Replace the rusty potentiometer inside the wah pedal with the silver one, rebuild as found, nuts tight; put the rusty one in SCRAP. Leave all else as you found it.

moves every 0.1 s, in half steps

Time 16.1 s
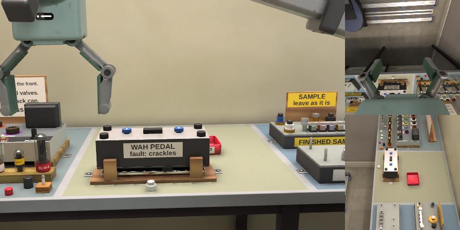C513 R467525366500600500400500495096e491476363

hold
B500504496
B500514487
B500528475
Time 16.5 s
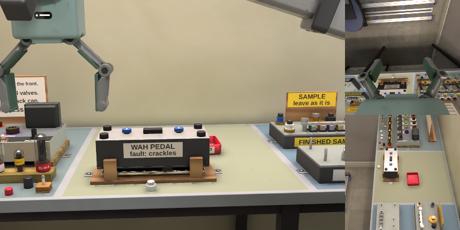C513 R465525371500600500400500498096e489476365

B499542462
B498553452
B496560446
B493563443
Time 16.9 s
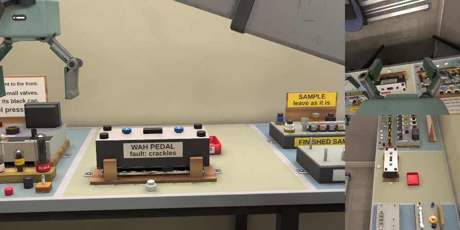C513 R450525395500600500401500512096e475476385

B491562443
B490558446
B489550453
B489539463
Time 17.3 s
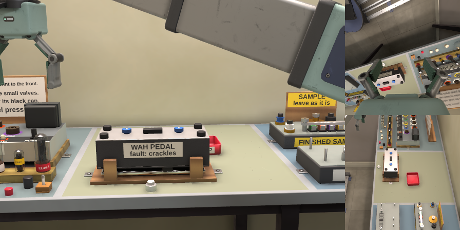C513 R439525420500600500404500527096e461476408

B491526474
B496513487
hold
hold
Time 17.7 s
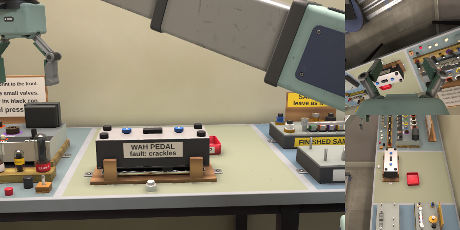C513 R437525426500600500405500530096e458476414

hold
hold
hold
hold
R521500517500504500460
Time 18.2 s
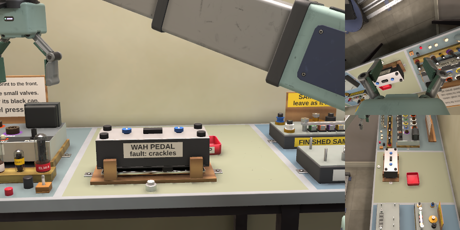C513 R437525425500600500405500530096e458476414

R545500534500514500460
R574502556500536500460
R591504569500558500460
R598506576500578500460
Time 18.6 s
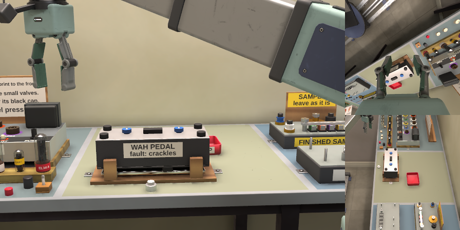C513 R450526435500600500414500551053e467476421

R602506578500590500479
R602508578500594500500
R602512578500596500500
R602516578502596499500
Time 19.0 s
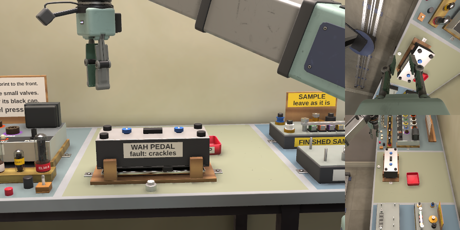C513 R467527449499600500454500589035e483478432

R602520578502596499500
R602524578502596499500
R599530578500594500500
R598536576500594500500
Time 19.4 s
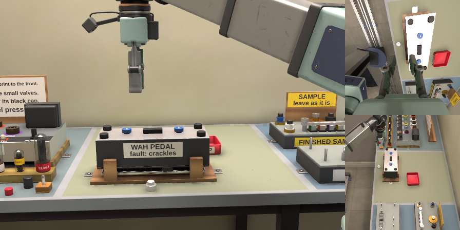C513 R486532464499600500516500599035e503483446

R596544573499594498500
R591556569499590498500
R584564563502582499500
R568566553502560499500
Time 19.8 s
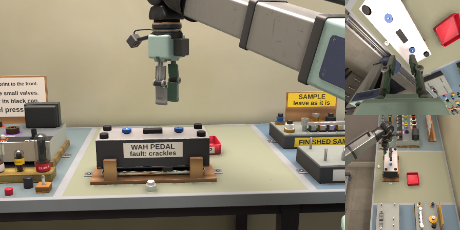C513 R499541474500600500558501581035e513489454

R550560538502536499500
R527540522
hold
hold
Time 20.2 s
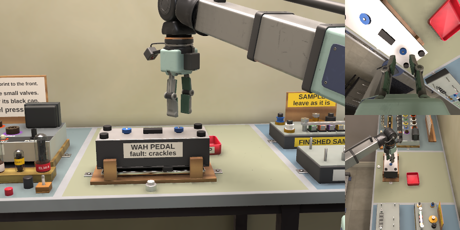C513 R504548478500600500566500575035e518496458

hold
R498524504500504500500
R497548507500508500500
R497558507500508500500
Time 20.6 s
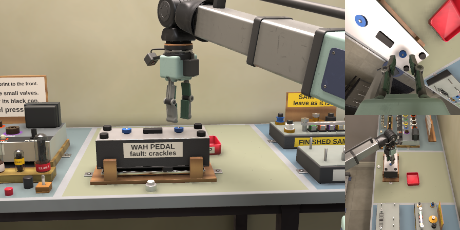C513 R504553479500600500568500573035e518499459

R498548504
R500528500
R500514500
hold
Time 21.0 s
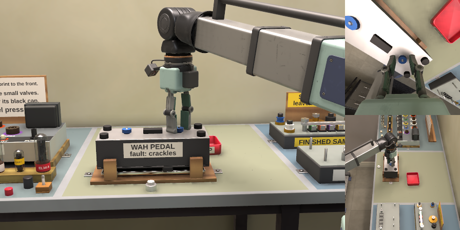C513 R504558479500600500569500572035e518505459

hold
R500500500500498500466
R500500500500486500500
R500500500500448500500
R500500500500406500500
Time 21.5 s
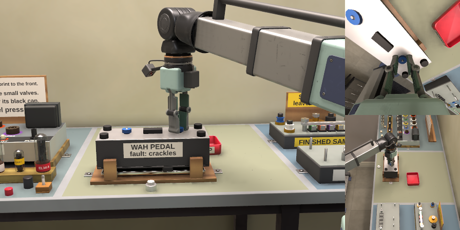C513 R504558479500600500549500587021e518505459

R500500500500376500500
R500500500500364500500
R500500500500360500500
R500500500500358500500
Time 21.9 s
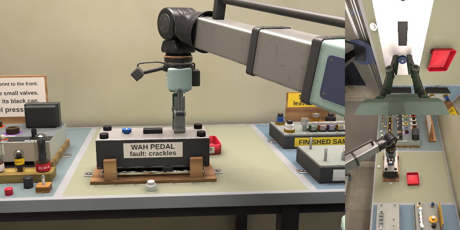C513 R504558479500600500480500598021e518505459

R500500500500358500500
R500500500500360500500
R500500500500360500500
R500500500500360500500
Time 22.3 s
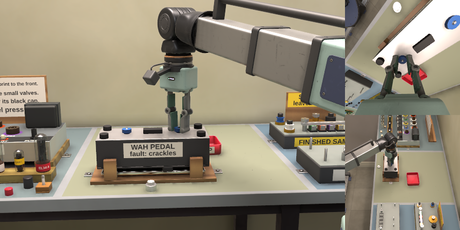C513 R504557479500600500414500551021e518505459

R500500500500358500500
R500500500500358500500
R498500501500360500500
R498500501500360500500
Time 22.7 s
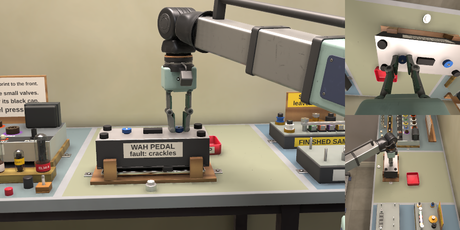C513 R504557479500600500404500471021e518505459

R498500501500360500500
R498500501500358500500
R498500501500358500500
R498500501500360500500
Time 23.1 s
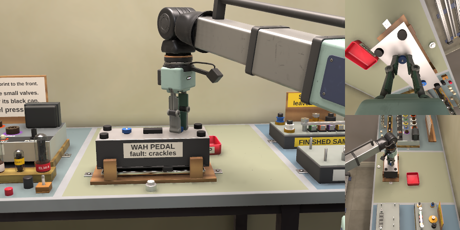C513 R504557479500600500458500409021e518505459

R498500501500360500500
R498500501500360500500
R498500501500358500500
R498500501500358500500
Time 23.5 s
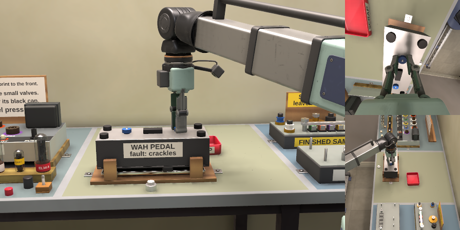C513 R504557479500600500539500408021e518505459

R498500501500360500500
R498500501500360500500
R498500501500360500500
R500500500499358498500
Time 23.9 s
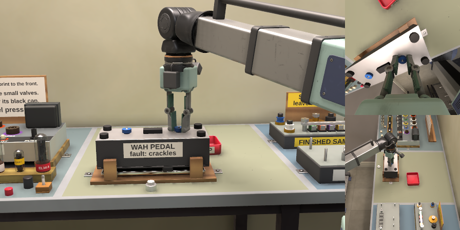C513 R504557479500600500594500467021e518505459

R500500500499360498500
R500500500500366500500
R500500500500406500500
R500500500500450500500
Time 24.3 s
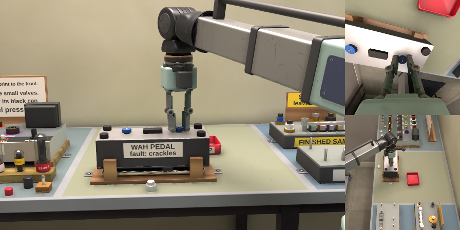C513 R504557479500600500594500535021e518505459

hold
hold
hold
R500500500500504500510
R500500500500514500508
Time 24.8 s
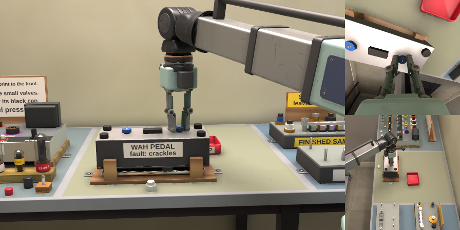C513 R504557479500600500592500538021e518505459

R500500500500552500500
R500500500500594500500
R500500500500626500500
R500500500500636500500
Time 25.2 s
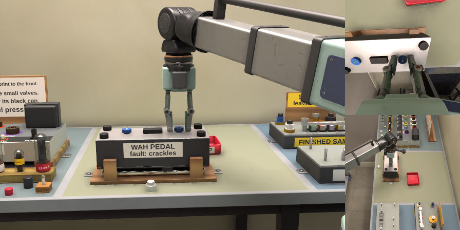C513 R504557479500600500600500494029e518505459

R500500500500640500500
R500500500500640500500
R500500500500640500500
R500500500500640500500
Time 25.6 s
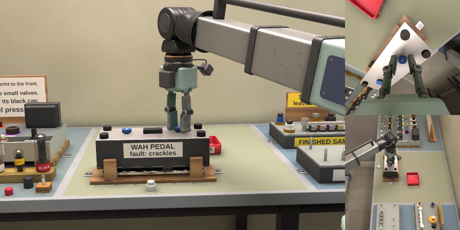C513 R504557479500600500563500423029e518505459

R500500500500640500500
R500500500500642500500
R500500500498642501500
R500500500498640501500
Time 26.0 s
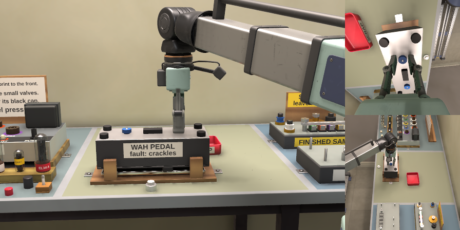C513 R504557479500600500485500401029e518505459

R500500500500640500500
R500500500500640500500
R500500500500640500500
R500500500500640500500
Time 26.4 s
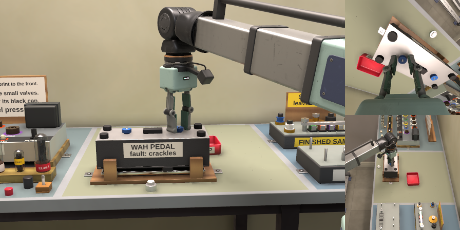C513 R504557479500600500417500445029e518505459

R500500500500640500500
R500500500500642500500
R500500500500642500500
R500500500500640500500
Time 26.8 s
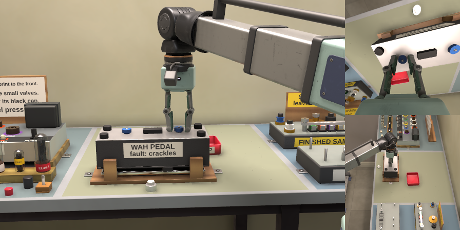C513 R504557479500600500403500525029e518505459

R500500500500640500500
R500500500500640500500
R500500500500640500500
R500500500500640500500
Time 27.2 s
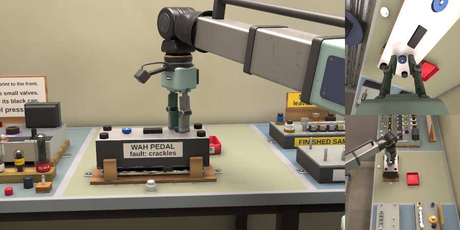C513 R504557479500600500453500588029e518505459

R500500500500640500500
R500500500500642500500
R500500500500642500500
R500500500500634500500
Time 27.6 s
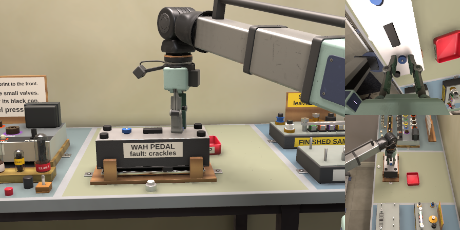C513 R504557479500600500534500594029e518505459

R500500500500594500500
hold
R500500500500516500500
hold
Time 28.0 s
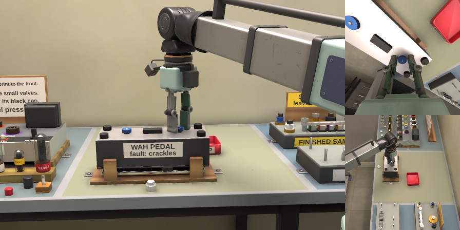C513 R504557479500600500569500572029e518505459

hold
R500500500500496500471
R500500500500486500500
R500500500500448500500
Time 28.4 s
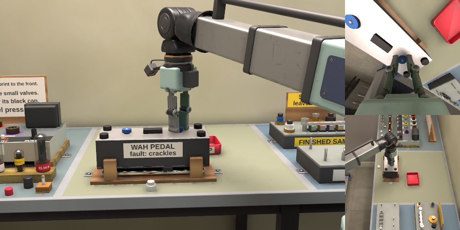C513 R504557479500600500566500575020e518505459

R500500500500406500500
R500500500500374500500
R500500500501362502500
R500500500501360502500
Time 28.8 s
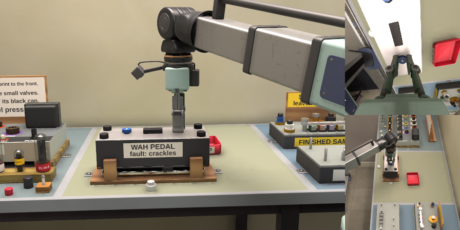C513 R504557479500600500501500600020e518505459

R500500500500360500500
R500500500500360500500
R500500500500358500500
R500500500500358500500
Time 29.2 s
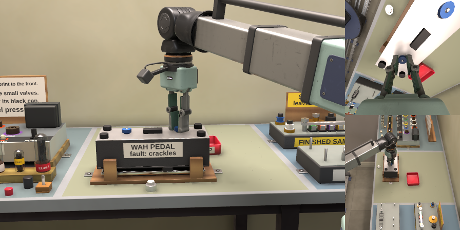C513 R504557479500600500426500568020e518505459

R500500500500360500500
R500500500500360500500
R500500500500360500500
R500500500500358500500
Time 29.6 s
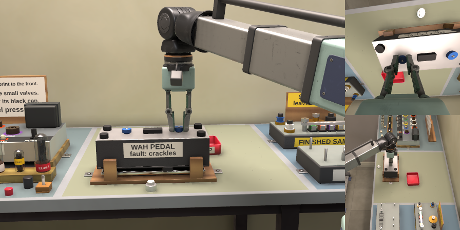C513 R504557479500600500400500491020e518505459

R500500500500360500500
R498500501500360500500
R498500501500360500500
R498500501500358500500
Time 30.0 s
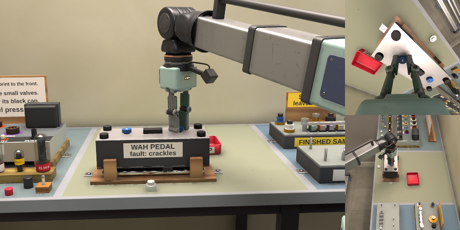C513 R504557479500600500440500420020e518505459

R498500501500358500500
R498500501500358500500
R498500501500360500500
R498500501500360500500
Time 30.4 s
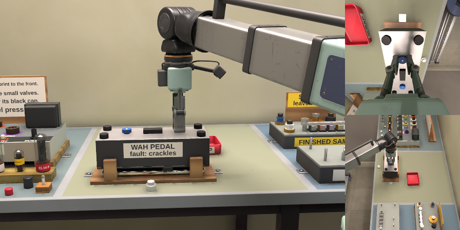C513 R504557479500600500529500404020e518504459

R498500501500360500500
R500500500500360500500
R500500500500360500500
R500500500499358498500
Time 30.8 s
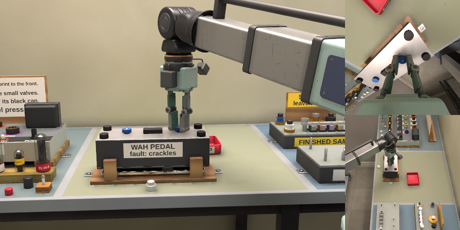C513 R504557479500600500585500448020e518504459

R500500500499358498500
R500500500500358500500
R500500500500368500500
R500500500500406500500
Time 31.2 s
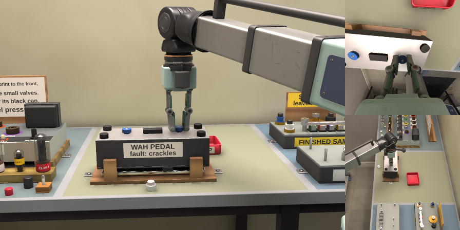C513 R504557479500600500597500526020e518504459

R500500500500450500500
hold
hold
hold
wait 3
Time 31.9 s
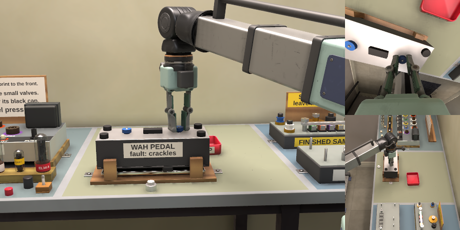C513 R504557479500600500592500539020e518504459

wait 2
R500500500500504500510
R500500500500514500500
R500500500500552500500
R500500500500594500500
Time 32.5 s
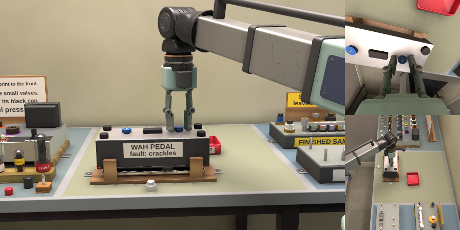C513 R504557479500600500597500523030e518504459

R500500500500626500500
R500500500500636500500
R500500500500640500500
R500500500499640498500
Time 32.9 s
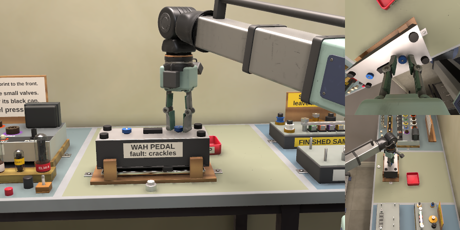C513 R504557479500600500584500446030e518504459

R500500500499640498500
R500500500500640500500
R500500500500642500500
R500500500500642500500
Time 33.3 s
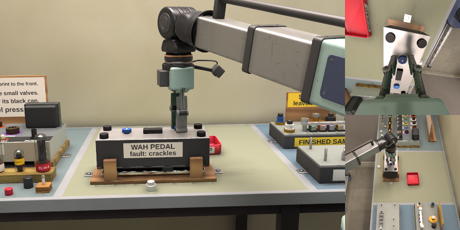C513 R504557479500600500516500401030e518504459

R500500500500640500500
R500500500500640500500
R500500500500640500500
R500500500500640500500
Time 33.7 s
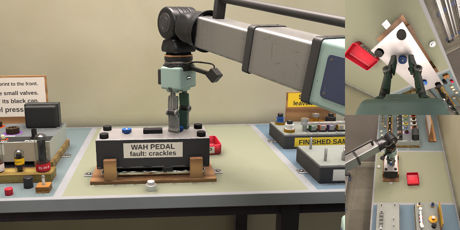C513 R504557479500600500438500422030e518504459

R500500500500640500500
R500500500500640500500
R500500500500642500500
R500500500500642500500
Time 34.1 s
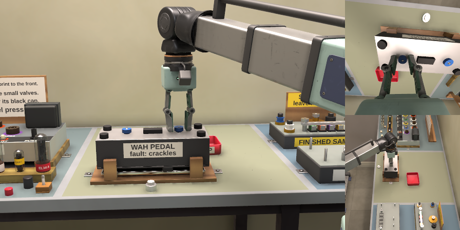C513 R504557479500600500400500494030e518504459

R500500500500640500500
R500500500500640500500
R500500500500640500500
R500500500500640500500
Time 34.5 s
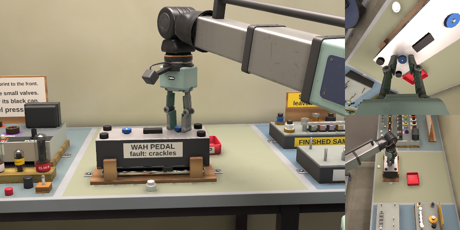C513 R504557479500600500428500570030e518504459

R500500500500640500500
R500500500500640500500
R500500500500642500500
R500500500500642500500
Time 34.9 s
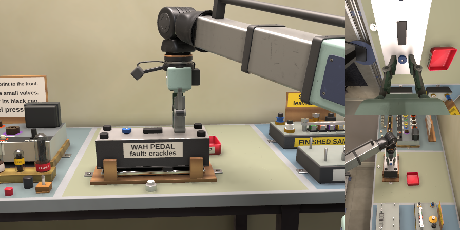C513 R504557479500600500504500600030e518504459

R500500500500642500500
R500500500500632500500
R500500500500594500500
hold
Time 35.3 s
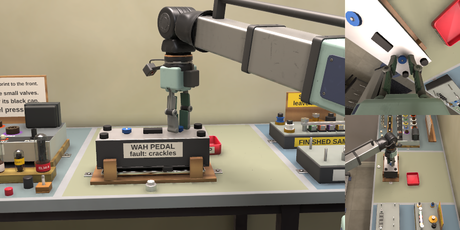C513 R504557479500600500567500574030e518504459

hold
hold
hold
R500500500500498500470
R500500500500486500500
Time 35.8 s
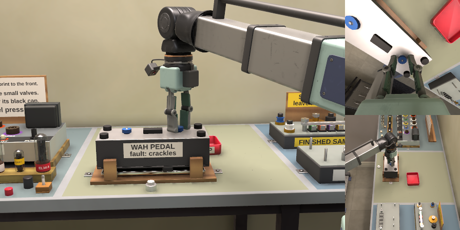C513 R504557479500600500569500573030e518504459

R500500500500448500500
R500500500500406500500
R502500499502376499500
R502500499502364499500
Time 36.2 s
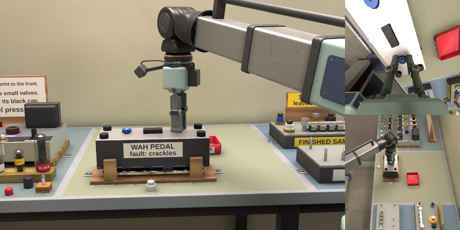C513 R504557479500600500522500598021e518504459

R502500499500360500500
R500500500500358500500
R500500500500358500500
R500498500500360500500
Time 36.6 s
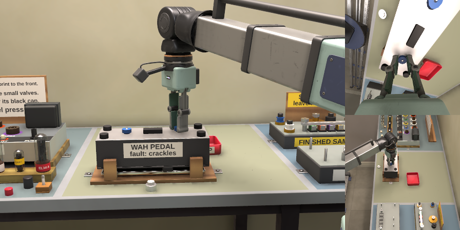C513 R504557479500600500442500581021e518504459

R500500500500360500500
R500500500500360500500
R500500500500358500500
R500500500500358500500
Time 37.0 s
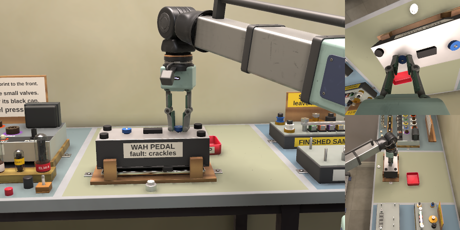C513 R504557479500600500401500512021e518504459

R500500500500360500500
R500498500500360500500
R500500500500360500500
R500500500500358500500
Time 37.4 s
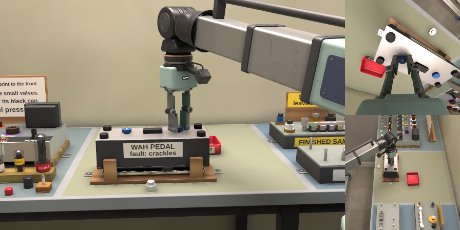C513 R504557479500600500424500434021e518504459

R500500500500358500500
R500500500500360500500
R500500500500360500500
R500498500500360500500
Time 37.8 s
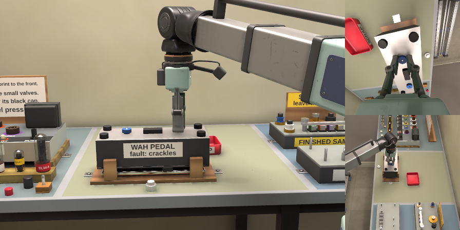C513 R504557479500600500498500400021e518504459

R500500500500360500500
R500500500500360500500
R500500500500358500500
R500500500500358500500
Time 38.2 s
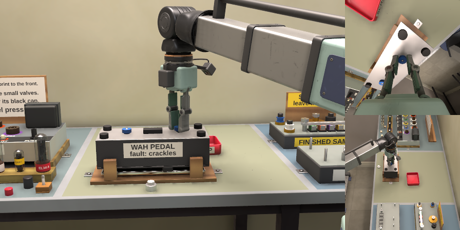C513 R504557479500600500573500431021e518504459

R500500500500358500500
R500498500500360500500
R500500500500360500500
R500500500500368500500
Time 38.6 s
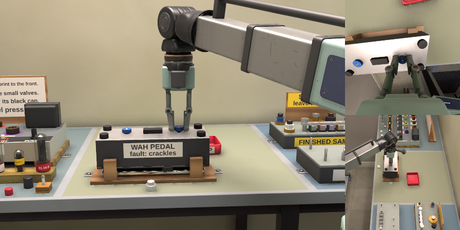C513 R504557479500600500600500508021e518504459

R500500500500406500500
R500500500500450500500
hold
hold
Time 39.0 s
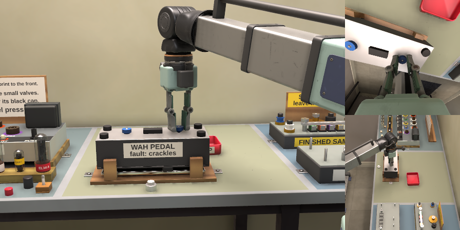C513 R504557479500600500592500538021e518504459

hold
R502500499500504500510
R502500499500514500508
R502500499500552500500
R500500500500594500500
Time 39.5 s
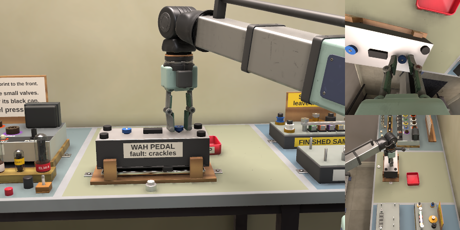C513 R504557479500600500597500522029e518504459

R498500501500624500500
R498500501500636500500
R500500500500640500500
R500500500500642500500
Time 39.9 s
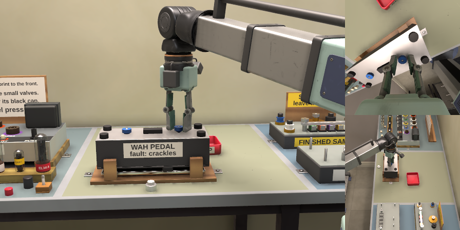C513 R504557479500600500584500446029e518504459

R500500500500640500500
R500500500500640500500
R500500500500640500500
R500500500500642500500
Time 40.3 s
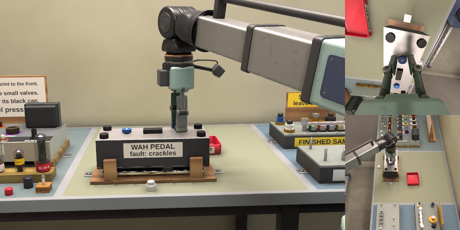C513 R504557479500600500516500401029e518504459

R500500500500640500500
R500500500500640500500
R500500500500640500500
R500500500498642501500
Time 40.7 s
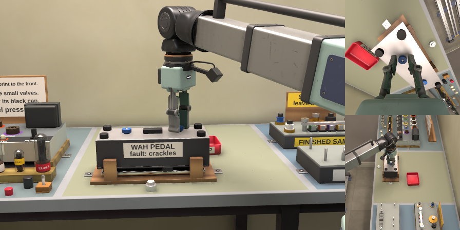C513 R504557479500600500438500422029e518504459

R500500500498640501500
R500500500500640500500
R500500500500640500500
R500500500500642500500
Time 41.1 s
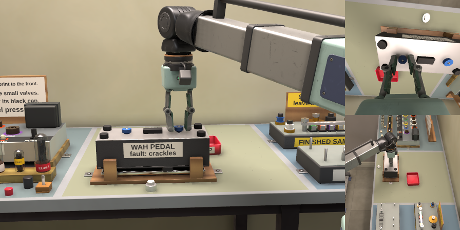C513 R504557479500600500400500494029e518504459

R500500500500642500500
R500500500500640500500
R500500500500640500500
R500500500500640500500
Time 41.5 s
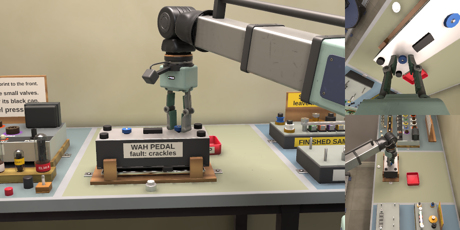C513 R504557479500600500428500570029e518504459

R500500500500640500500
R500498500500640500500
R500498500500640500500
R500500500500642500500
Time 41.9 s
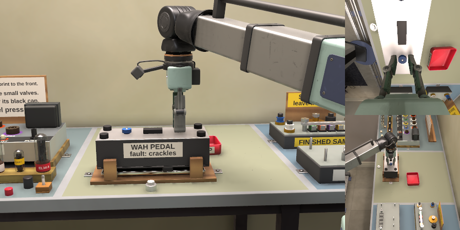C513 R504557479500600500503500600029e518504459

R500500500500642500500
R500500500500634500500
R500500500500594500500
hold
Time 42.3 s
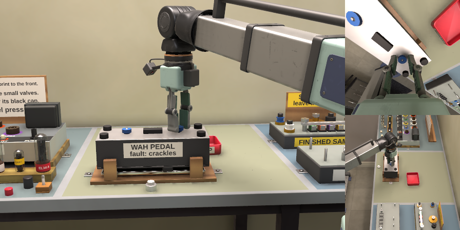C513 R504557479500600500567500574029e518504459

R500500500500516500500
hold
hold
R500500500500496500471
R500500500500486500500
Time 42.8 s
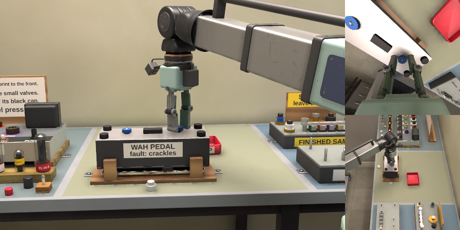C513 R504557479500600500569500572029e518504459

R500500500500448500500
R500500500500406500500
R500500500500374500500
R500500500500362500500
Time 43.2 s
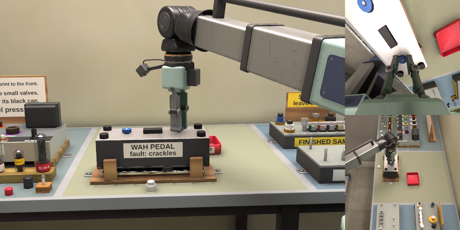C513 R504557479500600500532500595021e518504459

R500500500500360500500
R500500500500360500500
R500500500500360500500
R500500500500358500500
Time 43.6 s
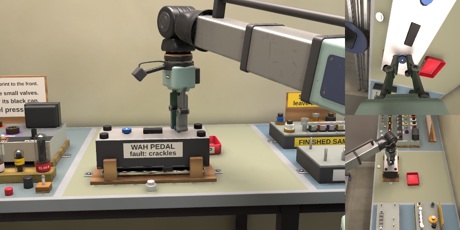C513 R504557479500600500451500587021e518504459

R500500500500358500500
R500500500500358500500
R500500500500360500500
R500500500500360500500
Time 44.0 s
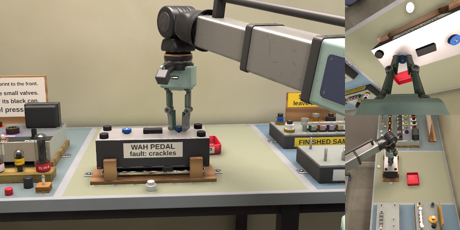C513 R504557479500600500402500522021e518504459

R500500500500360500500
R502500499500360500500
R502500499498360501500
R502500499500360500500
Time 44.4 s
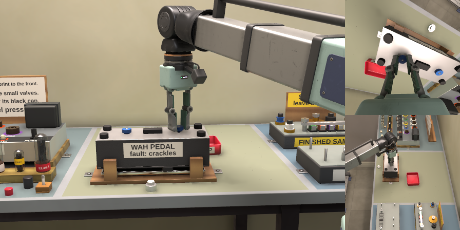C513 R504557479500600500418500443021e518504459

R502500499500358500500
R502500499500358500500
R502500499499358498500
R502500499499360498500
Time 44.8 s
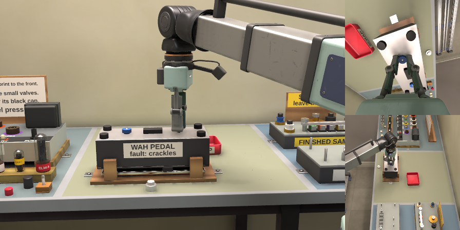C513 R504557479500600500488500401021e518504459

R502500499499360498500
R502500499500360500500
R502500499500360500500
R500500500500360500500
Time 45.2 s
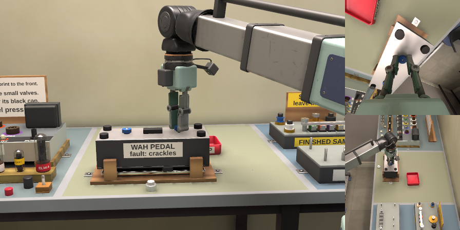C513 R504557479500600500565500424021e518504459

R500500500499358498500
R500500500500358500500
R500500500500358500500
R500500500500368500500
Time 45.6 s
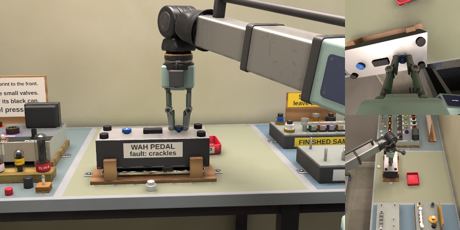C513 R504557479500600500600500498021e518504459

R500500500502406499500
R500500500500450500500
hold
hold
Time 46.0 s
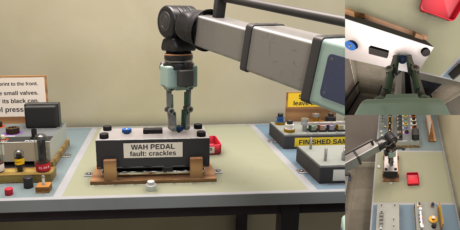C513 R504557479500600500592500538020e518504459

hold
R500500500500504500510
R500500500502514499509
R500500500502552499500
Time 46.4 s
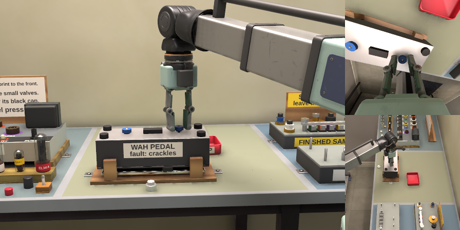C513 R504557479500600500594500534030e518504459

R500500500500594500500
R500500500500626500500
R500500500500636500500
R500500500500640500500
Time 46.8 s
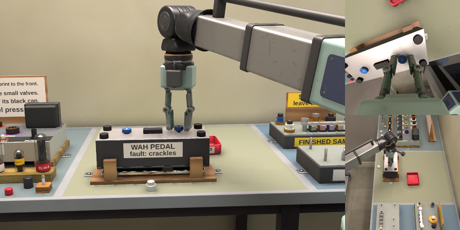C513 R504557479500600500593500464030e518504459

R500500500500640500500
R500500500500640500500
R500500500500640500500
R500500500500640500500
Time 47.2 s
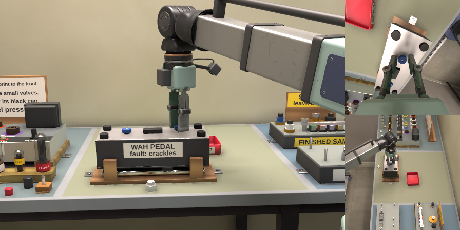C513 R504557479500600500537500407030e518504459

R500500500500640500500
R500500500500640500500
R500500500500640500500
R500500500500640500500
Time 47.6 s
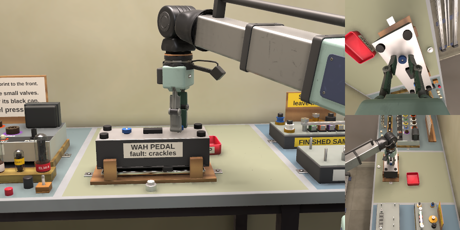C513 R504557479500600500456500410030e518504459

R500500500500640500500
R500500500500640500500
R500500500500632500500
R500500500500594500500
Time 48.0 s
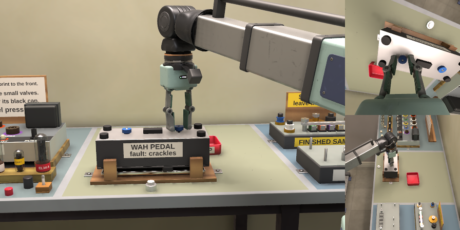C513 R504557479500600500405500470030e518504459

hold
R500500500500516500500
hold
hold
R500500500500496500471
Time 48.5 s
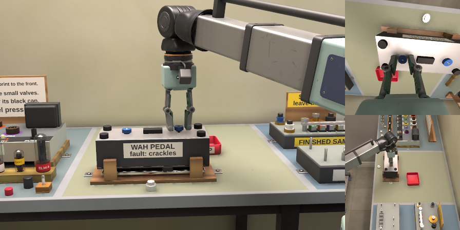C513 R504557479500600500402500482030e518504459

R500500500500486500500
R500500500500448500500
R500500500500406500500
R500500500500376500500
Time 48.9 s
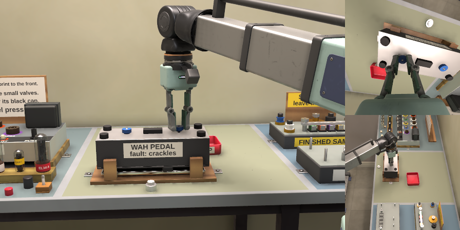C513 R504557479500600500409500458020e518504459

R500500500500364500500
R500498500500360500500
R500498500500358500500
R500498500500360500500
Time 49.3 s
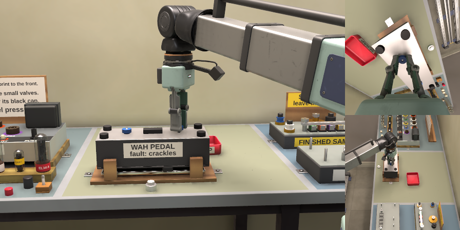C513 R504556479500600500468500405020e518504459

R500498500500360500500
R500498500500360500500
R500498500500360500500
R500498500500360500500
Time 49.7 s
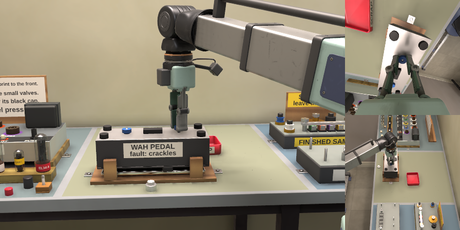C513 R504556479500600500549500413020e518504459

R500498500500360500500
R500498500500358500500
R500498500500358500500
R500500500500360500500
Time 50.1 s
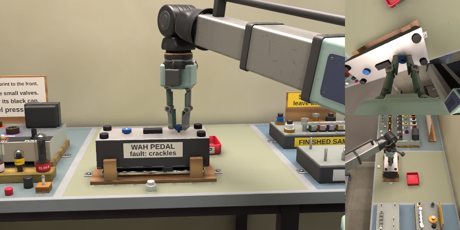C513 R504556479500600500597500478020e518503459

R500500500500368500500
R500500500500406500500
R500500500500450500500
hold
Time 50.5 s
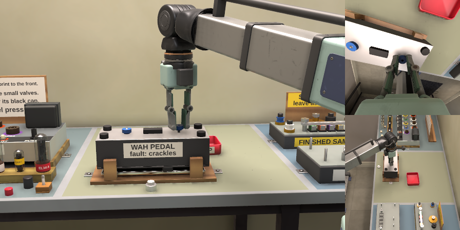C513 R504556479500600500593500538020e518503459

hold
hold
R503478501500502500500
R507456503500508500500
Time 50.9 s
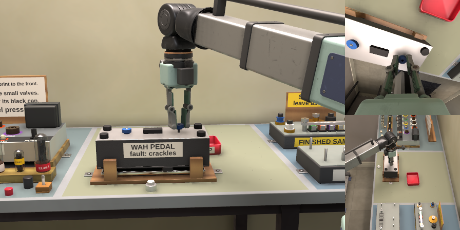C513 R504554479500600500592500538020e518503459

R528450512500536500500
R550462524500568500500
R565480531500598500500
R569492533500616500500
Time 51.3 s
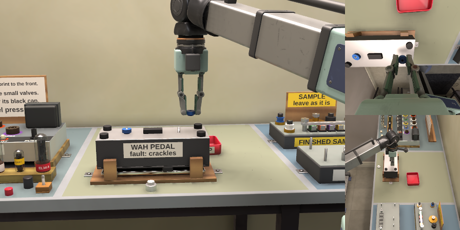C513 R512548483500600500600500498020e524497462

R566502530499624498500
R565508531499626498500
R564514529500628500500
R561522529502628499500
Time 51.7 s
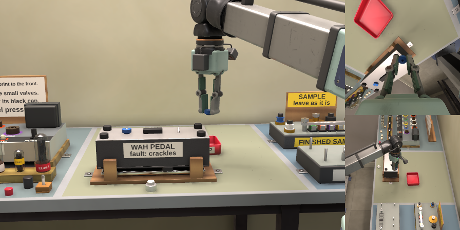C513 R523549489500600500572500430020e534497467

R558530528502628499500
R554538526500628500500
R547546523500628500500
R540554519500628500500
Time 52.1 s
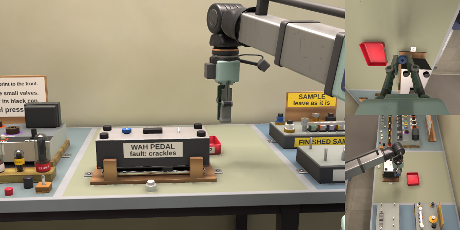C513 R533556493500600500504500400020e542503470

R532560515500628500500
R525564512500628500500
R521570510500628500500
R515576507500622500500
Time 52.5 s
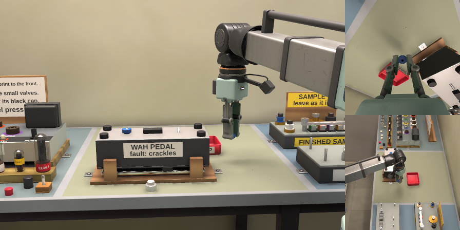C513 R537568495500600500434500425020e546512472

R509582503500594500500
R504582502500560500500
R503566501500528500500
R501544502
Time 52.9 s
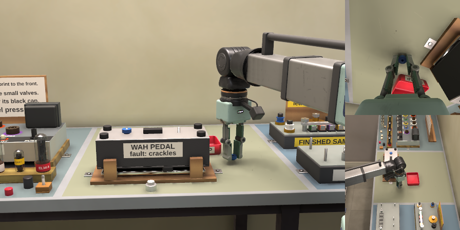C513 R538581496500600500412500453020e547524473

R500520500
hold
hold
R500500500500500500514
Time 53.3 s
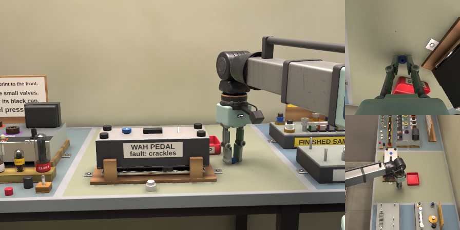C513 R538582496500600500412500453020e547526473

hold
hold
hold
R500496500
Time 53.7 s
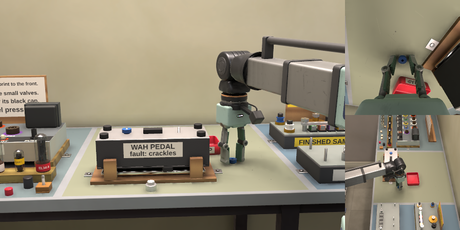C513 R538582496500600500412500453034e547526473

R500470500
R497438499500506500500
R492402498500530500500
R484382494500560500500
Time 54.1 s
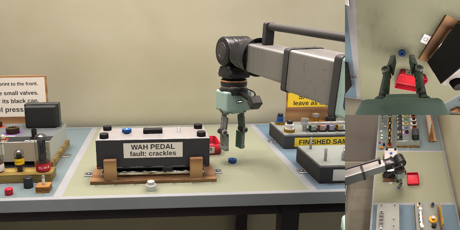C513 R537571496500600500408500461034e547519472

R467376491500594500500
R452380487500616500500
R427396482500630500500
R408416476498634501500
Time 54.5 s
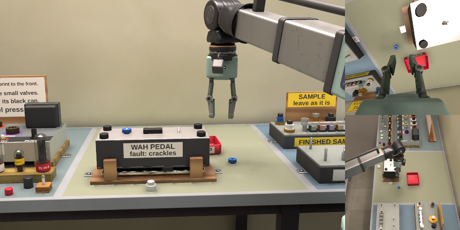C513 R528551493500600500404500527034e540501471

R390442471498636501500
R381462468498636501500
R375480466500636500500
R371490467500636500500
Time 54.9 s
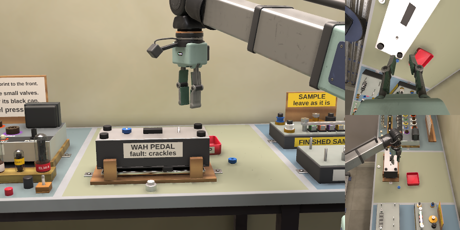C513 R508545487500600500453500588034e523494467

R370498465500636500500
R370502465500636500500
R371508464501630502500
R375518466501618502500
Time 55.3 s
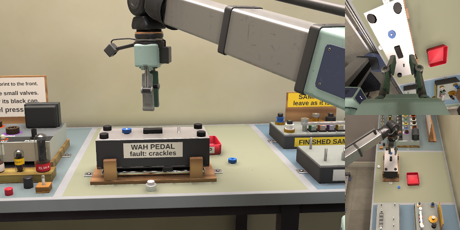C513 R486545481501600500530499596034e503493463

R401534473501586502500
R433546483498552501500
R467538491498524501500
hold
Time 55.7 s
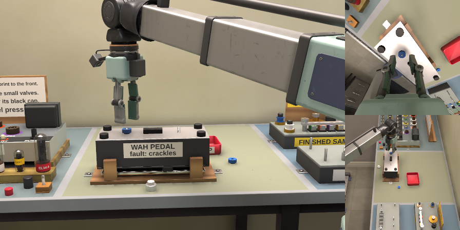C513 R474552478501600500558500582034e491499460

hold
hold
hold
R500514500
R500528500500502500500
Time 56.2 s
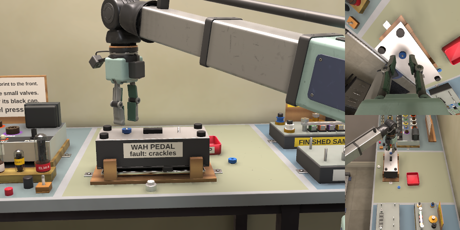C513 R474552478500600500558500581034e490500460

R500534500
R501528502
R501516502501502502500
hold
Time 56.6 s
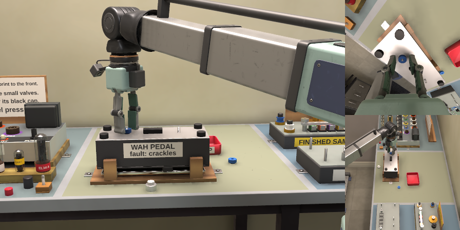C513 R474557478500600500559500581034e491504460

hold
hold
R499500498500496500466
R499500498500486500500
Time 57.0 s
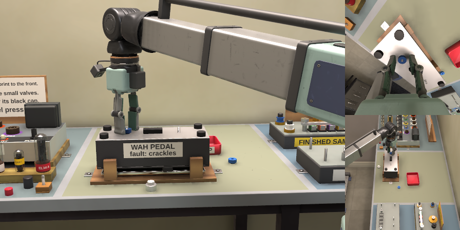C513 R474557478499600500558500581034e491504460

R500500500500448500500
R500500500500406500500
R500500500500374500500
R500500500500362500500
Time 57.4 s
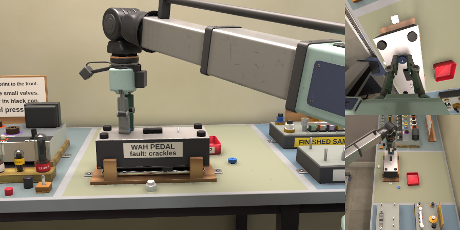C513 R474557478499600500508500600021e491504460

R500500500502360499500
R500500500502360499500
R500500500502360499500
R500500500500360500500
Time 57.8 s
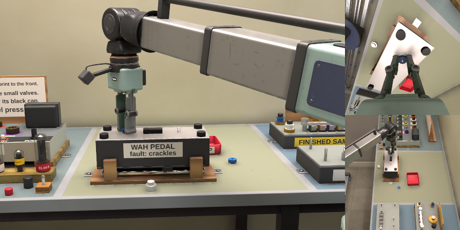C513 R474557478500600500432500573021e491504460

R500500500500358500500
R500500500500358500500
R500500500500358500500
R500500500500360500500
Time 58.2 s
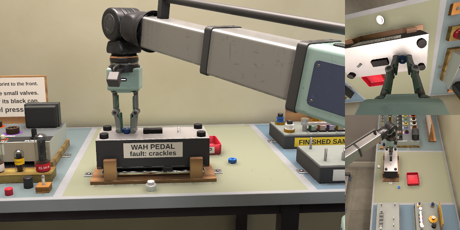C513 R474557478500600500400500498021e491504460

R500500500500360500500
R500500500500360500500
R500500500500360500500
R500500500500360500500
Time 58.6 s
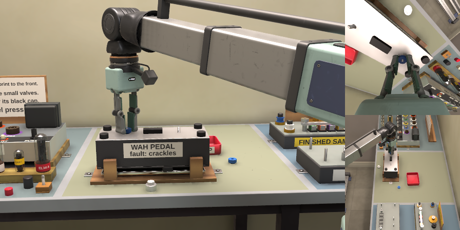C513 R474557478500600500434500425021e491504460

R500500500500360500500
R500500500500358500500
R500500500500358500500
R500500500500358500500
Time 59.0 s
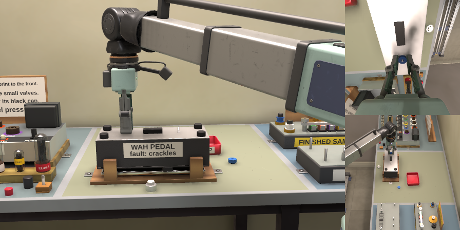C513 R474557478500600500512500401021e491504459

R500500500500360500500
R500500500500360500500
R500500500500360500500
R500500500500360500500
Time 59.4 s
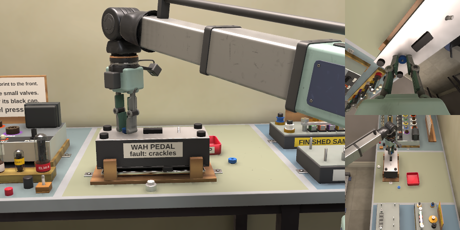C513 R474557478500600500581500442021e491504460

R500500500500360500500
R500500500500358500500
R500500500500358500500
R500500500500366500500
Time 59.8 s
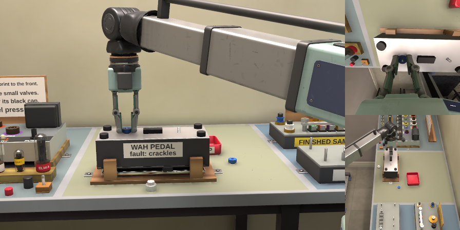C513 R474557478500600500598500521021e491504459

R500500500500406500500
R500500500500450500500
hold
hold
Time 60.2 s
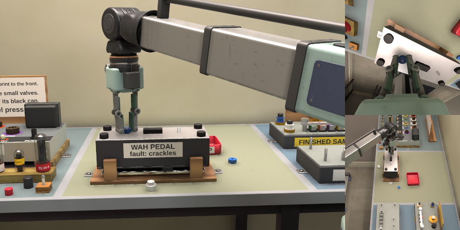C513 R474557478500600500586500551021e491504459

hold
R500500500500504500510
R500500500500514500508
R500500500500552500500
R500500500500594500500
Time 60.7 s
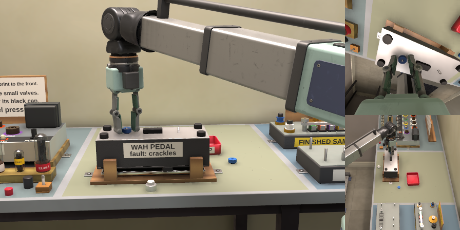C513 R474557478500600500591500542030e490504459

R500500500500626500500
R500500500500638500500
R500500500500640500500
R500500500500640500500
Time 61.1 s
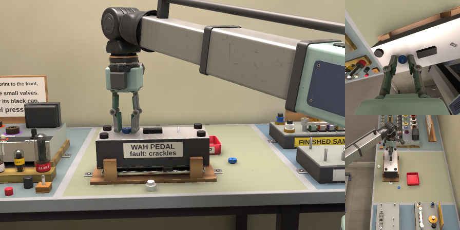C513 R474557478500600500594500467029e490504460

R500500500500640500500
R500500500500640500500
R500500500500640500500
R500500500500642500500
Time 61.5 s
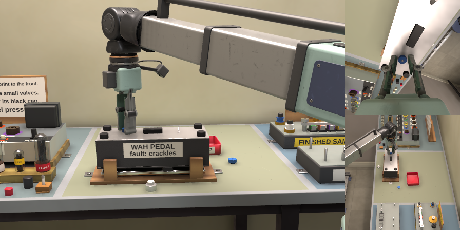C513 R474557478500600500539500408029e490504460

R500500500500642500500
R500500500500642500500
R500500500500640500500
R500500500500640500500
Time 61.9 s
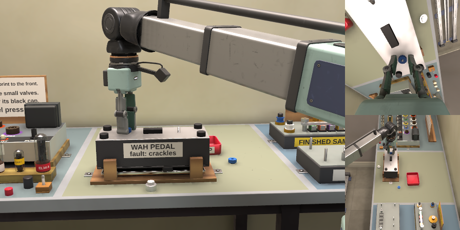C513 R474557478500600500458500409029e491504460

R500500500500640500500
R500500500500640500500
R500500500500640500500
R500500500500640500500
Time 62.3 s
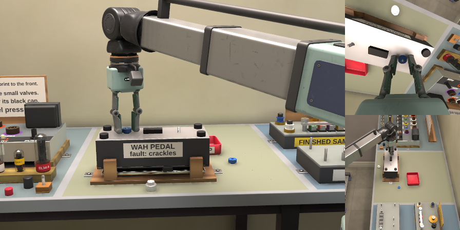C513 R474557478500600500405500470029e491504460

R500500500500640500500
R500500500500640500500
R500500500500642500500
R500500500500642500500
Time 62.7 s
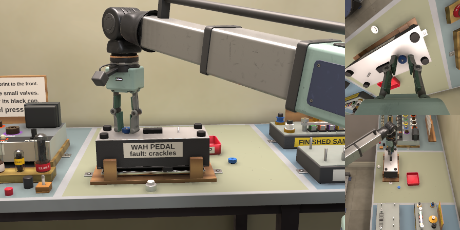C513 R474557478500600500414500551029e491504460

R500500500500640500500
R500500500500640500500
R500500500500640500500
R500500500500640500500
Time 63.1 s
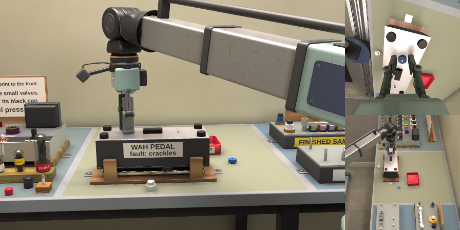C513 R474557478500600500480500598029e491504460

R500500500500640500500
R500500500500634500500
R500500500500596500500
hold
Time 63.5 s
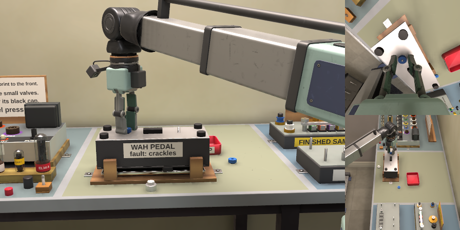C513 R474557478500600500554500584029e491504460

hold
hold
hold
R500500500500496500471
R500500500500486500500
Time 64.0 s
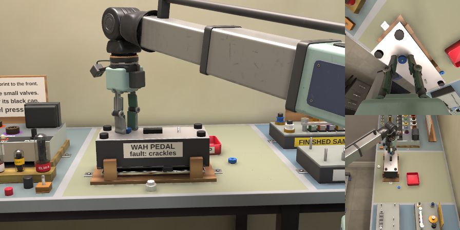C513 R474557478500600500559500581029e491504460

R500500500500448500500
R500500500500406500500
R500500500500376500500
R500500500500364500500
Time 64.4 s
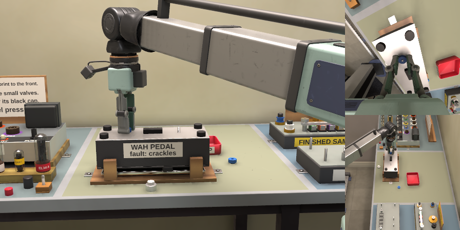C513 R474557478500600500518500598021e491504460

R500500500500360500500
R500500500500358500500
R500500500500358500500
R500500500500360500500
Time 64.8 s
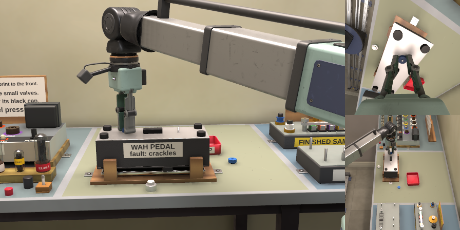C513 R474557478500600500440500580021e491504459

R500500500500360500500
R500500500500360500500
R500500500500358500500
R500500500500358500500
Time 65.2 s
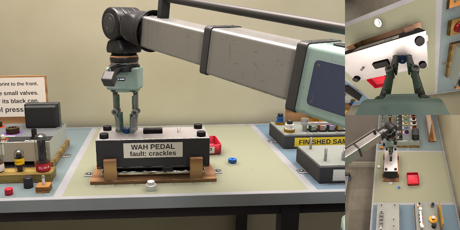C513 R474557478500600500400500509021e491504459

R500500500500360500500
R500500500500360500500
R500500500500360500500
R500500500500360500500
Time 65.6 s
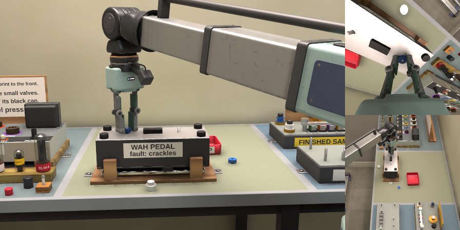C513 R474557478500600500426500432021e491504460

R500500500500360500500
R500500500500358500500
R500500500500358500500
R500500500500358500500
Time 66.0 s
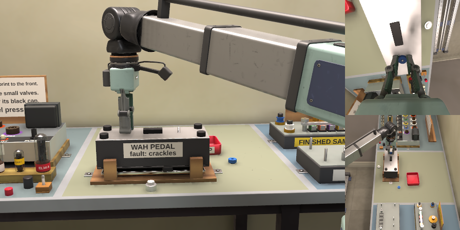C513 R474557478500600500501500400021e491504460

R500500500500360500500
R500500500500360500500
R500500500500360500500
R500500500500360500500
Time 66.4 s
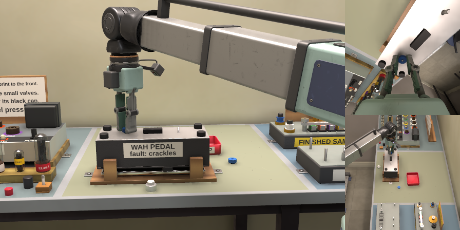C513 R474557478500600500575500434021e491504460

R500500500500358500500
R500500500500358500500
R500500500500358500500
R500500500500368500500
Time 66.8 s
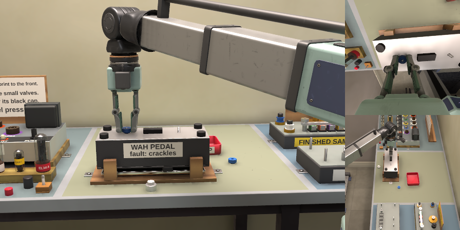C513 R474557478500600500599500511021e491504460

R500500500500406500500
hold
R500500500500484500500
hold
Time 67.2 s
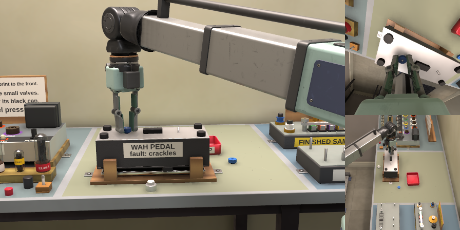C513 R474557478500600500587500550021e491504460

hold
R500500500500504500510
R500500500500514500508
R500500500500552500500
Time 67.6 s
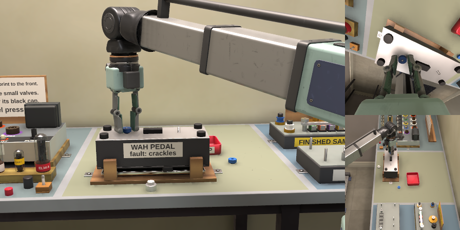C513 R474557478500600500588500548031e491504460

R500500500500594500500
R500500500500624500500
R500500500500636500500
R500500500500640500500
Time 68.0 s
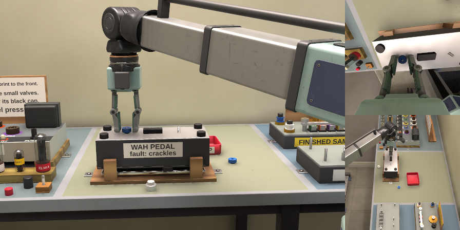C513 R474557478500600500599500488029e491504460

R500500500500640500500
R500502500500640500500
R500502500500640500500
R500500500500642500500
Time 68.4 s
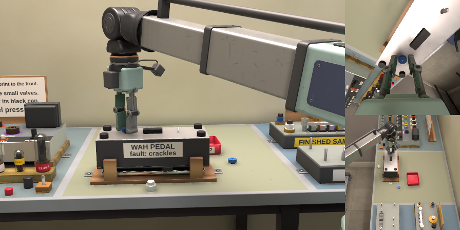C513 R474557478500600500557500418029e491504460

R500500500500642500500
R500500500500640500500
R500500500500640500500
R500500500500640500500
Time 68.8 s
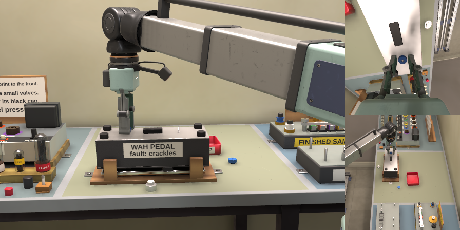C513 R474557478500600500478500402029e491504459

R500500500500640500500
R500500500500640500500
R500500500500640500500
R500500500500642500500
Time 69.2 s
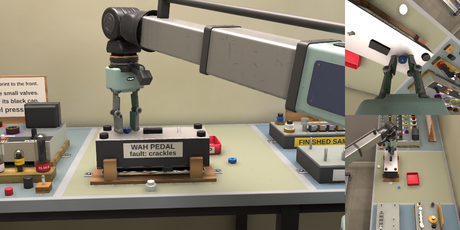C513 R474557478500600500413500451029e491504459

R500500500500642500500
R500500500498642501500
R500500500498640501500
R500500500500640500500
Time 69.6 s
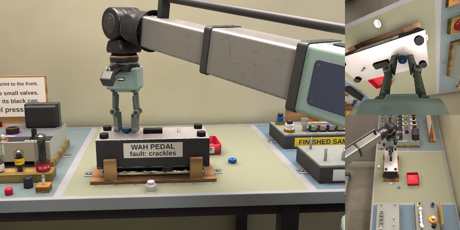C513 R474557478500600500409500542029e491504460

R500500500500640500500
R500500500500640500500
R500500500500640500500
R500500500500640500500
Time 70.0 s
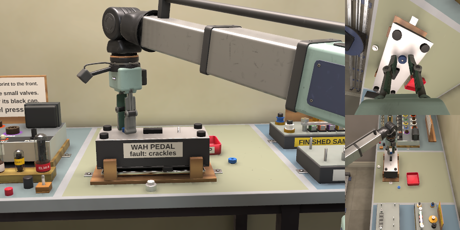C513 R474557478500600500460500592029e491504460

R500500500500640500500
R500500500500642500500
R500500500500634500500
R500500500500594500500
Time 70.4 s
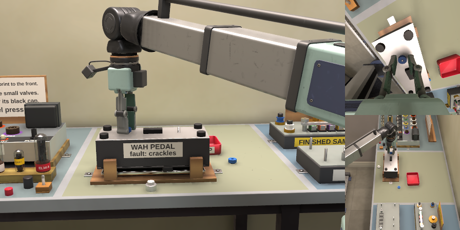C513 R474557478500600500541500591029e491504460

R500500500500550500500
hold
hold
hold
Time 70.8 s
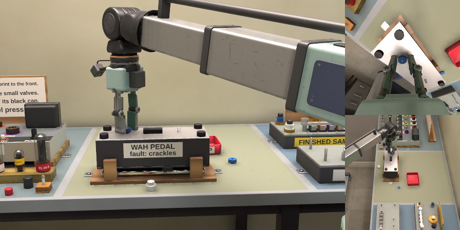C513 R474557478500600500560500580029e491504460

R500500500500496500471
R500500500500486500500
R500500500500446500500
R500500500500406500500
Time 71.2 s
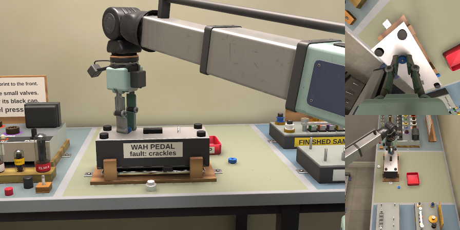C513 R474557478500600500545500589020e491504460

R500500500500374500500
R500500500500364500500
R500500500500360500500
R500500500500360500500
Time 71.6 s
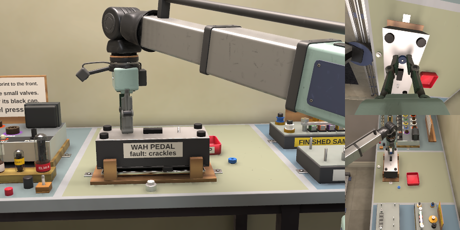C513 R474557478500600500467500595020e491504460

R500500500500358500500
R500500500500358500500
R500500500500358500500
R500500500500360500500
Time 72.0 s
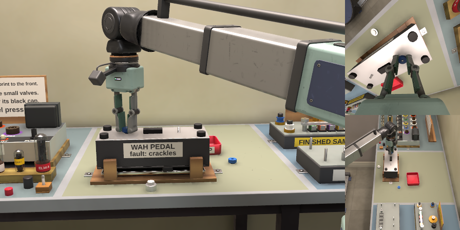C513 R474557478500600500408500539020e491504460

R500500500500360500500
R500500500500360500500
R500500500500360500500
R500500500500360500500
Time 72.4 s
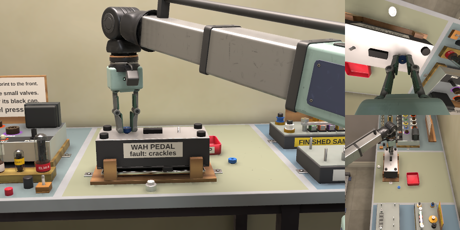C513 R474557478500600500409500458020e490504460

R500500500500360500500
R500500500500358500500
R500500500500358500500
R500500500500358500500
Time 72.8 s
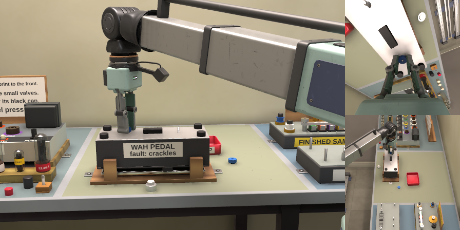C513 R474557478500600500470500405020e490504459

R500500500500360500500
R500500500500360500500
R500500500500360500500
R500500500500360500500
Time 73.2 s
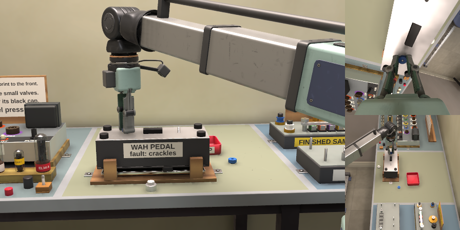C513 R474557478500600500551500414020e491504459

R500500500500360500500
R500500500500358500500
R500500500500358500500
R500500500500358500500
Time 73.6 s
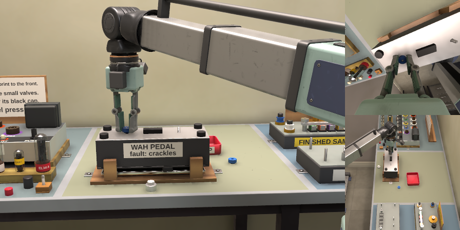C513 R474557478500600500598500480020e491504459

R500500500500360500500
R500500500500368500500
R500500500500406500500
R500500500500450500500
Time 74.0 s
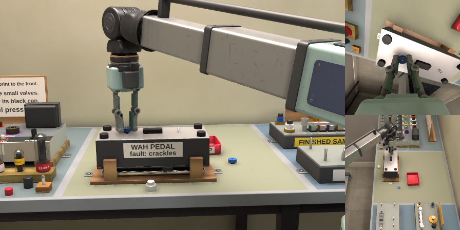C513 R474557478500600500588500547020e491504459

hold
hold
hold
R500500500500504500510
R500500500500514500500
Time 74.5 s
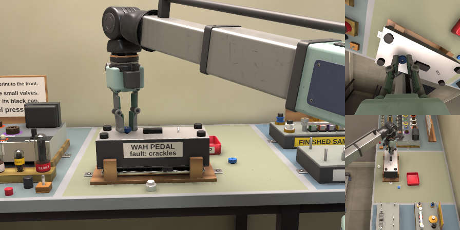C513 R474557478500600500587500549020e491504459

R500500500500552500500
R500500500500594500500
R500500500500626500500
R500500500500636500500
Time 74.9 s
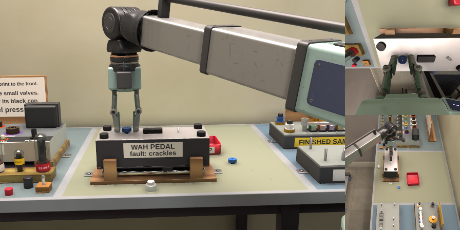C513 R474557478500600500600500497030e491504459

R500500500500640500500
R500500500500640500500
R500500500500640500500
R500500500500640500500
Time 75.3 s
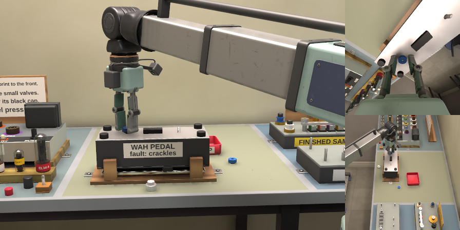C513 R474557478500600500566500425030e491504459

R500500500500640500500
R500500500500642500500
R500500500500642500500
R500500500500640500500
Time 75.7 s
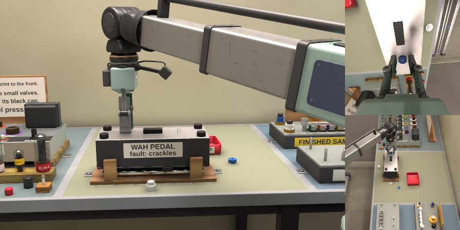C513 R474557478500600500488500401030e491504459

R500500500498640501500
R500500500498640501500
R500500500500640500500
R500500500500640500500
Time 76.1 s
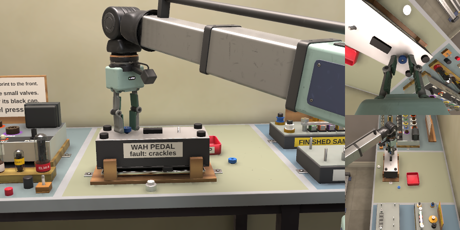C513 R474557478500600500418500442030e491504460

R500500500500640500500
R500500500500642500500
R500500500500642500500
R500500500500640500500
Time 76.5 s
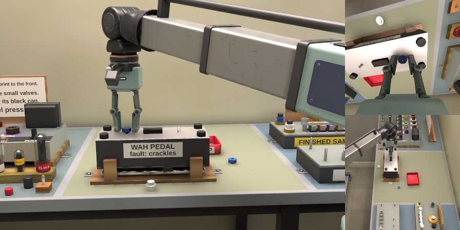C513 R474557478500600500402500522030e491504460

R500500500500640500500
R500500500500640500500
R500500500500640500500
R500500500500640500500
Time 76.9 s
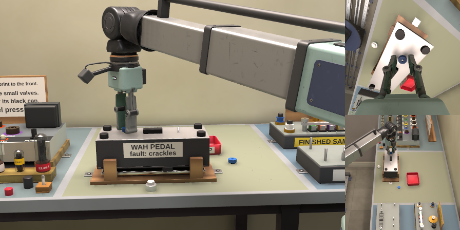C513 R474557478500600500450500587030e491504460

R500500500500640500500
R500500500500642500500
R500500500500642500500
R500500500500634500500
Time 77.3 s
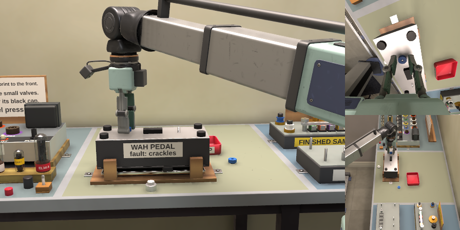C513 R474557478500600500532500595030e491504460

R500500500500594500500
hold
R500500500500516500500
hold
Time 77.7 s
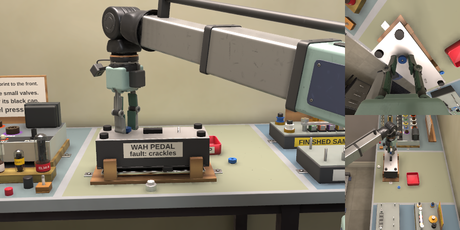C513 R474557478500600500559500581030e491504460

hold
R500500500500496500470
R500500500500486500500
R500500500500448500500
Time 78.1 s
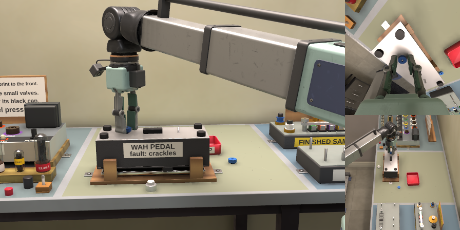C513 R474557478500600500555500583022e491504460

R500500500500406500500
R500500500500374500500
R500500500500362500500
R500500500500360500500
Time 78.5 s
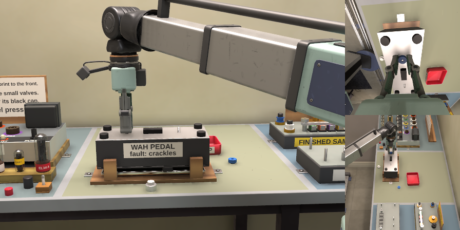C513 R474557478500600500477500597021e491504460

R500500500501360502500
R500500500500360500500
R500500500500358500500
R500500500500358500500
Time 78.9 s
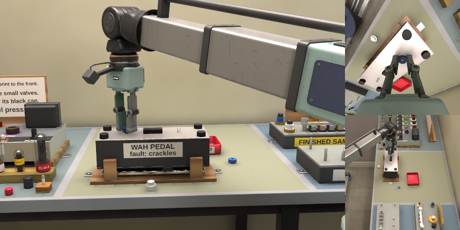C513 R474557478500600500418500557021e491504460

R500500500500360500500
R500500500500360500500
R500500500500360500500
R500500500500358500500
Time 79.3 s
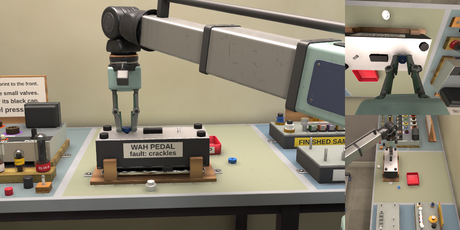C513 R474557478500600500402500478021e490504460

R500500500500358500500
R500500500500360500500
R500500500500360500500
R500500500500360500500
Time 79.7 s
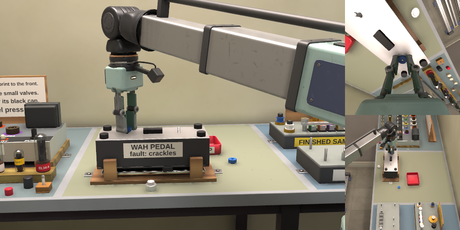C513 R474557478500600500451500413021e490504459

R500500500500358500500
R500500500500360500500
R500500500500360500500
R500500500500360500500
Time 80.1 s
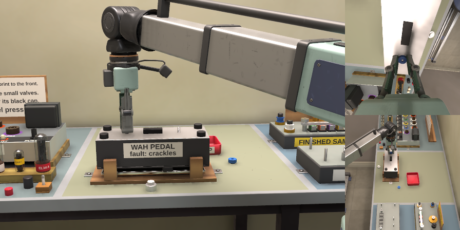C513 R474557478500600500531500405021e491504459

R500500500500358500500
R500500500500358500500
R500500500500360500500
R500500500500360500500
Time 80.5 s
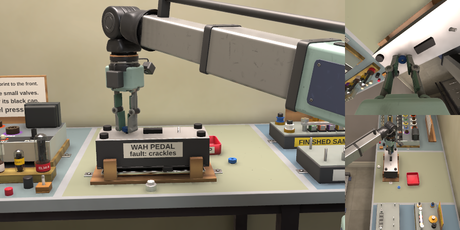C513 R474557478500600500592500460021e491504459

R500500500500360500500
R500500500500358500500
R500500500500366500500
R500500500500406500500
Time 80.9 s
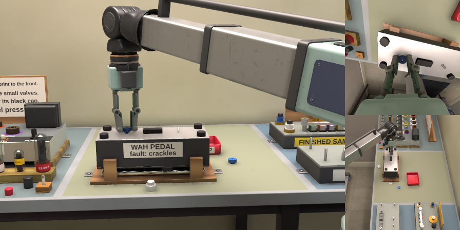C513 R474557478500600500592500539021e491504459

R500500500500450500500
hold
hold
hold
R500500500500504500510
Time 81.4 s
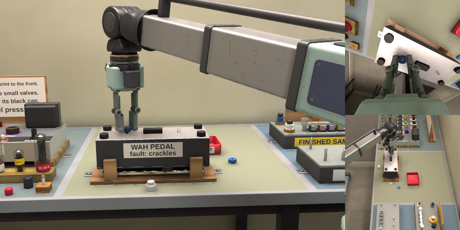C513 R474557478500600500586500551021e491504460

R500500500500514500508
R500500500500552500500
R500500500500594500500
R500500500500626500500
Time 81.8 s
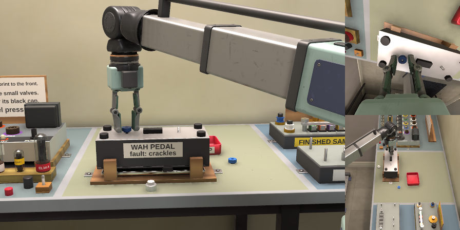C513 R474557478500600500596500527029e491504459

R500500500500636500500
R500500500500640500500
R500500500499640498500
R500500500499640498500
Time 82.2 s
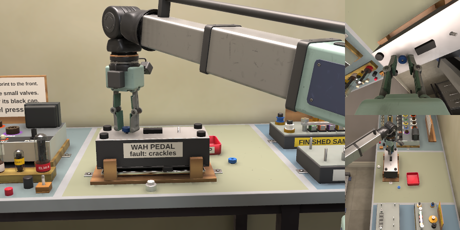C513 R474557478500600500586500448029e491504459

R500500500500640500500
R500500500500640500500
R500500500500640500500
R500500500500640500500
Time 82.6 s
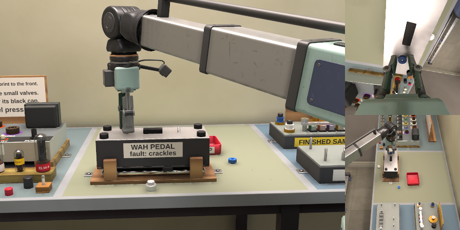C513 R474557478500600500520500402029e491504460

R500500500500640500500
R500500500500640500500
R500500500500640500500
R500500500500640500500
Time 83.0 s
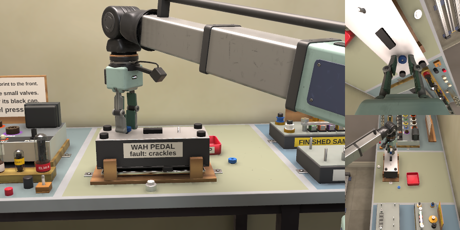C513 R474557478500600500441500419029e491504460

R500500500500632500500
R500500500500594500500
R500500500500550500500
hold
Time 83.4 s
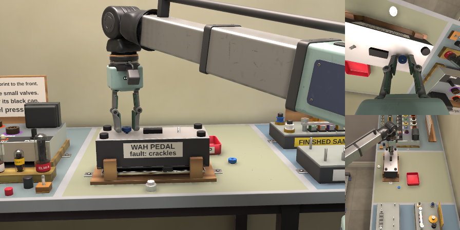C513 R474557478500600500405500468029e491504460

hold
hold
R500500500500496500471
R500500500500486500500
R500500500500448500500
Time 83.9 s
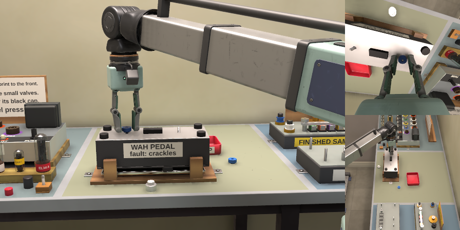C513 R474557478500600500406500467023e491504460

R500500500500406500500
R500500500500374500500
R500500500500362500500
R500500500500360500500
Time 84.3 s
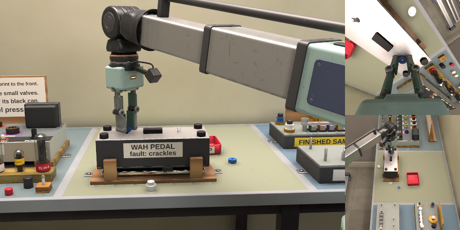C513 R474557478500600500443500418021e491503460

R500498500500360500500
R500498500500360500500
R500498500500360500500
R500498500500360500500
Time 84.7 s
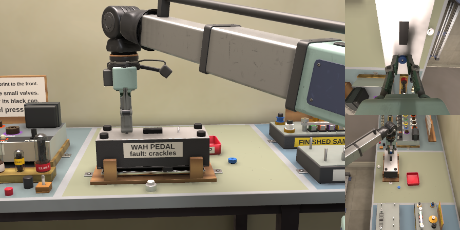C513 R474556478500600500523500403021e491503459

R500498500500360500500
R500498500500358500500
R500498500500358500500
R500498500500360500500
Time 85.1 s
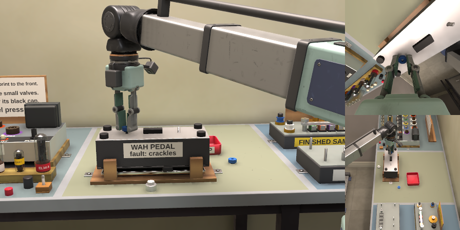C513 R474556478500600500588500452021e491503459

R500500500500360500500
R500500500500360500500
R500500500500366500500
R500500500500406500500
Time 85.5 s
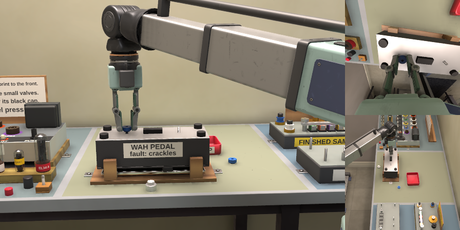C513 R474556478500600500595500531021e491503459

R500498500500450500500
hold
hold
hold
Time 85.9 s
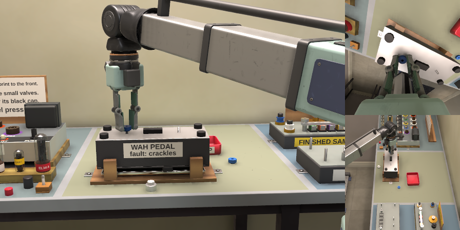C513 R474556478500600500586500551021e491503459

R498480501
R495460506500504500500
R476452526500518500500
R456460552500534500500
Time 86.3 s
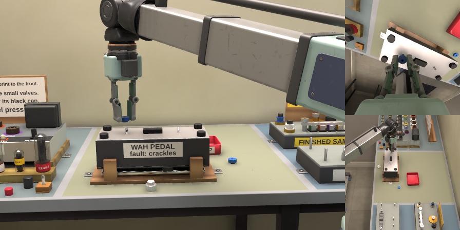C513 R472550480500600500589500546021e490499461

R434482577500556500500
R423502589500570500500
R421524590500578500500
R427544584500582500500
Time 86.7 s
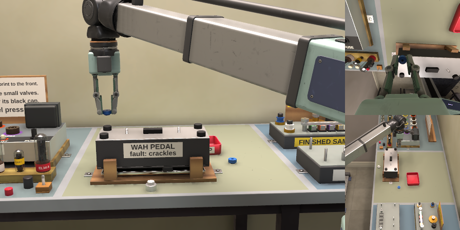C513 R459551495500600500600500508021e477497475

R438568572501582502500
R449588559501582502500
R463606542501580502500
R476614529500574500500
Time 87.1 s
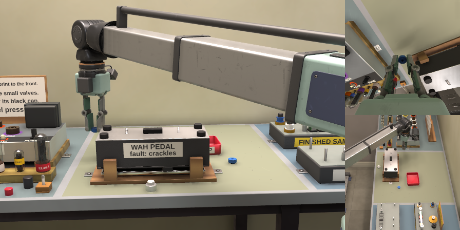C513 R450566504500600500592500460021e468509485

R486608515500552500500
R495594506500530500500
R498566501
R500540500
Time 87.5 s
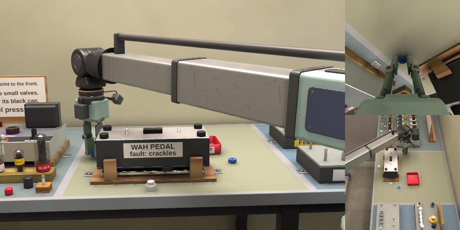C513 R449581506500600500583500444021e466524487

R500518500
hold
R500502500
hold
hold
R500502500500500500513
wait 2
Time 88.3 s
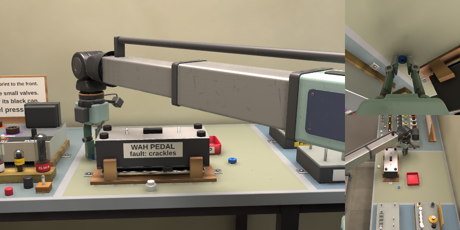C513 R449582506500600500583500444022e466526487

hold
hold
hold
R500486500
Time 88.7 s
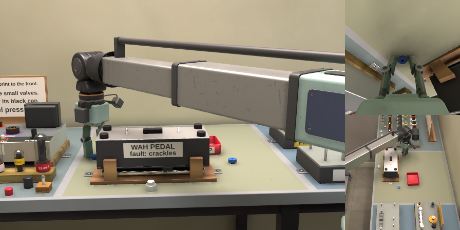C513 R449583506500600500583500444034e466526487

R500460500
R503428498
R507402495
R517388489500502500500
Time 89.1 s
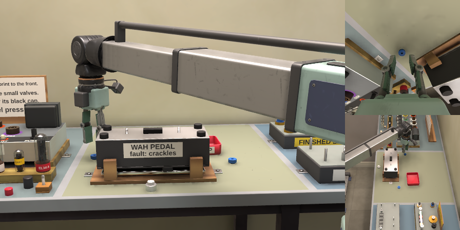C513 R450570505500600500583500444034e466517487

R530384480500506500500
R546392468500518500500
R560406457500540500500
R575426446500558500500
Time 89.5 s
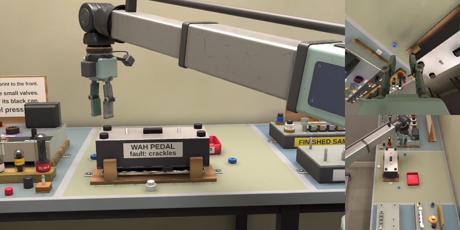C513 R458552500500600500574501432034e473501482

R588444437500570500500
R597462433500574500500
R602476430499574498500
R601494428499574498500
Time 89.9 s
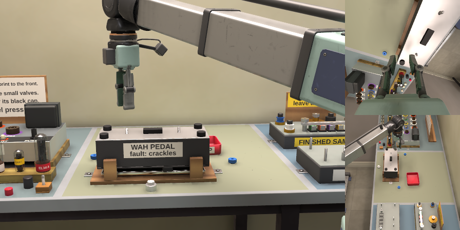C513 R475545488500600500538500408034e488494471

R600508430499572498500
R583526441500560500500
R559542459500540500500
R531544479500520500500
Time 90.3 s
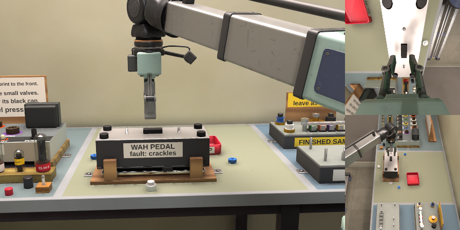C513 R488550479500600501506501400034e503497460

R512530492
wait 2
R500500500
hold
R500506500
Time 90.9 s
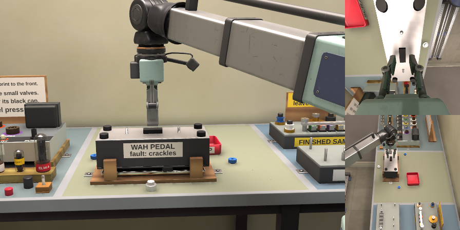C513 R489553479500600501505501400034e504500459

R500518500498502501500
R500526500
R502528499
R502520499
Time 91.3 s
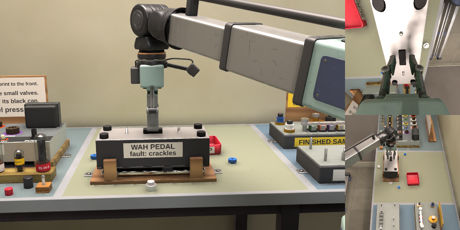C513 R489556479500600500504500400034e505503459

R500512500
hold
hold
hold
R500500500500500500466
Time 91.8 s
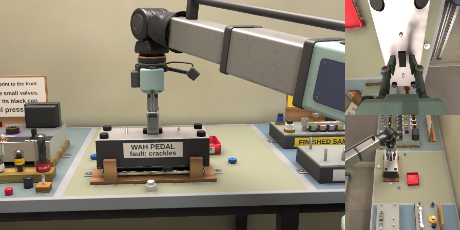C513 R489558479500600500504500400034e505505459

hold
hold
hold
hold
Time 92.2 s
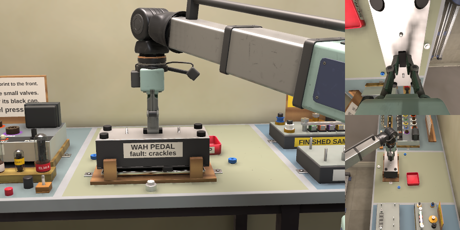C513 R489558479500600500504500400018e505505459

hold
R500496500
R500476500
R499454503
R498444526
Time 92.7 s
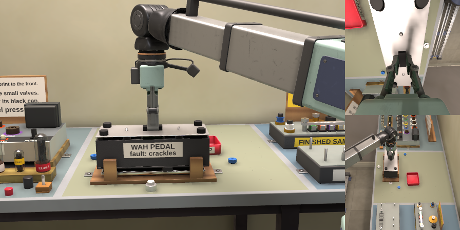C513 R489555479500600500504500400018e505502459

R498448554
R497466592
R495482617
R495494632
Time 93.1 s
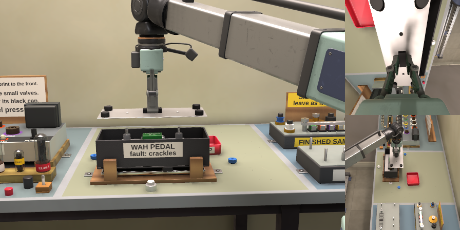C513 R489548491500600500504500400018e503496472

R493500635
R495504634
R495508634502500499500
R495516634
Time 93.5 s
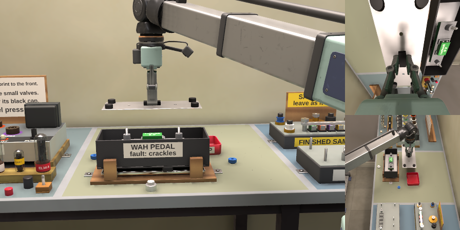C513 R487548515500600499504499400018e501496494

R494522633
R494532630
R495542624
R496558614
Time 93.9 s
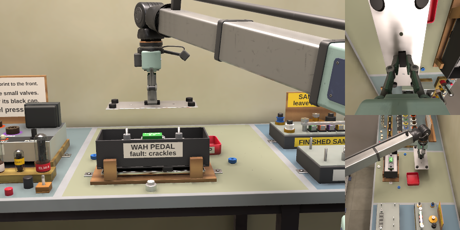C513 R486553537500600500504500400018e498500516

R498572603
R497588584
R497600563
R497602538
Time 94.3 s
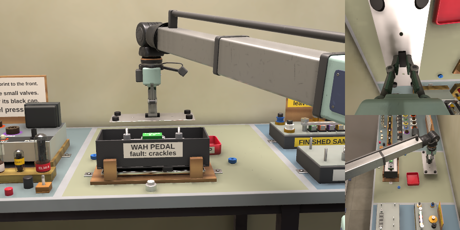C513 R485568553500600500504500400018e497513531

R501596519
R500572507
R501544502
R500520500
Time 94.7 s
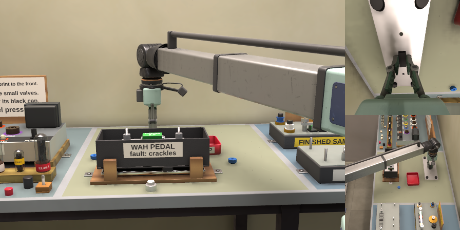C513 R485581556500600500504500400018e497525534

hold
hold
R499502498500500500540
R499502498500500500540
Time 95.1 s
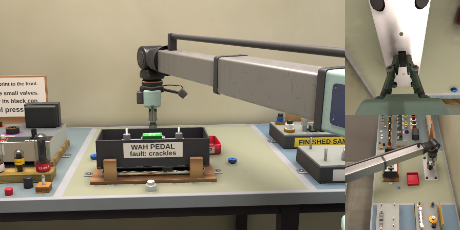C513 R485582556500600500504500400020e497526534

R500502500500500500540
R500500500500500500539
hold
hold
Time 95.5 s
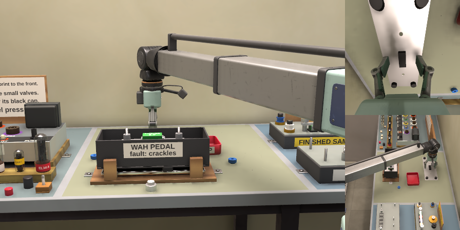C513 R485582555500600500504500400066e497526533

hold
hold
R500494500
R500472500
R501444497500502500500
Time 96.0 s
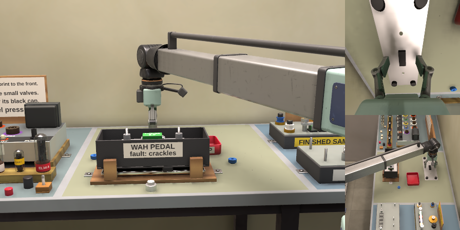C513 R485580555500600500504500400066e497525533

R502416489500512500500
R502402474500524500500
R502400453500542500500
R503408433500556500500
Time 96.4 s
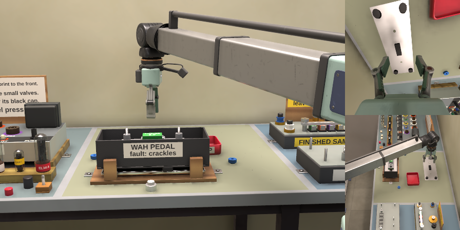C513 R485564550500600500488500401066e497511530

R504422410499566498500
R504436396499572498500
R504450381500574500500
R505462376500574500500
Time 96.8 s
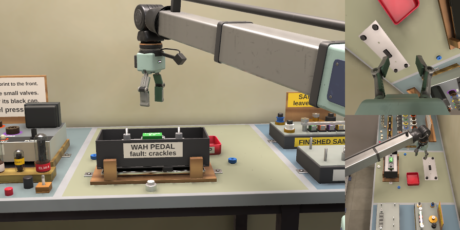C513 R486553532500600500448500415066e498500514

R507472372500574500500
R506482370498576501500
R503490370498576501500
R506494370498576501500
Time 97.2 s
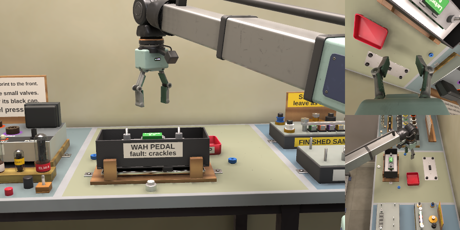C513 R488550510500600500416500446066e501497492

R505496368500574500500
R506500370500574500500
R505506373500564500500
R505514383497552499500
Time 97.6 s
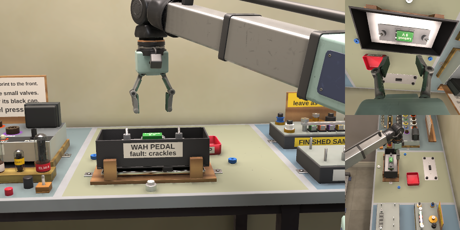C513 R489550488500600501401500485066e503497470

R503528416497532499500
R502540450
R501534480500506500500
R500520493
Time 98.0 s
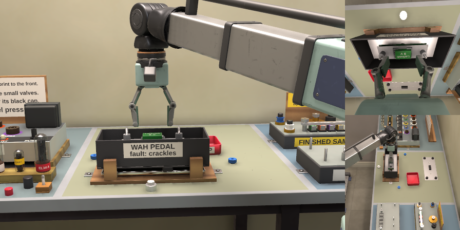C513 R489555479500600500400500495066e504502459

hold
hold
hold
R500518500
R500536500
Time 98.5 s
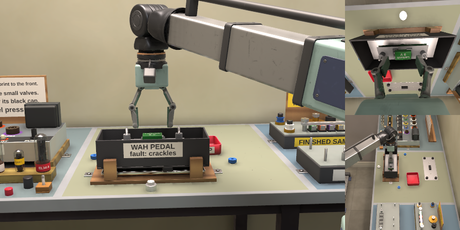C513 R489557479500600500400500495066e504505459

R499546498
R499538498
R500524500
R500510500
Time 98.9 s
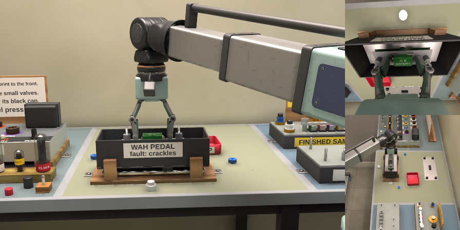C513 R489563478500600500400500495066e504509459

hold
R500500500
hold
R500500500500500500460
R500500500500500500460
R500500500500500500460
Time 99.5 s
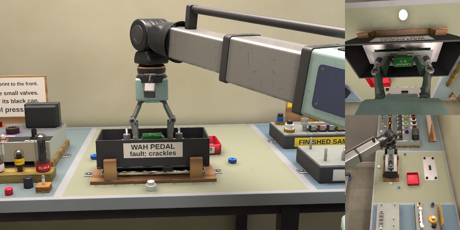C513 R489563478500600500400500495066e504510459

hold
R500500500500500500460
R500500500500500500490
R500496500500500500490
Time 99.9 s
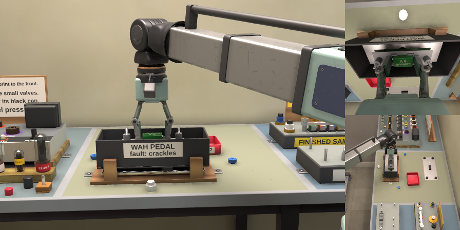C513 R489563478500600500400500495055e504509459

R500480500500500500490
R500458500
R500440500
R506432498
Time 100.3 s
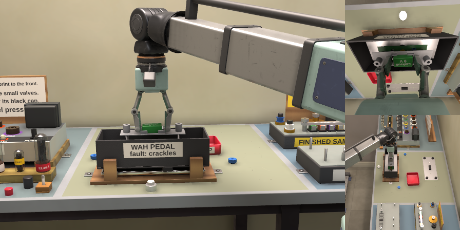C513 R489556478500600500400500495055e504505459

R530440494
R561452487
R593472480
R614486475
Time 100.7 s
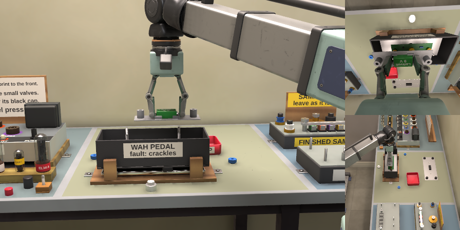C513 R500548476500600500400500495055e512497457

R625494473
R628500471
R628502471
R628508471
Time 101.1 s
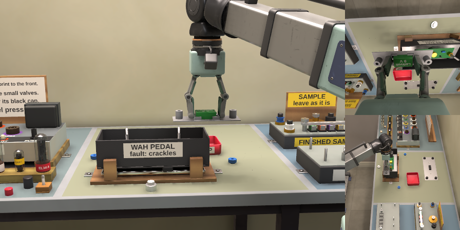C513 R522548472500600500400500495055e532497451

R625522473
R617540476
R602564479
R584584481
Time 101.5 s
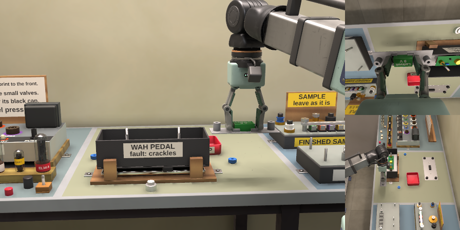C513 R542556468500600500400500495055e550503446

R563604486
R544614490
R523610494
R511596498
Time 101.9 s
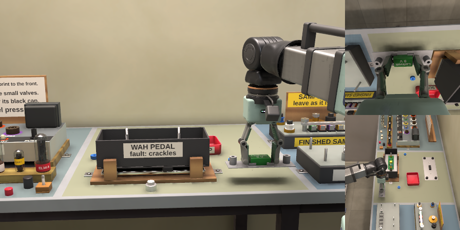C513 R549575466500600500400500495055e558519443

R503568501
R502542499
R500520500
hold
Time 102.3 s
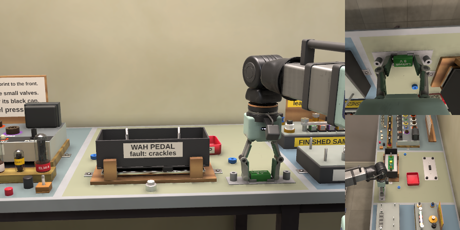C513 R549583466500600500400500495055e559526443

hold
hold
R500502500500500500510
R500502500500500500505
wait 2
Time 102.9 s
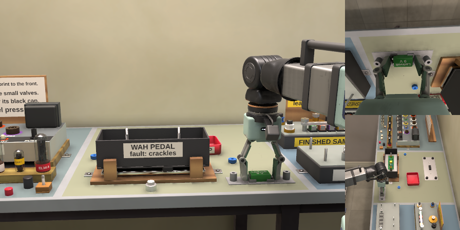C513 R549583466500600500400500495065e558527443

R500484500
R500456500
R494424502
R485398503
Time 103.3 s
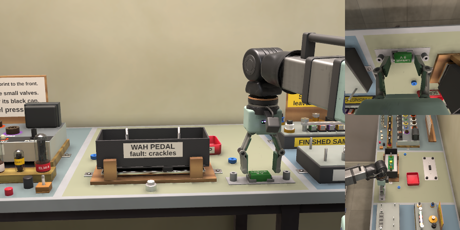C513 R549577466500600500400500495060e558522443

R466390506
R445394511
R420408518
R399424523
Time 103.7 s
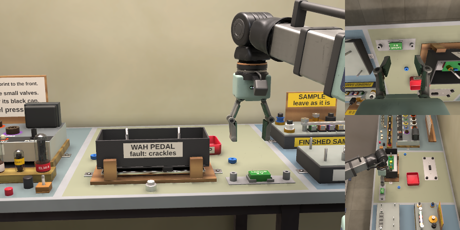C513 R541559468500600500400500495060e551507445

R384442526
R375458527
R371474528
R368484530
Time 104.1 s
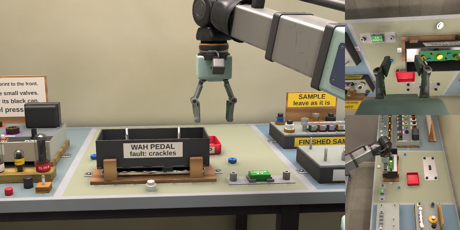C513 R517550473501600500400501495060e527498453

R368494530
R368500530
R380512526
R403528521
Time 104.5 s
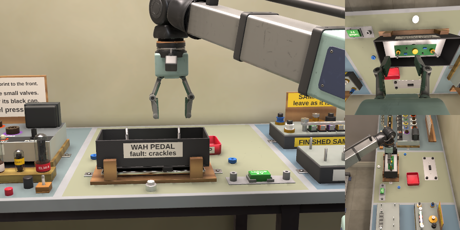C513 R498550477501600500400501495060e512498457

R434546514
R466560506
R487556502
R497534499
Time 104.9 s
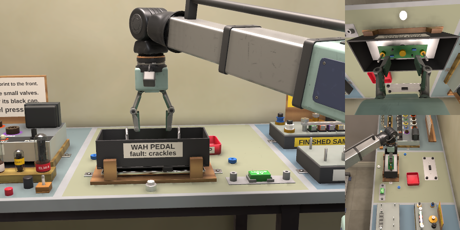C513 R489559479500600500400500495060e504506459

hold
hold
hold
R501500502500500500466
hold
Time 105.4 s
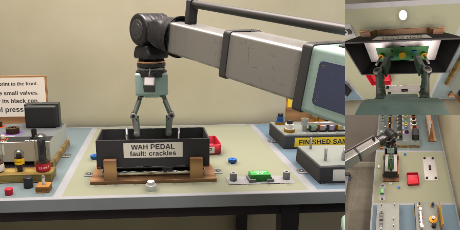C513 R489560479500600500400500495060e504507459

hold
hold
hold
hold
R499508498
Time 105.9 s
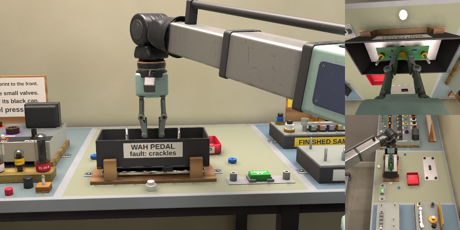C513 R489560479500600500400500495026e504507459

R499520498
R499530498
R500530500
R500524500
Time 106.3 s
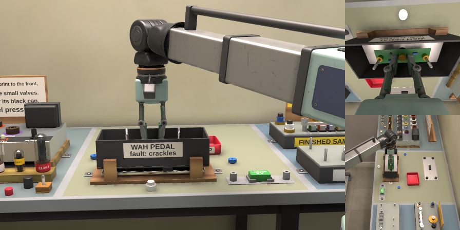C513 R489564479500600500400500495026e504510459

hold
hold
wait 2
R500500500500500500474
hold
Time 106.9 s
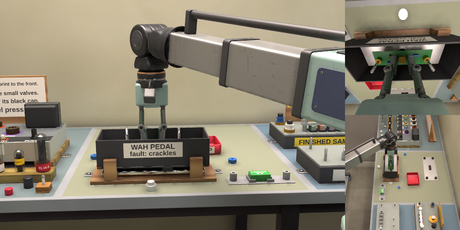C513 R489566479500600500400500495026e504512459

hold
hold
hold
hold
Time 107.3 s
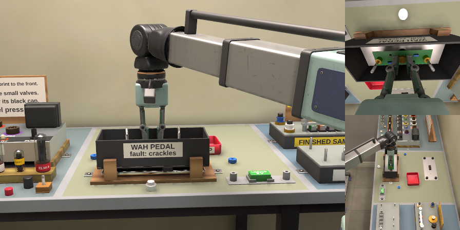C513 R489566478500600500400500495019e504512459

R500488500
R500466500
R500444500
R500432500
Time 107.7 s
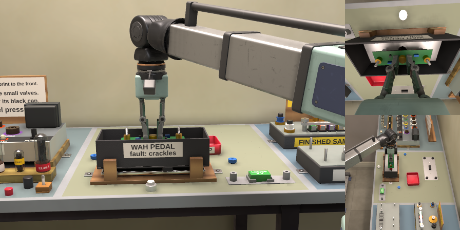C513 R489560478500600500400500495019e504508459

R498430508
R495432521
R486444551
R475462587
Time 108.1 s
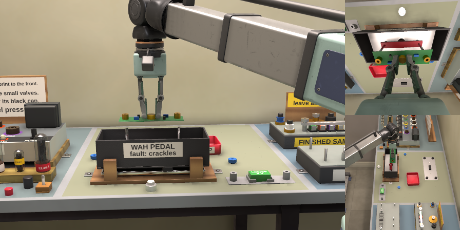C513 R488549483500600500400500495019e503498462

R466484617
R464498631
R463514634
R464526631
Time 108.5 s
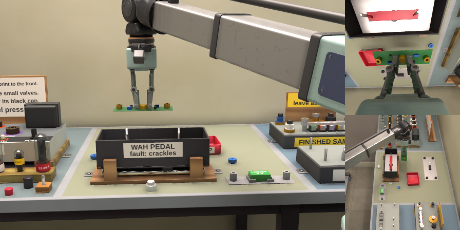C513 R481549505500600500400500495019e496496483

R465546623
R469564614
R474586593
R479608572
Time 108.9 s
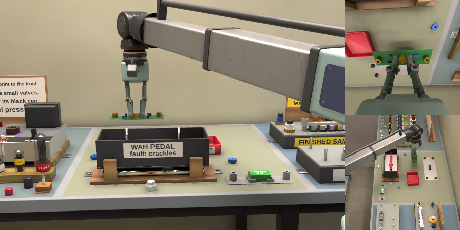C513 R476561524500600500400500495019e490505502

R487616548
R494614526
R498594511
R499564503
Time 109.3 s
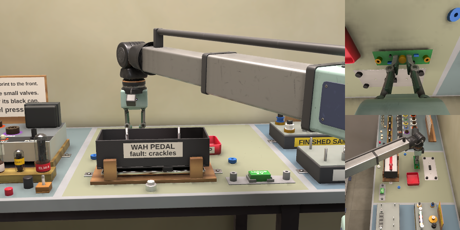C513 R474580529500600500400500495019e488524508

R500534500
R500514500
hold
hold
R500502500500500500510
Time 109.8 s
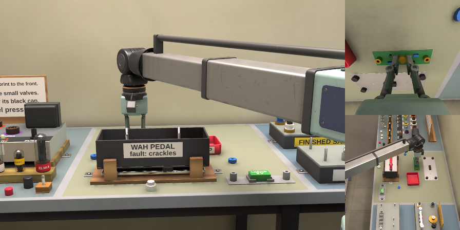C513 R474582529500600500400500495019e488526508

R500502500500500500507
hold
hold
R500484500
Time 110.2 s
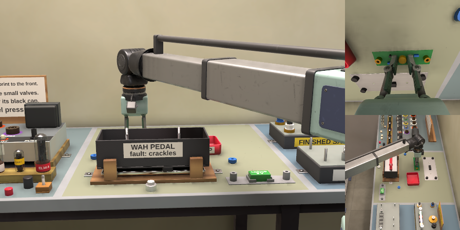C513 R474582529500600500400500495026e488526508

R500460500
R502428496500488500500
R504402488500468500500
R509390470500444500500
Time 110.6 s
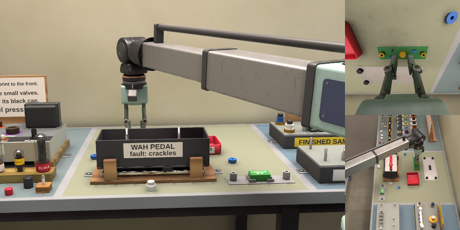C513 R474572528500600500401500489026e488517508

R514390449500424500500
R519406429500412500500
R524424411500406500500
R530442395500404500500
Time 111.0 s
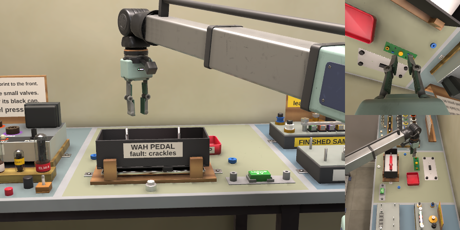C513 R478555518500600500417500444026e492502497

R533458385500402500500
R534474380499400498500
R533486378499400498500
R534498380499406498500
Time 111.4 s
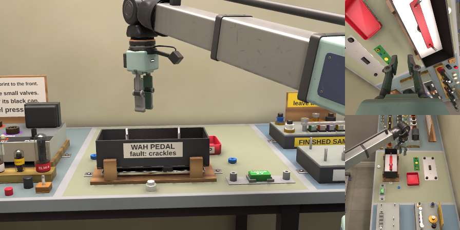C513 R483549498500600500462500407026e498497478

R532508381500418500500
R528528403500438500500
R518548434498462501500
R509566467
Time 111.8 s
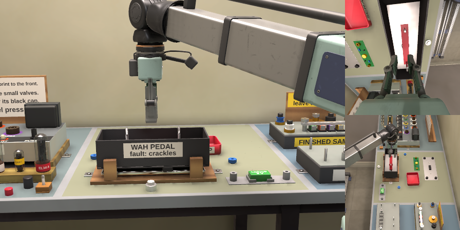C513 R489553480500600501502501400026e504501461

R504574488
R501560497
R500536500
hold
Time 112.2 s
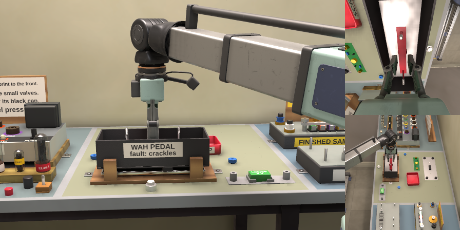C513 R489564479500600500505500400026e505510459

hold
hold
R500512500502500499509
R500522500
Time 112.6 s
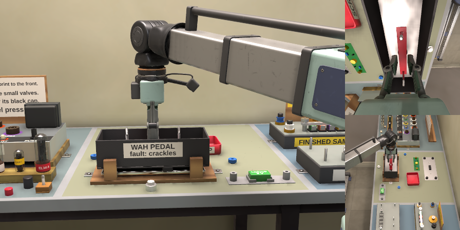C513 R489565479500600500505500400026e505510459

R502526499
R502522499
R500514500
hold
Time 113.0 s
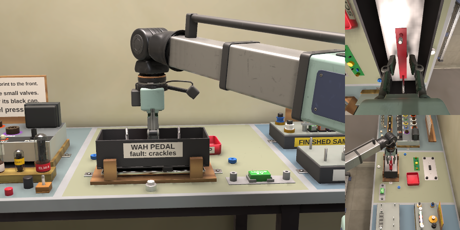C513 R489568479500600500505500400035e505514459

hold
hold
R500500500500500500466
hold
hold
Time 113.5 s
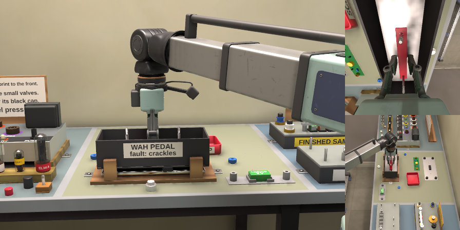C513 R489568479500600500505500400022e504514459

hold
R500496500
R500478500
R500456500
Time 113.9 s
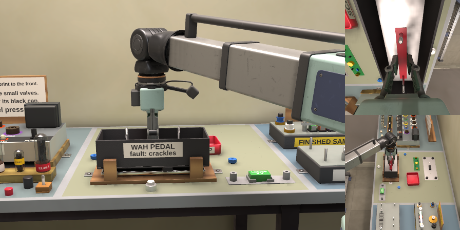C513 R489568479500600500505500400021e504513459

R500436500
R500428500
R499426503
R497426514
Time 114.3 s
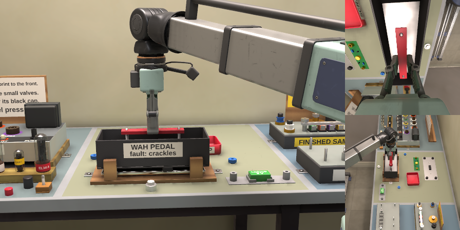C513 R489556479500600500505500400021e504503459

R488442547
R480464584
R473496613
R473522623
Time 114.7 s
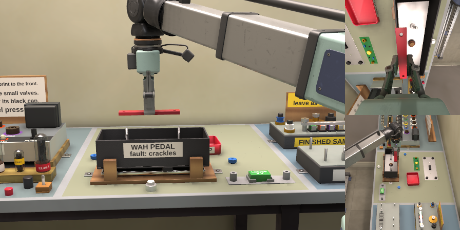C513 R486549490500600500505500400021e501497470

R474554615500500500500
R477582598
R484606572
R489622548
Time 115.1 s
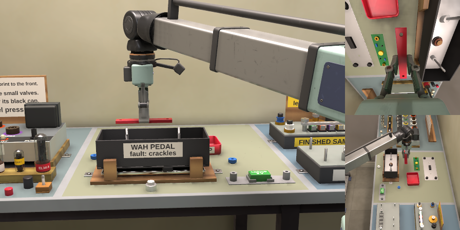C513 R482563509500600500505500400021e495512490

R494620526
R496608512
R499578503
R500550500
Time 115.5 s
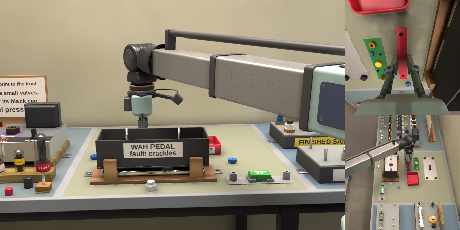C513 R481580511500600500505500400021e495524491

R500524500
hold
hold
R500502500500500500515
hold
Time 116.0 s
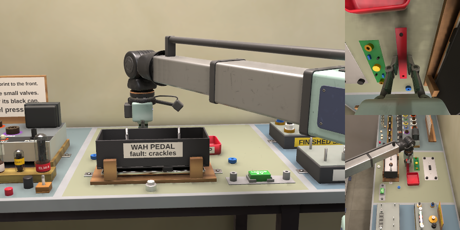C513 R481583511500600500505500400021e495526491

hold
hold
hold
hold
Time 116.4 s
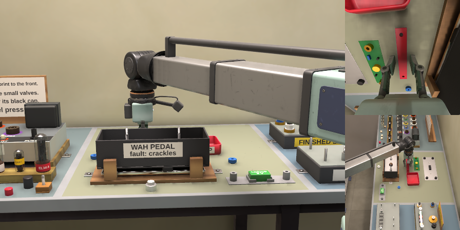C513 R481583511500600500505500400036e495526491

R500494500
R500468500
R501436497
R502400492
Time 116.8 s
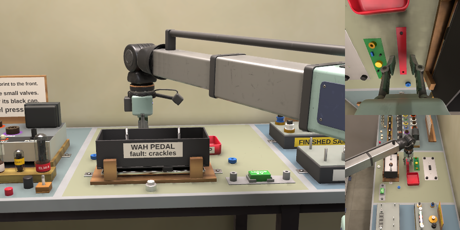C513 R481576511500600500505500400036e495522491

R504380481
R509376460
R515384437
R521410410
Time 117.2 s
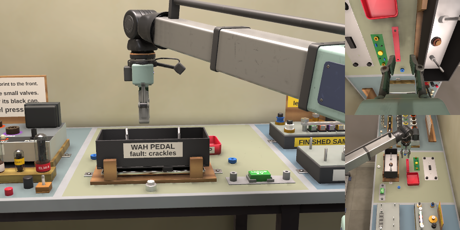C513 R483556504500600500505500400036e497504485

R526436390
R529470376
R529496376
R522536408
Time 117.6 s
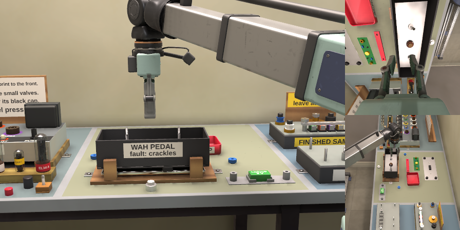C513 R488550483500600501505501400036e502498466

R513566445
R504586478
R502584492
R501558497
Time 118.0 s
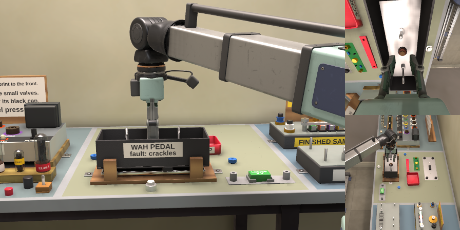C513 R489564478500600500505500400036e504509459

hold
hold
hold
R501514502
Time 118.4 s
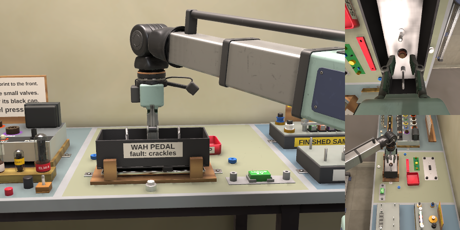C513 R489566478500600500505500400036e504512459

R503528501
R503534501
R500530500
R500518500
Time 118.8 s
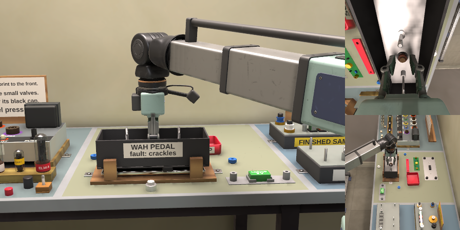C513 R489571479500600500505500400036e505516459

R500510500
hold
hold
R500500500498500501464
hold
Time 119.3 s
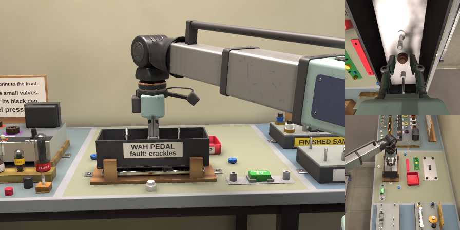C513 R489572479500600500505500400036e505517459

hold
hold
hold
hold
R500496500
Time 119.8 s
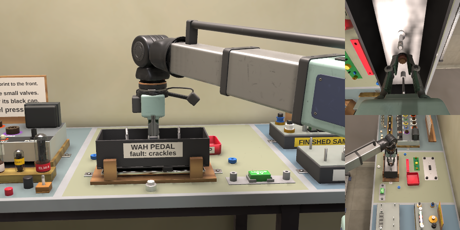C513 R489572479500600500505500400022e505517459

R500478500
R500454500
R500418500
R500396500
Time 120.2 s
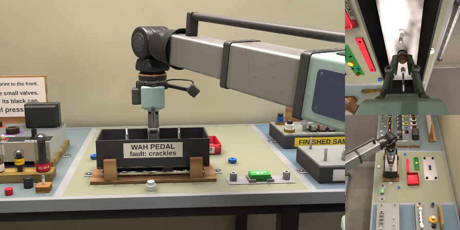C513 R489565479500600500505500400022e505511459

R503392505
R510408515
R529436543
R550460573
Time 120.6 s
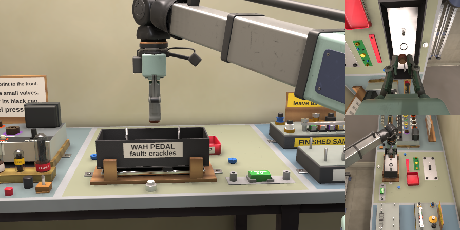C513 R491549481500600500505500400022e506497462

R567482597
R573498607
R576510608
R576520608502500499500
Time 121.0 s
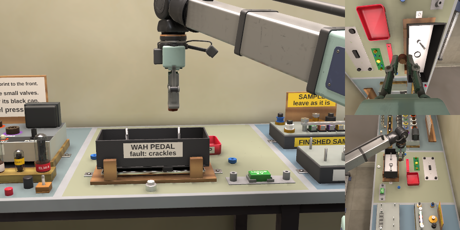C513 R503547498499600499505499400022e516495478

R573534603
R569548598
R558570584
R545586566
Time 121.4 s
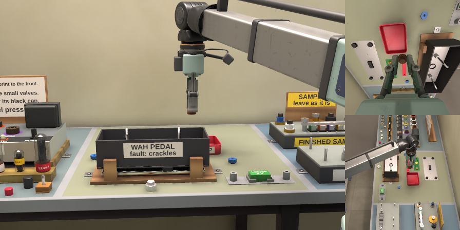C513 R515555516500600499505499400022e525502494

R529590543
R516580523
R508552509
hold
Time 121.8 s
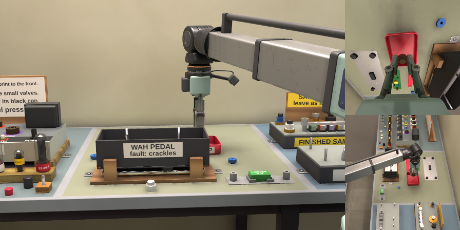C513 R518569522500600500505500400022e529514499

R500508500
hold
hold
R504518499
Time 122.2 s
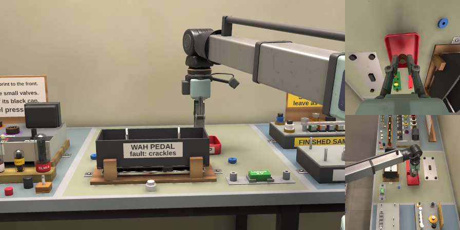C513 R518570522500600500505500400022e529515499

R508536497
R509550499
R504550499
R502540499
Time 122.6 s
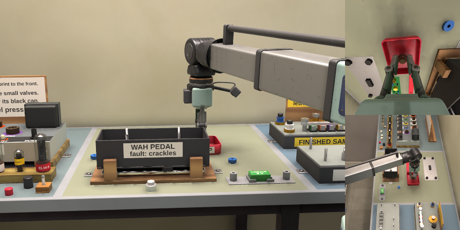C513 R520577521500600500505500400022e530521499

R500528500
hold
hold
hold
R500500500500500500514
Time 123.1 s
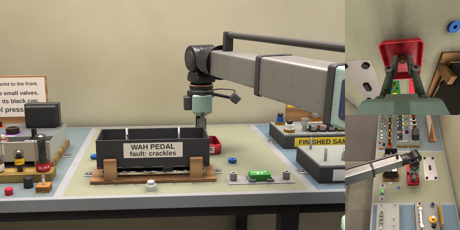C513 R520580521500600500505500400022e530524499

hold
hold
hold
R500496500
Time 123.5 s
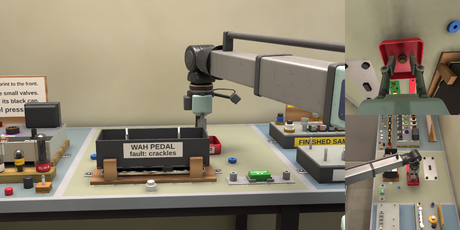C513 R520580521500600500505500400037e530524499

R499472498
R499440496500502500500
R493410486500510500500
R488398472500522500500
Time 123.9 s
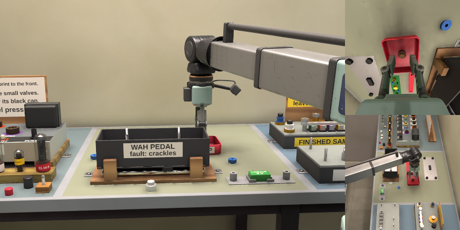C513 R519572521500600500503500400037e530517498

R475400449500538500500
R466410426500552500500
R456428404500562500500
R449444390500568500500
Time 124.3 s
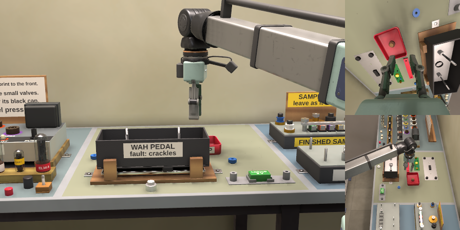C513 R514556509500600500476500403037e525503487

R444460383500570500500
R442470380498572501500
R440482376498570501500
R441488375498570501500
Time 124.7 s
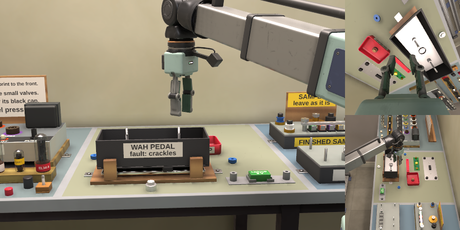C513 R505550489500600500438500421037e518498468

R441494375500570500500
R443502377500572500500
R444522383498570501500
R448544392498570501500
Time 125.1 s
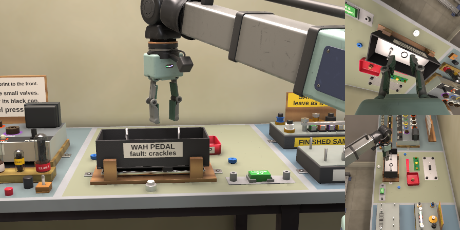C513 R495550467500600501412500453037e510498448

R460576413498564501500
R470600435498558501500
R481606462498540501500
R490592482498524501500
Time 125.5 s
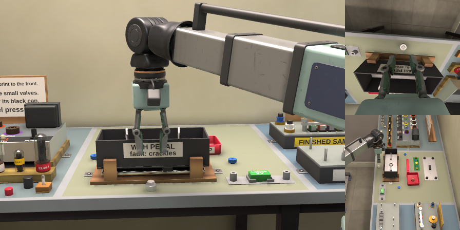C513 R489565455500600500401500486037e506511437

R495558493
hold
hold
hold
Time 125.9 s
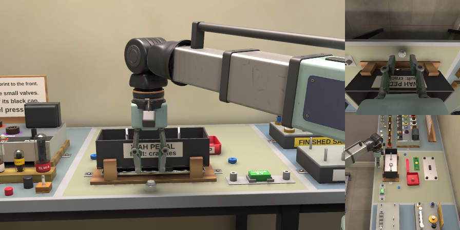C513 R489572454500600500400500490037e506518436

R501522502
R502542503
R502550503
R499542503502500499500
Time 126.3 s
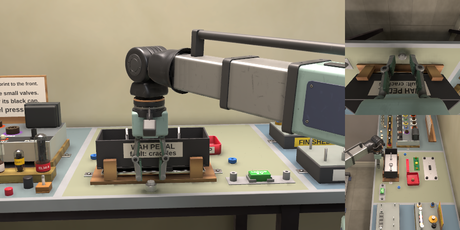C513 R489578454500600500400500490037e506522436

R500524500
hold
R500502500
hold
hold
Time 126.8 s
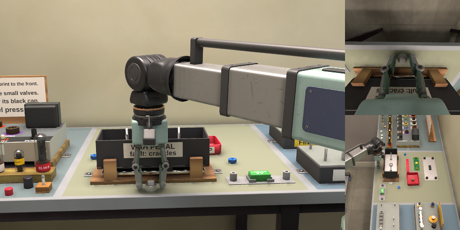C513 R489581454500600500400500490037e506525436

R500500500500500500464
hold
hold
hold
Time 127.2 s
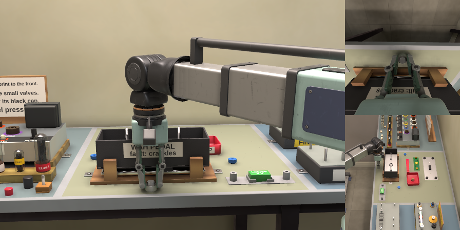C513 R489581454500600500400500490023e506525436

hold
hold
R500490500
R500470500500498500500
R499440503500478500500
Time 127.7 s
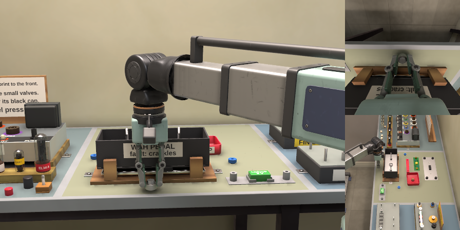C513 R489579454500600500400500490023e506524436

R501408504500446500500
R501390509500414500500
R501380516500390500500
R500388529500382500500
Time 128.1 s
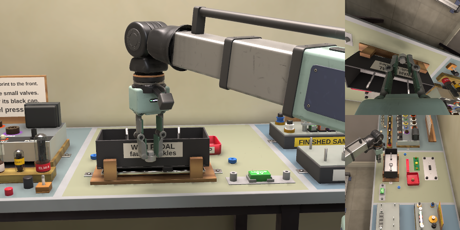C513 R489562456500600500413500450023e506509437

R501398548500380500500
R501426569499382498500
R503458593499380498500
R503494597500394500500
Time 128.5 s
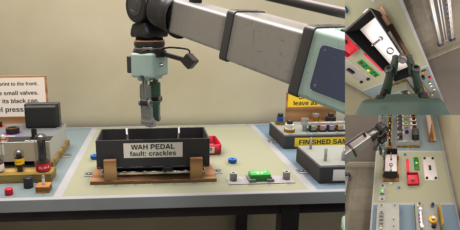C513 R489548466500600500467500406023e505496448

R502524588500420500500
R503554561500450500500
R501584533
R502598513
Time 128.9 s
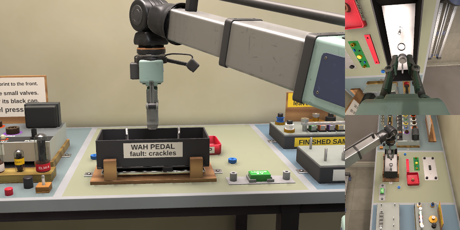C513 R489555478500600499504499400023e504502459

R501594502
R500570500
R500538500
hold
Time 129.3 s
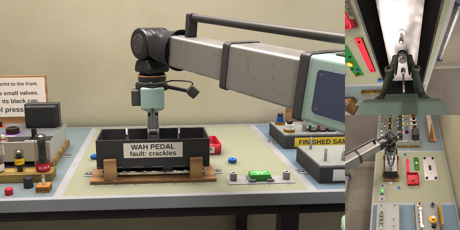C513 R489569479500600499505499400023e505514459

hold
hold
R500506500
R500512500
R500518500
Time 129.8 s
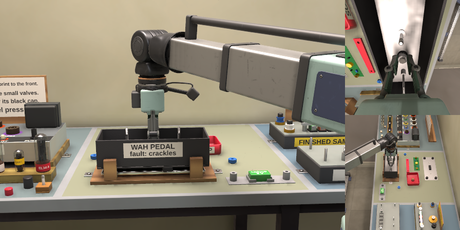C513 R489570479500600499505499400023e505515459

R500518500
hold
hold
hold
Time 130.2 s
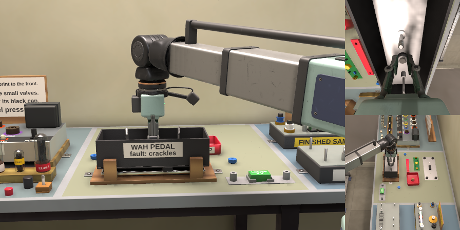C513 R489572479500600500504500400023e505517459

R500502500500500500512
hold
hold
hold
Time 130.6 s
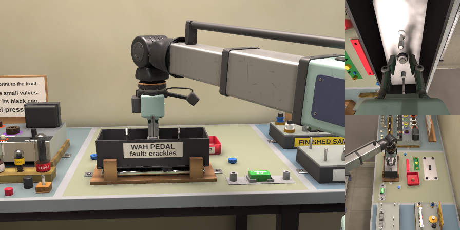C513 R489572479500600500505500400035e505517459

R499494498
R500468500
R500436500
R500402500
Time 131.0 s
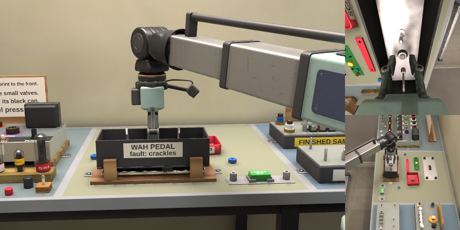C513 R489566479500600500504500400035e505513459

R497386507
R491396533
R485424566
R477464601500500500500
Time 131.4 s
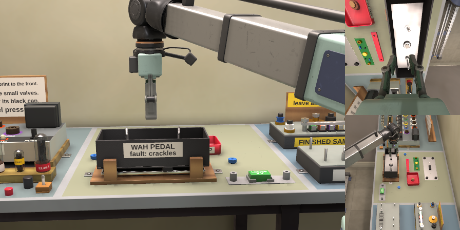C513 R488549485500600500505500400035e503498464

R472498618
R473534620
R475564609
R481596586
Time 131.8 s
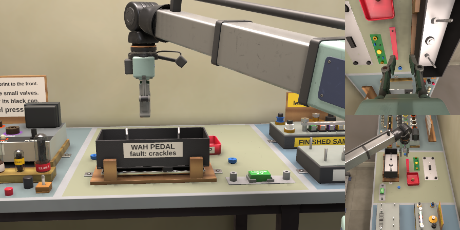C513 R483555505500600499505499400035e497500483

R486612561
R492612534
R495596518
R499560506
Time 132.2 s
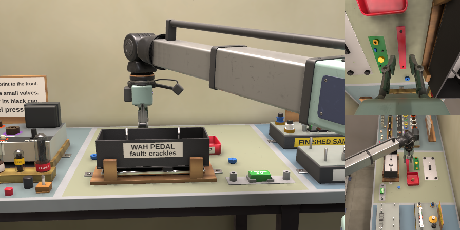C513 R481573511500600499505499400035e495517491

R499528503
R500508500
hold
hold
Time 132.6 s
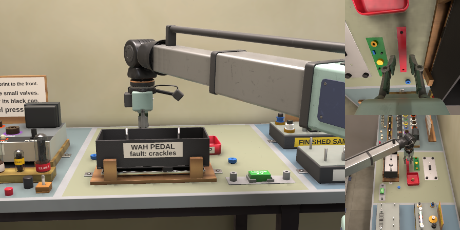C513 R481576511500600500505500400035e495520491

R499516498
R499532498
R500542500
R500534500
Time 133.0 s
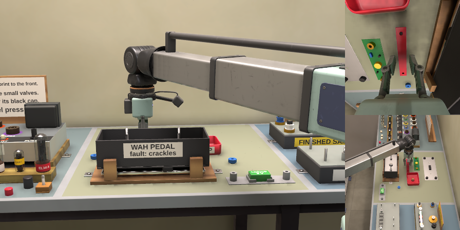C513 R481581511500600500505500400035e495524491

R500522500
R500510500
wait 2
R500500500500500500466
hold
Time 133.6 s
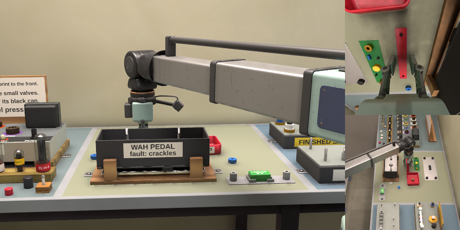C513 R481583511500600500505500400035e495526491

hold
hold
hold
hold
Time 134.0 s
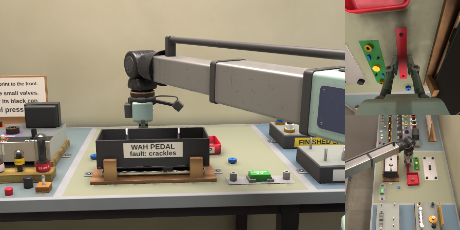C513 R481583511500600500505500400021e495526491

R500496500
R500480500
R500458500
R502428496
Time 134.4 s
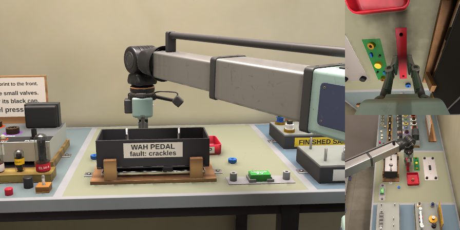C513 R481578511500600500505500400021e495523491

R502404492
R505388479
R506386467
R511396449
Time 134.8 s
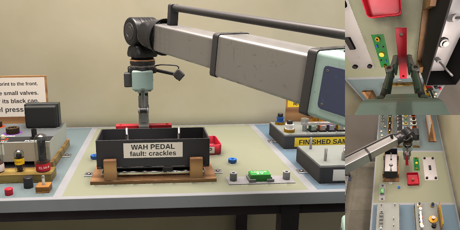C513 R482560508500600500504500400021e496508488

R516408431
R521432413
R525452398
R526478390
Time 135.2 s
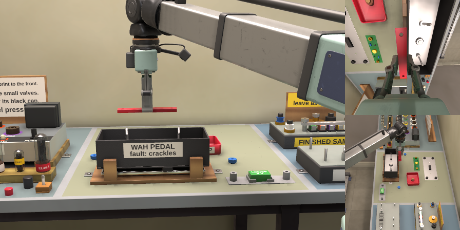C513 R486548493500600500504500400021e500496475

R525500391
R518522417
R511534449
R504530478
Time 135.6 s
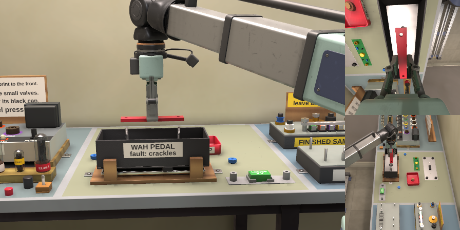C513 R489551479500600500504500400021e504499460

hold
hold
R500502500
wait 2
R500506500
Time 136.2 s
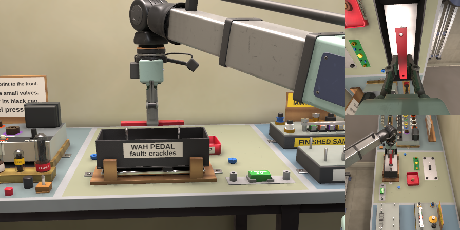C513 R489553479500600500505500400021e504501459

R501510502
R500516500
R500518500
R500520500
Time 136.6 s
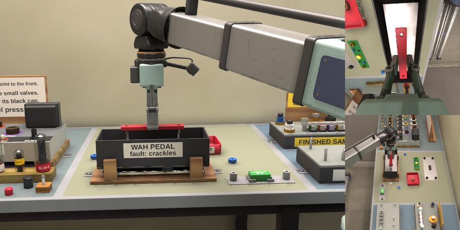C513 R489556479500600500505500400021e504503459

R500520500
R500518500
R500516500
R500512500
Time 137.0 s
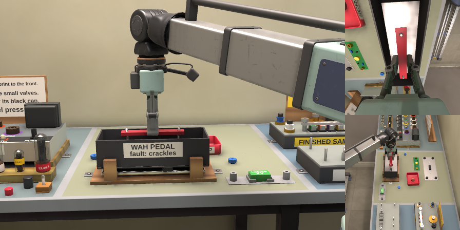C513 R489559479500600500505500400021e504505459

hold
hold
hold
R500524500
R500546500
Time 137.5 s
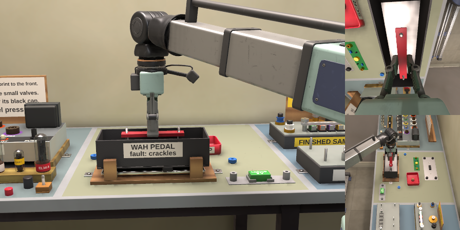C513 R489560479500600500505500400021e504507459

R500556500
R500546500
R502528499
hold
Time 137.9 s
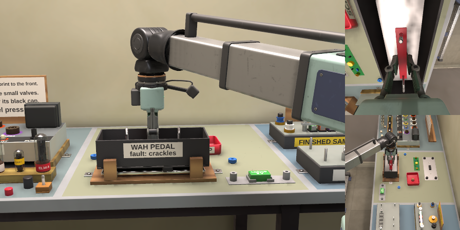C513 R489568479500600500505500400021e505514459

hold
hold
R498502501500500500510
R498502501500500500505
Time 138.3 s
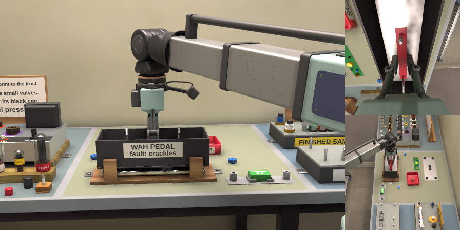C513 R489569479500600500505500400029e505514459

hold
hold
hold
hold
R500494500
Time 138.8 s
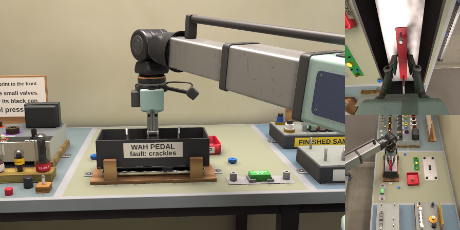C513 R489569479500600500505500400026e505514459

R500470500
R500438500
R499408506500502500500
R496396515500508500500
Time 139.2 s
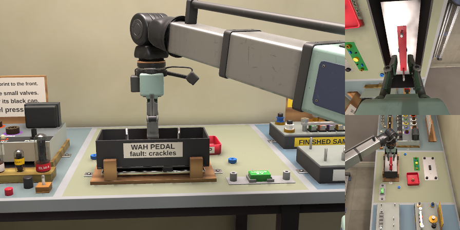C513 R489558479500600500504500400026e504507459

R486414551500532500500
R477440586500558500500
R466472617500584500500
R463492630500598500500
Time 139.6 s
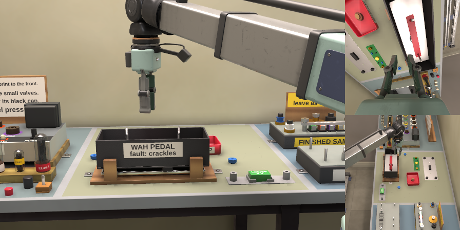C513 R485548494500600500469500405026e500496471

R462510632500606500500
R462524632500608500500
R463542627500608500500
R468558619500608500500
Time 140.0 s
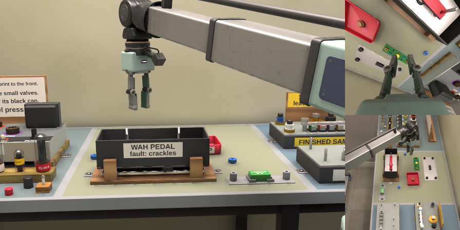C513 R478552516500600500418500442026e493498493

R475582597500604500500
R480598574502594499500
R487600545503570501500
R493588524503544501500
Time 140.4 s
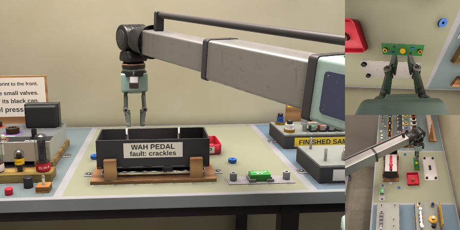C513 R474569528500600500400500490026e488512507

R498558508
R499528503
hold
hold
hold
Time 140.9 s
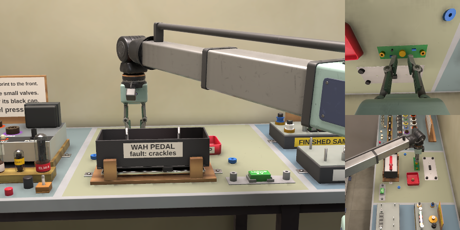C513 R474574529500600501400500496026e488518508

R500520500
R500540500
R500548500
R500540500
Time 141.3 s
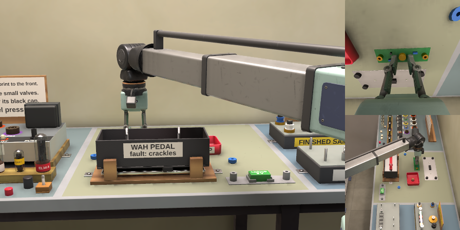C513 R474580529500600500400500495026e488523508

R502524499
hold
hold
hold
R498500501500500500474
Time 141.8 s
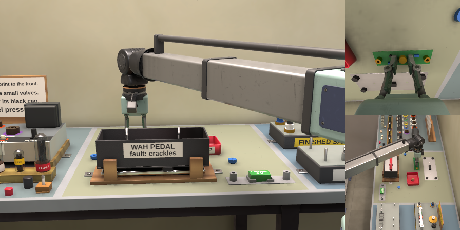C513 R474582529500600501400500495026e488526508

hold
hold
hold
hold
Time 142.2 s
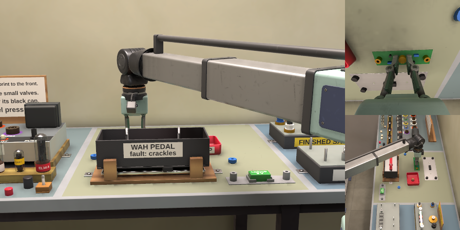C513 R474582529500600501400500495019e488526508

hold
R502496499
R502478499
R502454499
R502422492
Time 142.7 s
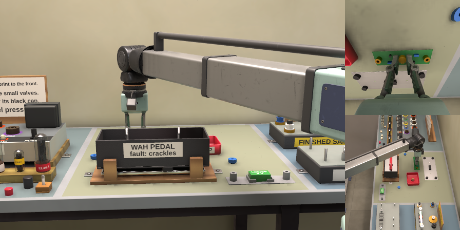C513 R474579529500600501400500495019e488523508

R503398483
R508384466
R515388448
R521402428
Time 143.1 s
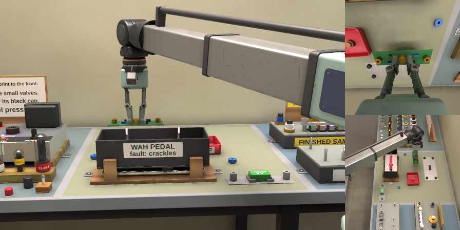C513 R476561524500600501400500495019e490507503

R526418410
R530438395
R532456384497500499500
R533474378
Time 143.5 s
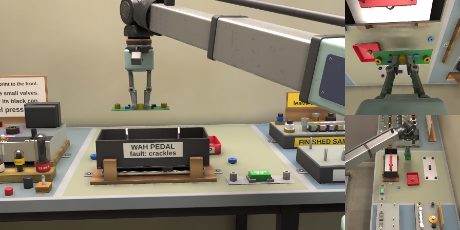C513 R481549507500600501400500495019e495496487

R535486377
R535498377
R534508383
R524524408
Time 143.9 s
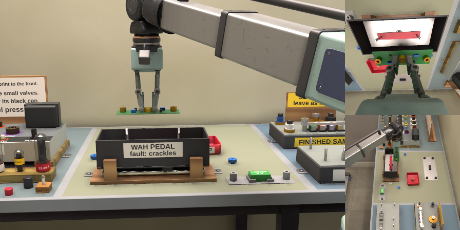C513 R487548486500600500400500495019e502496467

R517534440
R507530471
hold
hold
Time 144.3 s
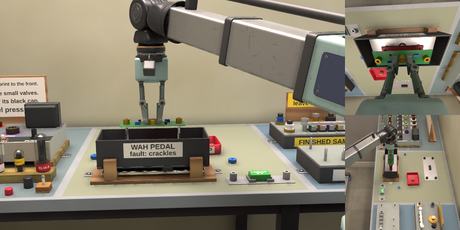C513 R489552478500600500400500495019e504500459

hold
R499506503
R499512503
R499516503
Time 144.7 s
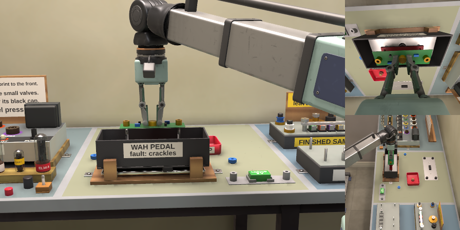C513 R489554479500600500400500495019e504501460

R500518500
R500518500
R500520500
R500520500
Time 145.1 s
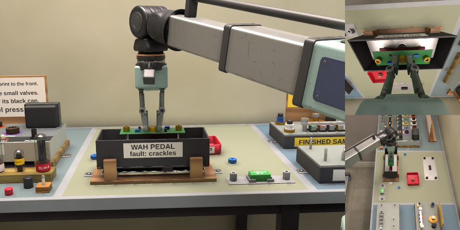C513 R489557479500600499400500495019e504504460

R500518500
R500512500
R500506500
hold
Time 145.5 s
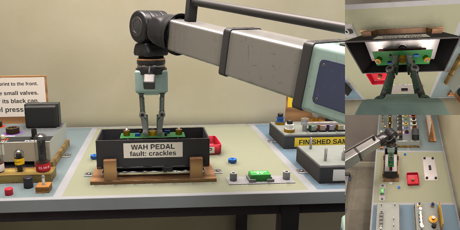C513 R489559479500600500400500495019e504506460

hold
R500520500
R500536500
R500544500
R500534500
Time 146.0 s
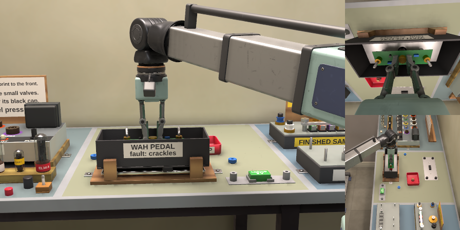C513 R489564479500600499400500495019e504510460

R500522500
hold
hold
R500502500500500500510
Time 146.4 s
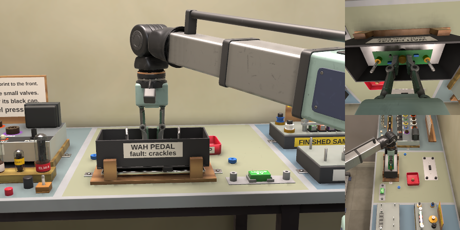C513 R489566479500600500400500495019e504512460

R500502500500500500507
hold
hold
R500494500
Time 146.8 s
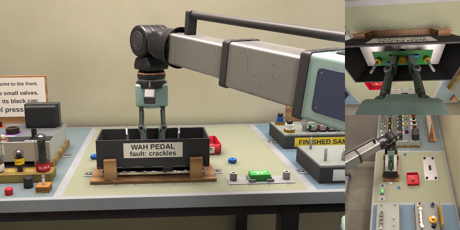C513 R489567479500600500400500495026e504512459

R500472500
R502444499
R508420497
R519410496
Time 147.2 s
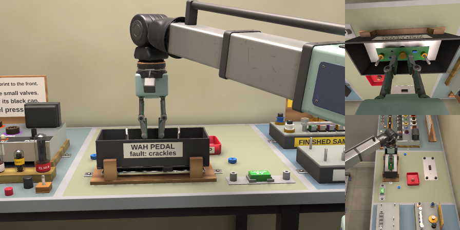C513 R489559479500600500400500495026e505506459

R551424489
R584446481
R611474475
R625490473
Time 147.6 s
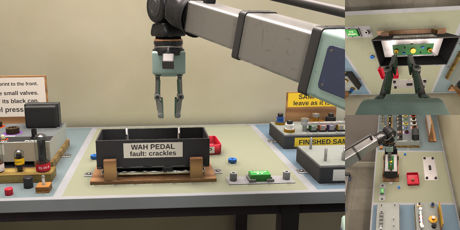C513 R501548476500600500400500495026e516497457

R627502474
R629508472
R626516472
R625526473
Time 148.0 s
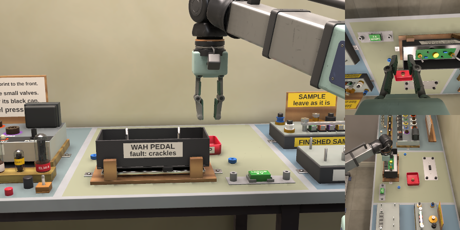C513 R523549472500600500400500495026e536498451

R620542474
R611556475
R593574480
R572586485
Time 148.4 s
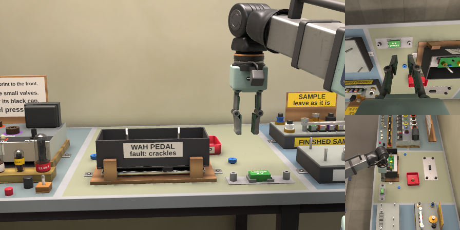C513 R543558468500600500400499495026e553506446

R546588490
R524580493
R511552498
hold
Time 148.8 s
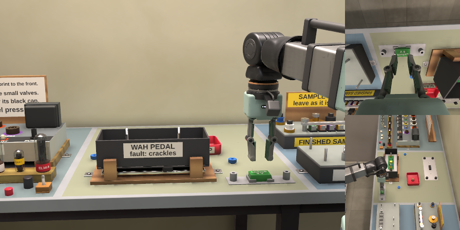C513 R549572466500600499400500495026e558517444

R500506500
hold
hold
hold
R500500500500500500540
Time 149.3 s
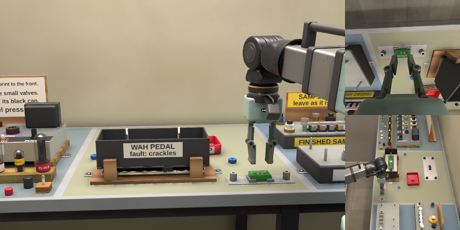C513 R549572466500600500400500495026e558518444

R500500500500500500540
R500500500500500500540
R500500500500500500531
hold
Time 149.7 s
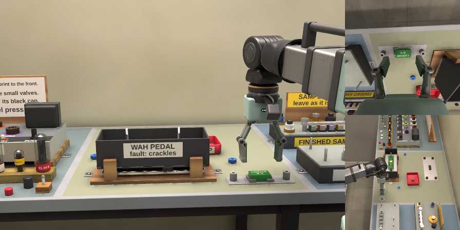C513 R549573466500600500400500495066e558518444

hold
R500504500
R500526500
R500548500
R500558500
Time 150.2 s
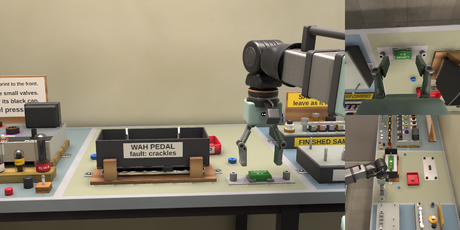C513 R549576466500600500400500495066e558521444

R500548500
R500530500
hold
hold
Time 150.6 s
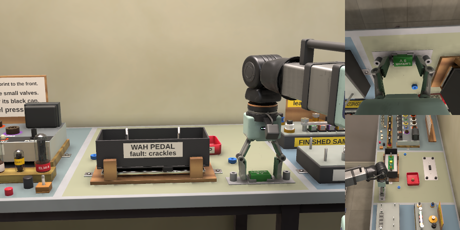C513 R549583466500600500400500495066e558526443

hold
R500500500500500500460
R500500500500500500460
R500500500500500500460
R500500500500500500460
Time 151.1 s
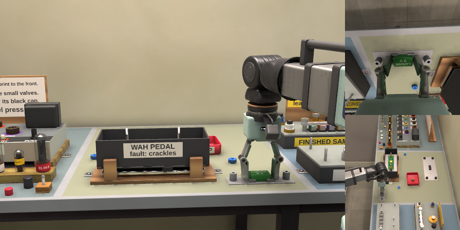C513 R549583466500600500400500495055e558526443

R500500500500500500490
R500500500500500500490
R500498500500500500490
R500480500
R500456500
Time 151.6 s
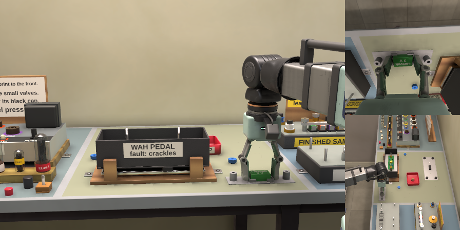C513 R549582466500600500400500495055e558526443

R496422501
R487396502
R472384505
R458384509
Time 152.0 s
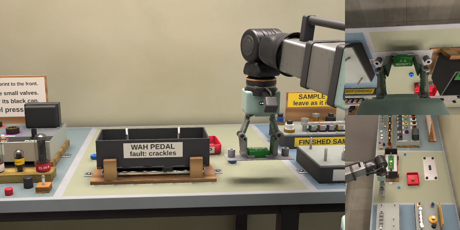C513 R547566467500600500400500495055e557513444

R437396514
R419412519
R397436522
R384458526
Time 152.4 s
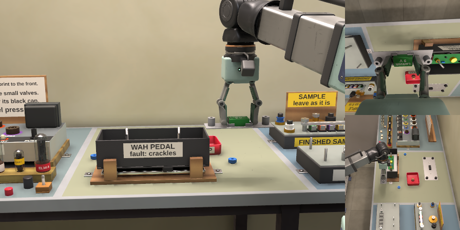C513 R534550469500600500400500495055e545499448

R377478526
R375490527501500502500
R374498528
R374500528
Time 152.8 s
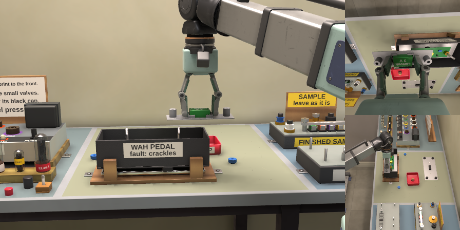C513 R513547474500600500400500495055e526496453

R375504527
R382512525
R409524519
R440534512
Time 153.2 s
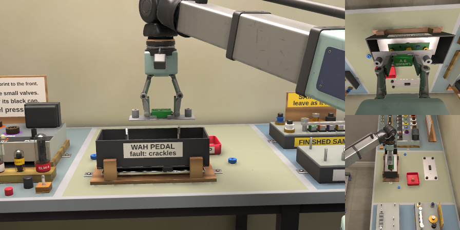C513 R493549478500600500400500495055e507497458

R473528506
hold
hold
hold
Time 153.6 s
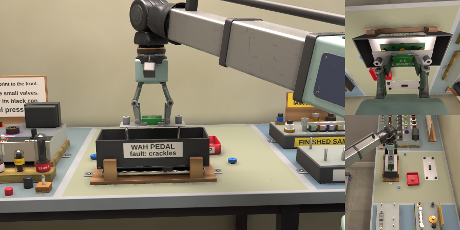C513 R489553479500600500400500495055e505501459

hold
R500506500
R502510499
R500516500
R500516500
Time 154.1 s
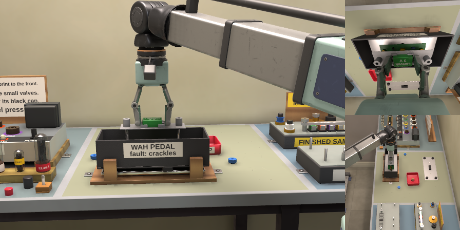C513 R489554479500600500400500495055e505502459

R500520500
R500520500
R500520500
R500518500
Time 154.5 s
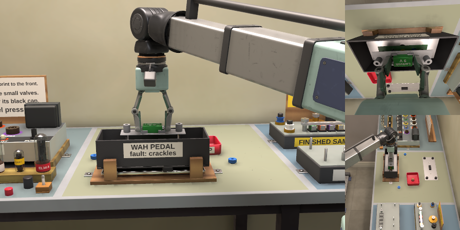C513 R489558479500600500400500495055e505505459

R500512500
R500506500
hold
hold
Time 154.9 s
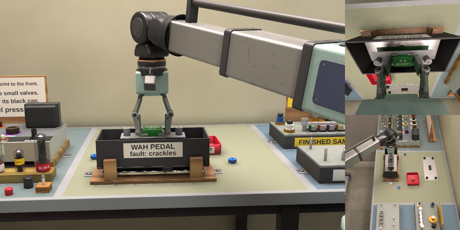C513 R489559479500600500400500495055e505506459

R500510500
R500520500
R500524500
R500518500
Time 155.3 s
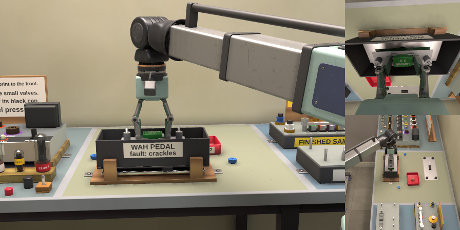C513 R489563479500600500400500495055e505509459

R500510500
hold
hold
R500502500500500500510
R500502500500500500505
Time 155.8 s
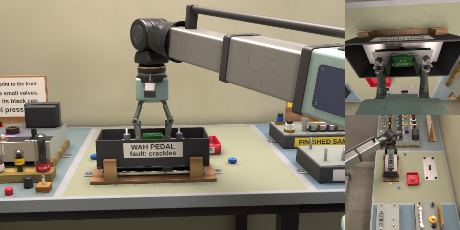C513 R489563479500600500400500495055e505509459

hold
hold
R500486500
R500460500
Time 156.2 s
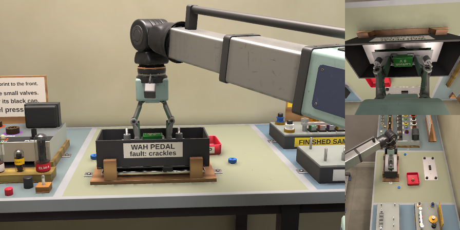C513 R489563479500600500400500495060e505509459

R500438507500498500500
R497428521500496500500
R498442550500484500500
R497464587500466500500
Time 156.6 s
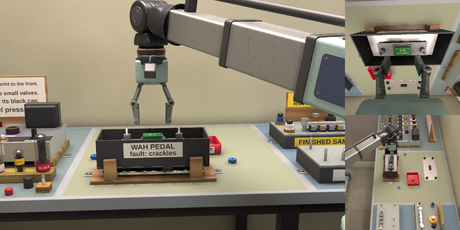C513 R489552482500600500400500492060e504500462

R496484614500446500500
R494496630500432500500
R494500633500426500500
R497504633500422500500
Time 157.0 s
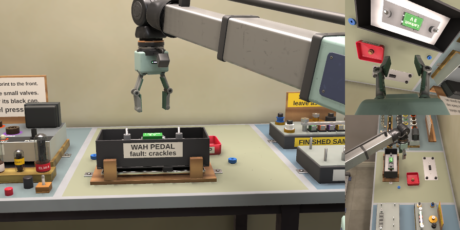C513 R488550502500600500409500458060e502498482

R497506633500422500500
R495510632500422500500
R494516630502422499500
R494524630502420499500
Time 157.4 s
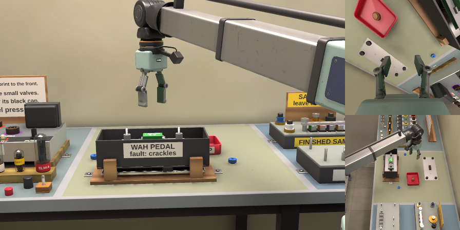C513 R487552525500600499438499421060e500499504

R495534627503420501500
R494546623501422502500
R497560609500428500500
R497574592500436500500
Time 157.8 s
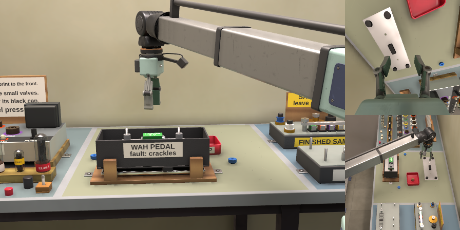C513 R486561549500600500485500401060e497508529

R498582564500450500500
R498582540501468502500
R501566519501484502500
R500538507
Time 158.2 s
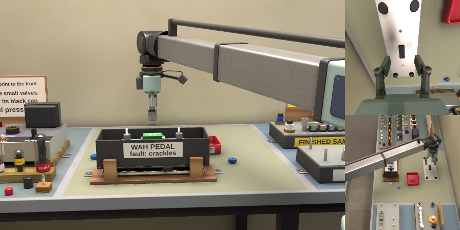C513 R485573555500600499503499400060e497517534

R500514500502498499500
hold
hold
hold
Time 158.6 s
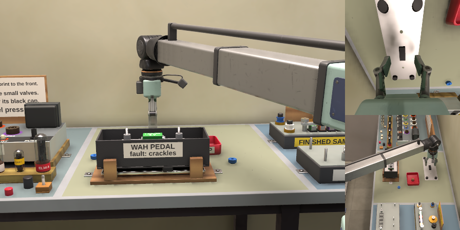C513 R485575555500600500504500400060e497519533

R500518500500500500474
R500536500
R500546500
R500538500
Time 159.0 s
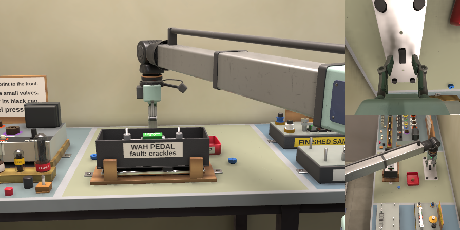C513 R485579556500600500504500400036e497523533

R500524500
hold
hold
hold
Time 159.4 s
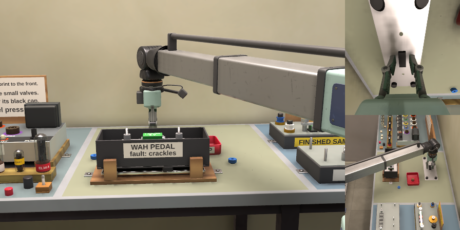C513 R485582555500600500504500400034e497526533

R500498500500502500466
hold
hold
R500500500
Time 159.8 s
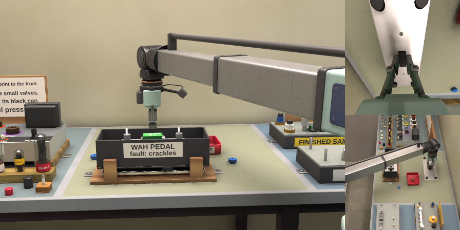C513 R485582555500600500503500400018e497526533

R500498500
R500480500
R501456497
R500422490
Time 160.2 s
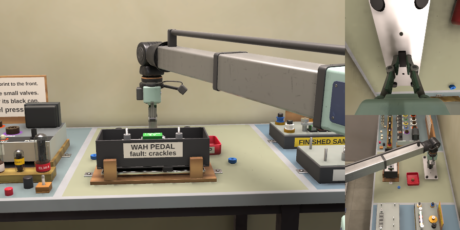C513 R485578555500600500503500400018e497523533

R501400477
R502392457500498500500
R503396437
R503410416
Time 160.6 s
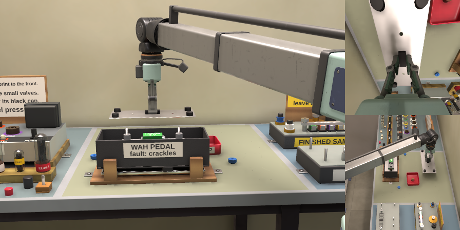C513 R486560548500600500504500400018e497508527

R503424401
R504440386
R504454378
R506466375
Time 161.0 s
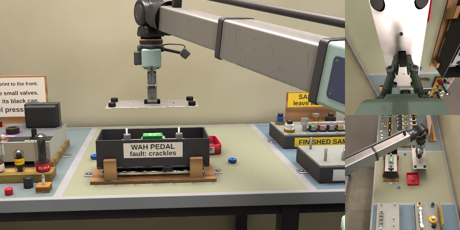C513 R487550528500600500504500400018e499498509

R505476373
R504484371
R506490370
R505494368
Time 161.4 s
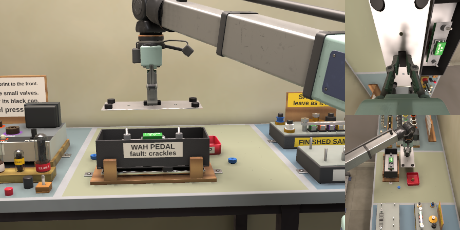C513 R488547506500600500504500400018e501495488

R505498368
R506502370
R506508377
R504522407
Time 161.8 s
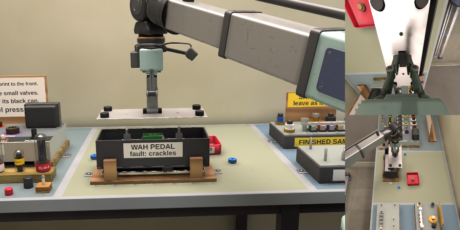C513 R489548484500600500504500400018e503496467

R503534440
R501532473
hold
hold
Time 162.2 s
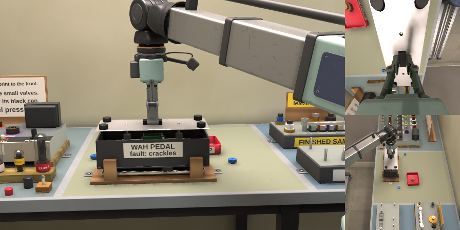C513 R489552479500600500504500400018e504500459

hold
hold
R500506500
R502512499
R502518499
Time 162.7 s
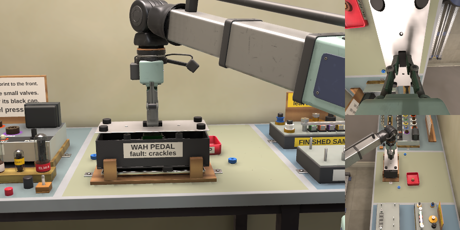C513 R489554479500600500504500400018e504501459

R502518499
R500520500
R500520500
R500514500
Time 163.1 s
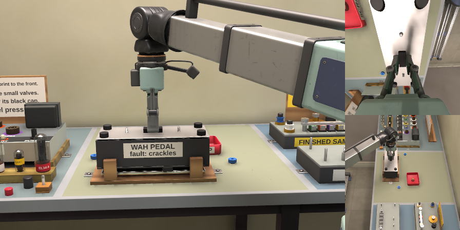C513 R489557479500600500504500400018e505504459

hold
R500502500
hold
hold
R500504500500500500517
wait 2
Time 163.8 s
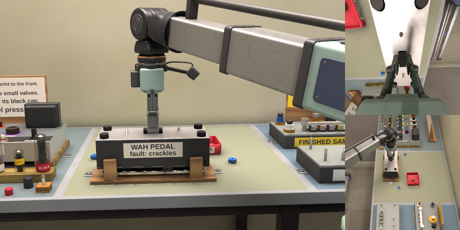C513 R489558479500600500504500400022e505505459

hold
hold
hold
R498486501
R495464503
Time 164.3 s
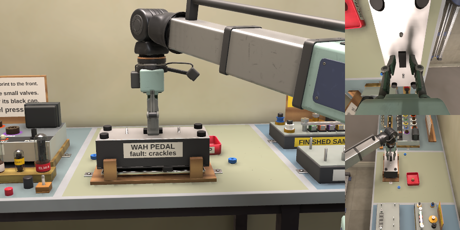C513 R489558479500600500504500400035e505505459

R480450514500492500500
R455448530500482500500
R434460545500470500500
R424474555500462500500
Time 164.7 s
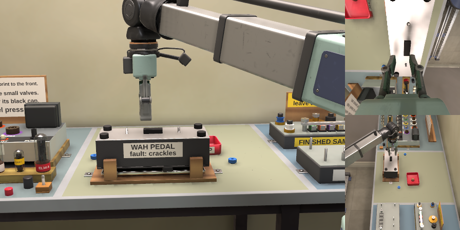C513 R481549484500600500516500401035e495496466

R422486556500458500500
R422494556500456500500
R421500554500456500500
R421506554500456500500
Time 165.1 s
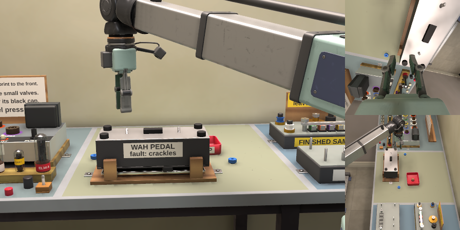C513 R469548492500600500538500407035e485495473

R424516552500456500500
R427528552500456500500
R435544547501456502500
R444560538501456502500
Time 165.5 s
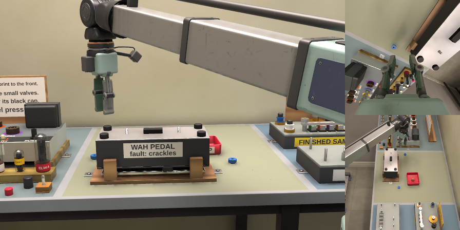C513 R457552501500600500561500421035e473499482

R455576530501456502500
R467588523500456500500
R479592515500462500500
R488588508500474500500
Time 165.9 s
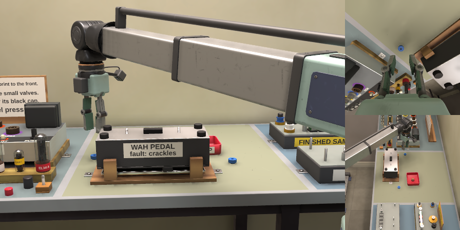C513 R450566505500600500579500439035e467511487

R495568503500486500500
R498538501
hold
hold
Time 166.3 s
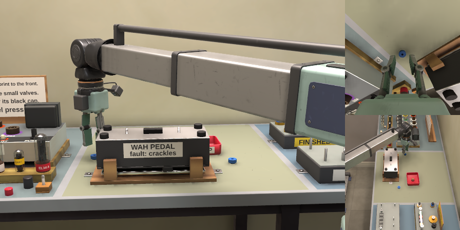C513 R449575506500600500583500444035e466519487

hold
R500518500
R500536500
R500546500
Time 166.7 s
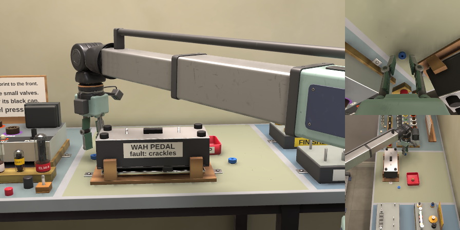C513 R449578506500600500583500444035e466521487

R500538500
R500524500
hold
hold
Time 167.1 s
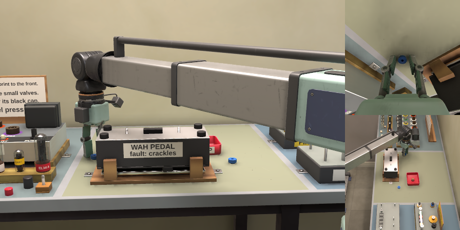C513 R449582506500600500583500444035e466526487

hold
R500500500500500500466
hold
hold
hold
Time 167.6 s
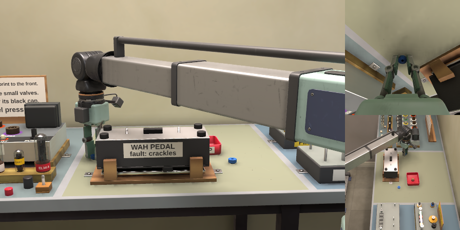C513 R449582506500600500583500444021e466526487

hold
hold
R500496500
R500478500
R502456499500496500500
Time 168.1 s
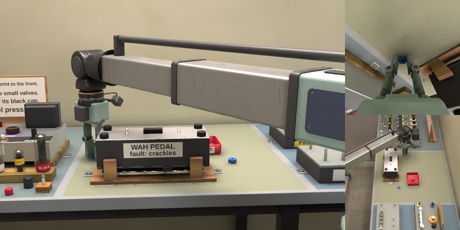C513 R449581506500600500583500444021e466525487

R504424495500478500500
R508400490500458500500
R516384482500440500500
R526384470500430500500
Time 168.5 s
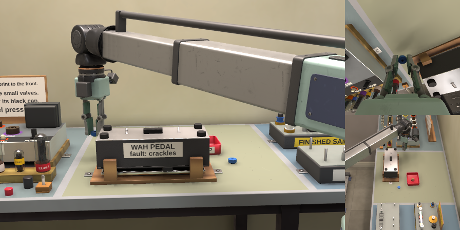C513 R451564504500600500594500466021e467512486

R540396456500424500500
R553412439500422500500
R565436424500422500500
R574458413500422500500
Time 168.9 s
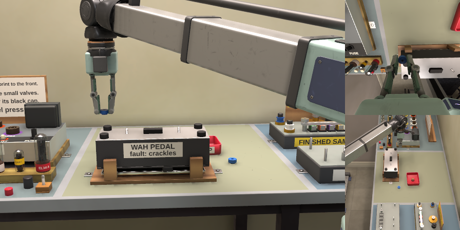C513 R460549493500600500599500512021e475497477

R579482410499424498500
R577500411499430498500
R560522432499450498500
R538536457498472501500
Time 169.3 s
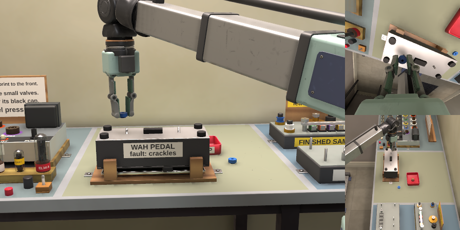C513 R473550479500600500587500549021e490498460

R518532480
hold
hold
hold
R498508501
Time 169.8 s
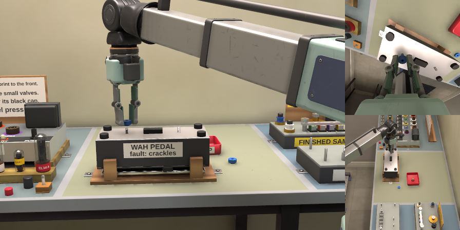C513 R474553478500600500587500550021e491500460

R500514500
R500522500
R500522500502500499500
R500518500
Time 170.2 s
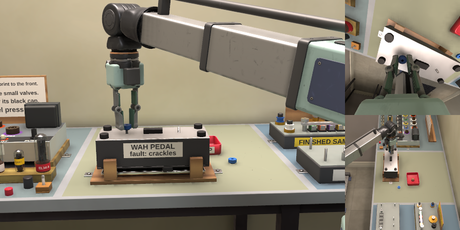C513 R474556478500600500587500550021e491503460

hold
hold
R500502500500546500500
R500502500500592500500
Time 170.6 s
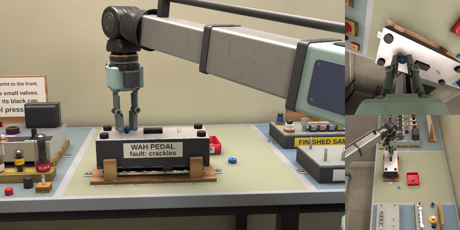C513 R474557478500600500589500545021e491504459

R500502500500628500500
R500502500500638500500
R500502500500640500500
R500502500500640500500
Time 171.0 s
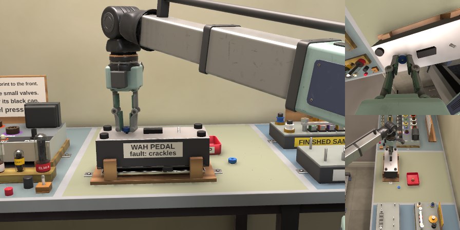C513 R474557478501600500595499470021e490504460

R500502500500640500500
R500502500501640502500
R500502500501640502500
R500502500501642502500
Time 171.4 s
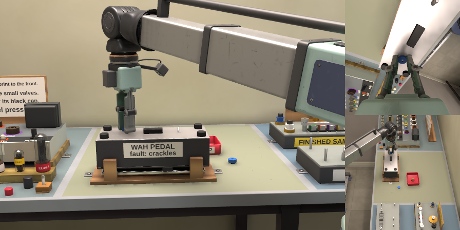C513 R474557478500600500542500409021e491504460

R500502500500642500500
R500502500500640500500
R500502500500640500500
R500502500500640500500
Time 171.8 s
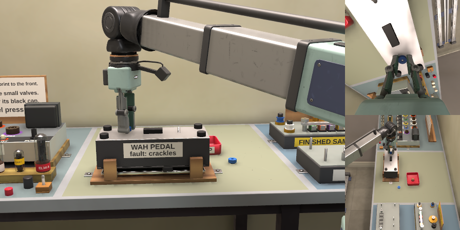C513 R474557478500600500461500408021e491504460

R500502500500640500500
R500502500500640500500
R500502500500640500500
R500502500500642500500
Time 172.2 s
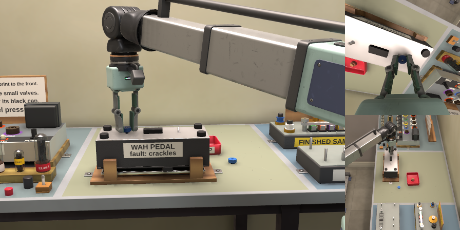C513 R474557478500600500406500467021e491504460

R500502500500642500500
R500502500500640500500
R500502500500640500500
R500502500500640500500
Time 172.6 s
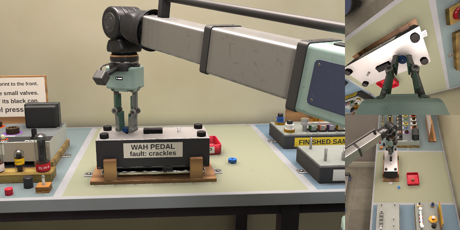C513 R474557478500600500412500548021e491504459

R500502500500640500500
R500502500500640500500
R500502500500640500500
R500502500500642500500
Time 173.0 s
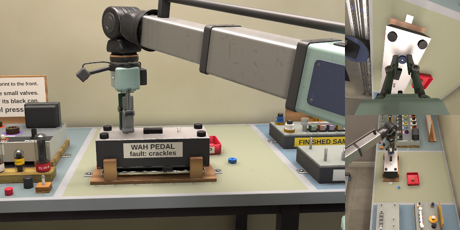C513 R474557478500600500476500597021e491504459

R500502500500642500500
R500502500500634500500
R500502500500594500500
R500502500500550500500
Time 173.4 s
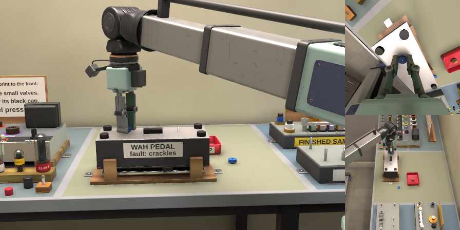C513 R474557478500600500551500586021e491504459

hold
hold
hold
R500502500500496500510
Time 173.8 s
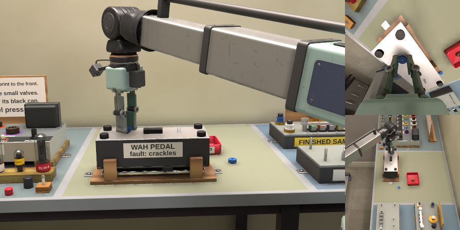C513 R474557478500600500557500582021e491504459

R500502500500484500508
R500500500500446500500
R500500500500404500500
R500500500500374500500
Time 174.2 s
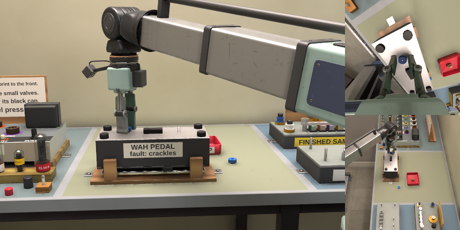C513 R474557478500600500525500597029e491504459

R500500500500364500500
R500500500500362500500
R500500500500360500500
R500500500500360500500
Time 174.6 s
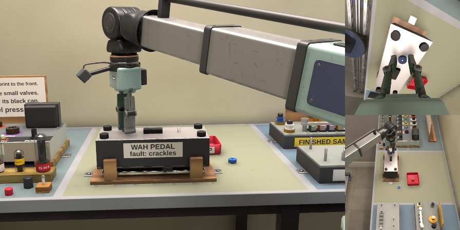C513 R474557478500600500446500584029e491504459

R500500500500360500500
R500500500500360500500
R500500500500360500500
R500500500500360500500
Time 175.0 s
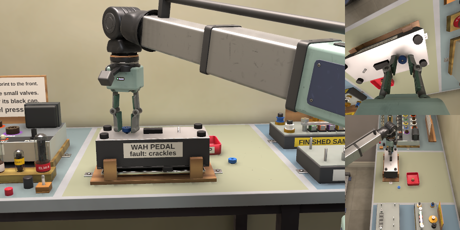C513 R474557478499600500401499517029e491504459

R500500500500360500500
R500500500500360500500
R500500500502360499500
R500500500502360499500
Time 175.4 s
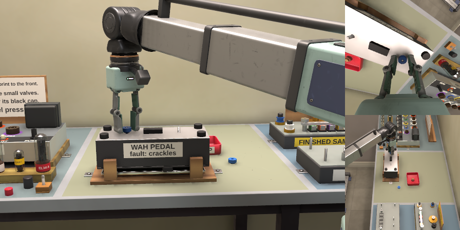C513 R474557478500600500421500439029e491504460

R500500500500360500500
R500500500500360500500
R500500500500360500500
R500500500500360500500
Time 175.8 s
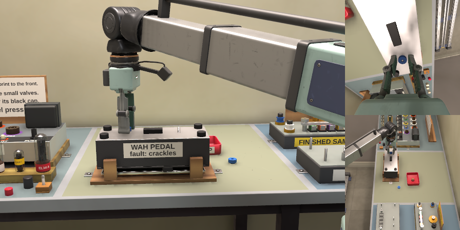C513 R474557478500600500492500400029e491504460

R500500500500360500500
R500500500500360500500
R500500500500360500500
R500500500500360500500
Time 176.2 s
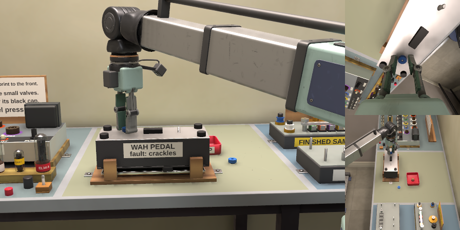C513 R474557478500600500568500427029e491504460

R500500500500360500500
R500500500500360500500
R500498500500360500500
R500498500500360500500
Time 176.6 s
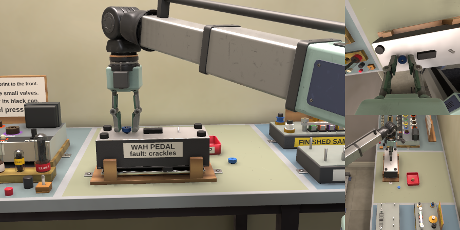C513 R474557478500600500600500502029e490504460

R500500500501368502500
R500500500501406502500
R500500500500450500500
hold
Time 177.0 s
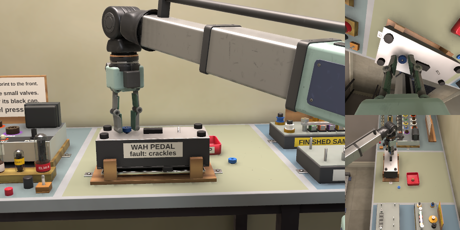C513 R474557478500600500586500551029e491504459

hold
hold
R500500500500504500471
R500500500500514500500
R500500500500552500500
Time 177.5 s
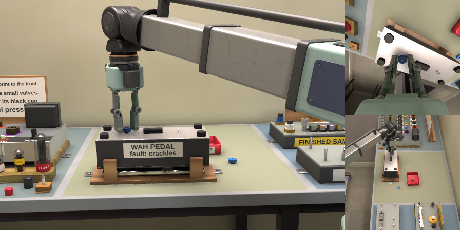C513 R474557478500600500587500549021e490504460

R500500500500594500500
R500500500500626500500
R500500500500636500500
R500500500500640500500
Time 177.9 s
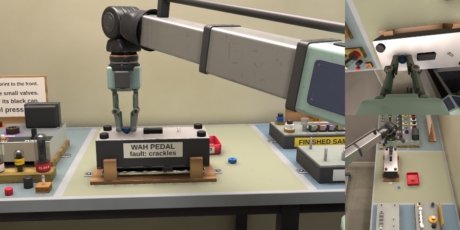C513 R474557478500600500599500488021e491504460

R500500500500640500500
R500500500500642500500
R500502500500640500500
R500500500500640500500
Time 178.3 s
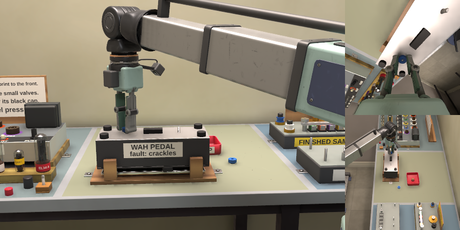C513 R474557478500600500558500419021e491504460

R500500500500640500500
R500500500500642500500
R500500500500642500500
R500500500500640500500
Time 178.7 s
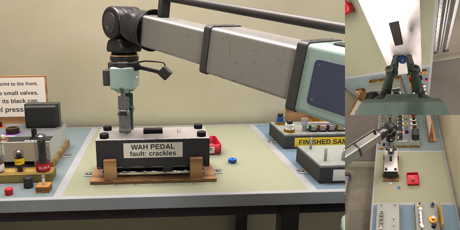C513 R474557478500600500478500402021e491504460

R500502500500640500500
R500500500500640500500
R500500500500642500500
R500500500500642500500
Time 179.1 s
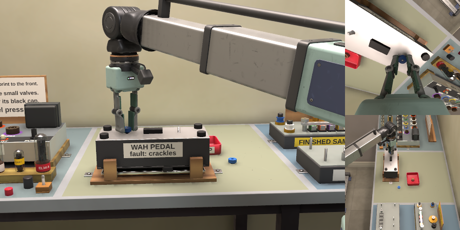C513 R474557478500600500413500450021e491504459

R500500500500640500500
R500500500500640500500
R500502500500640500500
R500500500500642500500
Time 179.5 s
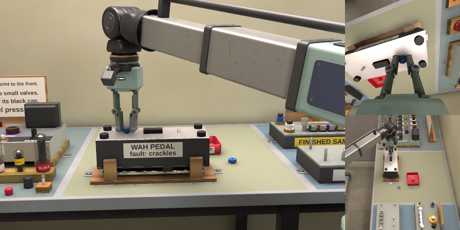C513 R474557478500600500405500531021e491504459

R500500500500642500500
R500500500500640500500
R500500500500640500500
R500500500500640500500
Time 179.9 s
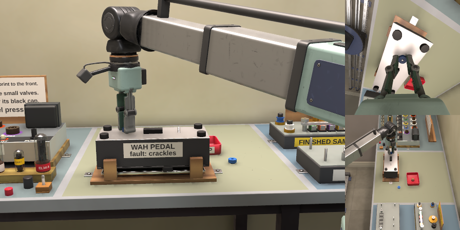C513 R474557478500600500459500591021e491504459

R500502500500642500500
R500500500500640500500
R500500500500634500500
R500500500500594500500
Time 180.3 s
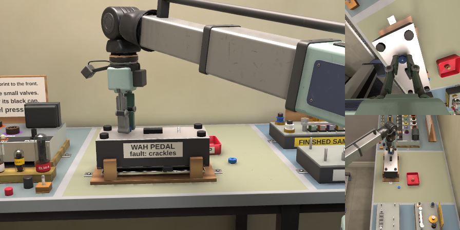C513 R474557478501600500539500592021e490504459

R500500500500550500500
hold
hold
hold
R500500500501496502510
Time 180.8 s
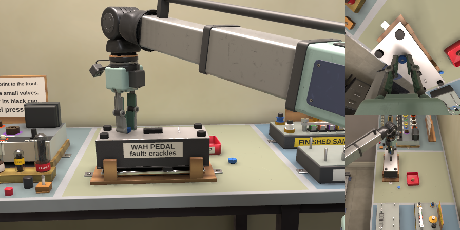C513 R474557478501600500558500581021e490504459

R500500500501486502509
R500500500500448500500
R500500500500406500500
R500500500500376500500
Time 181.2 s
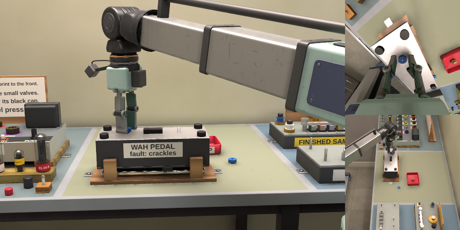C513 R474557478500600500536500593030e491504459

R500500500500364500500
R500500500500360500500
R500500500499360498500
R500500500500360500500
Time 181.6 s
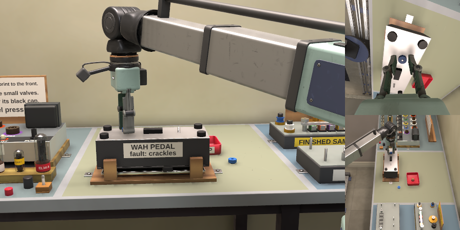C513 R474557478500600500457500590030e491504459

R500500500500360500500
R500500500500358500500
R500500500500358500500
R500500500500360500500
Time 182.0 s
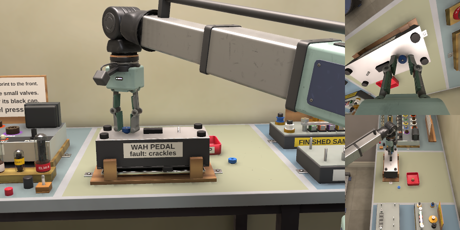C513 R474557478500600500404500528030e491504459

R500502500500360500500
R500502500500360500500
R500500500500360500500
R500500500500360500500
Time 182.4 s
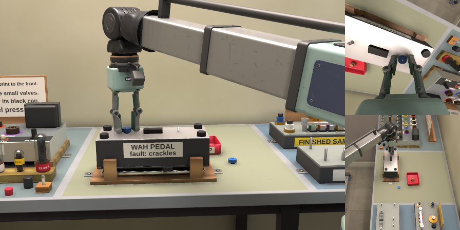C513 R474557478500600500414500448030e491504460

R500500500500360500500
R500500500502358499500
R500500500502358499500
R500500500500360500500
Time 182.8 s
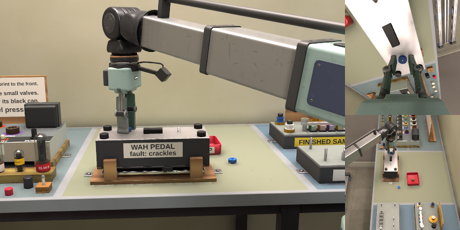C513 R474557478500600500481500402030e491504459

R500500500500360500500
R500500500500360500500
R500500500500360500500
R500500500500360500500
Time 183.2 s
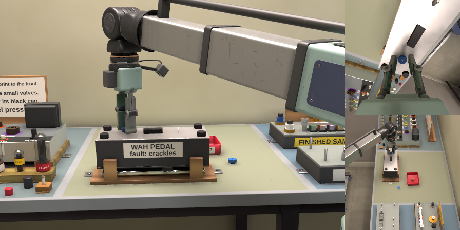C513 R474557478500600500560500420030e491504460

R500500500500360500500
R500500500500360500500
R500500500500360500500
R500500500500360500500
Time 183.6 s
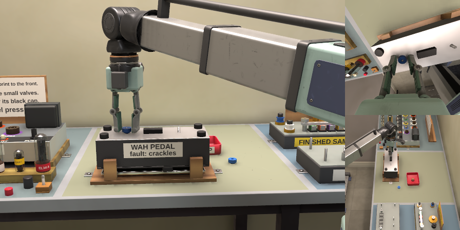C513 R474557478500600500600500490030e491504460

R500500500500366500500
R500500500500404500500
hold
hold
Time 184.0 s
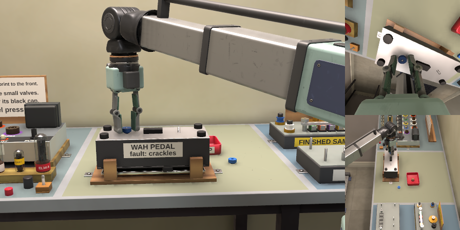C513 R474557478500600500587500550030e491504460

hold
hold
R500500500500504500471
R500500500500514500500
R500500500500552500500
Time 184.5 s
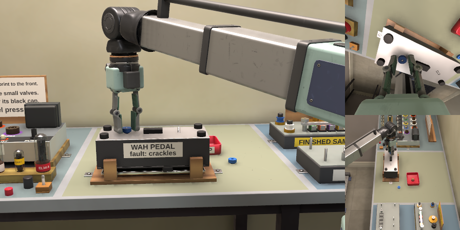C513 R474557478500600500587500549028e491504460

R500500500500594500500
R500500500500626500500
R500500500500636500500
R500500500500640500500
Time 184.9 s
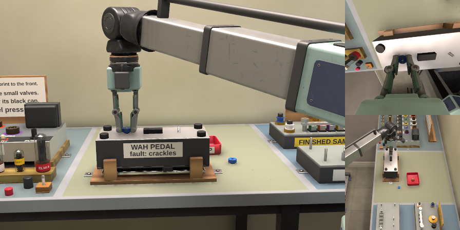C513 R474557478500600500599500488020e491504460

R500500500500640500500
R500500500500640500500
R500500500500640500500
R500500500500642500500
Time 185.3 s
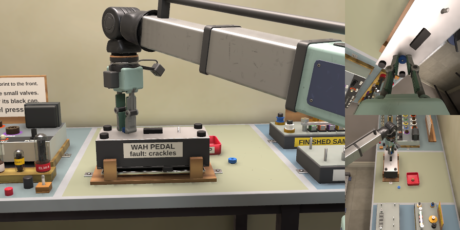C513 R474557478500600500558500418020e491504460

R500500500500642500500
R500500500500640500500
R500500500500640500500
R500500500500640500500
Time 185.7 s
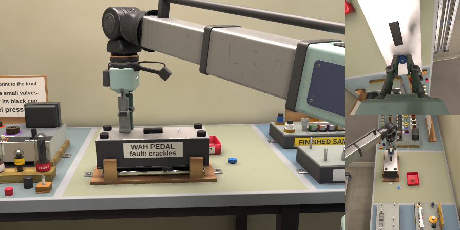C513 R474557478500600500478500402020e491504460

R500500500500642500500
R500500500500642500500
R500500500500640500500
R500500500500640500500
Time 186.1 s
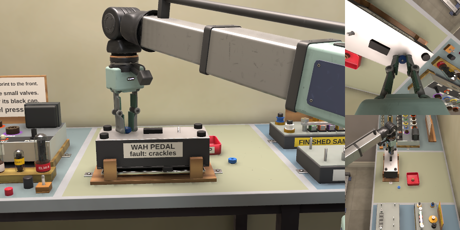C513 R474557478500600500413500451020e491504459

R500500500500640500500
R500500500500640500500
R500500500500640500500
R500500500500642500500
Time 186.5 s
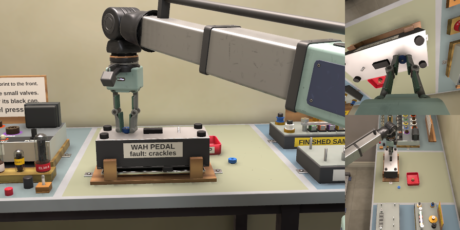C513 R474557478500600500405500531020e491504459

R500500500500642500500
R500500500500642500500
R500500500500640500500
R500500500500640500500
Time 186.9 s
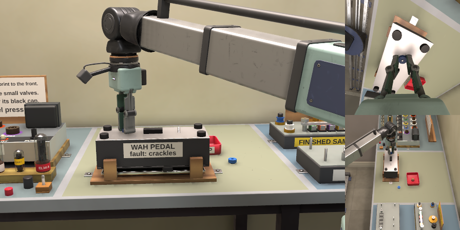C513 R474557478500600500460500591020e491504459

R500500500500640500500
R500500500500640500500
R500500500500634500500
R500500500500594500500
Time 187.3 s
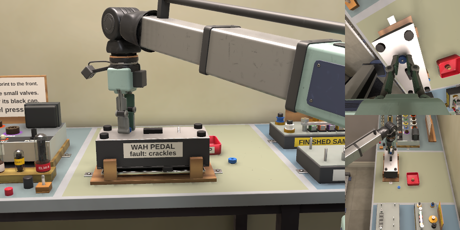C513 R474557478500600500540500592020e491504460

R500500500500550500500
hold
hold
hold
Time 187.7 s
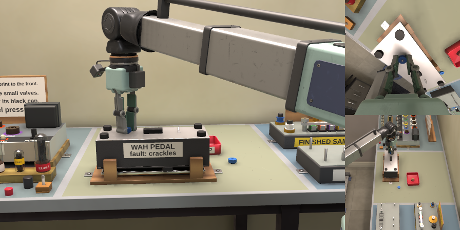C513 R474557478500600500559500581020e491504460

R500500500500496500510
R500500500500486500500
R500500500500448500500
R500500500500406500500
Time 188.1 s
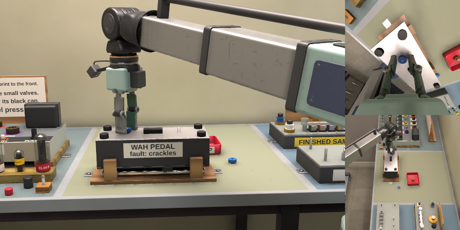C513 R474557478500600500544500590030e491504460

R500500500500376500500
R500500500500364500500
R500500500500360500500
R500500500500360500500
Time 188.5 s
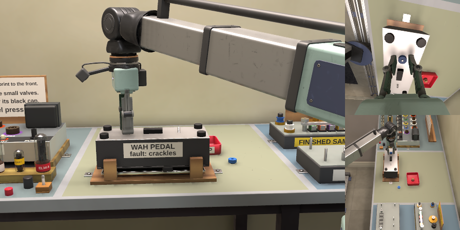C513 R474557478500600500467500594030e491504459

R500500500500360500500
R500500500500360500500
R500500500500358500500
R500500500500358500500
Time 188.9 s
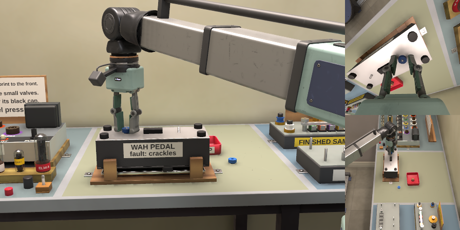C513 R474557478500600500404500529030e491504459

R500500500500360500500
R500500500500360500500
R500500500500360500500
R500500500500360500500
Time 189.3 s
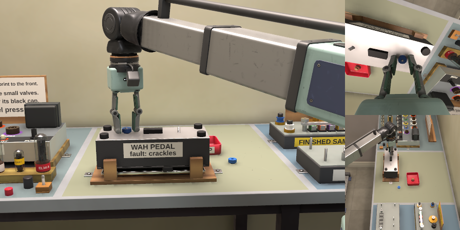C513 R474557478500600500409500458030e491504459

R500500500500360500500
R500500500500360500500
R500500500500358500500
R500500500500358500500
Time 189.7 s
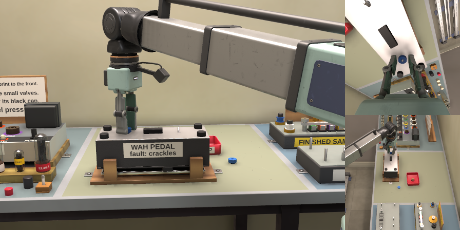C513 R474557478499600500471500404030e491504460

R500500500502360499500
R500500500502360499500
R500500500500360500500
R500500500500360500500
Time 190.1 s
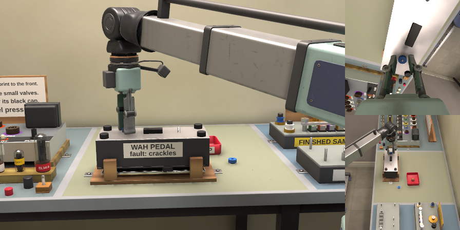C513 R474557478500600500551500414030e491504459

R500500500500360500500
R500500500500360500500
R500500500500358500500
R500500500500358500500
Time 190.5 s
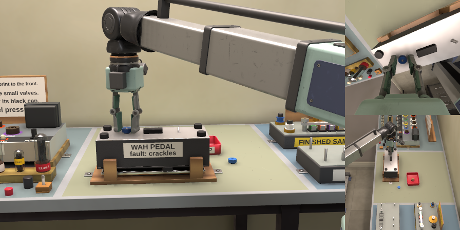C513 R474557478500600500598500480030e491504460

R500500500500360500500
R500500500500368500500
R500500500500406500500
R500500500500450500500
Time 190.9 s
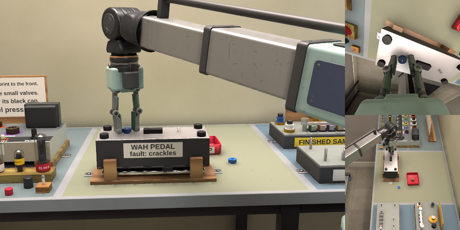C513 R474557478500600500588500548030e491504460

hold
hold
hold
R500500500500504500470
R500500500500514500500
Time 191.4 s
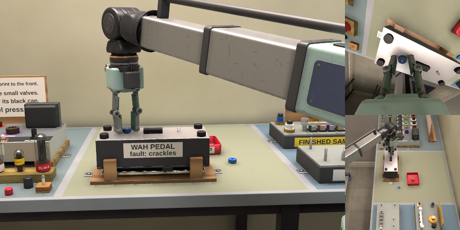C513 R474557478500600500587500550030e491504460

R500500500500552500500
R500500500500594500500
R500500500500626500500
R500500500500638500500
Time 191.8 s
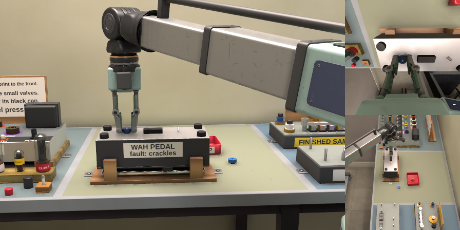C513 R474557478500600500600500498021e491504460

R500500500500640500500
R500500500500640500500
R500500500500640500500
R500500500500640500500
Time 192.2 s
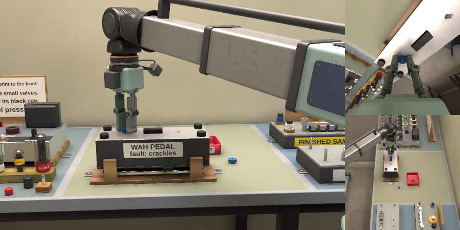C513 R474557478500600500566500425021e491504460

R500500500500640500500
R500500500500640500500
R500500500500642500500
R500500500500642500500
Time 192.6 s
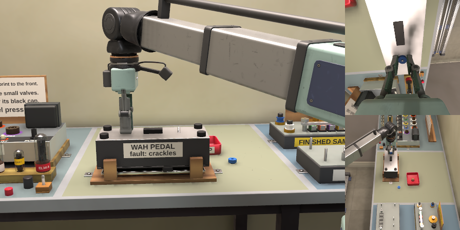C513 R474557478500600500488500401021e491504460

R500500500500642500500
R500500500500640500500
R500500500500640500500
R500500500500640500500
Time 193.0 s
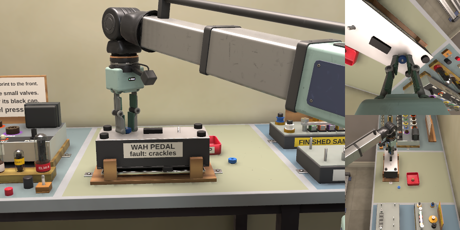C513 R474557478500600500419500442021e491504459

R500500500500640500500
R500500500500640500500
R500500500500640500500
R500500500500642500500
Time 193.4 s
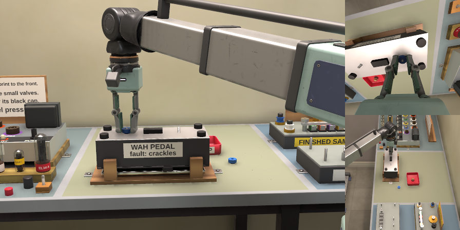C513 R474557478500600500402500521021e491504459

R500500500500642500500
R500500500500642500500
R500500500500640500500
R500500500500640500500
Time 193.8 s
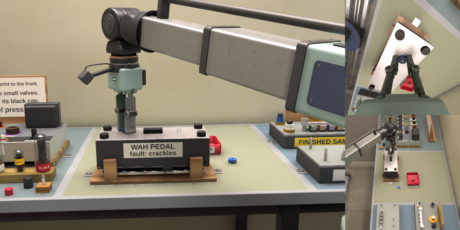C513 R474557478500600500450500587021e491504459

R500500500500640500500
R500500500500642500500
R500500500500642500500
R500500500500634500500
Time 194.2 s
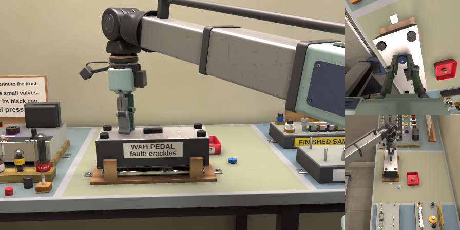C513 R474557478500600500531500595021e490504460

R500500500500594500500
hold
R500500500500516500500
hold
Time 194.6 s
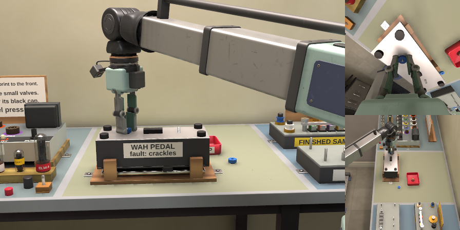C513 R474557478500600500559500581021e491504460

hold
R500500500500496500510
R500500500500486500508
R500500500500450500500
R500500500500412500500
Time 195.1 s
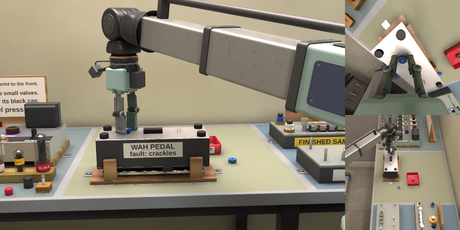C513 R474557478500600500551500586032e491504460

R500500500500384500500
R500500500500372500500
R500500500500370500500
R500500500500368500500
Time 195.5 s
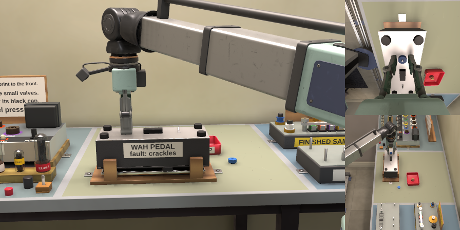C513 R474557478500600500482500598029e490504459

R500500500500370500500
R500500500500370500500
R500500500500370500500
R500500500500368500500
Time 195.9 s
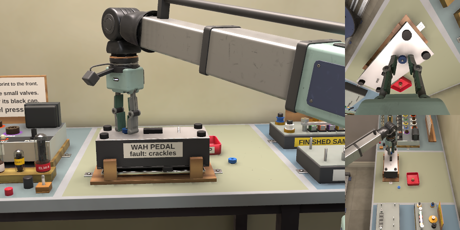C513 R474557478500600500413500550029e491504459

R500500500500368500500
R500500500500368500500
R500500500500368500500
R500500500500370500500
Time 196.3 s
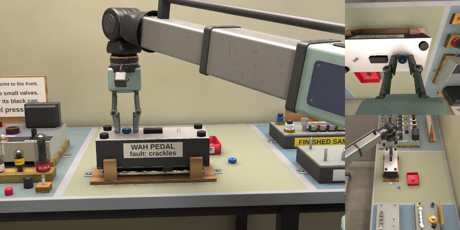C513 R474557478500600500401500483029e491504459

R500500500500370500500
R500500500500370500500
R500500500500368500500
R500500500500376500500
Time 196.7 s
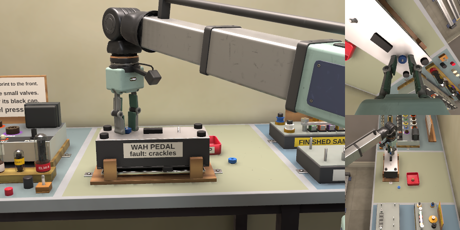C513 R474557478499600500441500419029e491504460

R500500500500412500500
R500500500500454500500
hold
hold
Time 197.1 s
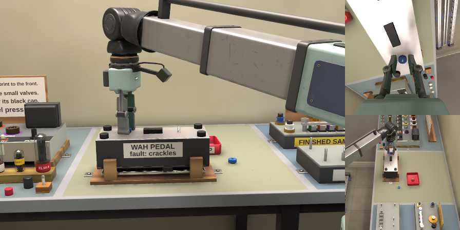C513 R474557478499600500476500403029e491504460

hold
R500500500500504500471
R500500500500512500500
R500500500500544500500
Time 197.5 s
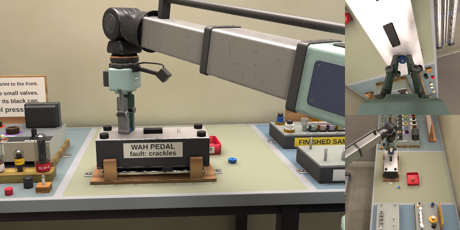C513 R474557478499600500473500404021e491504460

R500500500500580500500
R500500500500606500500
R500500500499616498500
R500500500499618498500
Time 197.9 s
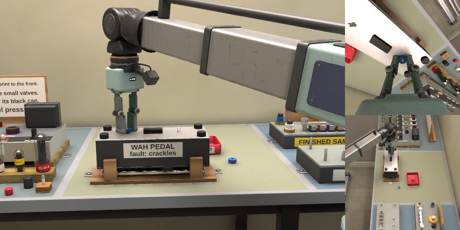C513 R474557478500600500423500436020e491504460

R500500500499618498500
R500500500500618500500
R500500500500620500500
R500500500500620500500
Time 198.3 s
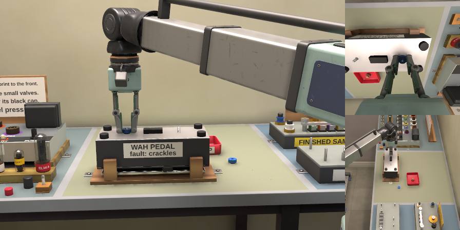C513 R474557478500600500400500502020e491504460

R500500500500618500500
R500500500500618500500
R500500500500616500500
R500500500500606500500
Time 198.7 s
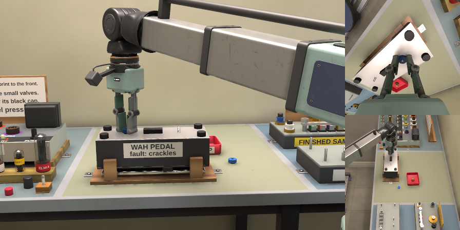C513 R474557478500600500429499571020e491504459

R500500500499594498500
R500500500499586498500
R500500500500580500500
R500500500500558500500
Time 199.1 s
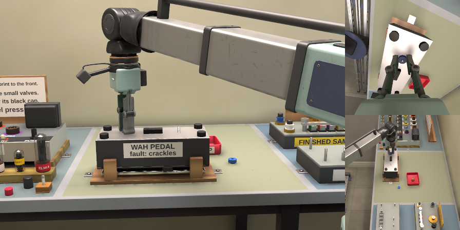C513 R474557478500600500464500593021e491504459

hold
hold
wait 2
R500500500500502500513
hold
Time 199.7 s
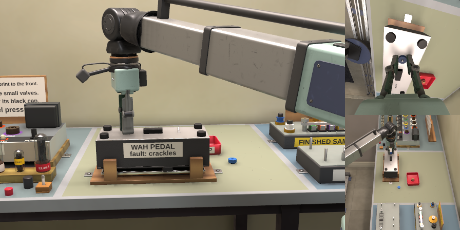C513 R474557478500600500471500596021e491504459

hold
hold
hold
hold
R503488501
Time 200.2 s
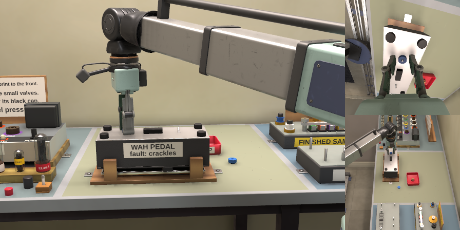C513 R474557478500600500472500596034e491504459

R506466501500496500500
R522450507500476500500
R548448513500442500500
R571460519500410500500
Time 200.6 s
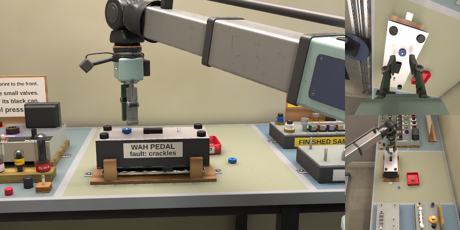C513 R477551479500600500460500592034e493498460

R582478521500388500500
R585490522500380500500
R583496523500374500500
R583498523500374500500
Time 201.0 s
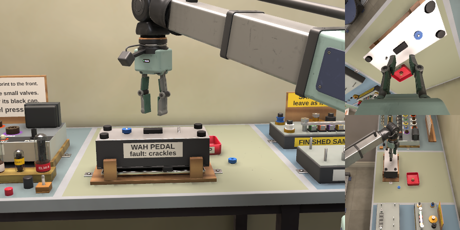C513 R493548483500600500407500537034e510496464

R583500523500372500500
R583500523500372500500
R585500522502372499500
R583502523502374499500
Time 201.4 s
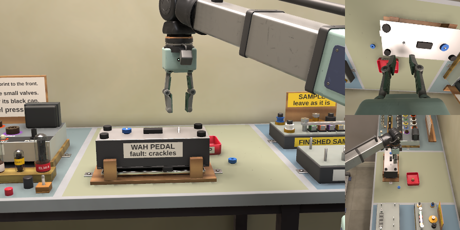C513 R506548487499600500404499472034e520496466

R582506521502374499500
R583512523501374497500
R585520522499372498500
R586534523500388500500
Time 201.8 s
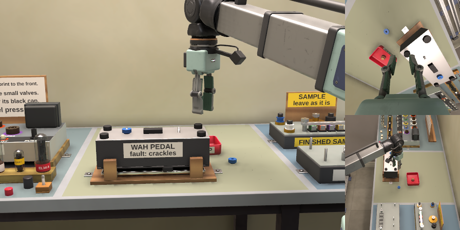C513 R521549491500600500449500414034e532498469

R589552524500418500500
R581576522502450499500
R566596518
R544604511
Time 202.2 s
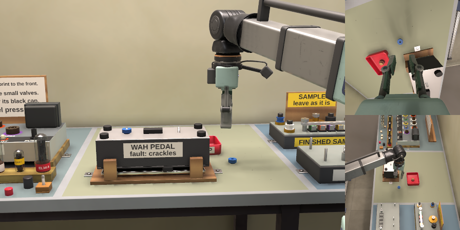C513 R536563495500600500485500401034e546512473

R526596506
R511570502500500500500
R503538501
hold
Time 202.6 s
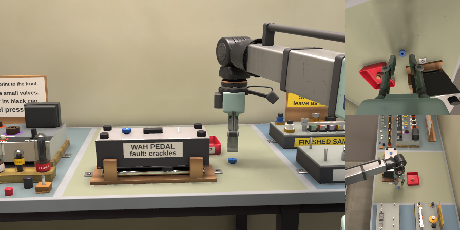C513 R538575496500600500486500401034e547519473

R500502500
hold
hold
R500518500
R500536500
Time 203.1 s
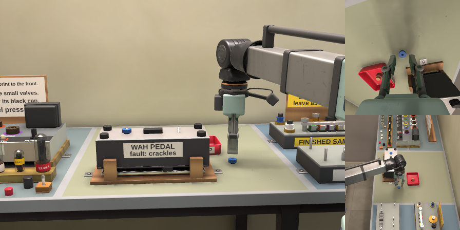C513 R538576496500600500485500401034e547520473

R500544500
R500538500
R500522500
hold
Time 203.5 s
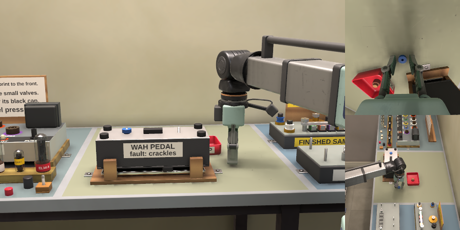C513 R538582496500600500485500401034e547526473

hold
hold
R500500500500500500466
hold
hold
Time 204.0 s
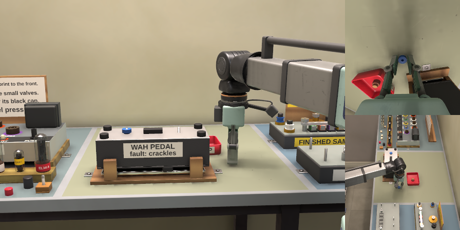C513 R538582496500600500485500401021e547526473

hold
R500498500
R500482500
R499458498500492500500
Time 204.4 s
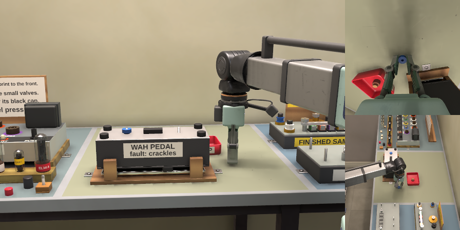C513 R538582496500600500485500401020e547525473

R496428498500466500500
R492408496500434500500
R484398491500406500500
R475400488500390500500
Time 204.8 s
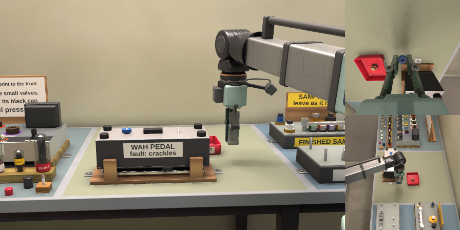C513 R537568495500600500517500401020e546513472

R462406483500382500500
R451416478500378500500
R436430471500378500500
R425444464500378500500
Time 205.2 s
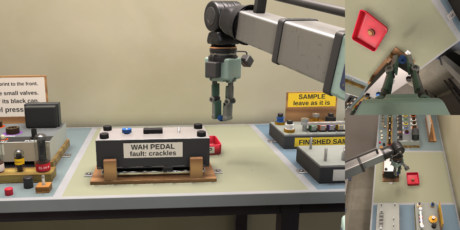C513 R529552491500600500577500436020e539500469

R417462460500378500500
R410478457500378500500
R407494457500382500500
R409506458500394500500
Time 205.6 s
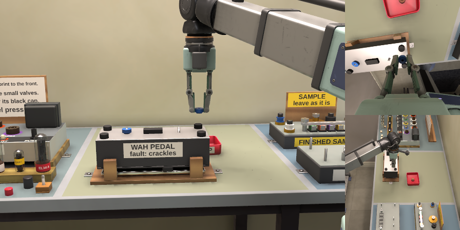C513 R514547484500600500600500503020e526496463

R429524466498424501500
R454536478498456501500
R479532490
R492516496500494500500
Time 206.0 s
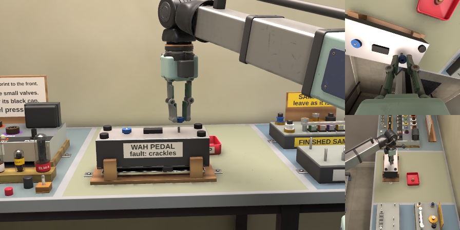C513 R504552480500600500593500537020e518500459

hold
hold
hold
R500508500
R500516500
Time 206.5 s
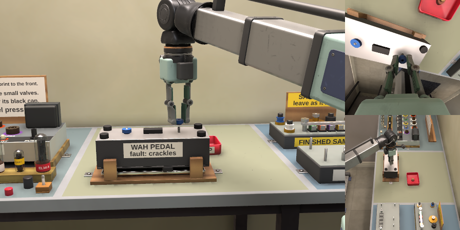C513 R504553479500600500592500538020e518501459

R500522500
R500522500
R500516500
hold
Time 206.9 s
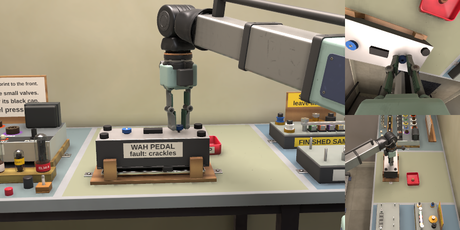C513 R504556479500600500593500538020e518504459

hold
R500502500500546500500
R500502500500592500500
R500502500500628500500
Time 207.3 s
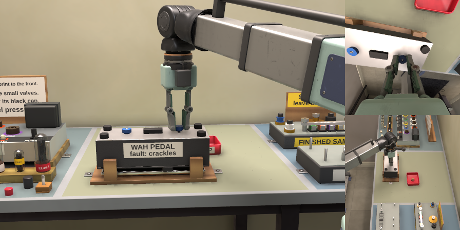C513 R504556479500600500598500517020e518504459

R500502500500640500500
R500502500500642500500
R500502500500642500500
R500502500500642500500
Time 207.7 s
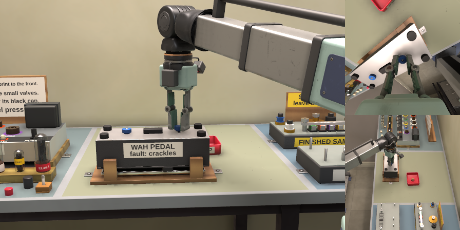C513 R504556479500600500580500440020e518504459

R500502500500642500500
R500502500500642500500
R500502500500642500500
R500502500500642500500
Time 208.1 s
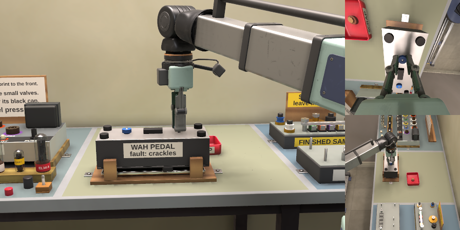C513 R504556479500600500498500400020e518504459

R500502500500642500500
R500502500500640500500
R500502500500640500500
R500502500500642500500
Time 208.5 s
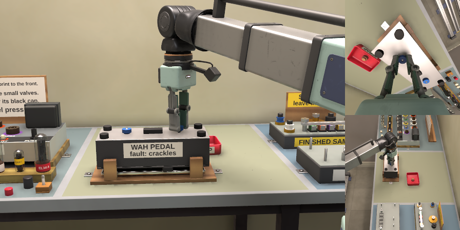C513 R504557479500600500432500426020e518504459

R500502500500642500500
R500502500500642500500
R500502500500642500500
R500502500500642500500
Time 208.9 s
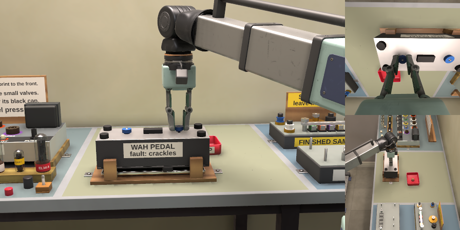C513 R504557479500600500400500501020e518504459

R500502500500642500500
R500502500500642500500
R500502500500642500500
R500502500500642500500
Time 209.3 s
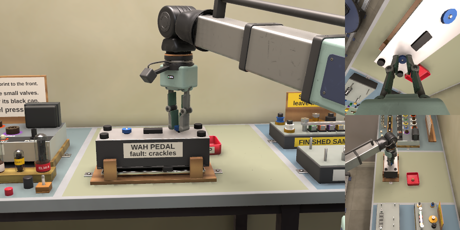C513 R504557479500600500434500575020e518504459

R500502500500642500500
R500502500500642500500
R500502500500642500500
R500502500500640500500
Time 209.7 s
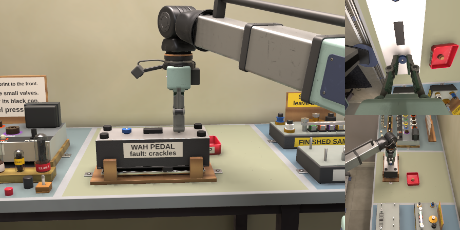C513 R504557479500600500511500599020e518504459

R500502500500634500500
R500502500500594500500
R500502500500552500500
hold
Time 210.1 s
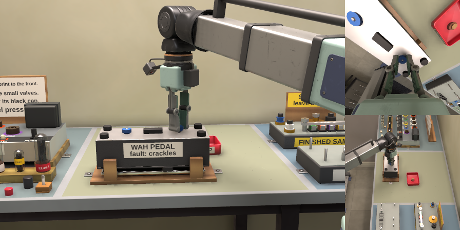C513 R504557479500600500566500575020e518504459

hold
hold
R500500500500496500510
R500500500500486500500
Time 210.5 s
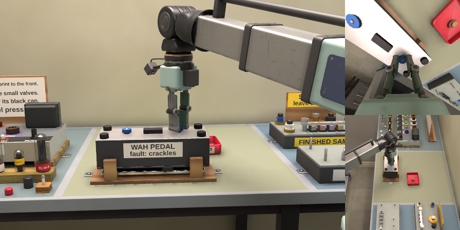C513 R504557479500600500567500574020e518504459

R500500500500448500500
R500500500500406500500
R500500500500374500500
R500500500500364500500
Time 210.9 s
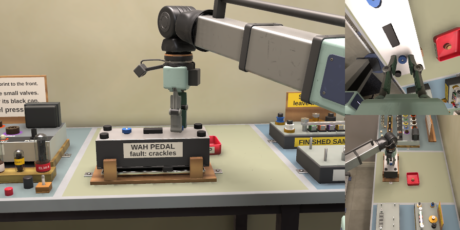C513 R504557479500600500519500598030e518504459

R500500500500360500500
R500500500500360500500
R500500500500360500500
R500500500500360500500
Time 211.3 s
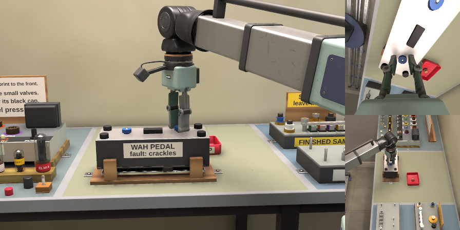C513 R504557479500600500440500580030e518504459

R500500500500360500500
R500500500500360500500
R500500500500360500500
R500500500500360500500
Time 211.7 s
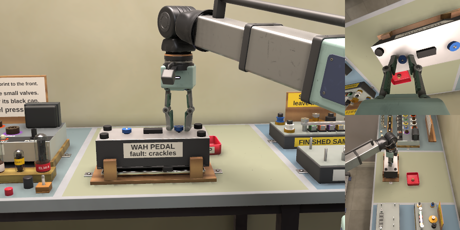C513 R504557479500600500400500510030e518504459

R500500500500360500500
R500500500500360500500
R500500500500360500500
R500500500500360500500
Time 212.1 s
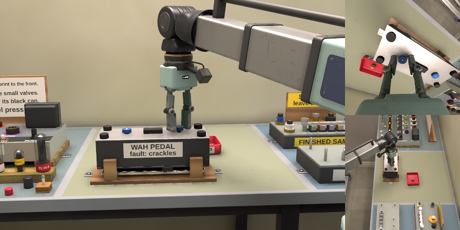C513 R504557479500600500426500433030e518504459

R500500500500360500500
R500500500500360500500
R500500500500360500500
R500500500500360500500
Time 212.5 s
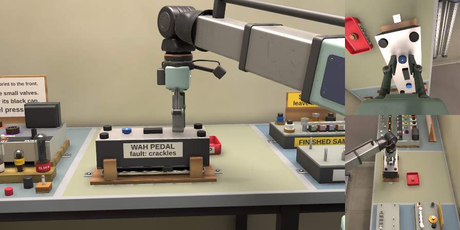C513 R504557479500600500499500400030e518504459

R500500500500360500500
R500500500500360500500
R500500500500360500500
R500500500500360500500
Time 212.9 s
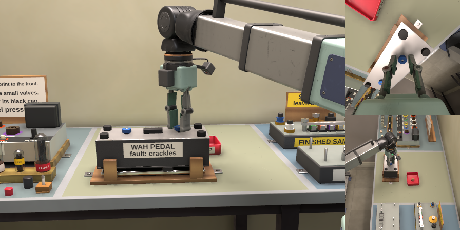C513 R504557479500600500574500432030e518504459

R500500500500360500500
R500500500500360500500
R500500500500360500500
R500500500500368500500
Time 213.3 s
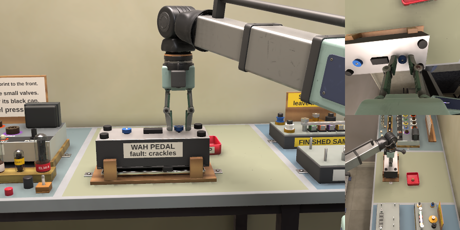C513 R504557479500600500600500509030e518504459

R500500500500406500500
R500500500500450500500
hold
hold
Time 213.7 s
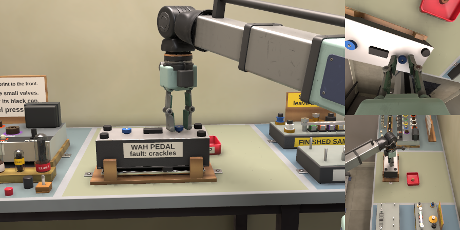C513 R504557479500600500592500539030e518504459

hold
R500500500500504500470
R500500500500514500500
R500500500500552500500
R500500500500594500500
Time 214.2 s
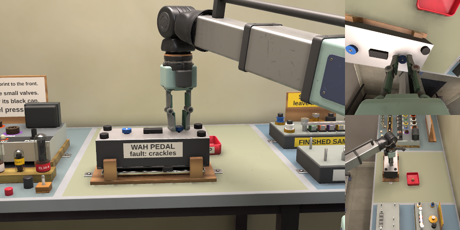C513 R504557479500600500597500523021e518504459

R500500500500626500500
R500500500500638500500
R500500500500640500500
R500500500500640500500
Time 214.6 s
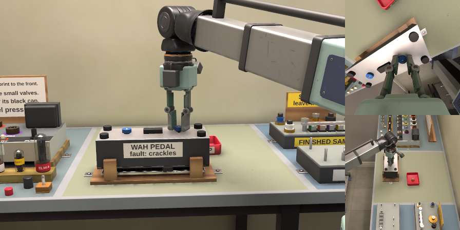C513 R504557479500600500584500446021e518504459

R500500500500640500500
R500500500500640500500
R500500500500642500500
R500500500500642500500
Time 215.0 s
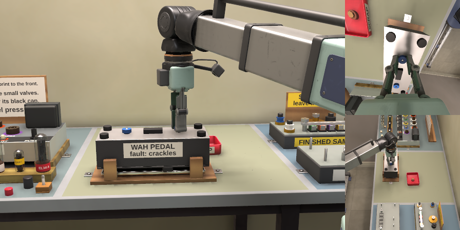C513 R504557479500600500517500401021e518504459

R500500500500642500500
R500500500500640500500
R500500500500640500500
R500500500500640500500
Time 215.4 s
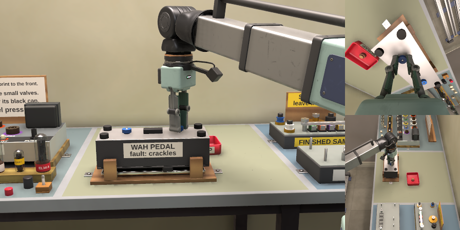C513 R504557479500600500438500421021e518504459

R500500500500640500500
R500500500500640500500
R500500500500640500500
R500500500500642500500
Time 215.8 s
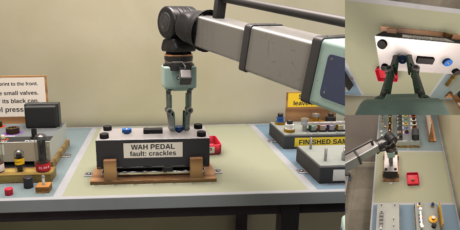C513 R504557479500600500400500493021e518504459

R500500500500642500500
R500500500500642500500
R500500500500640500500
R500500500500640500500
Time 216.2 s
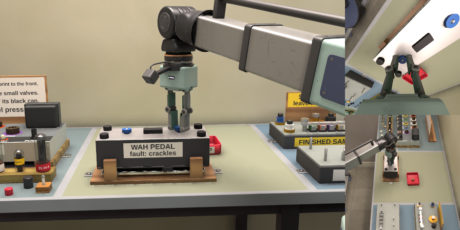C513 R504557479500600500428500569021e518504459

R500500500500640500500
R500500500500640500500
R500500500500640500500
R500500500500642500500
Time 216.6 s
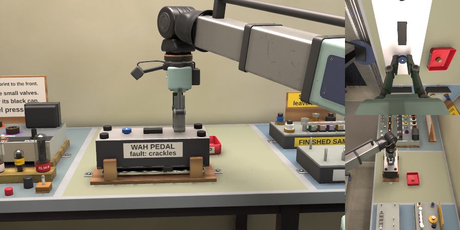C513 R504557479500600500503500600021e518504459

R500500500500642500500
R500500500500634500500
R500500500500594500500
R500500500500550500500
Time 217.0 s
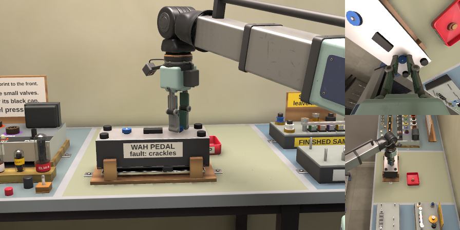C513 R504557479500600500566500575021e518504459

hold
hold
hold
R500500500500496500510
R500500500500486500508
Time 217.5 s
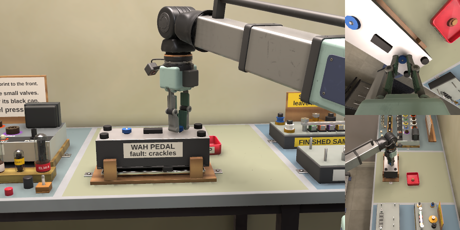C513 R504557479500600500568500573022e518504459

R500500500500448500500
R500500500500406500500
R500500500500374500500
R500500500500362500500
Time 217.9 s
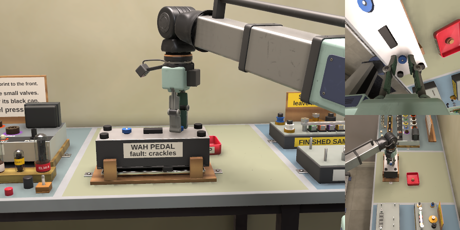C513 R504557479500600500531500595029e518504459

R500500500500360500500
R500500500500360500500
R500500500500360500500
R500500500500360500500
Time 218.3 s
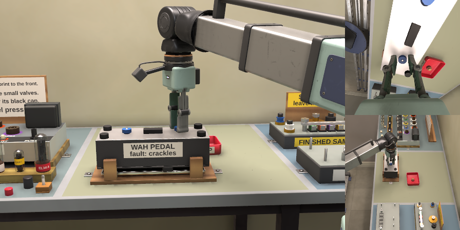C513 R504557479500600500450500587029e518504459

R500500500500360500500
R500500500500360500500
R500500500500358500500
R500500500500358500500
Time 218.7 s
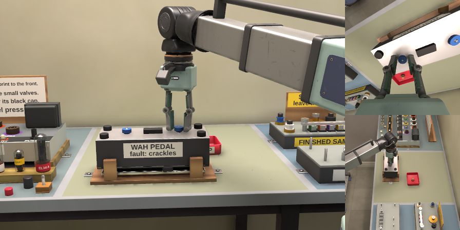C513 R504557479500600500402500522029e518504459

R500500500500358500500
R500500500500360500500
R500500500500360500500
R500500500500360500500
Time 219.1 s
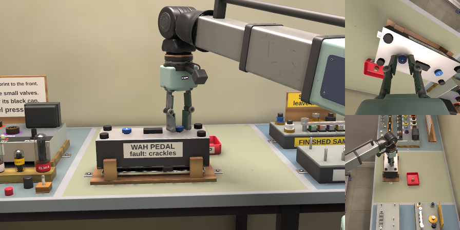C513 R504557479499600500419500442029e518504459

R500500500502360499500
R500500500502360499500
R500500500502360499500
R500500500500360500500
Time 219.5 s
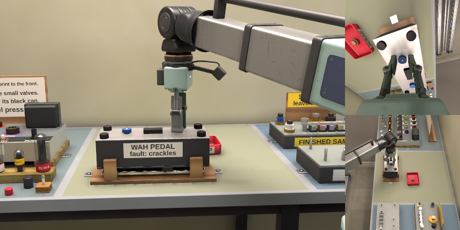C513 R504557479500600500488500401029e518504459

R500500500500358500500
R500500500500358500500
R500500500500360500500
R500500500500360500500
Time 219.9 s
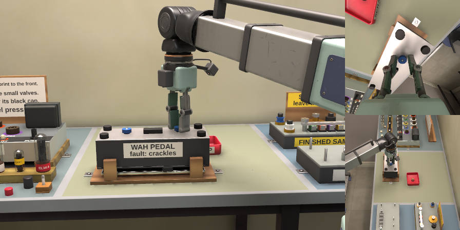C513 R504557479500600500566500425029e518504459

R500500500500360500500
R500500500500360500500
R500500500500360500500
R500500500500366500500
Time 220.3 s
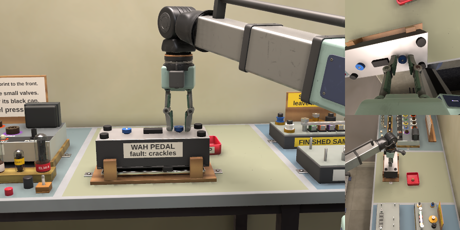C513 R504557479500600500600500498029e518504459

R500500500500404500500
hold
hold
hold
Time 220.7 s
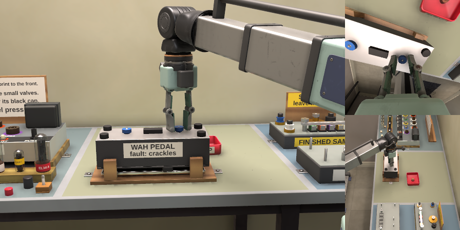C513 R504557479500600500592500539029e518504459

hold
R500500500500504500471
R500500500500514500500
R500500500500552500500
R500500500500594500500
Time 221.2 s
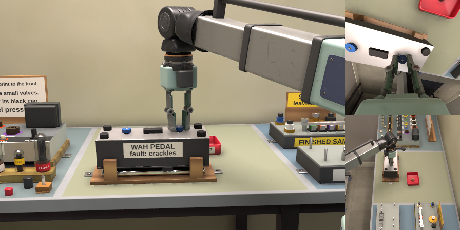C513 R504557479500600500595500530021e518504459

R500500500500626500500
R500500500500636500500
R500500500500640500500
R500500500500640500500
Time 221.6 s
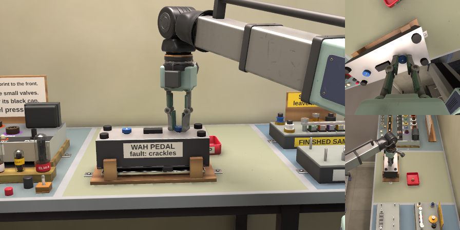C513 R504557479500600500590500455021e518504459

R500500500500640500500
R500500500500640500500
R500500500500642500500
R500500500500642500500
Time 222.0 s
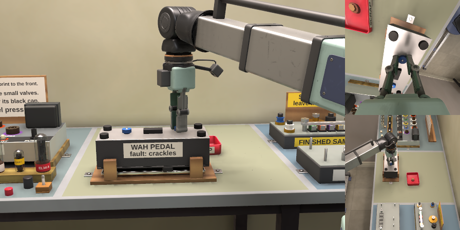C513 R504557479500600500527500404021e518504459

R500500500500642500500
R500500500500640500500
R500500500500640500500
R500500500500640500500
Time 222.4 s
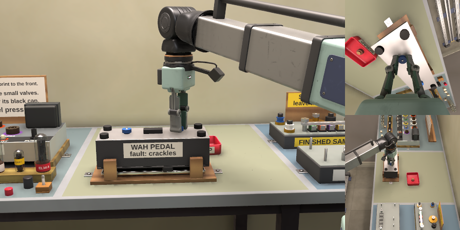C513 R504557479500600500447500415021e518504459

R500500500500640500500
R500500500500640500500
R500500500500640500500
R500500500500642500500
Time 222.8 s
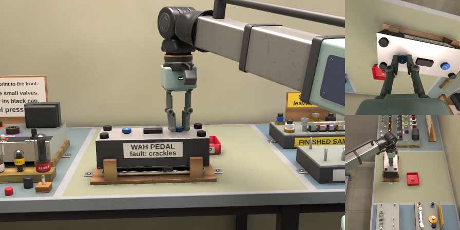C513 R504557479500600500402500482021e518504459

R500500500500642500500
R500500500500642500500
R500500500500640500500
R500500500500640500500
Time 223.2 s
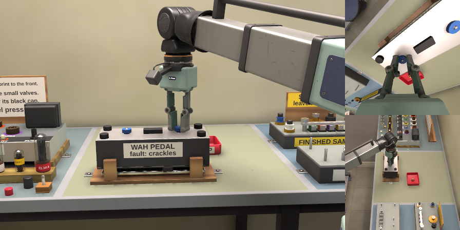C513 R504557479500600500421500561021e518504459

R500500500500640500500
R500500500500640500500
R500500500500640500500
R500500500501642502500
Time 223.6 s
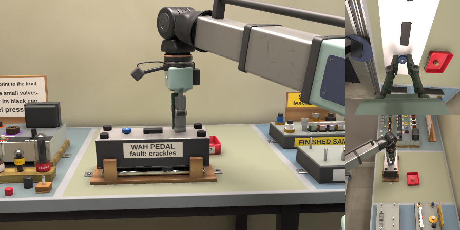C513 R504557479500600500492500600021e518504459

R500500500501642502500
R500500500500634500500
R500500500500594500500
R500500500500550500500
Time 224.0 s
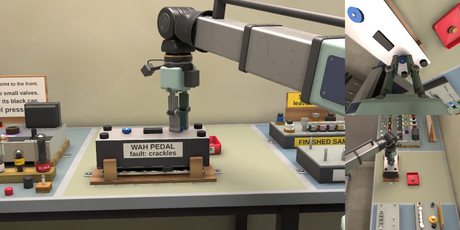C513 R504557479500600500564500577021e518504459

hold
hold
hold
R500500500500496500510
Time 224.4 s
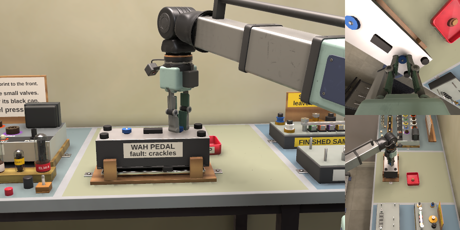C513 R504557479500600500569500572021e518504459

R500500500500486500509
R500500500500448500500
R500500500500406500500
R500500500500374500500
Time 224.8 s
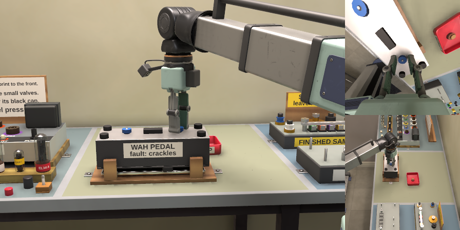C513 R504557479500600500540500592030e518504459

R500500500500362500500
R500500500500360500500
R500500500500360500500
R500500500500360500500
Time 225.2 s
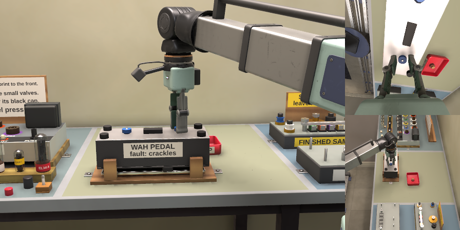C513 R504557479500600500460500592030e518504459

R500500500500360500500
R500500500500360500500
R500500500500360500500
R500500500500358500500
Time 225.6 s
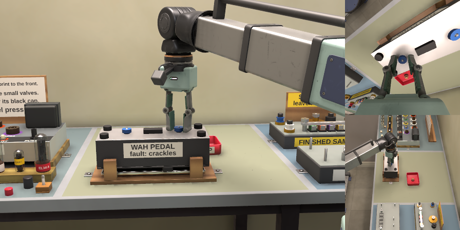C513 R504557479500600500405500532030e518504459

R500500500500358500500
R500500500500358500500
R500500500500360500500
R500500500500360500500
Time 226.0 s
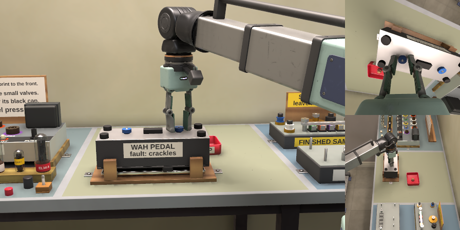C513 R504557479500600500413500451030e518504459

R500500500500360500500
R500500500500360500500
R500500500500360500500
R500500500500360500500
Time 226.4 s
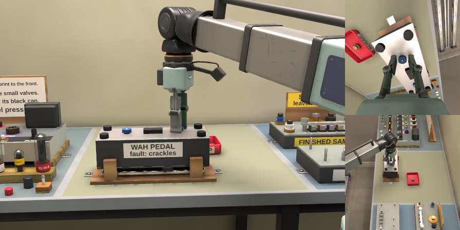C513 R504557479500600500478500402030e518504459

R500500500502360499500
R500500500502360499500
R500500500500358500500
R500500500500358500500
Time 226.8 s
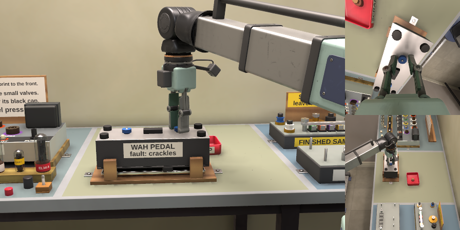C513 R504557479500600500558500418030e518504459

R500500500500360500500
R500500500500360500500
R500500500500360500500
R500500500500358500500
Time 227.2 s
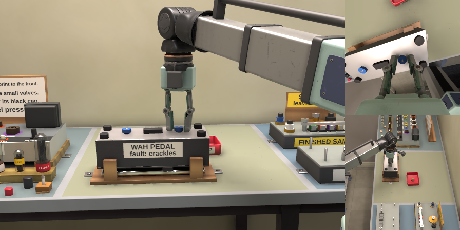C513 R504557479500600500599500488030e518504459

R500500500500366500500
R500500500500406500500
R500500500500450500500
hold
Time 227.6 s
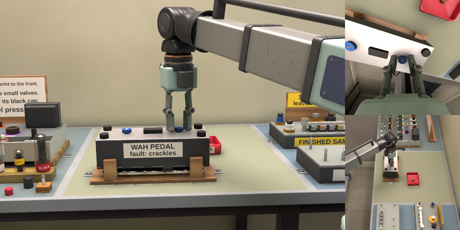C513 R504557479500600500592500539030e518504459

hold
hold
R500500500500504500471
R500500500500514500500
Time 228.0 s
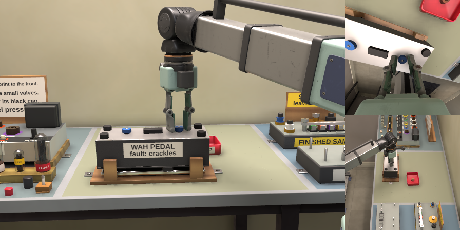C513 R504557479500600500592500538023e518504459

R500500500500554500500
R500500500500596500500
R500500500500626500500
R500500500500636500500
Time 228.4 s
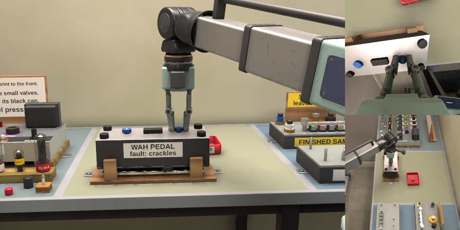C513 R504557479500600500599500485021e518504459

R500500500500640500500
R500500500500640500500
R500500500500640500500
R500500500500640500500
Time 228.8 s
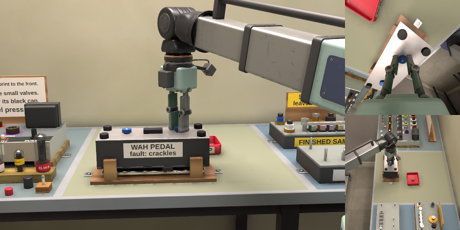C513 R504557479500600500556500417021e518505459

R500500500500642500500
R500500500500642500500
R500500500500642500500
R500500500500640500500
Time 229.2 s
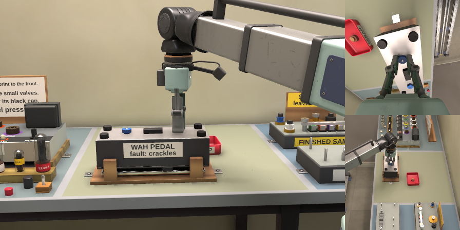C513 R504557479500600500475500403021e518505459

R500500500500640500500
R500500500500640500500
R500500500500640500500
R500500500500640500500
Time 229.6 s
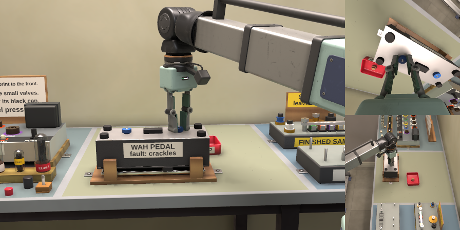C513 R504557479500600500412500453021e518505459

R500500500500640500500
R500500500500642500500
R500500500500642500500
R500500500500642500500
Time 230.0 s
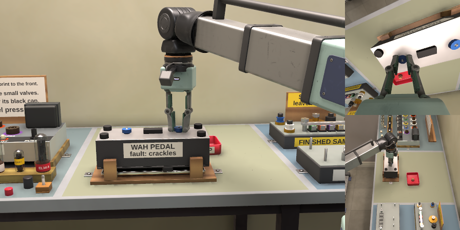C513 R504557479500600500406500534021e518505459

R500500500500640500500
R500500500500640500500
R500500500500640500500
R500500500500640500500
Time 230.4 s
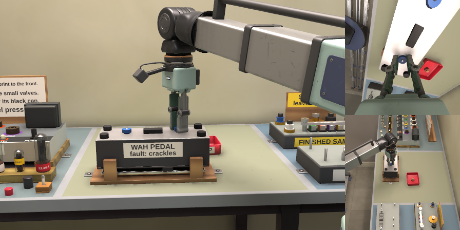C513 R504557479500600500462500592021e518505459

R500500500500640500500
R500500500500642500500
R500500500500642500500
R500500500500634500500
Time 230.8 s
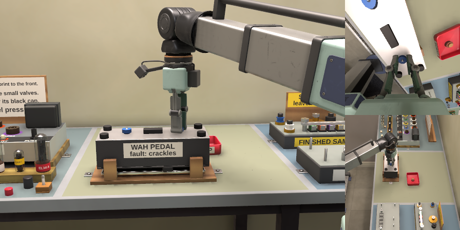C513 R504557479500600500543500590021e518505459

R500500500500594500500
R500500500500550500500
hold
hold
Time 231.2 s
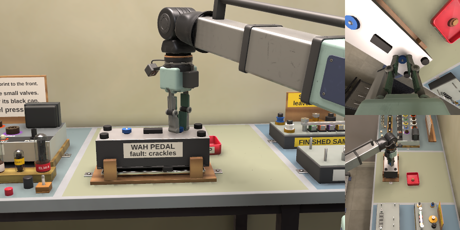C513 R504557479500600500569500572021e518505459

hold
R500500500500496500510
R500500500500486500508
R500500500500450500500
R500500500500412500500
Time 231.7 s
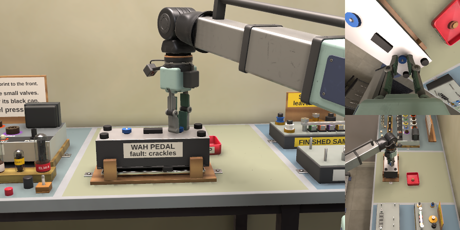C513 R504557479500600500557500582029e518505459

R500500500500384500500
R500500500500372500500
R500500500500370500500
R500500500500368500500
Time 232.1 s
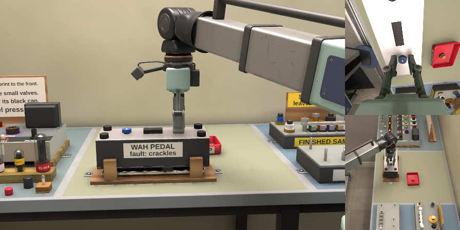C513 R504557479500600500495500600029e518505459

R500500500500368500500
R500500500500368500500
R500500500500370500500
R500500500500370500500
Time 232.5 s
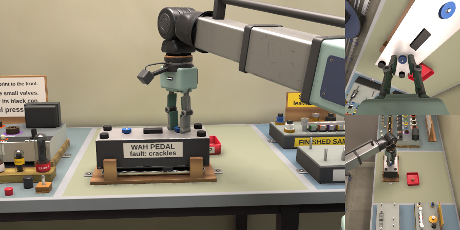C513 R504557479500600500426500568029e518505459

R500500500500368500500
R500500500500368500500
R500500500500368500500
R500500500500370500500
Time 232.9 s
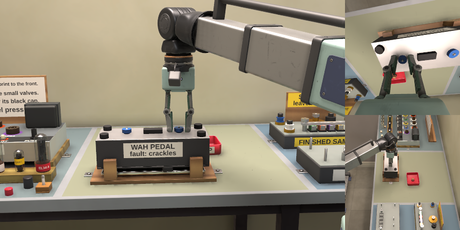C513 R504557479500600500400500496029e518505459

R500500500500370500500
R500500500500368500500
R500500500500368500500
R500500500500368500500
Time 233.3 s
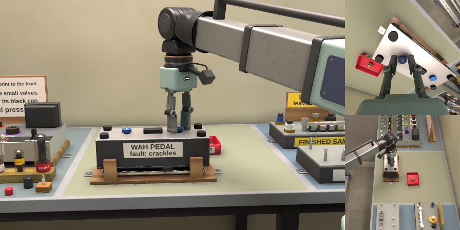C513 R504557479500600500432500427029e518505459

R500500500500370500500
R500500500500376500500
R500500500500412500500
hold
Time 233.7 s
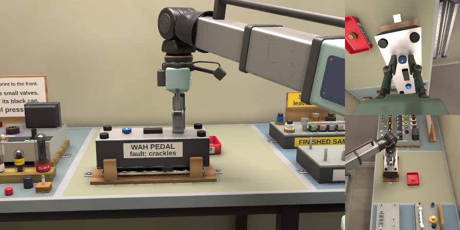C513 R504557479500600500496500400029e518505459

hold
hold
hold
R500500500500502500471
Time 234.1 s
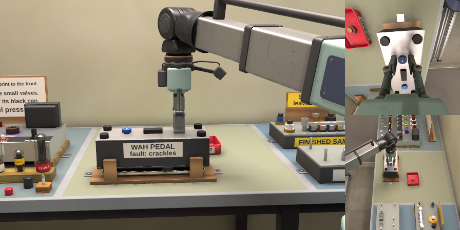C513 R504557479500600500502500400029e518505459

R500500500500512500500
R500500500500544500500
R500500500500580500500
R500500500500606500500
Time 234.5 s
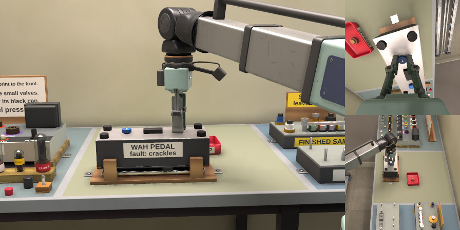C513 R504557479500600500473500404021e518505459

R500500500500616500500
R500500500500618500500
R500500500500618500500
R500500500500618500500
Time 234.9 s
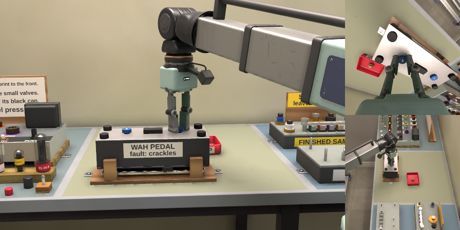C513 R504558479500600500418500443021e518505459

R500500500500618500500
R500500500500618500500
R500500500500618500500
R500500500499620498500
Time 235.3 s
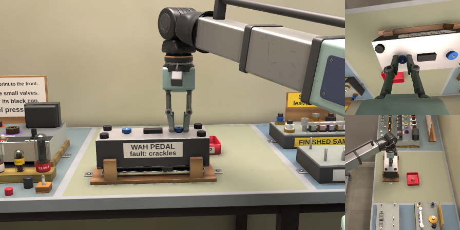C513 R504558479500600500401500510021e518505459

R500500500499618498500
R500500500500606500500
R500500500500594500500
R500500500500584500500
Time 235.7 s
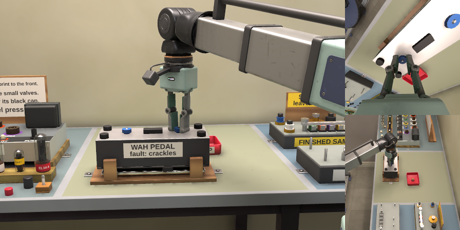C513 R504558479500600500425500566020e518505459

R500500500500578500500
R500500500500556500500
hold
hold
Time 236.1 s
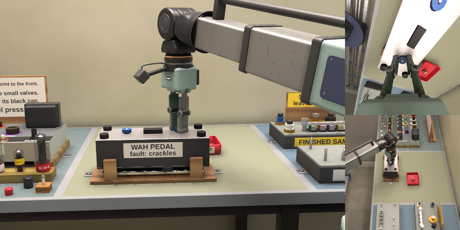C513 R504558479500600500447500585020e518505459

hold
hold
R500500500500502500530
hold
hold
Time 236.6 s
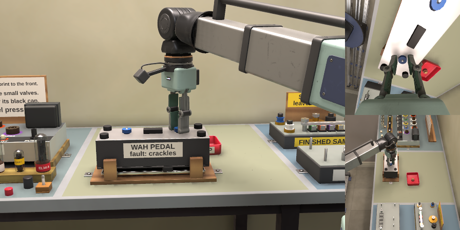C513 R504558479500600500448500585038e518505459

hold
hold
hold
R500488500
R500466500
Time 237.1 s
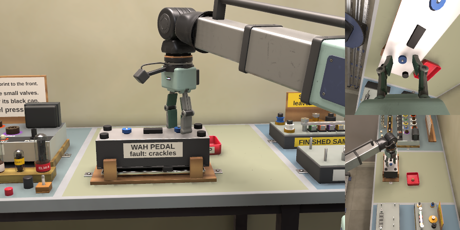C513 R504557479500600500448500585050e518505459

R500436500
R500410500
R500404500
R500414500
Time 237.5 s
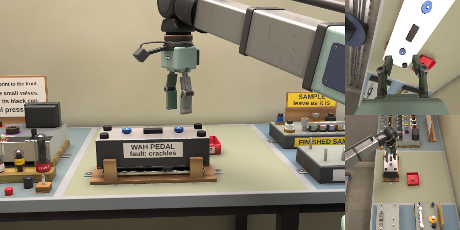C513 R504544479500600500448500585050e518493459

R500440500
R500468500
hold
hold
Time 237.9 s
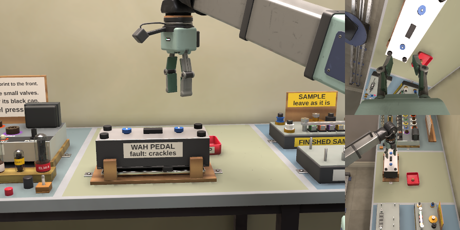C513 R504536479500600500448500585050e518486459

hold
hold
hold
hold
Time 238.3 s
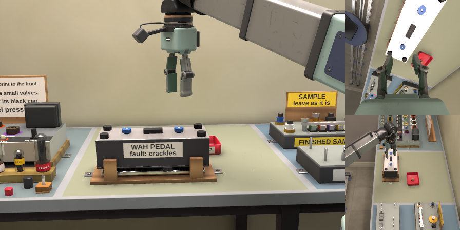C513 R504536479500600500448500585050e518486459

hold
hold
hold
hold
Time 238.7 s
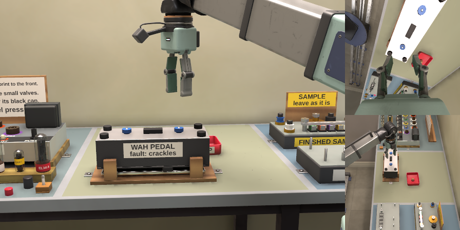C513 R504536479500600500448500585050e518486459

done
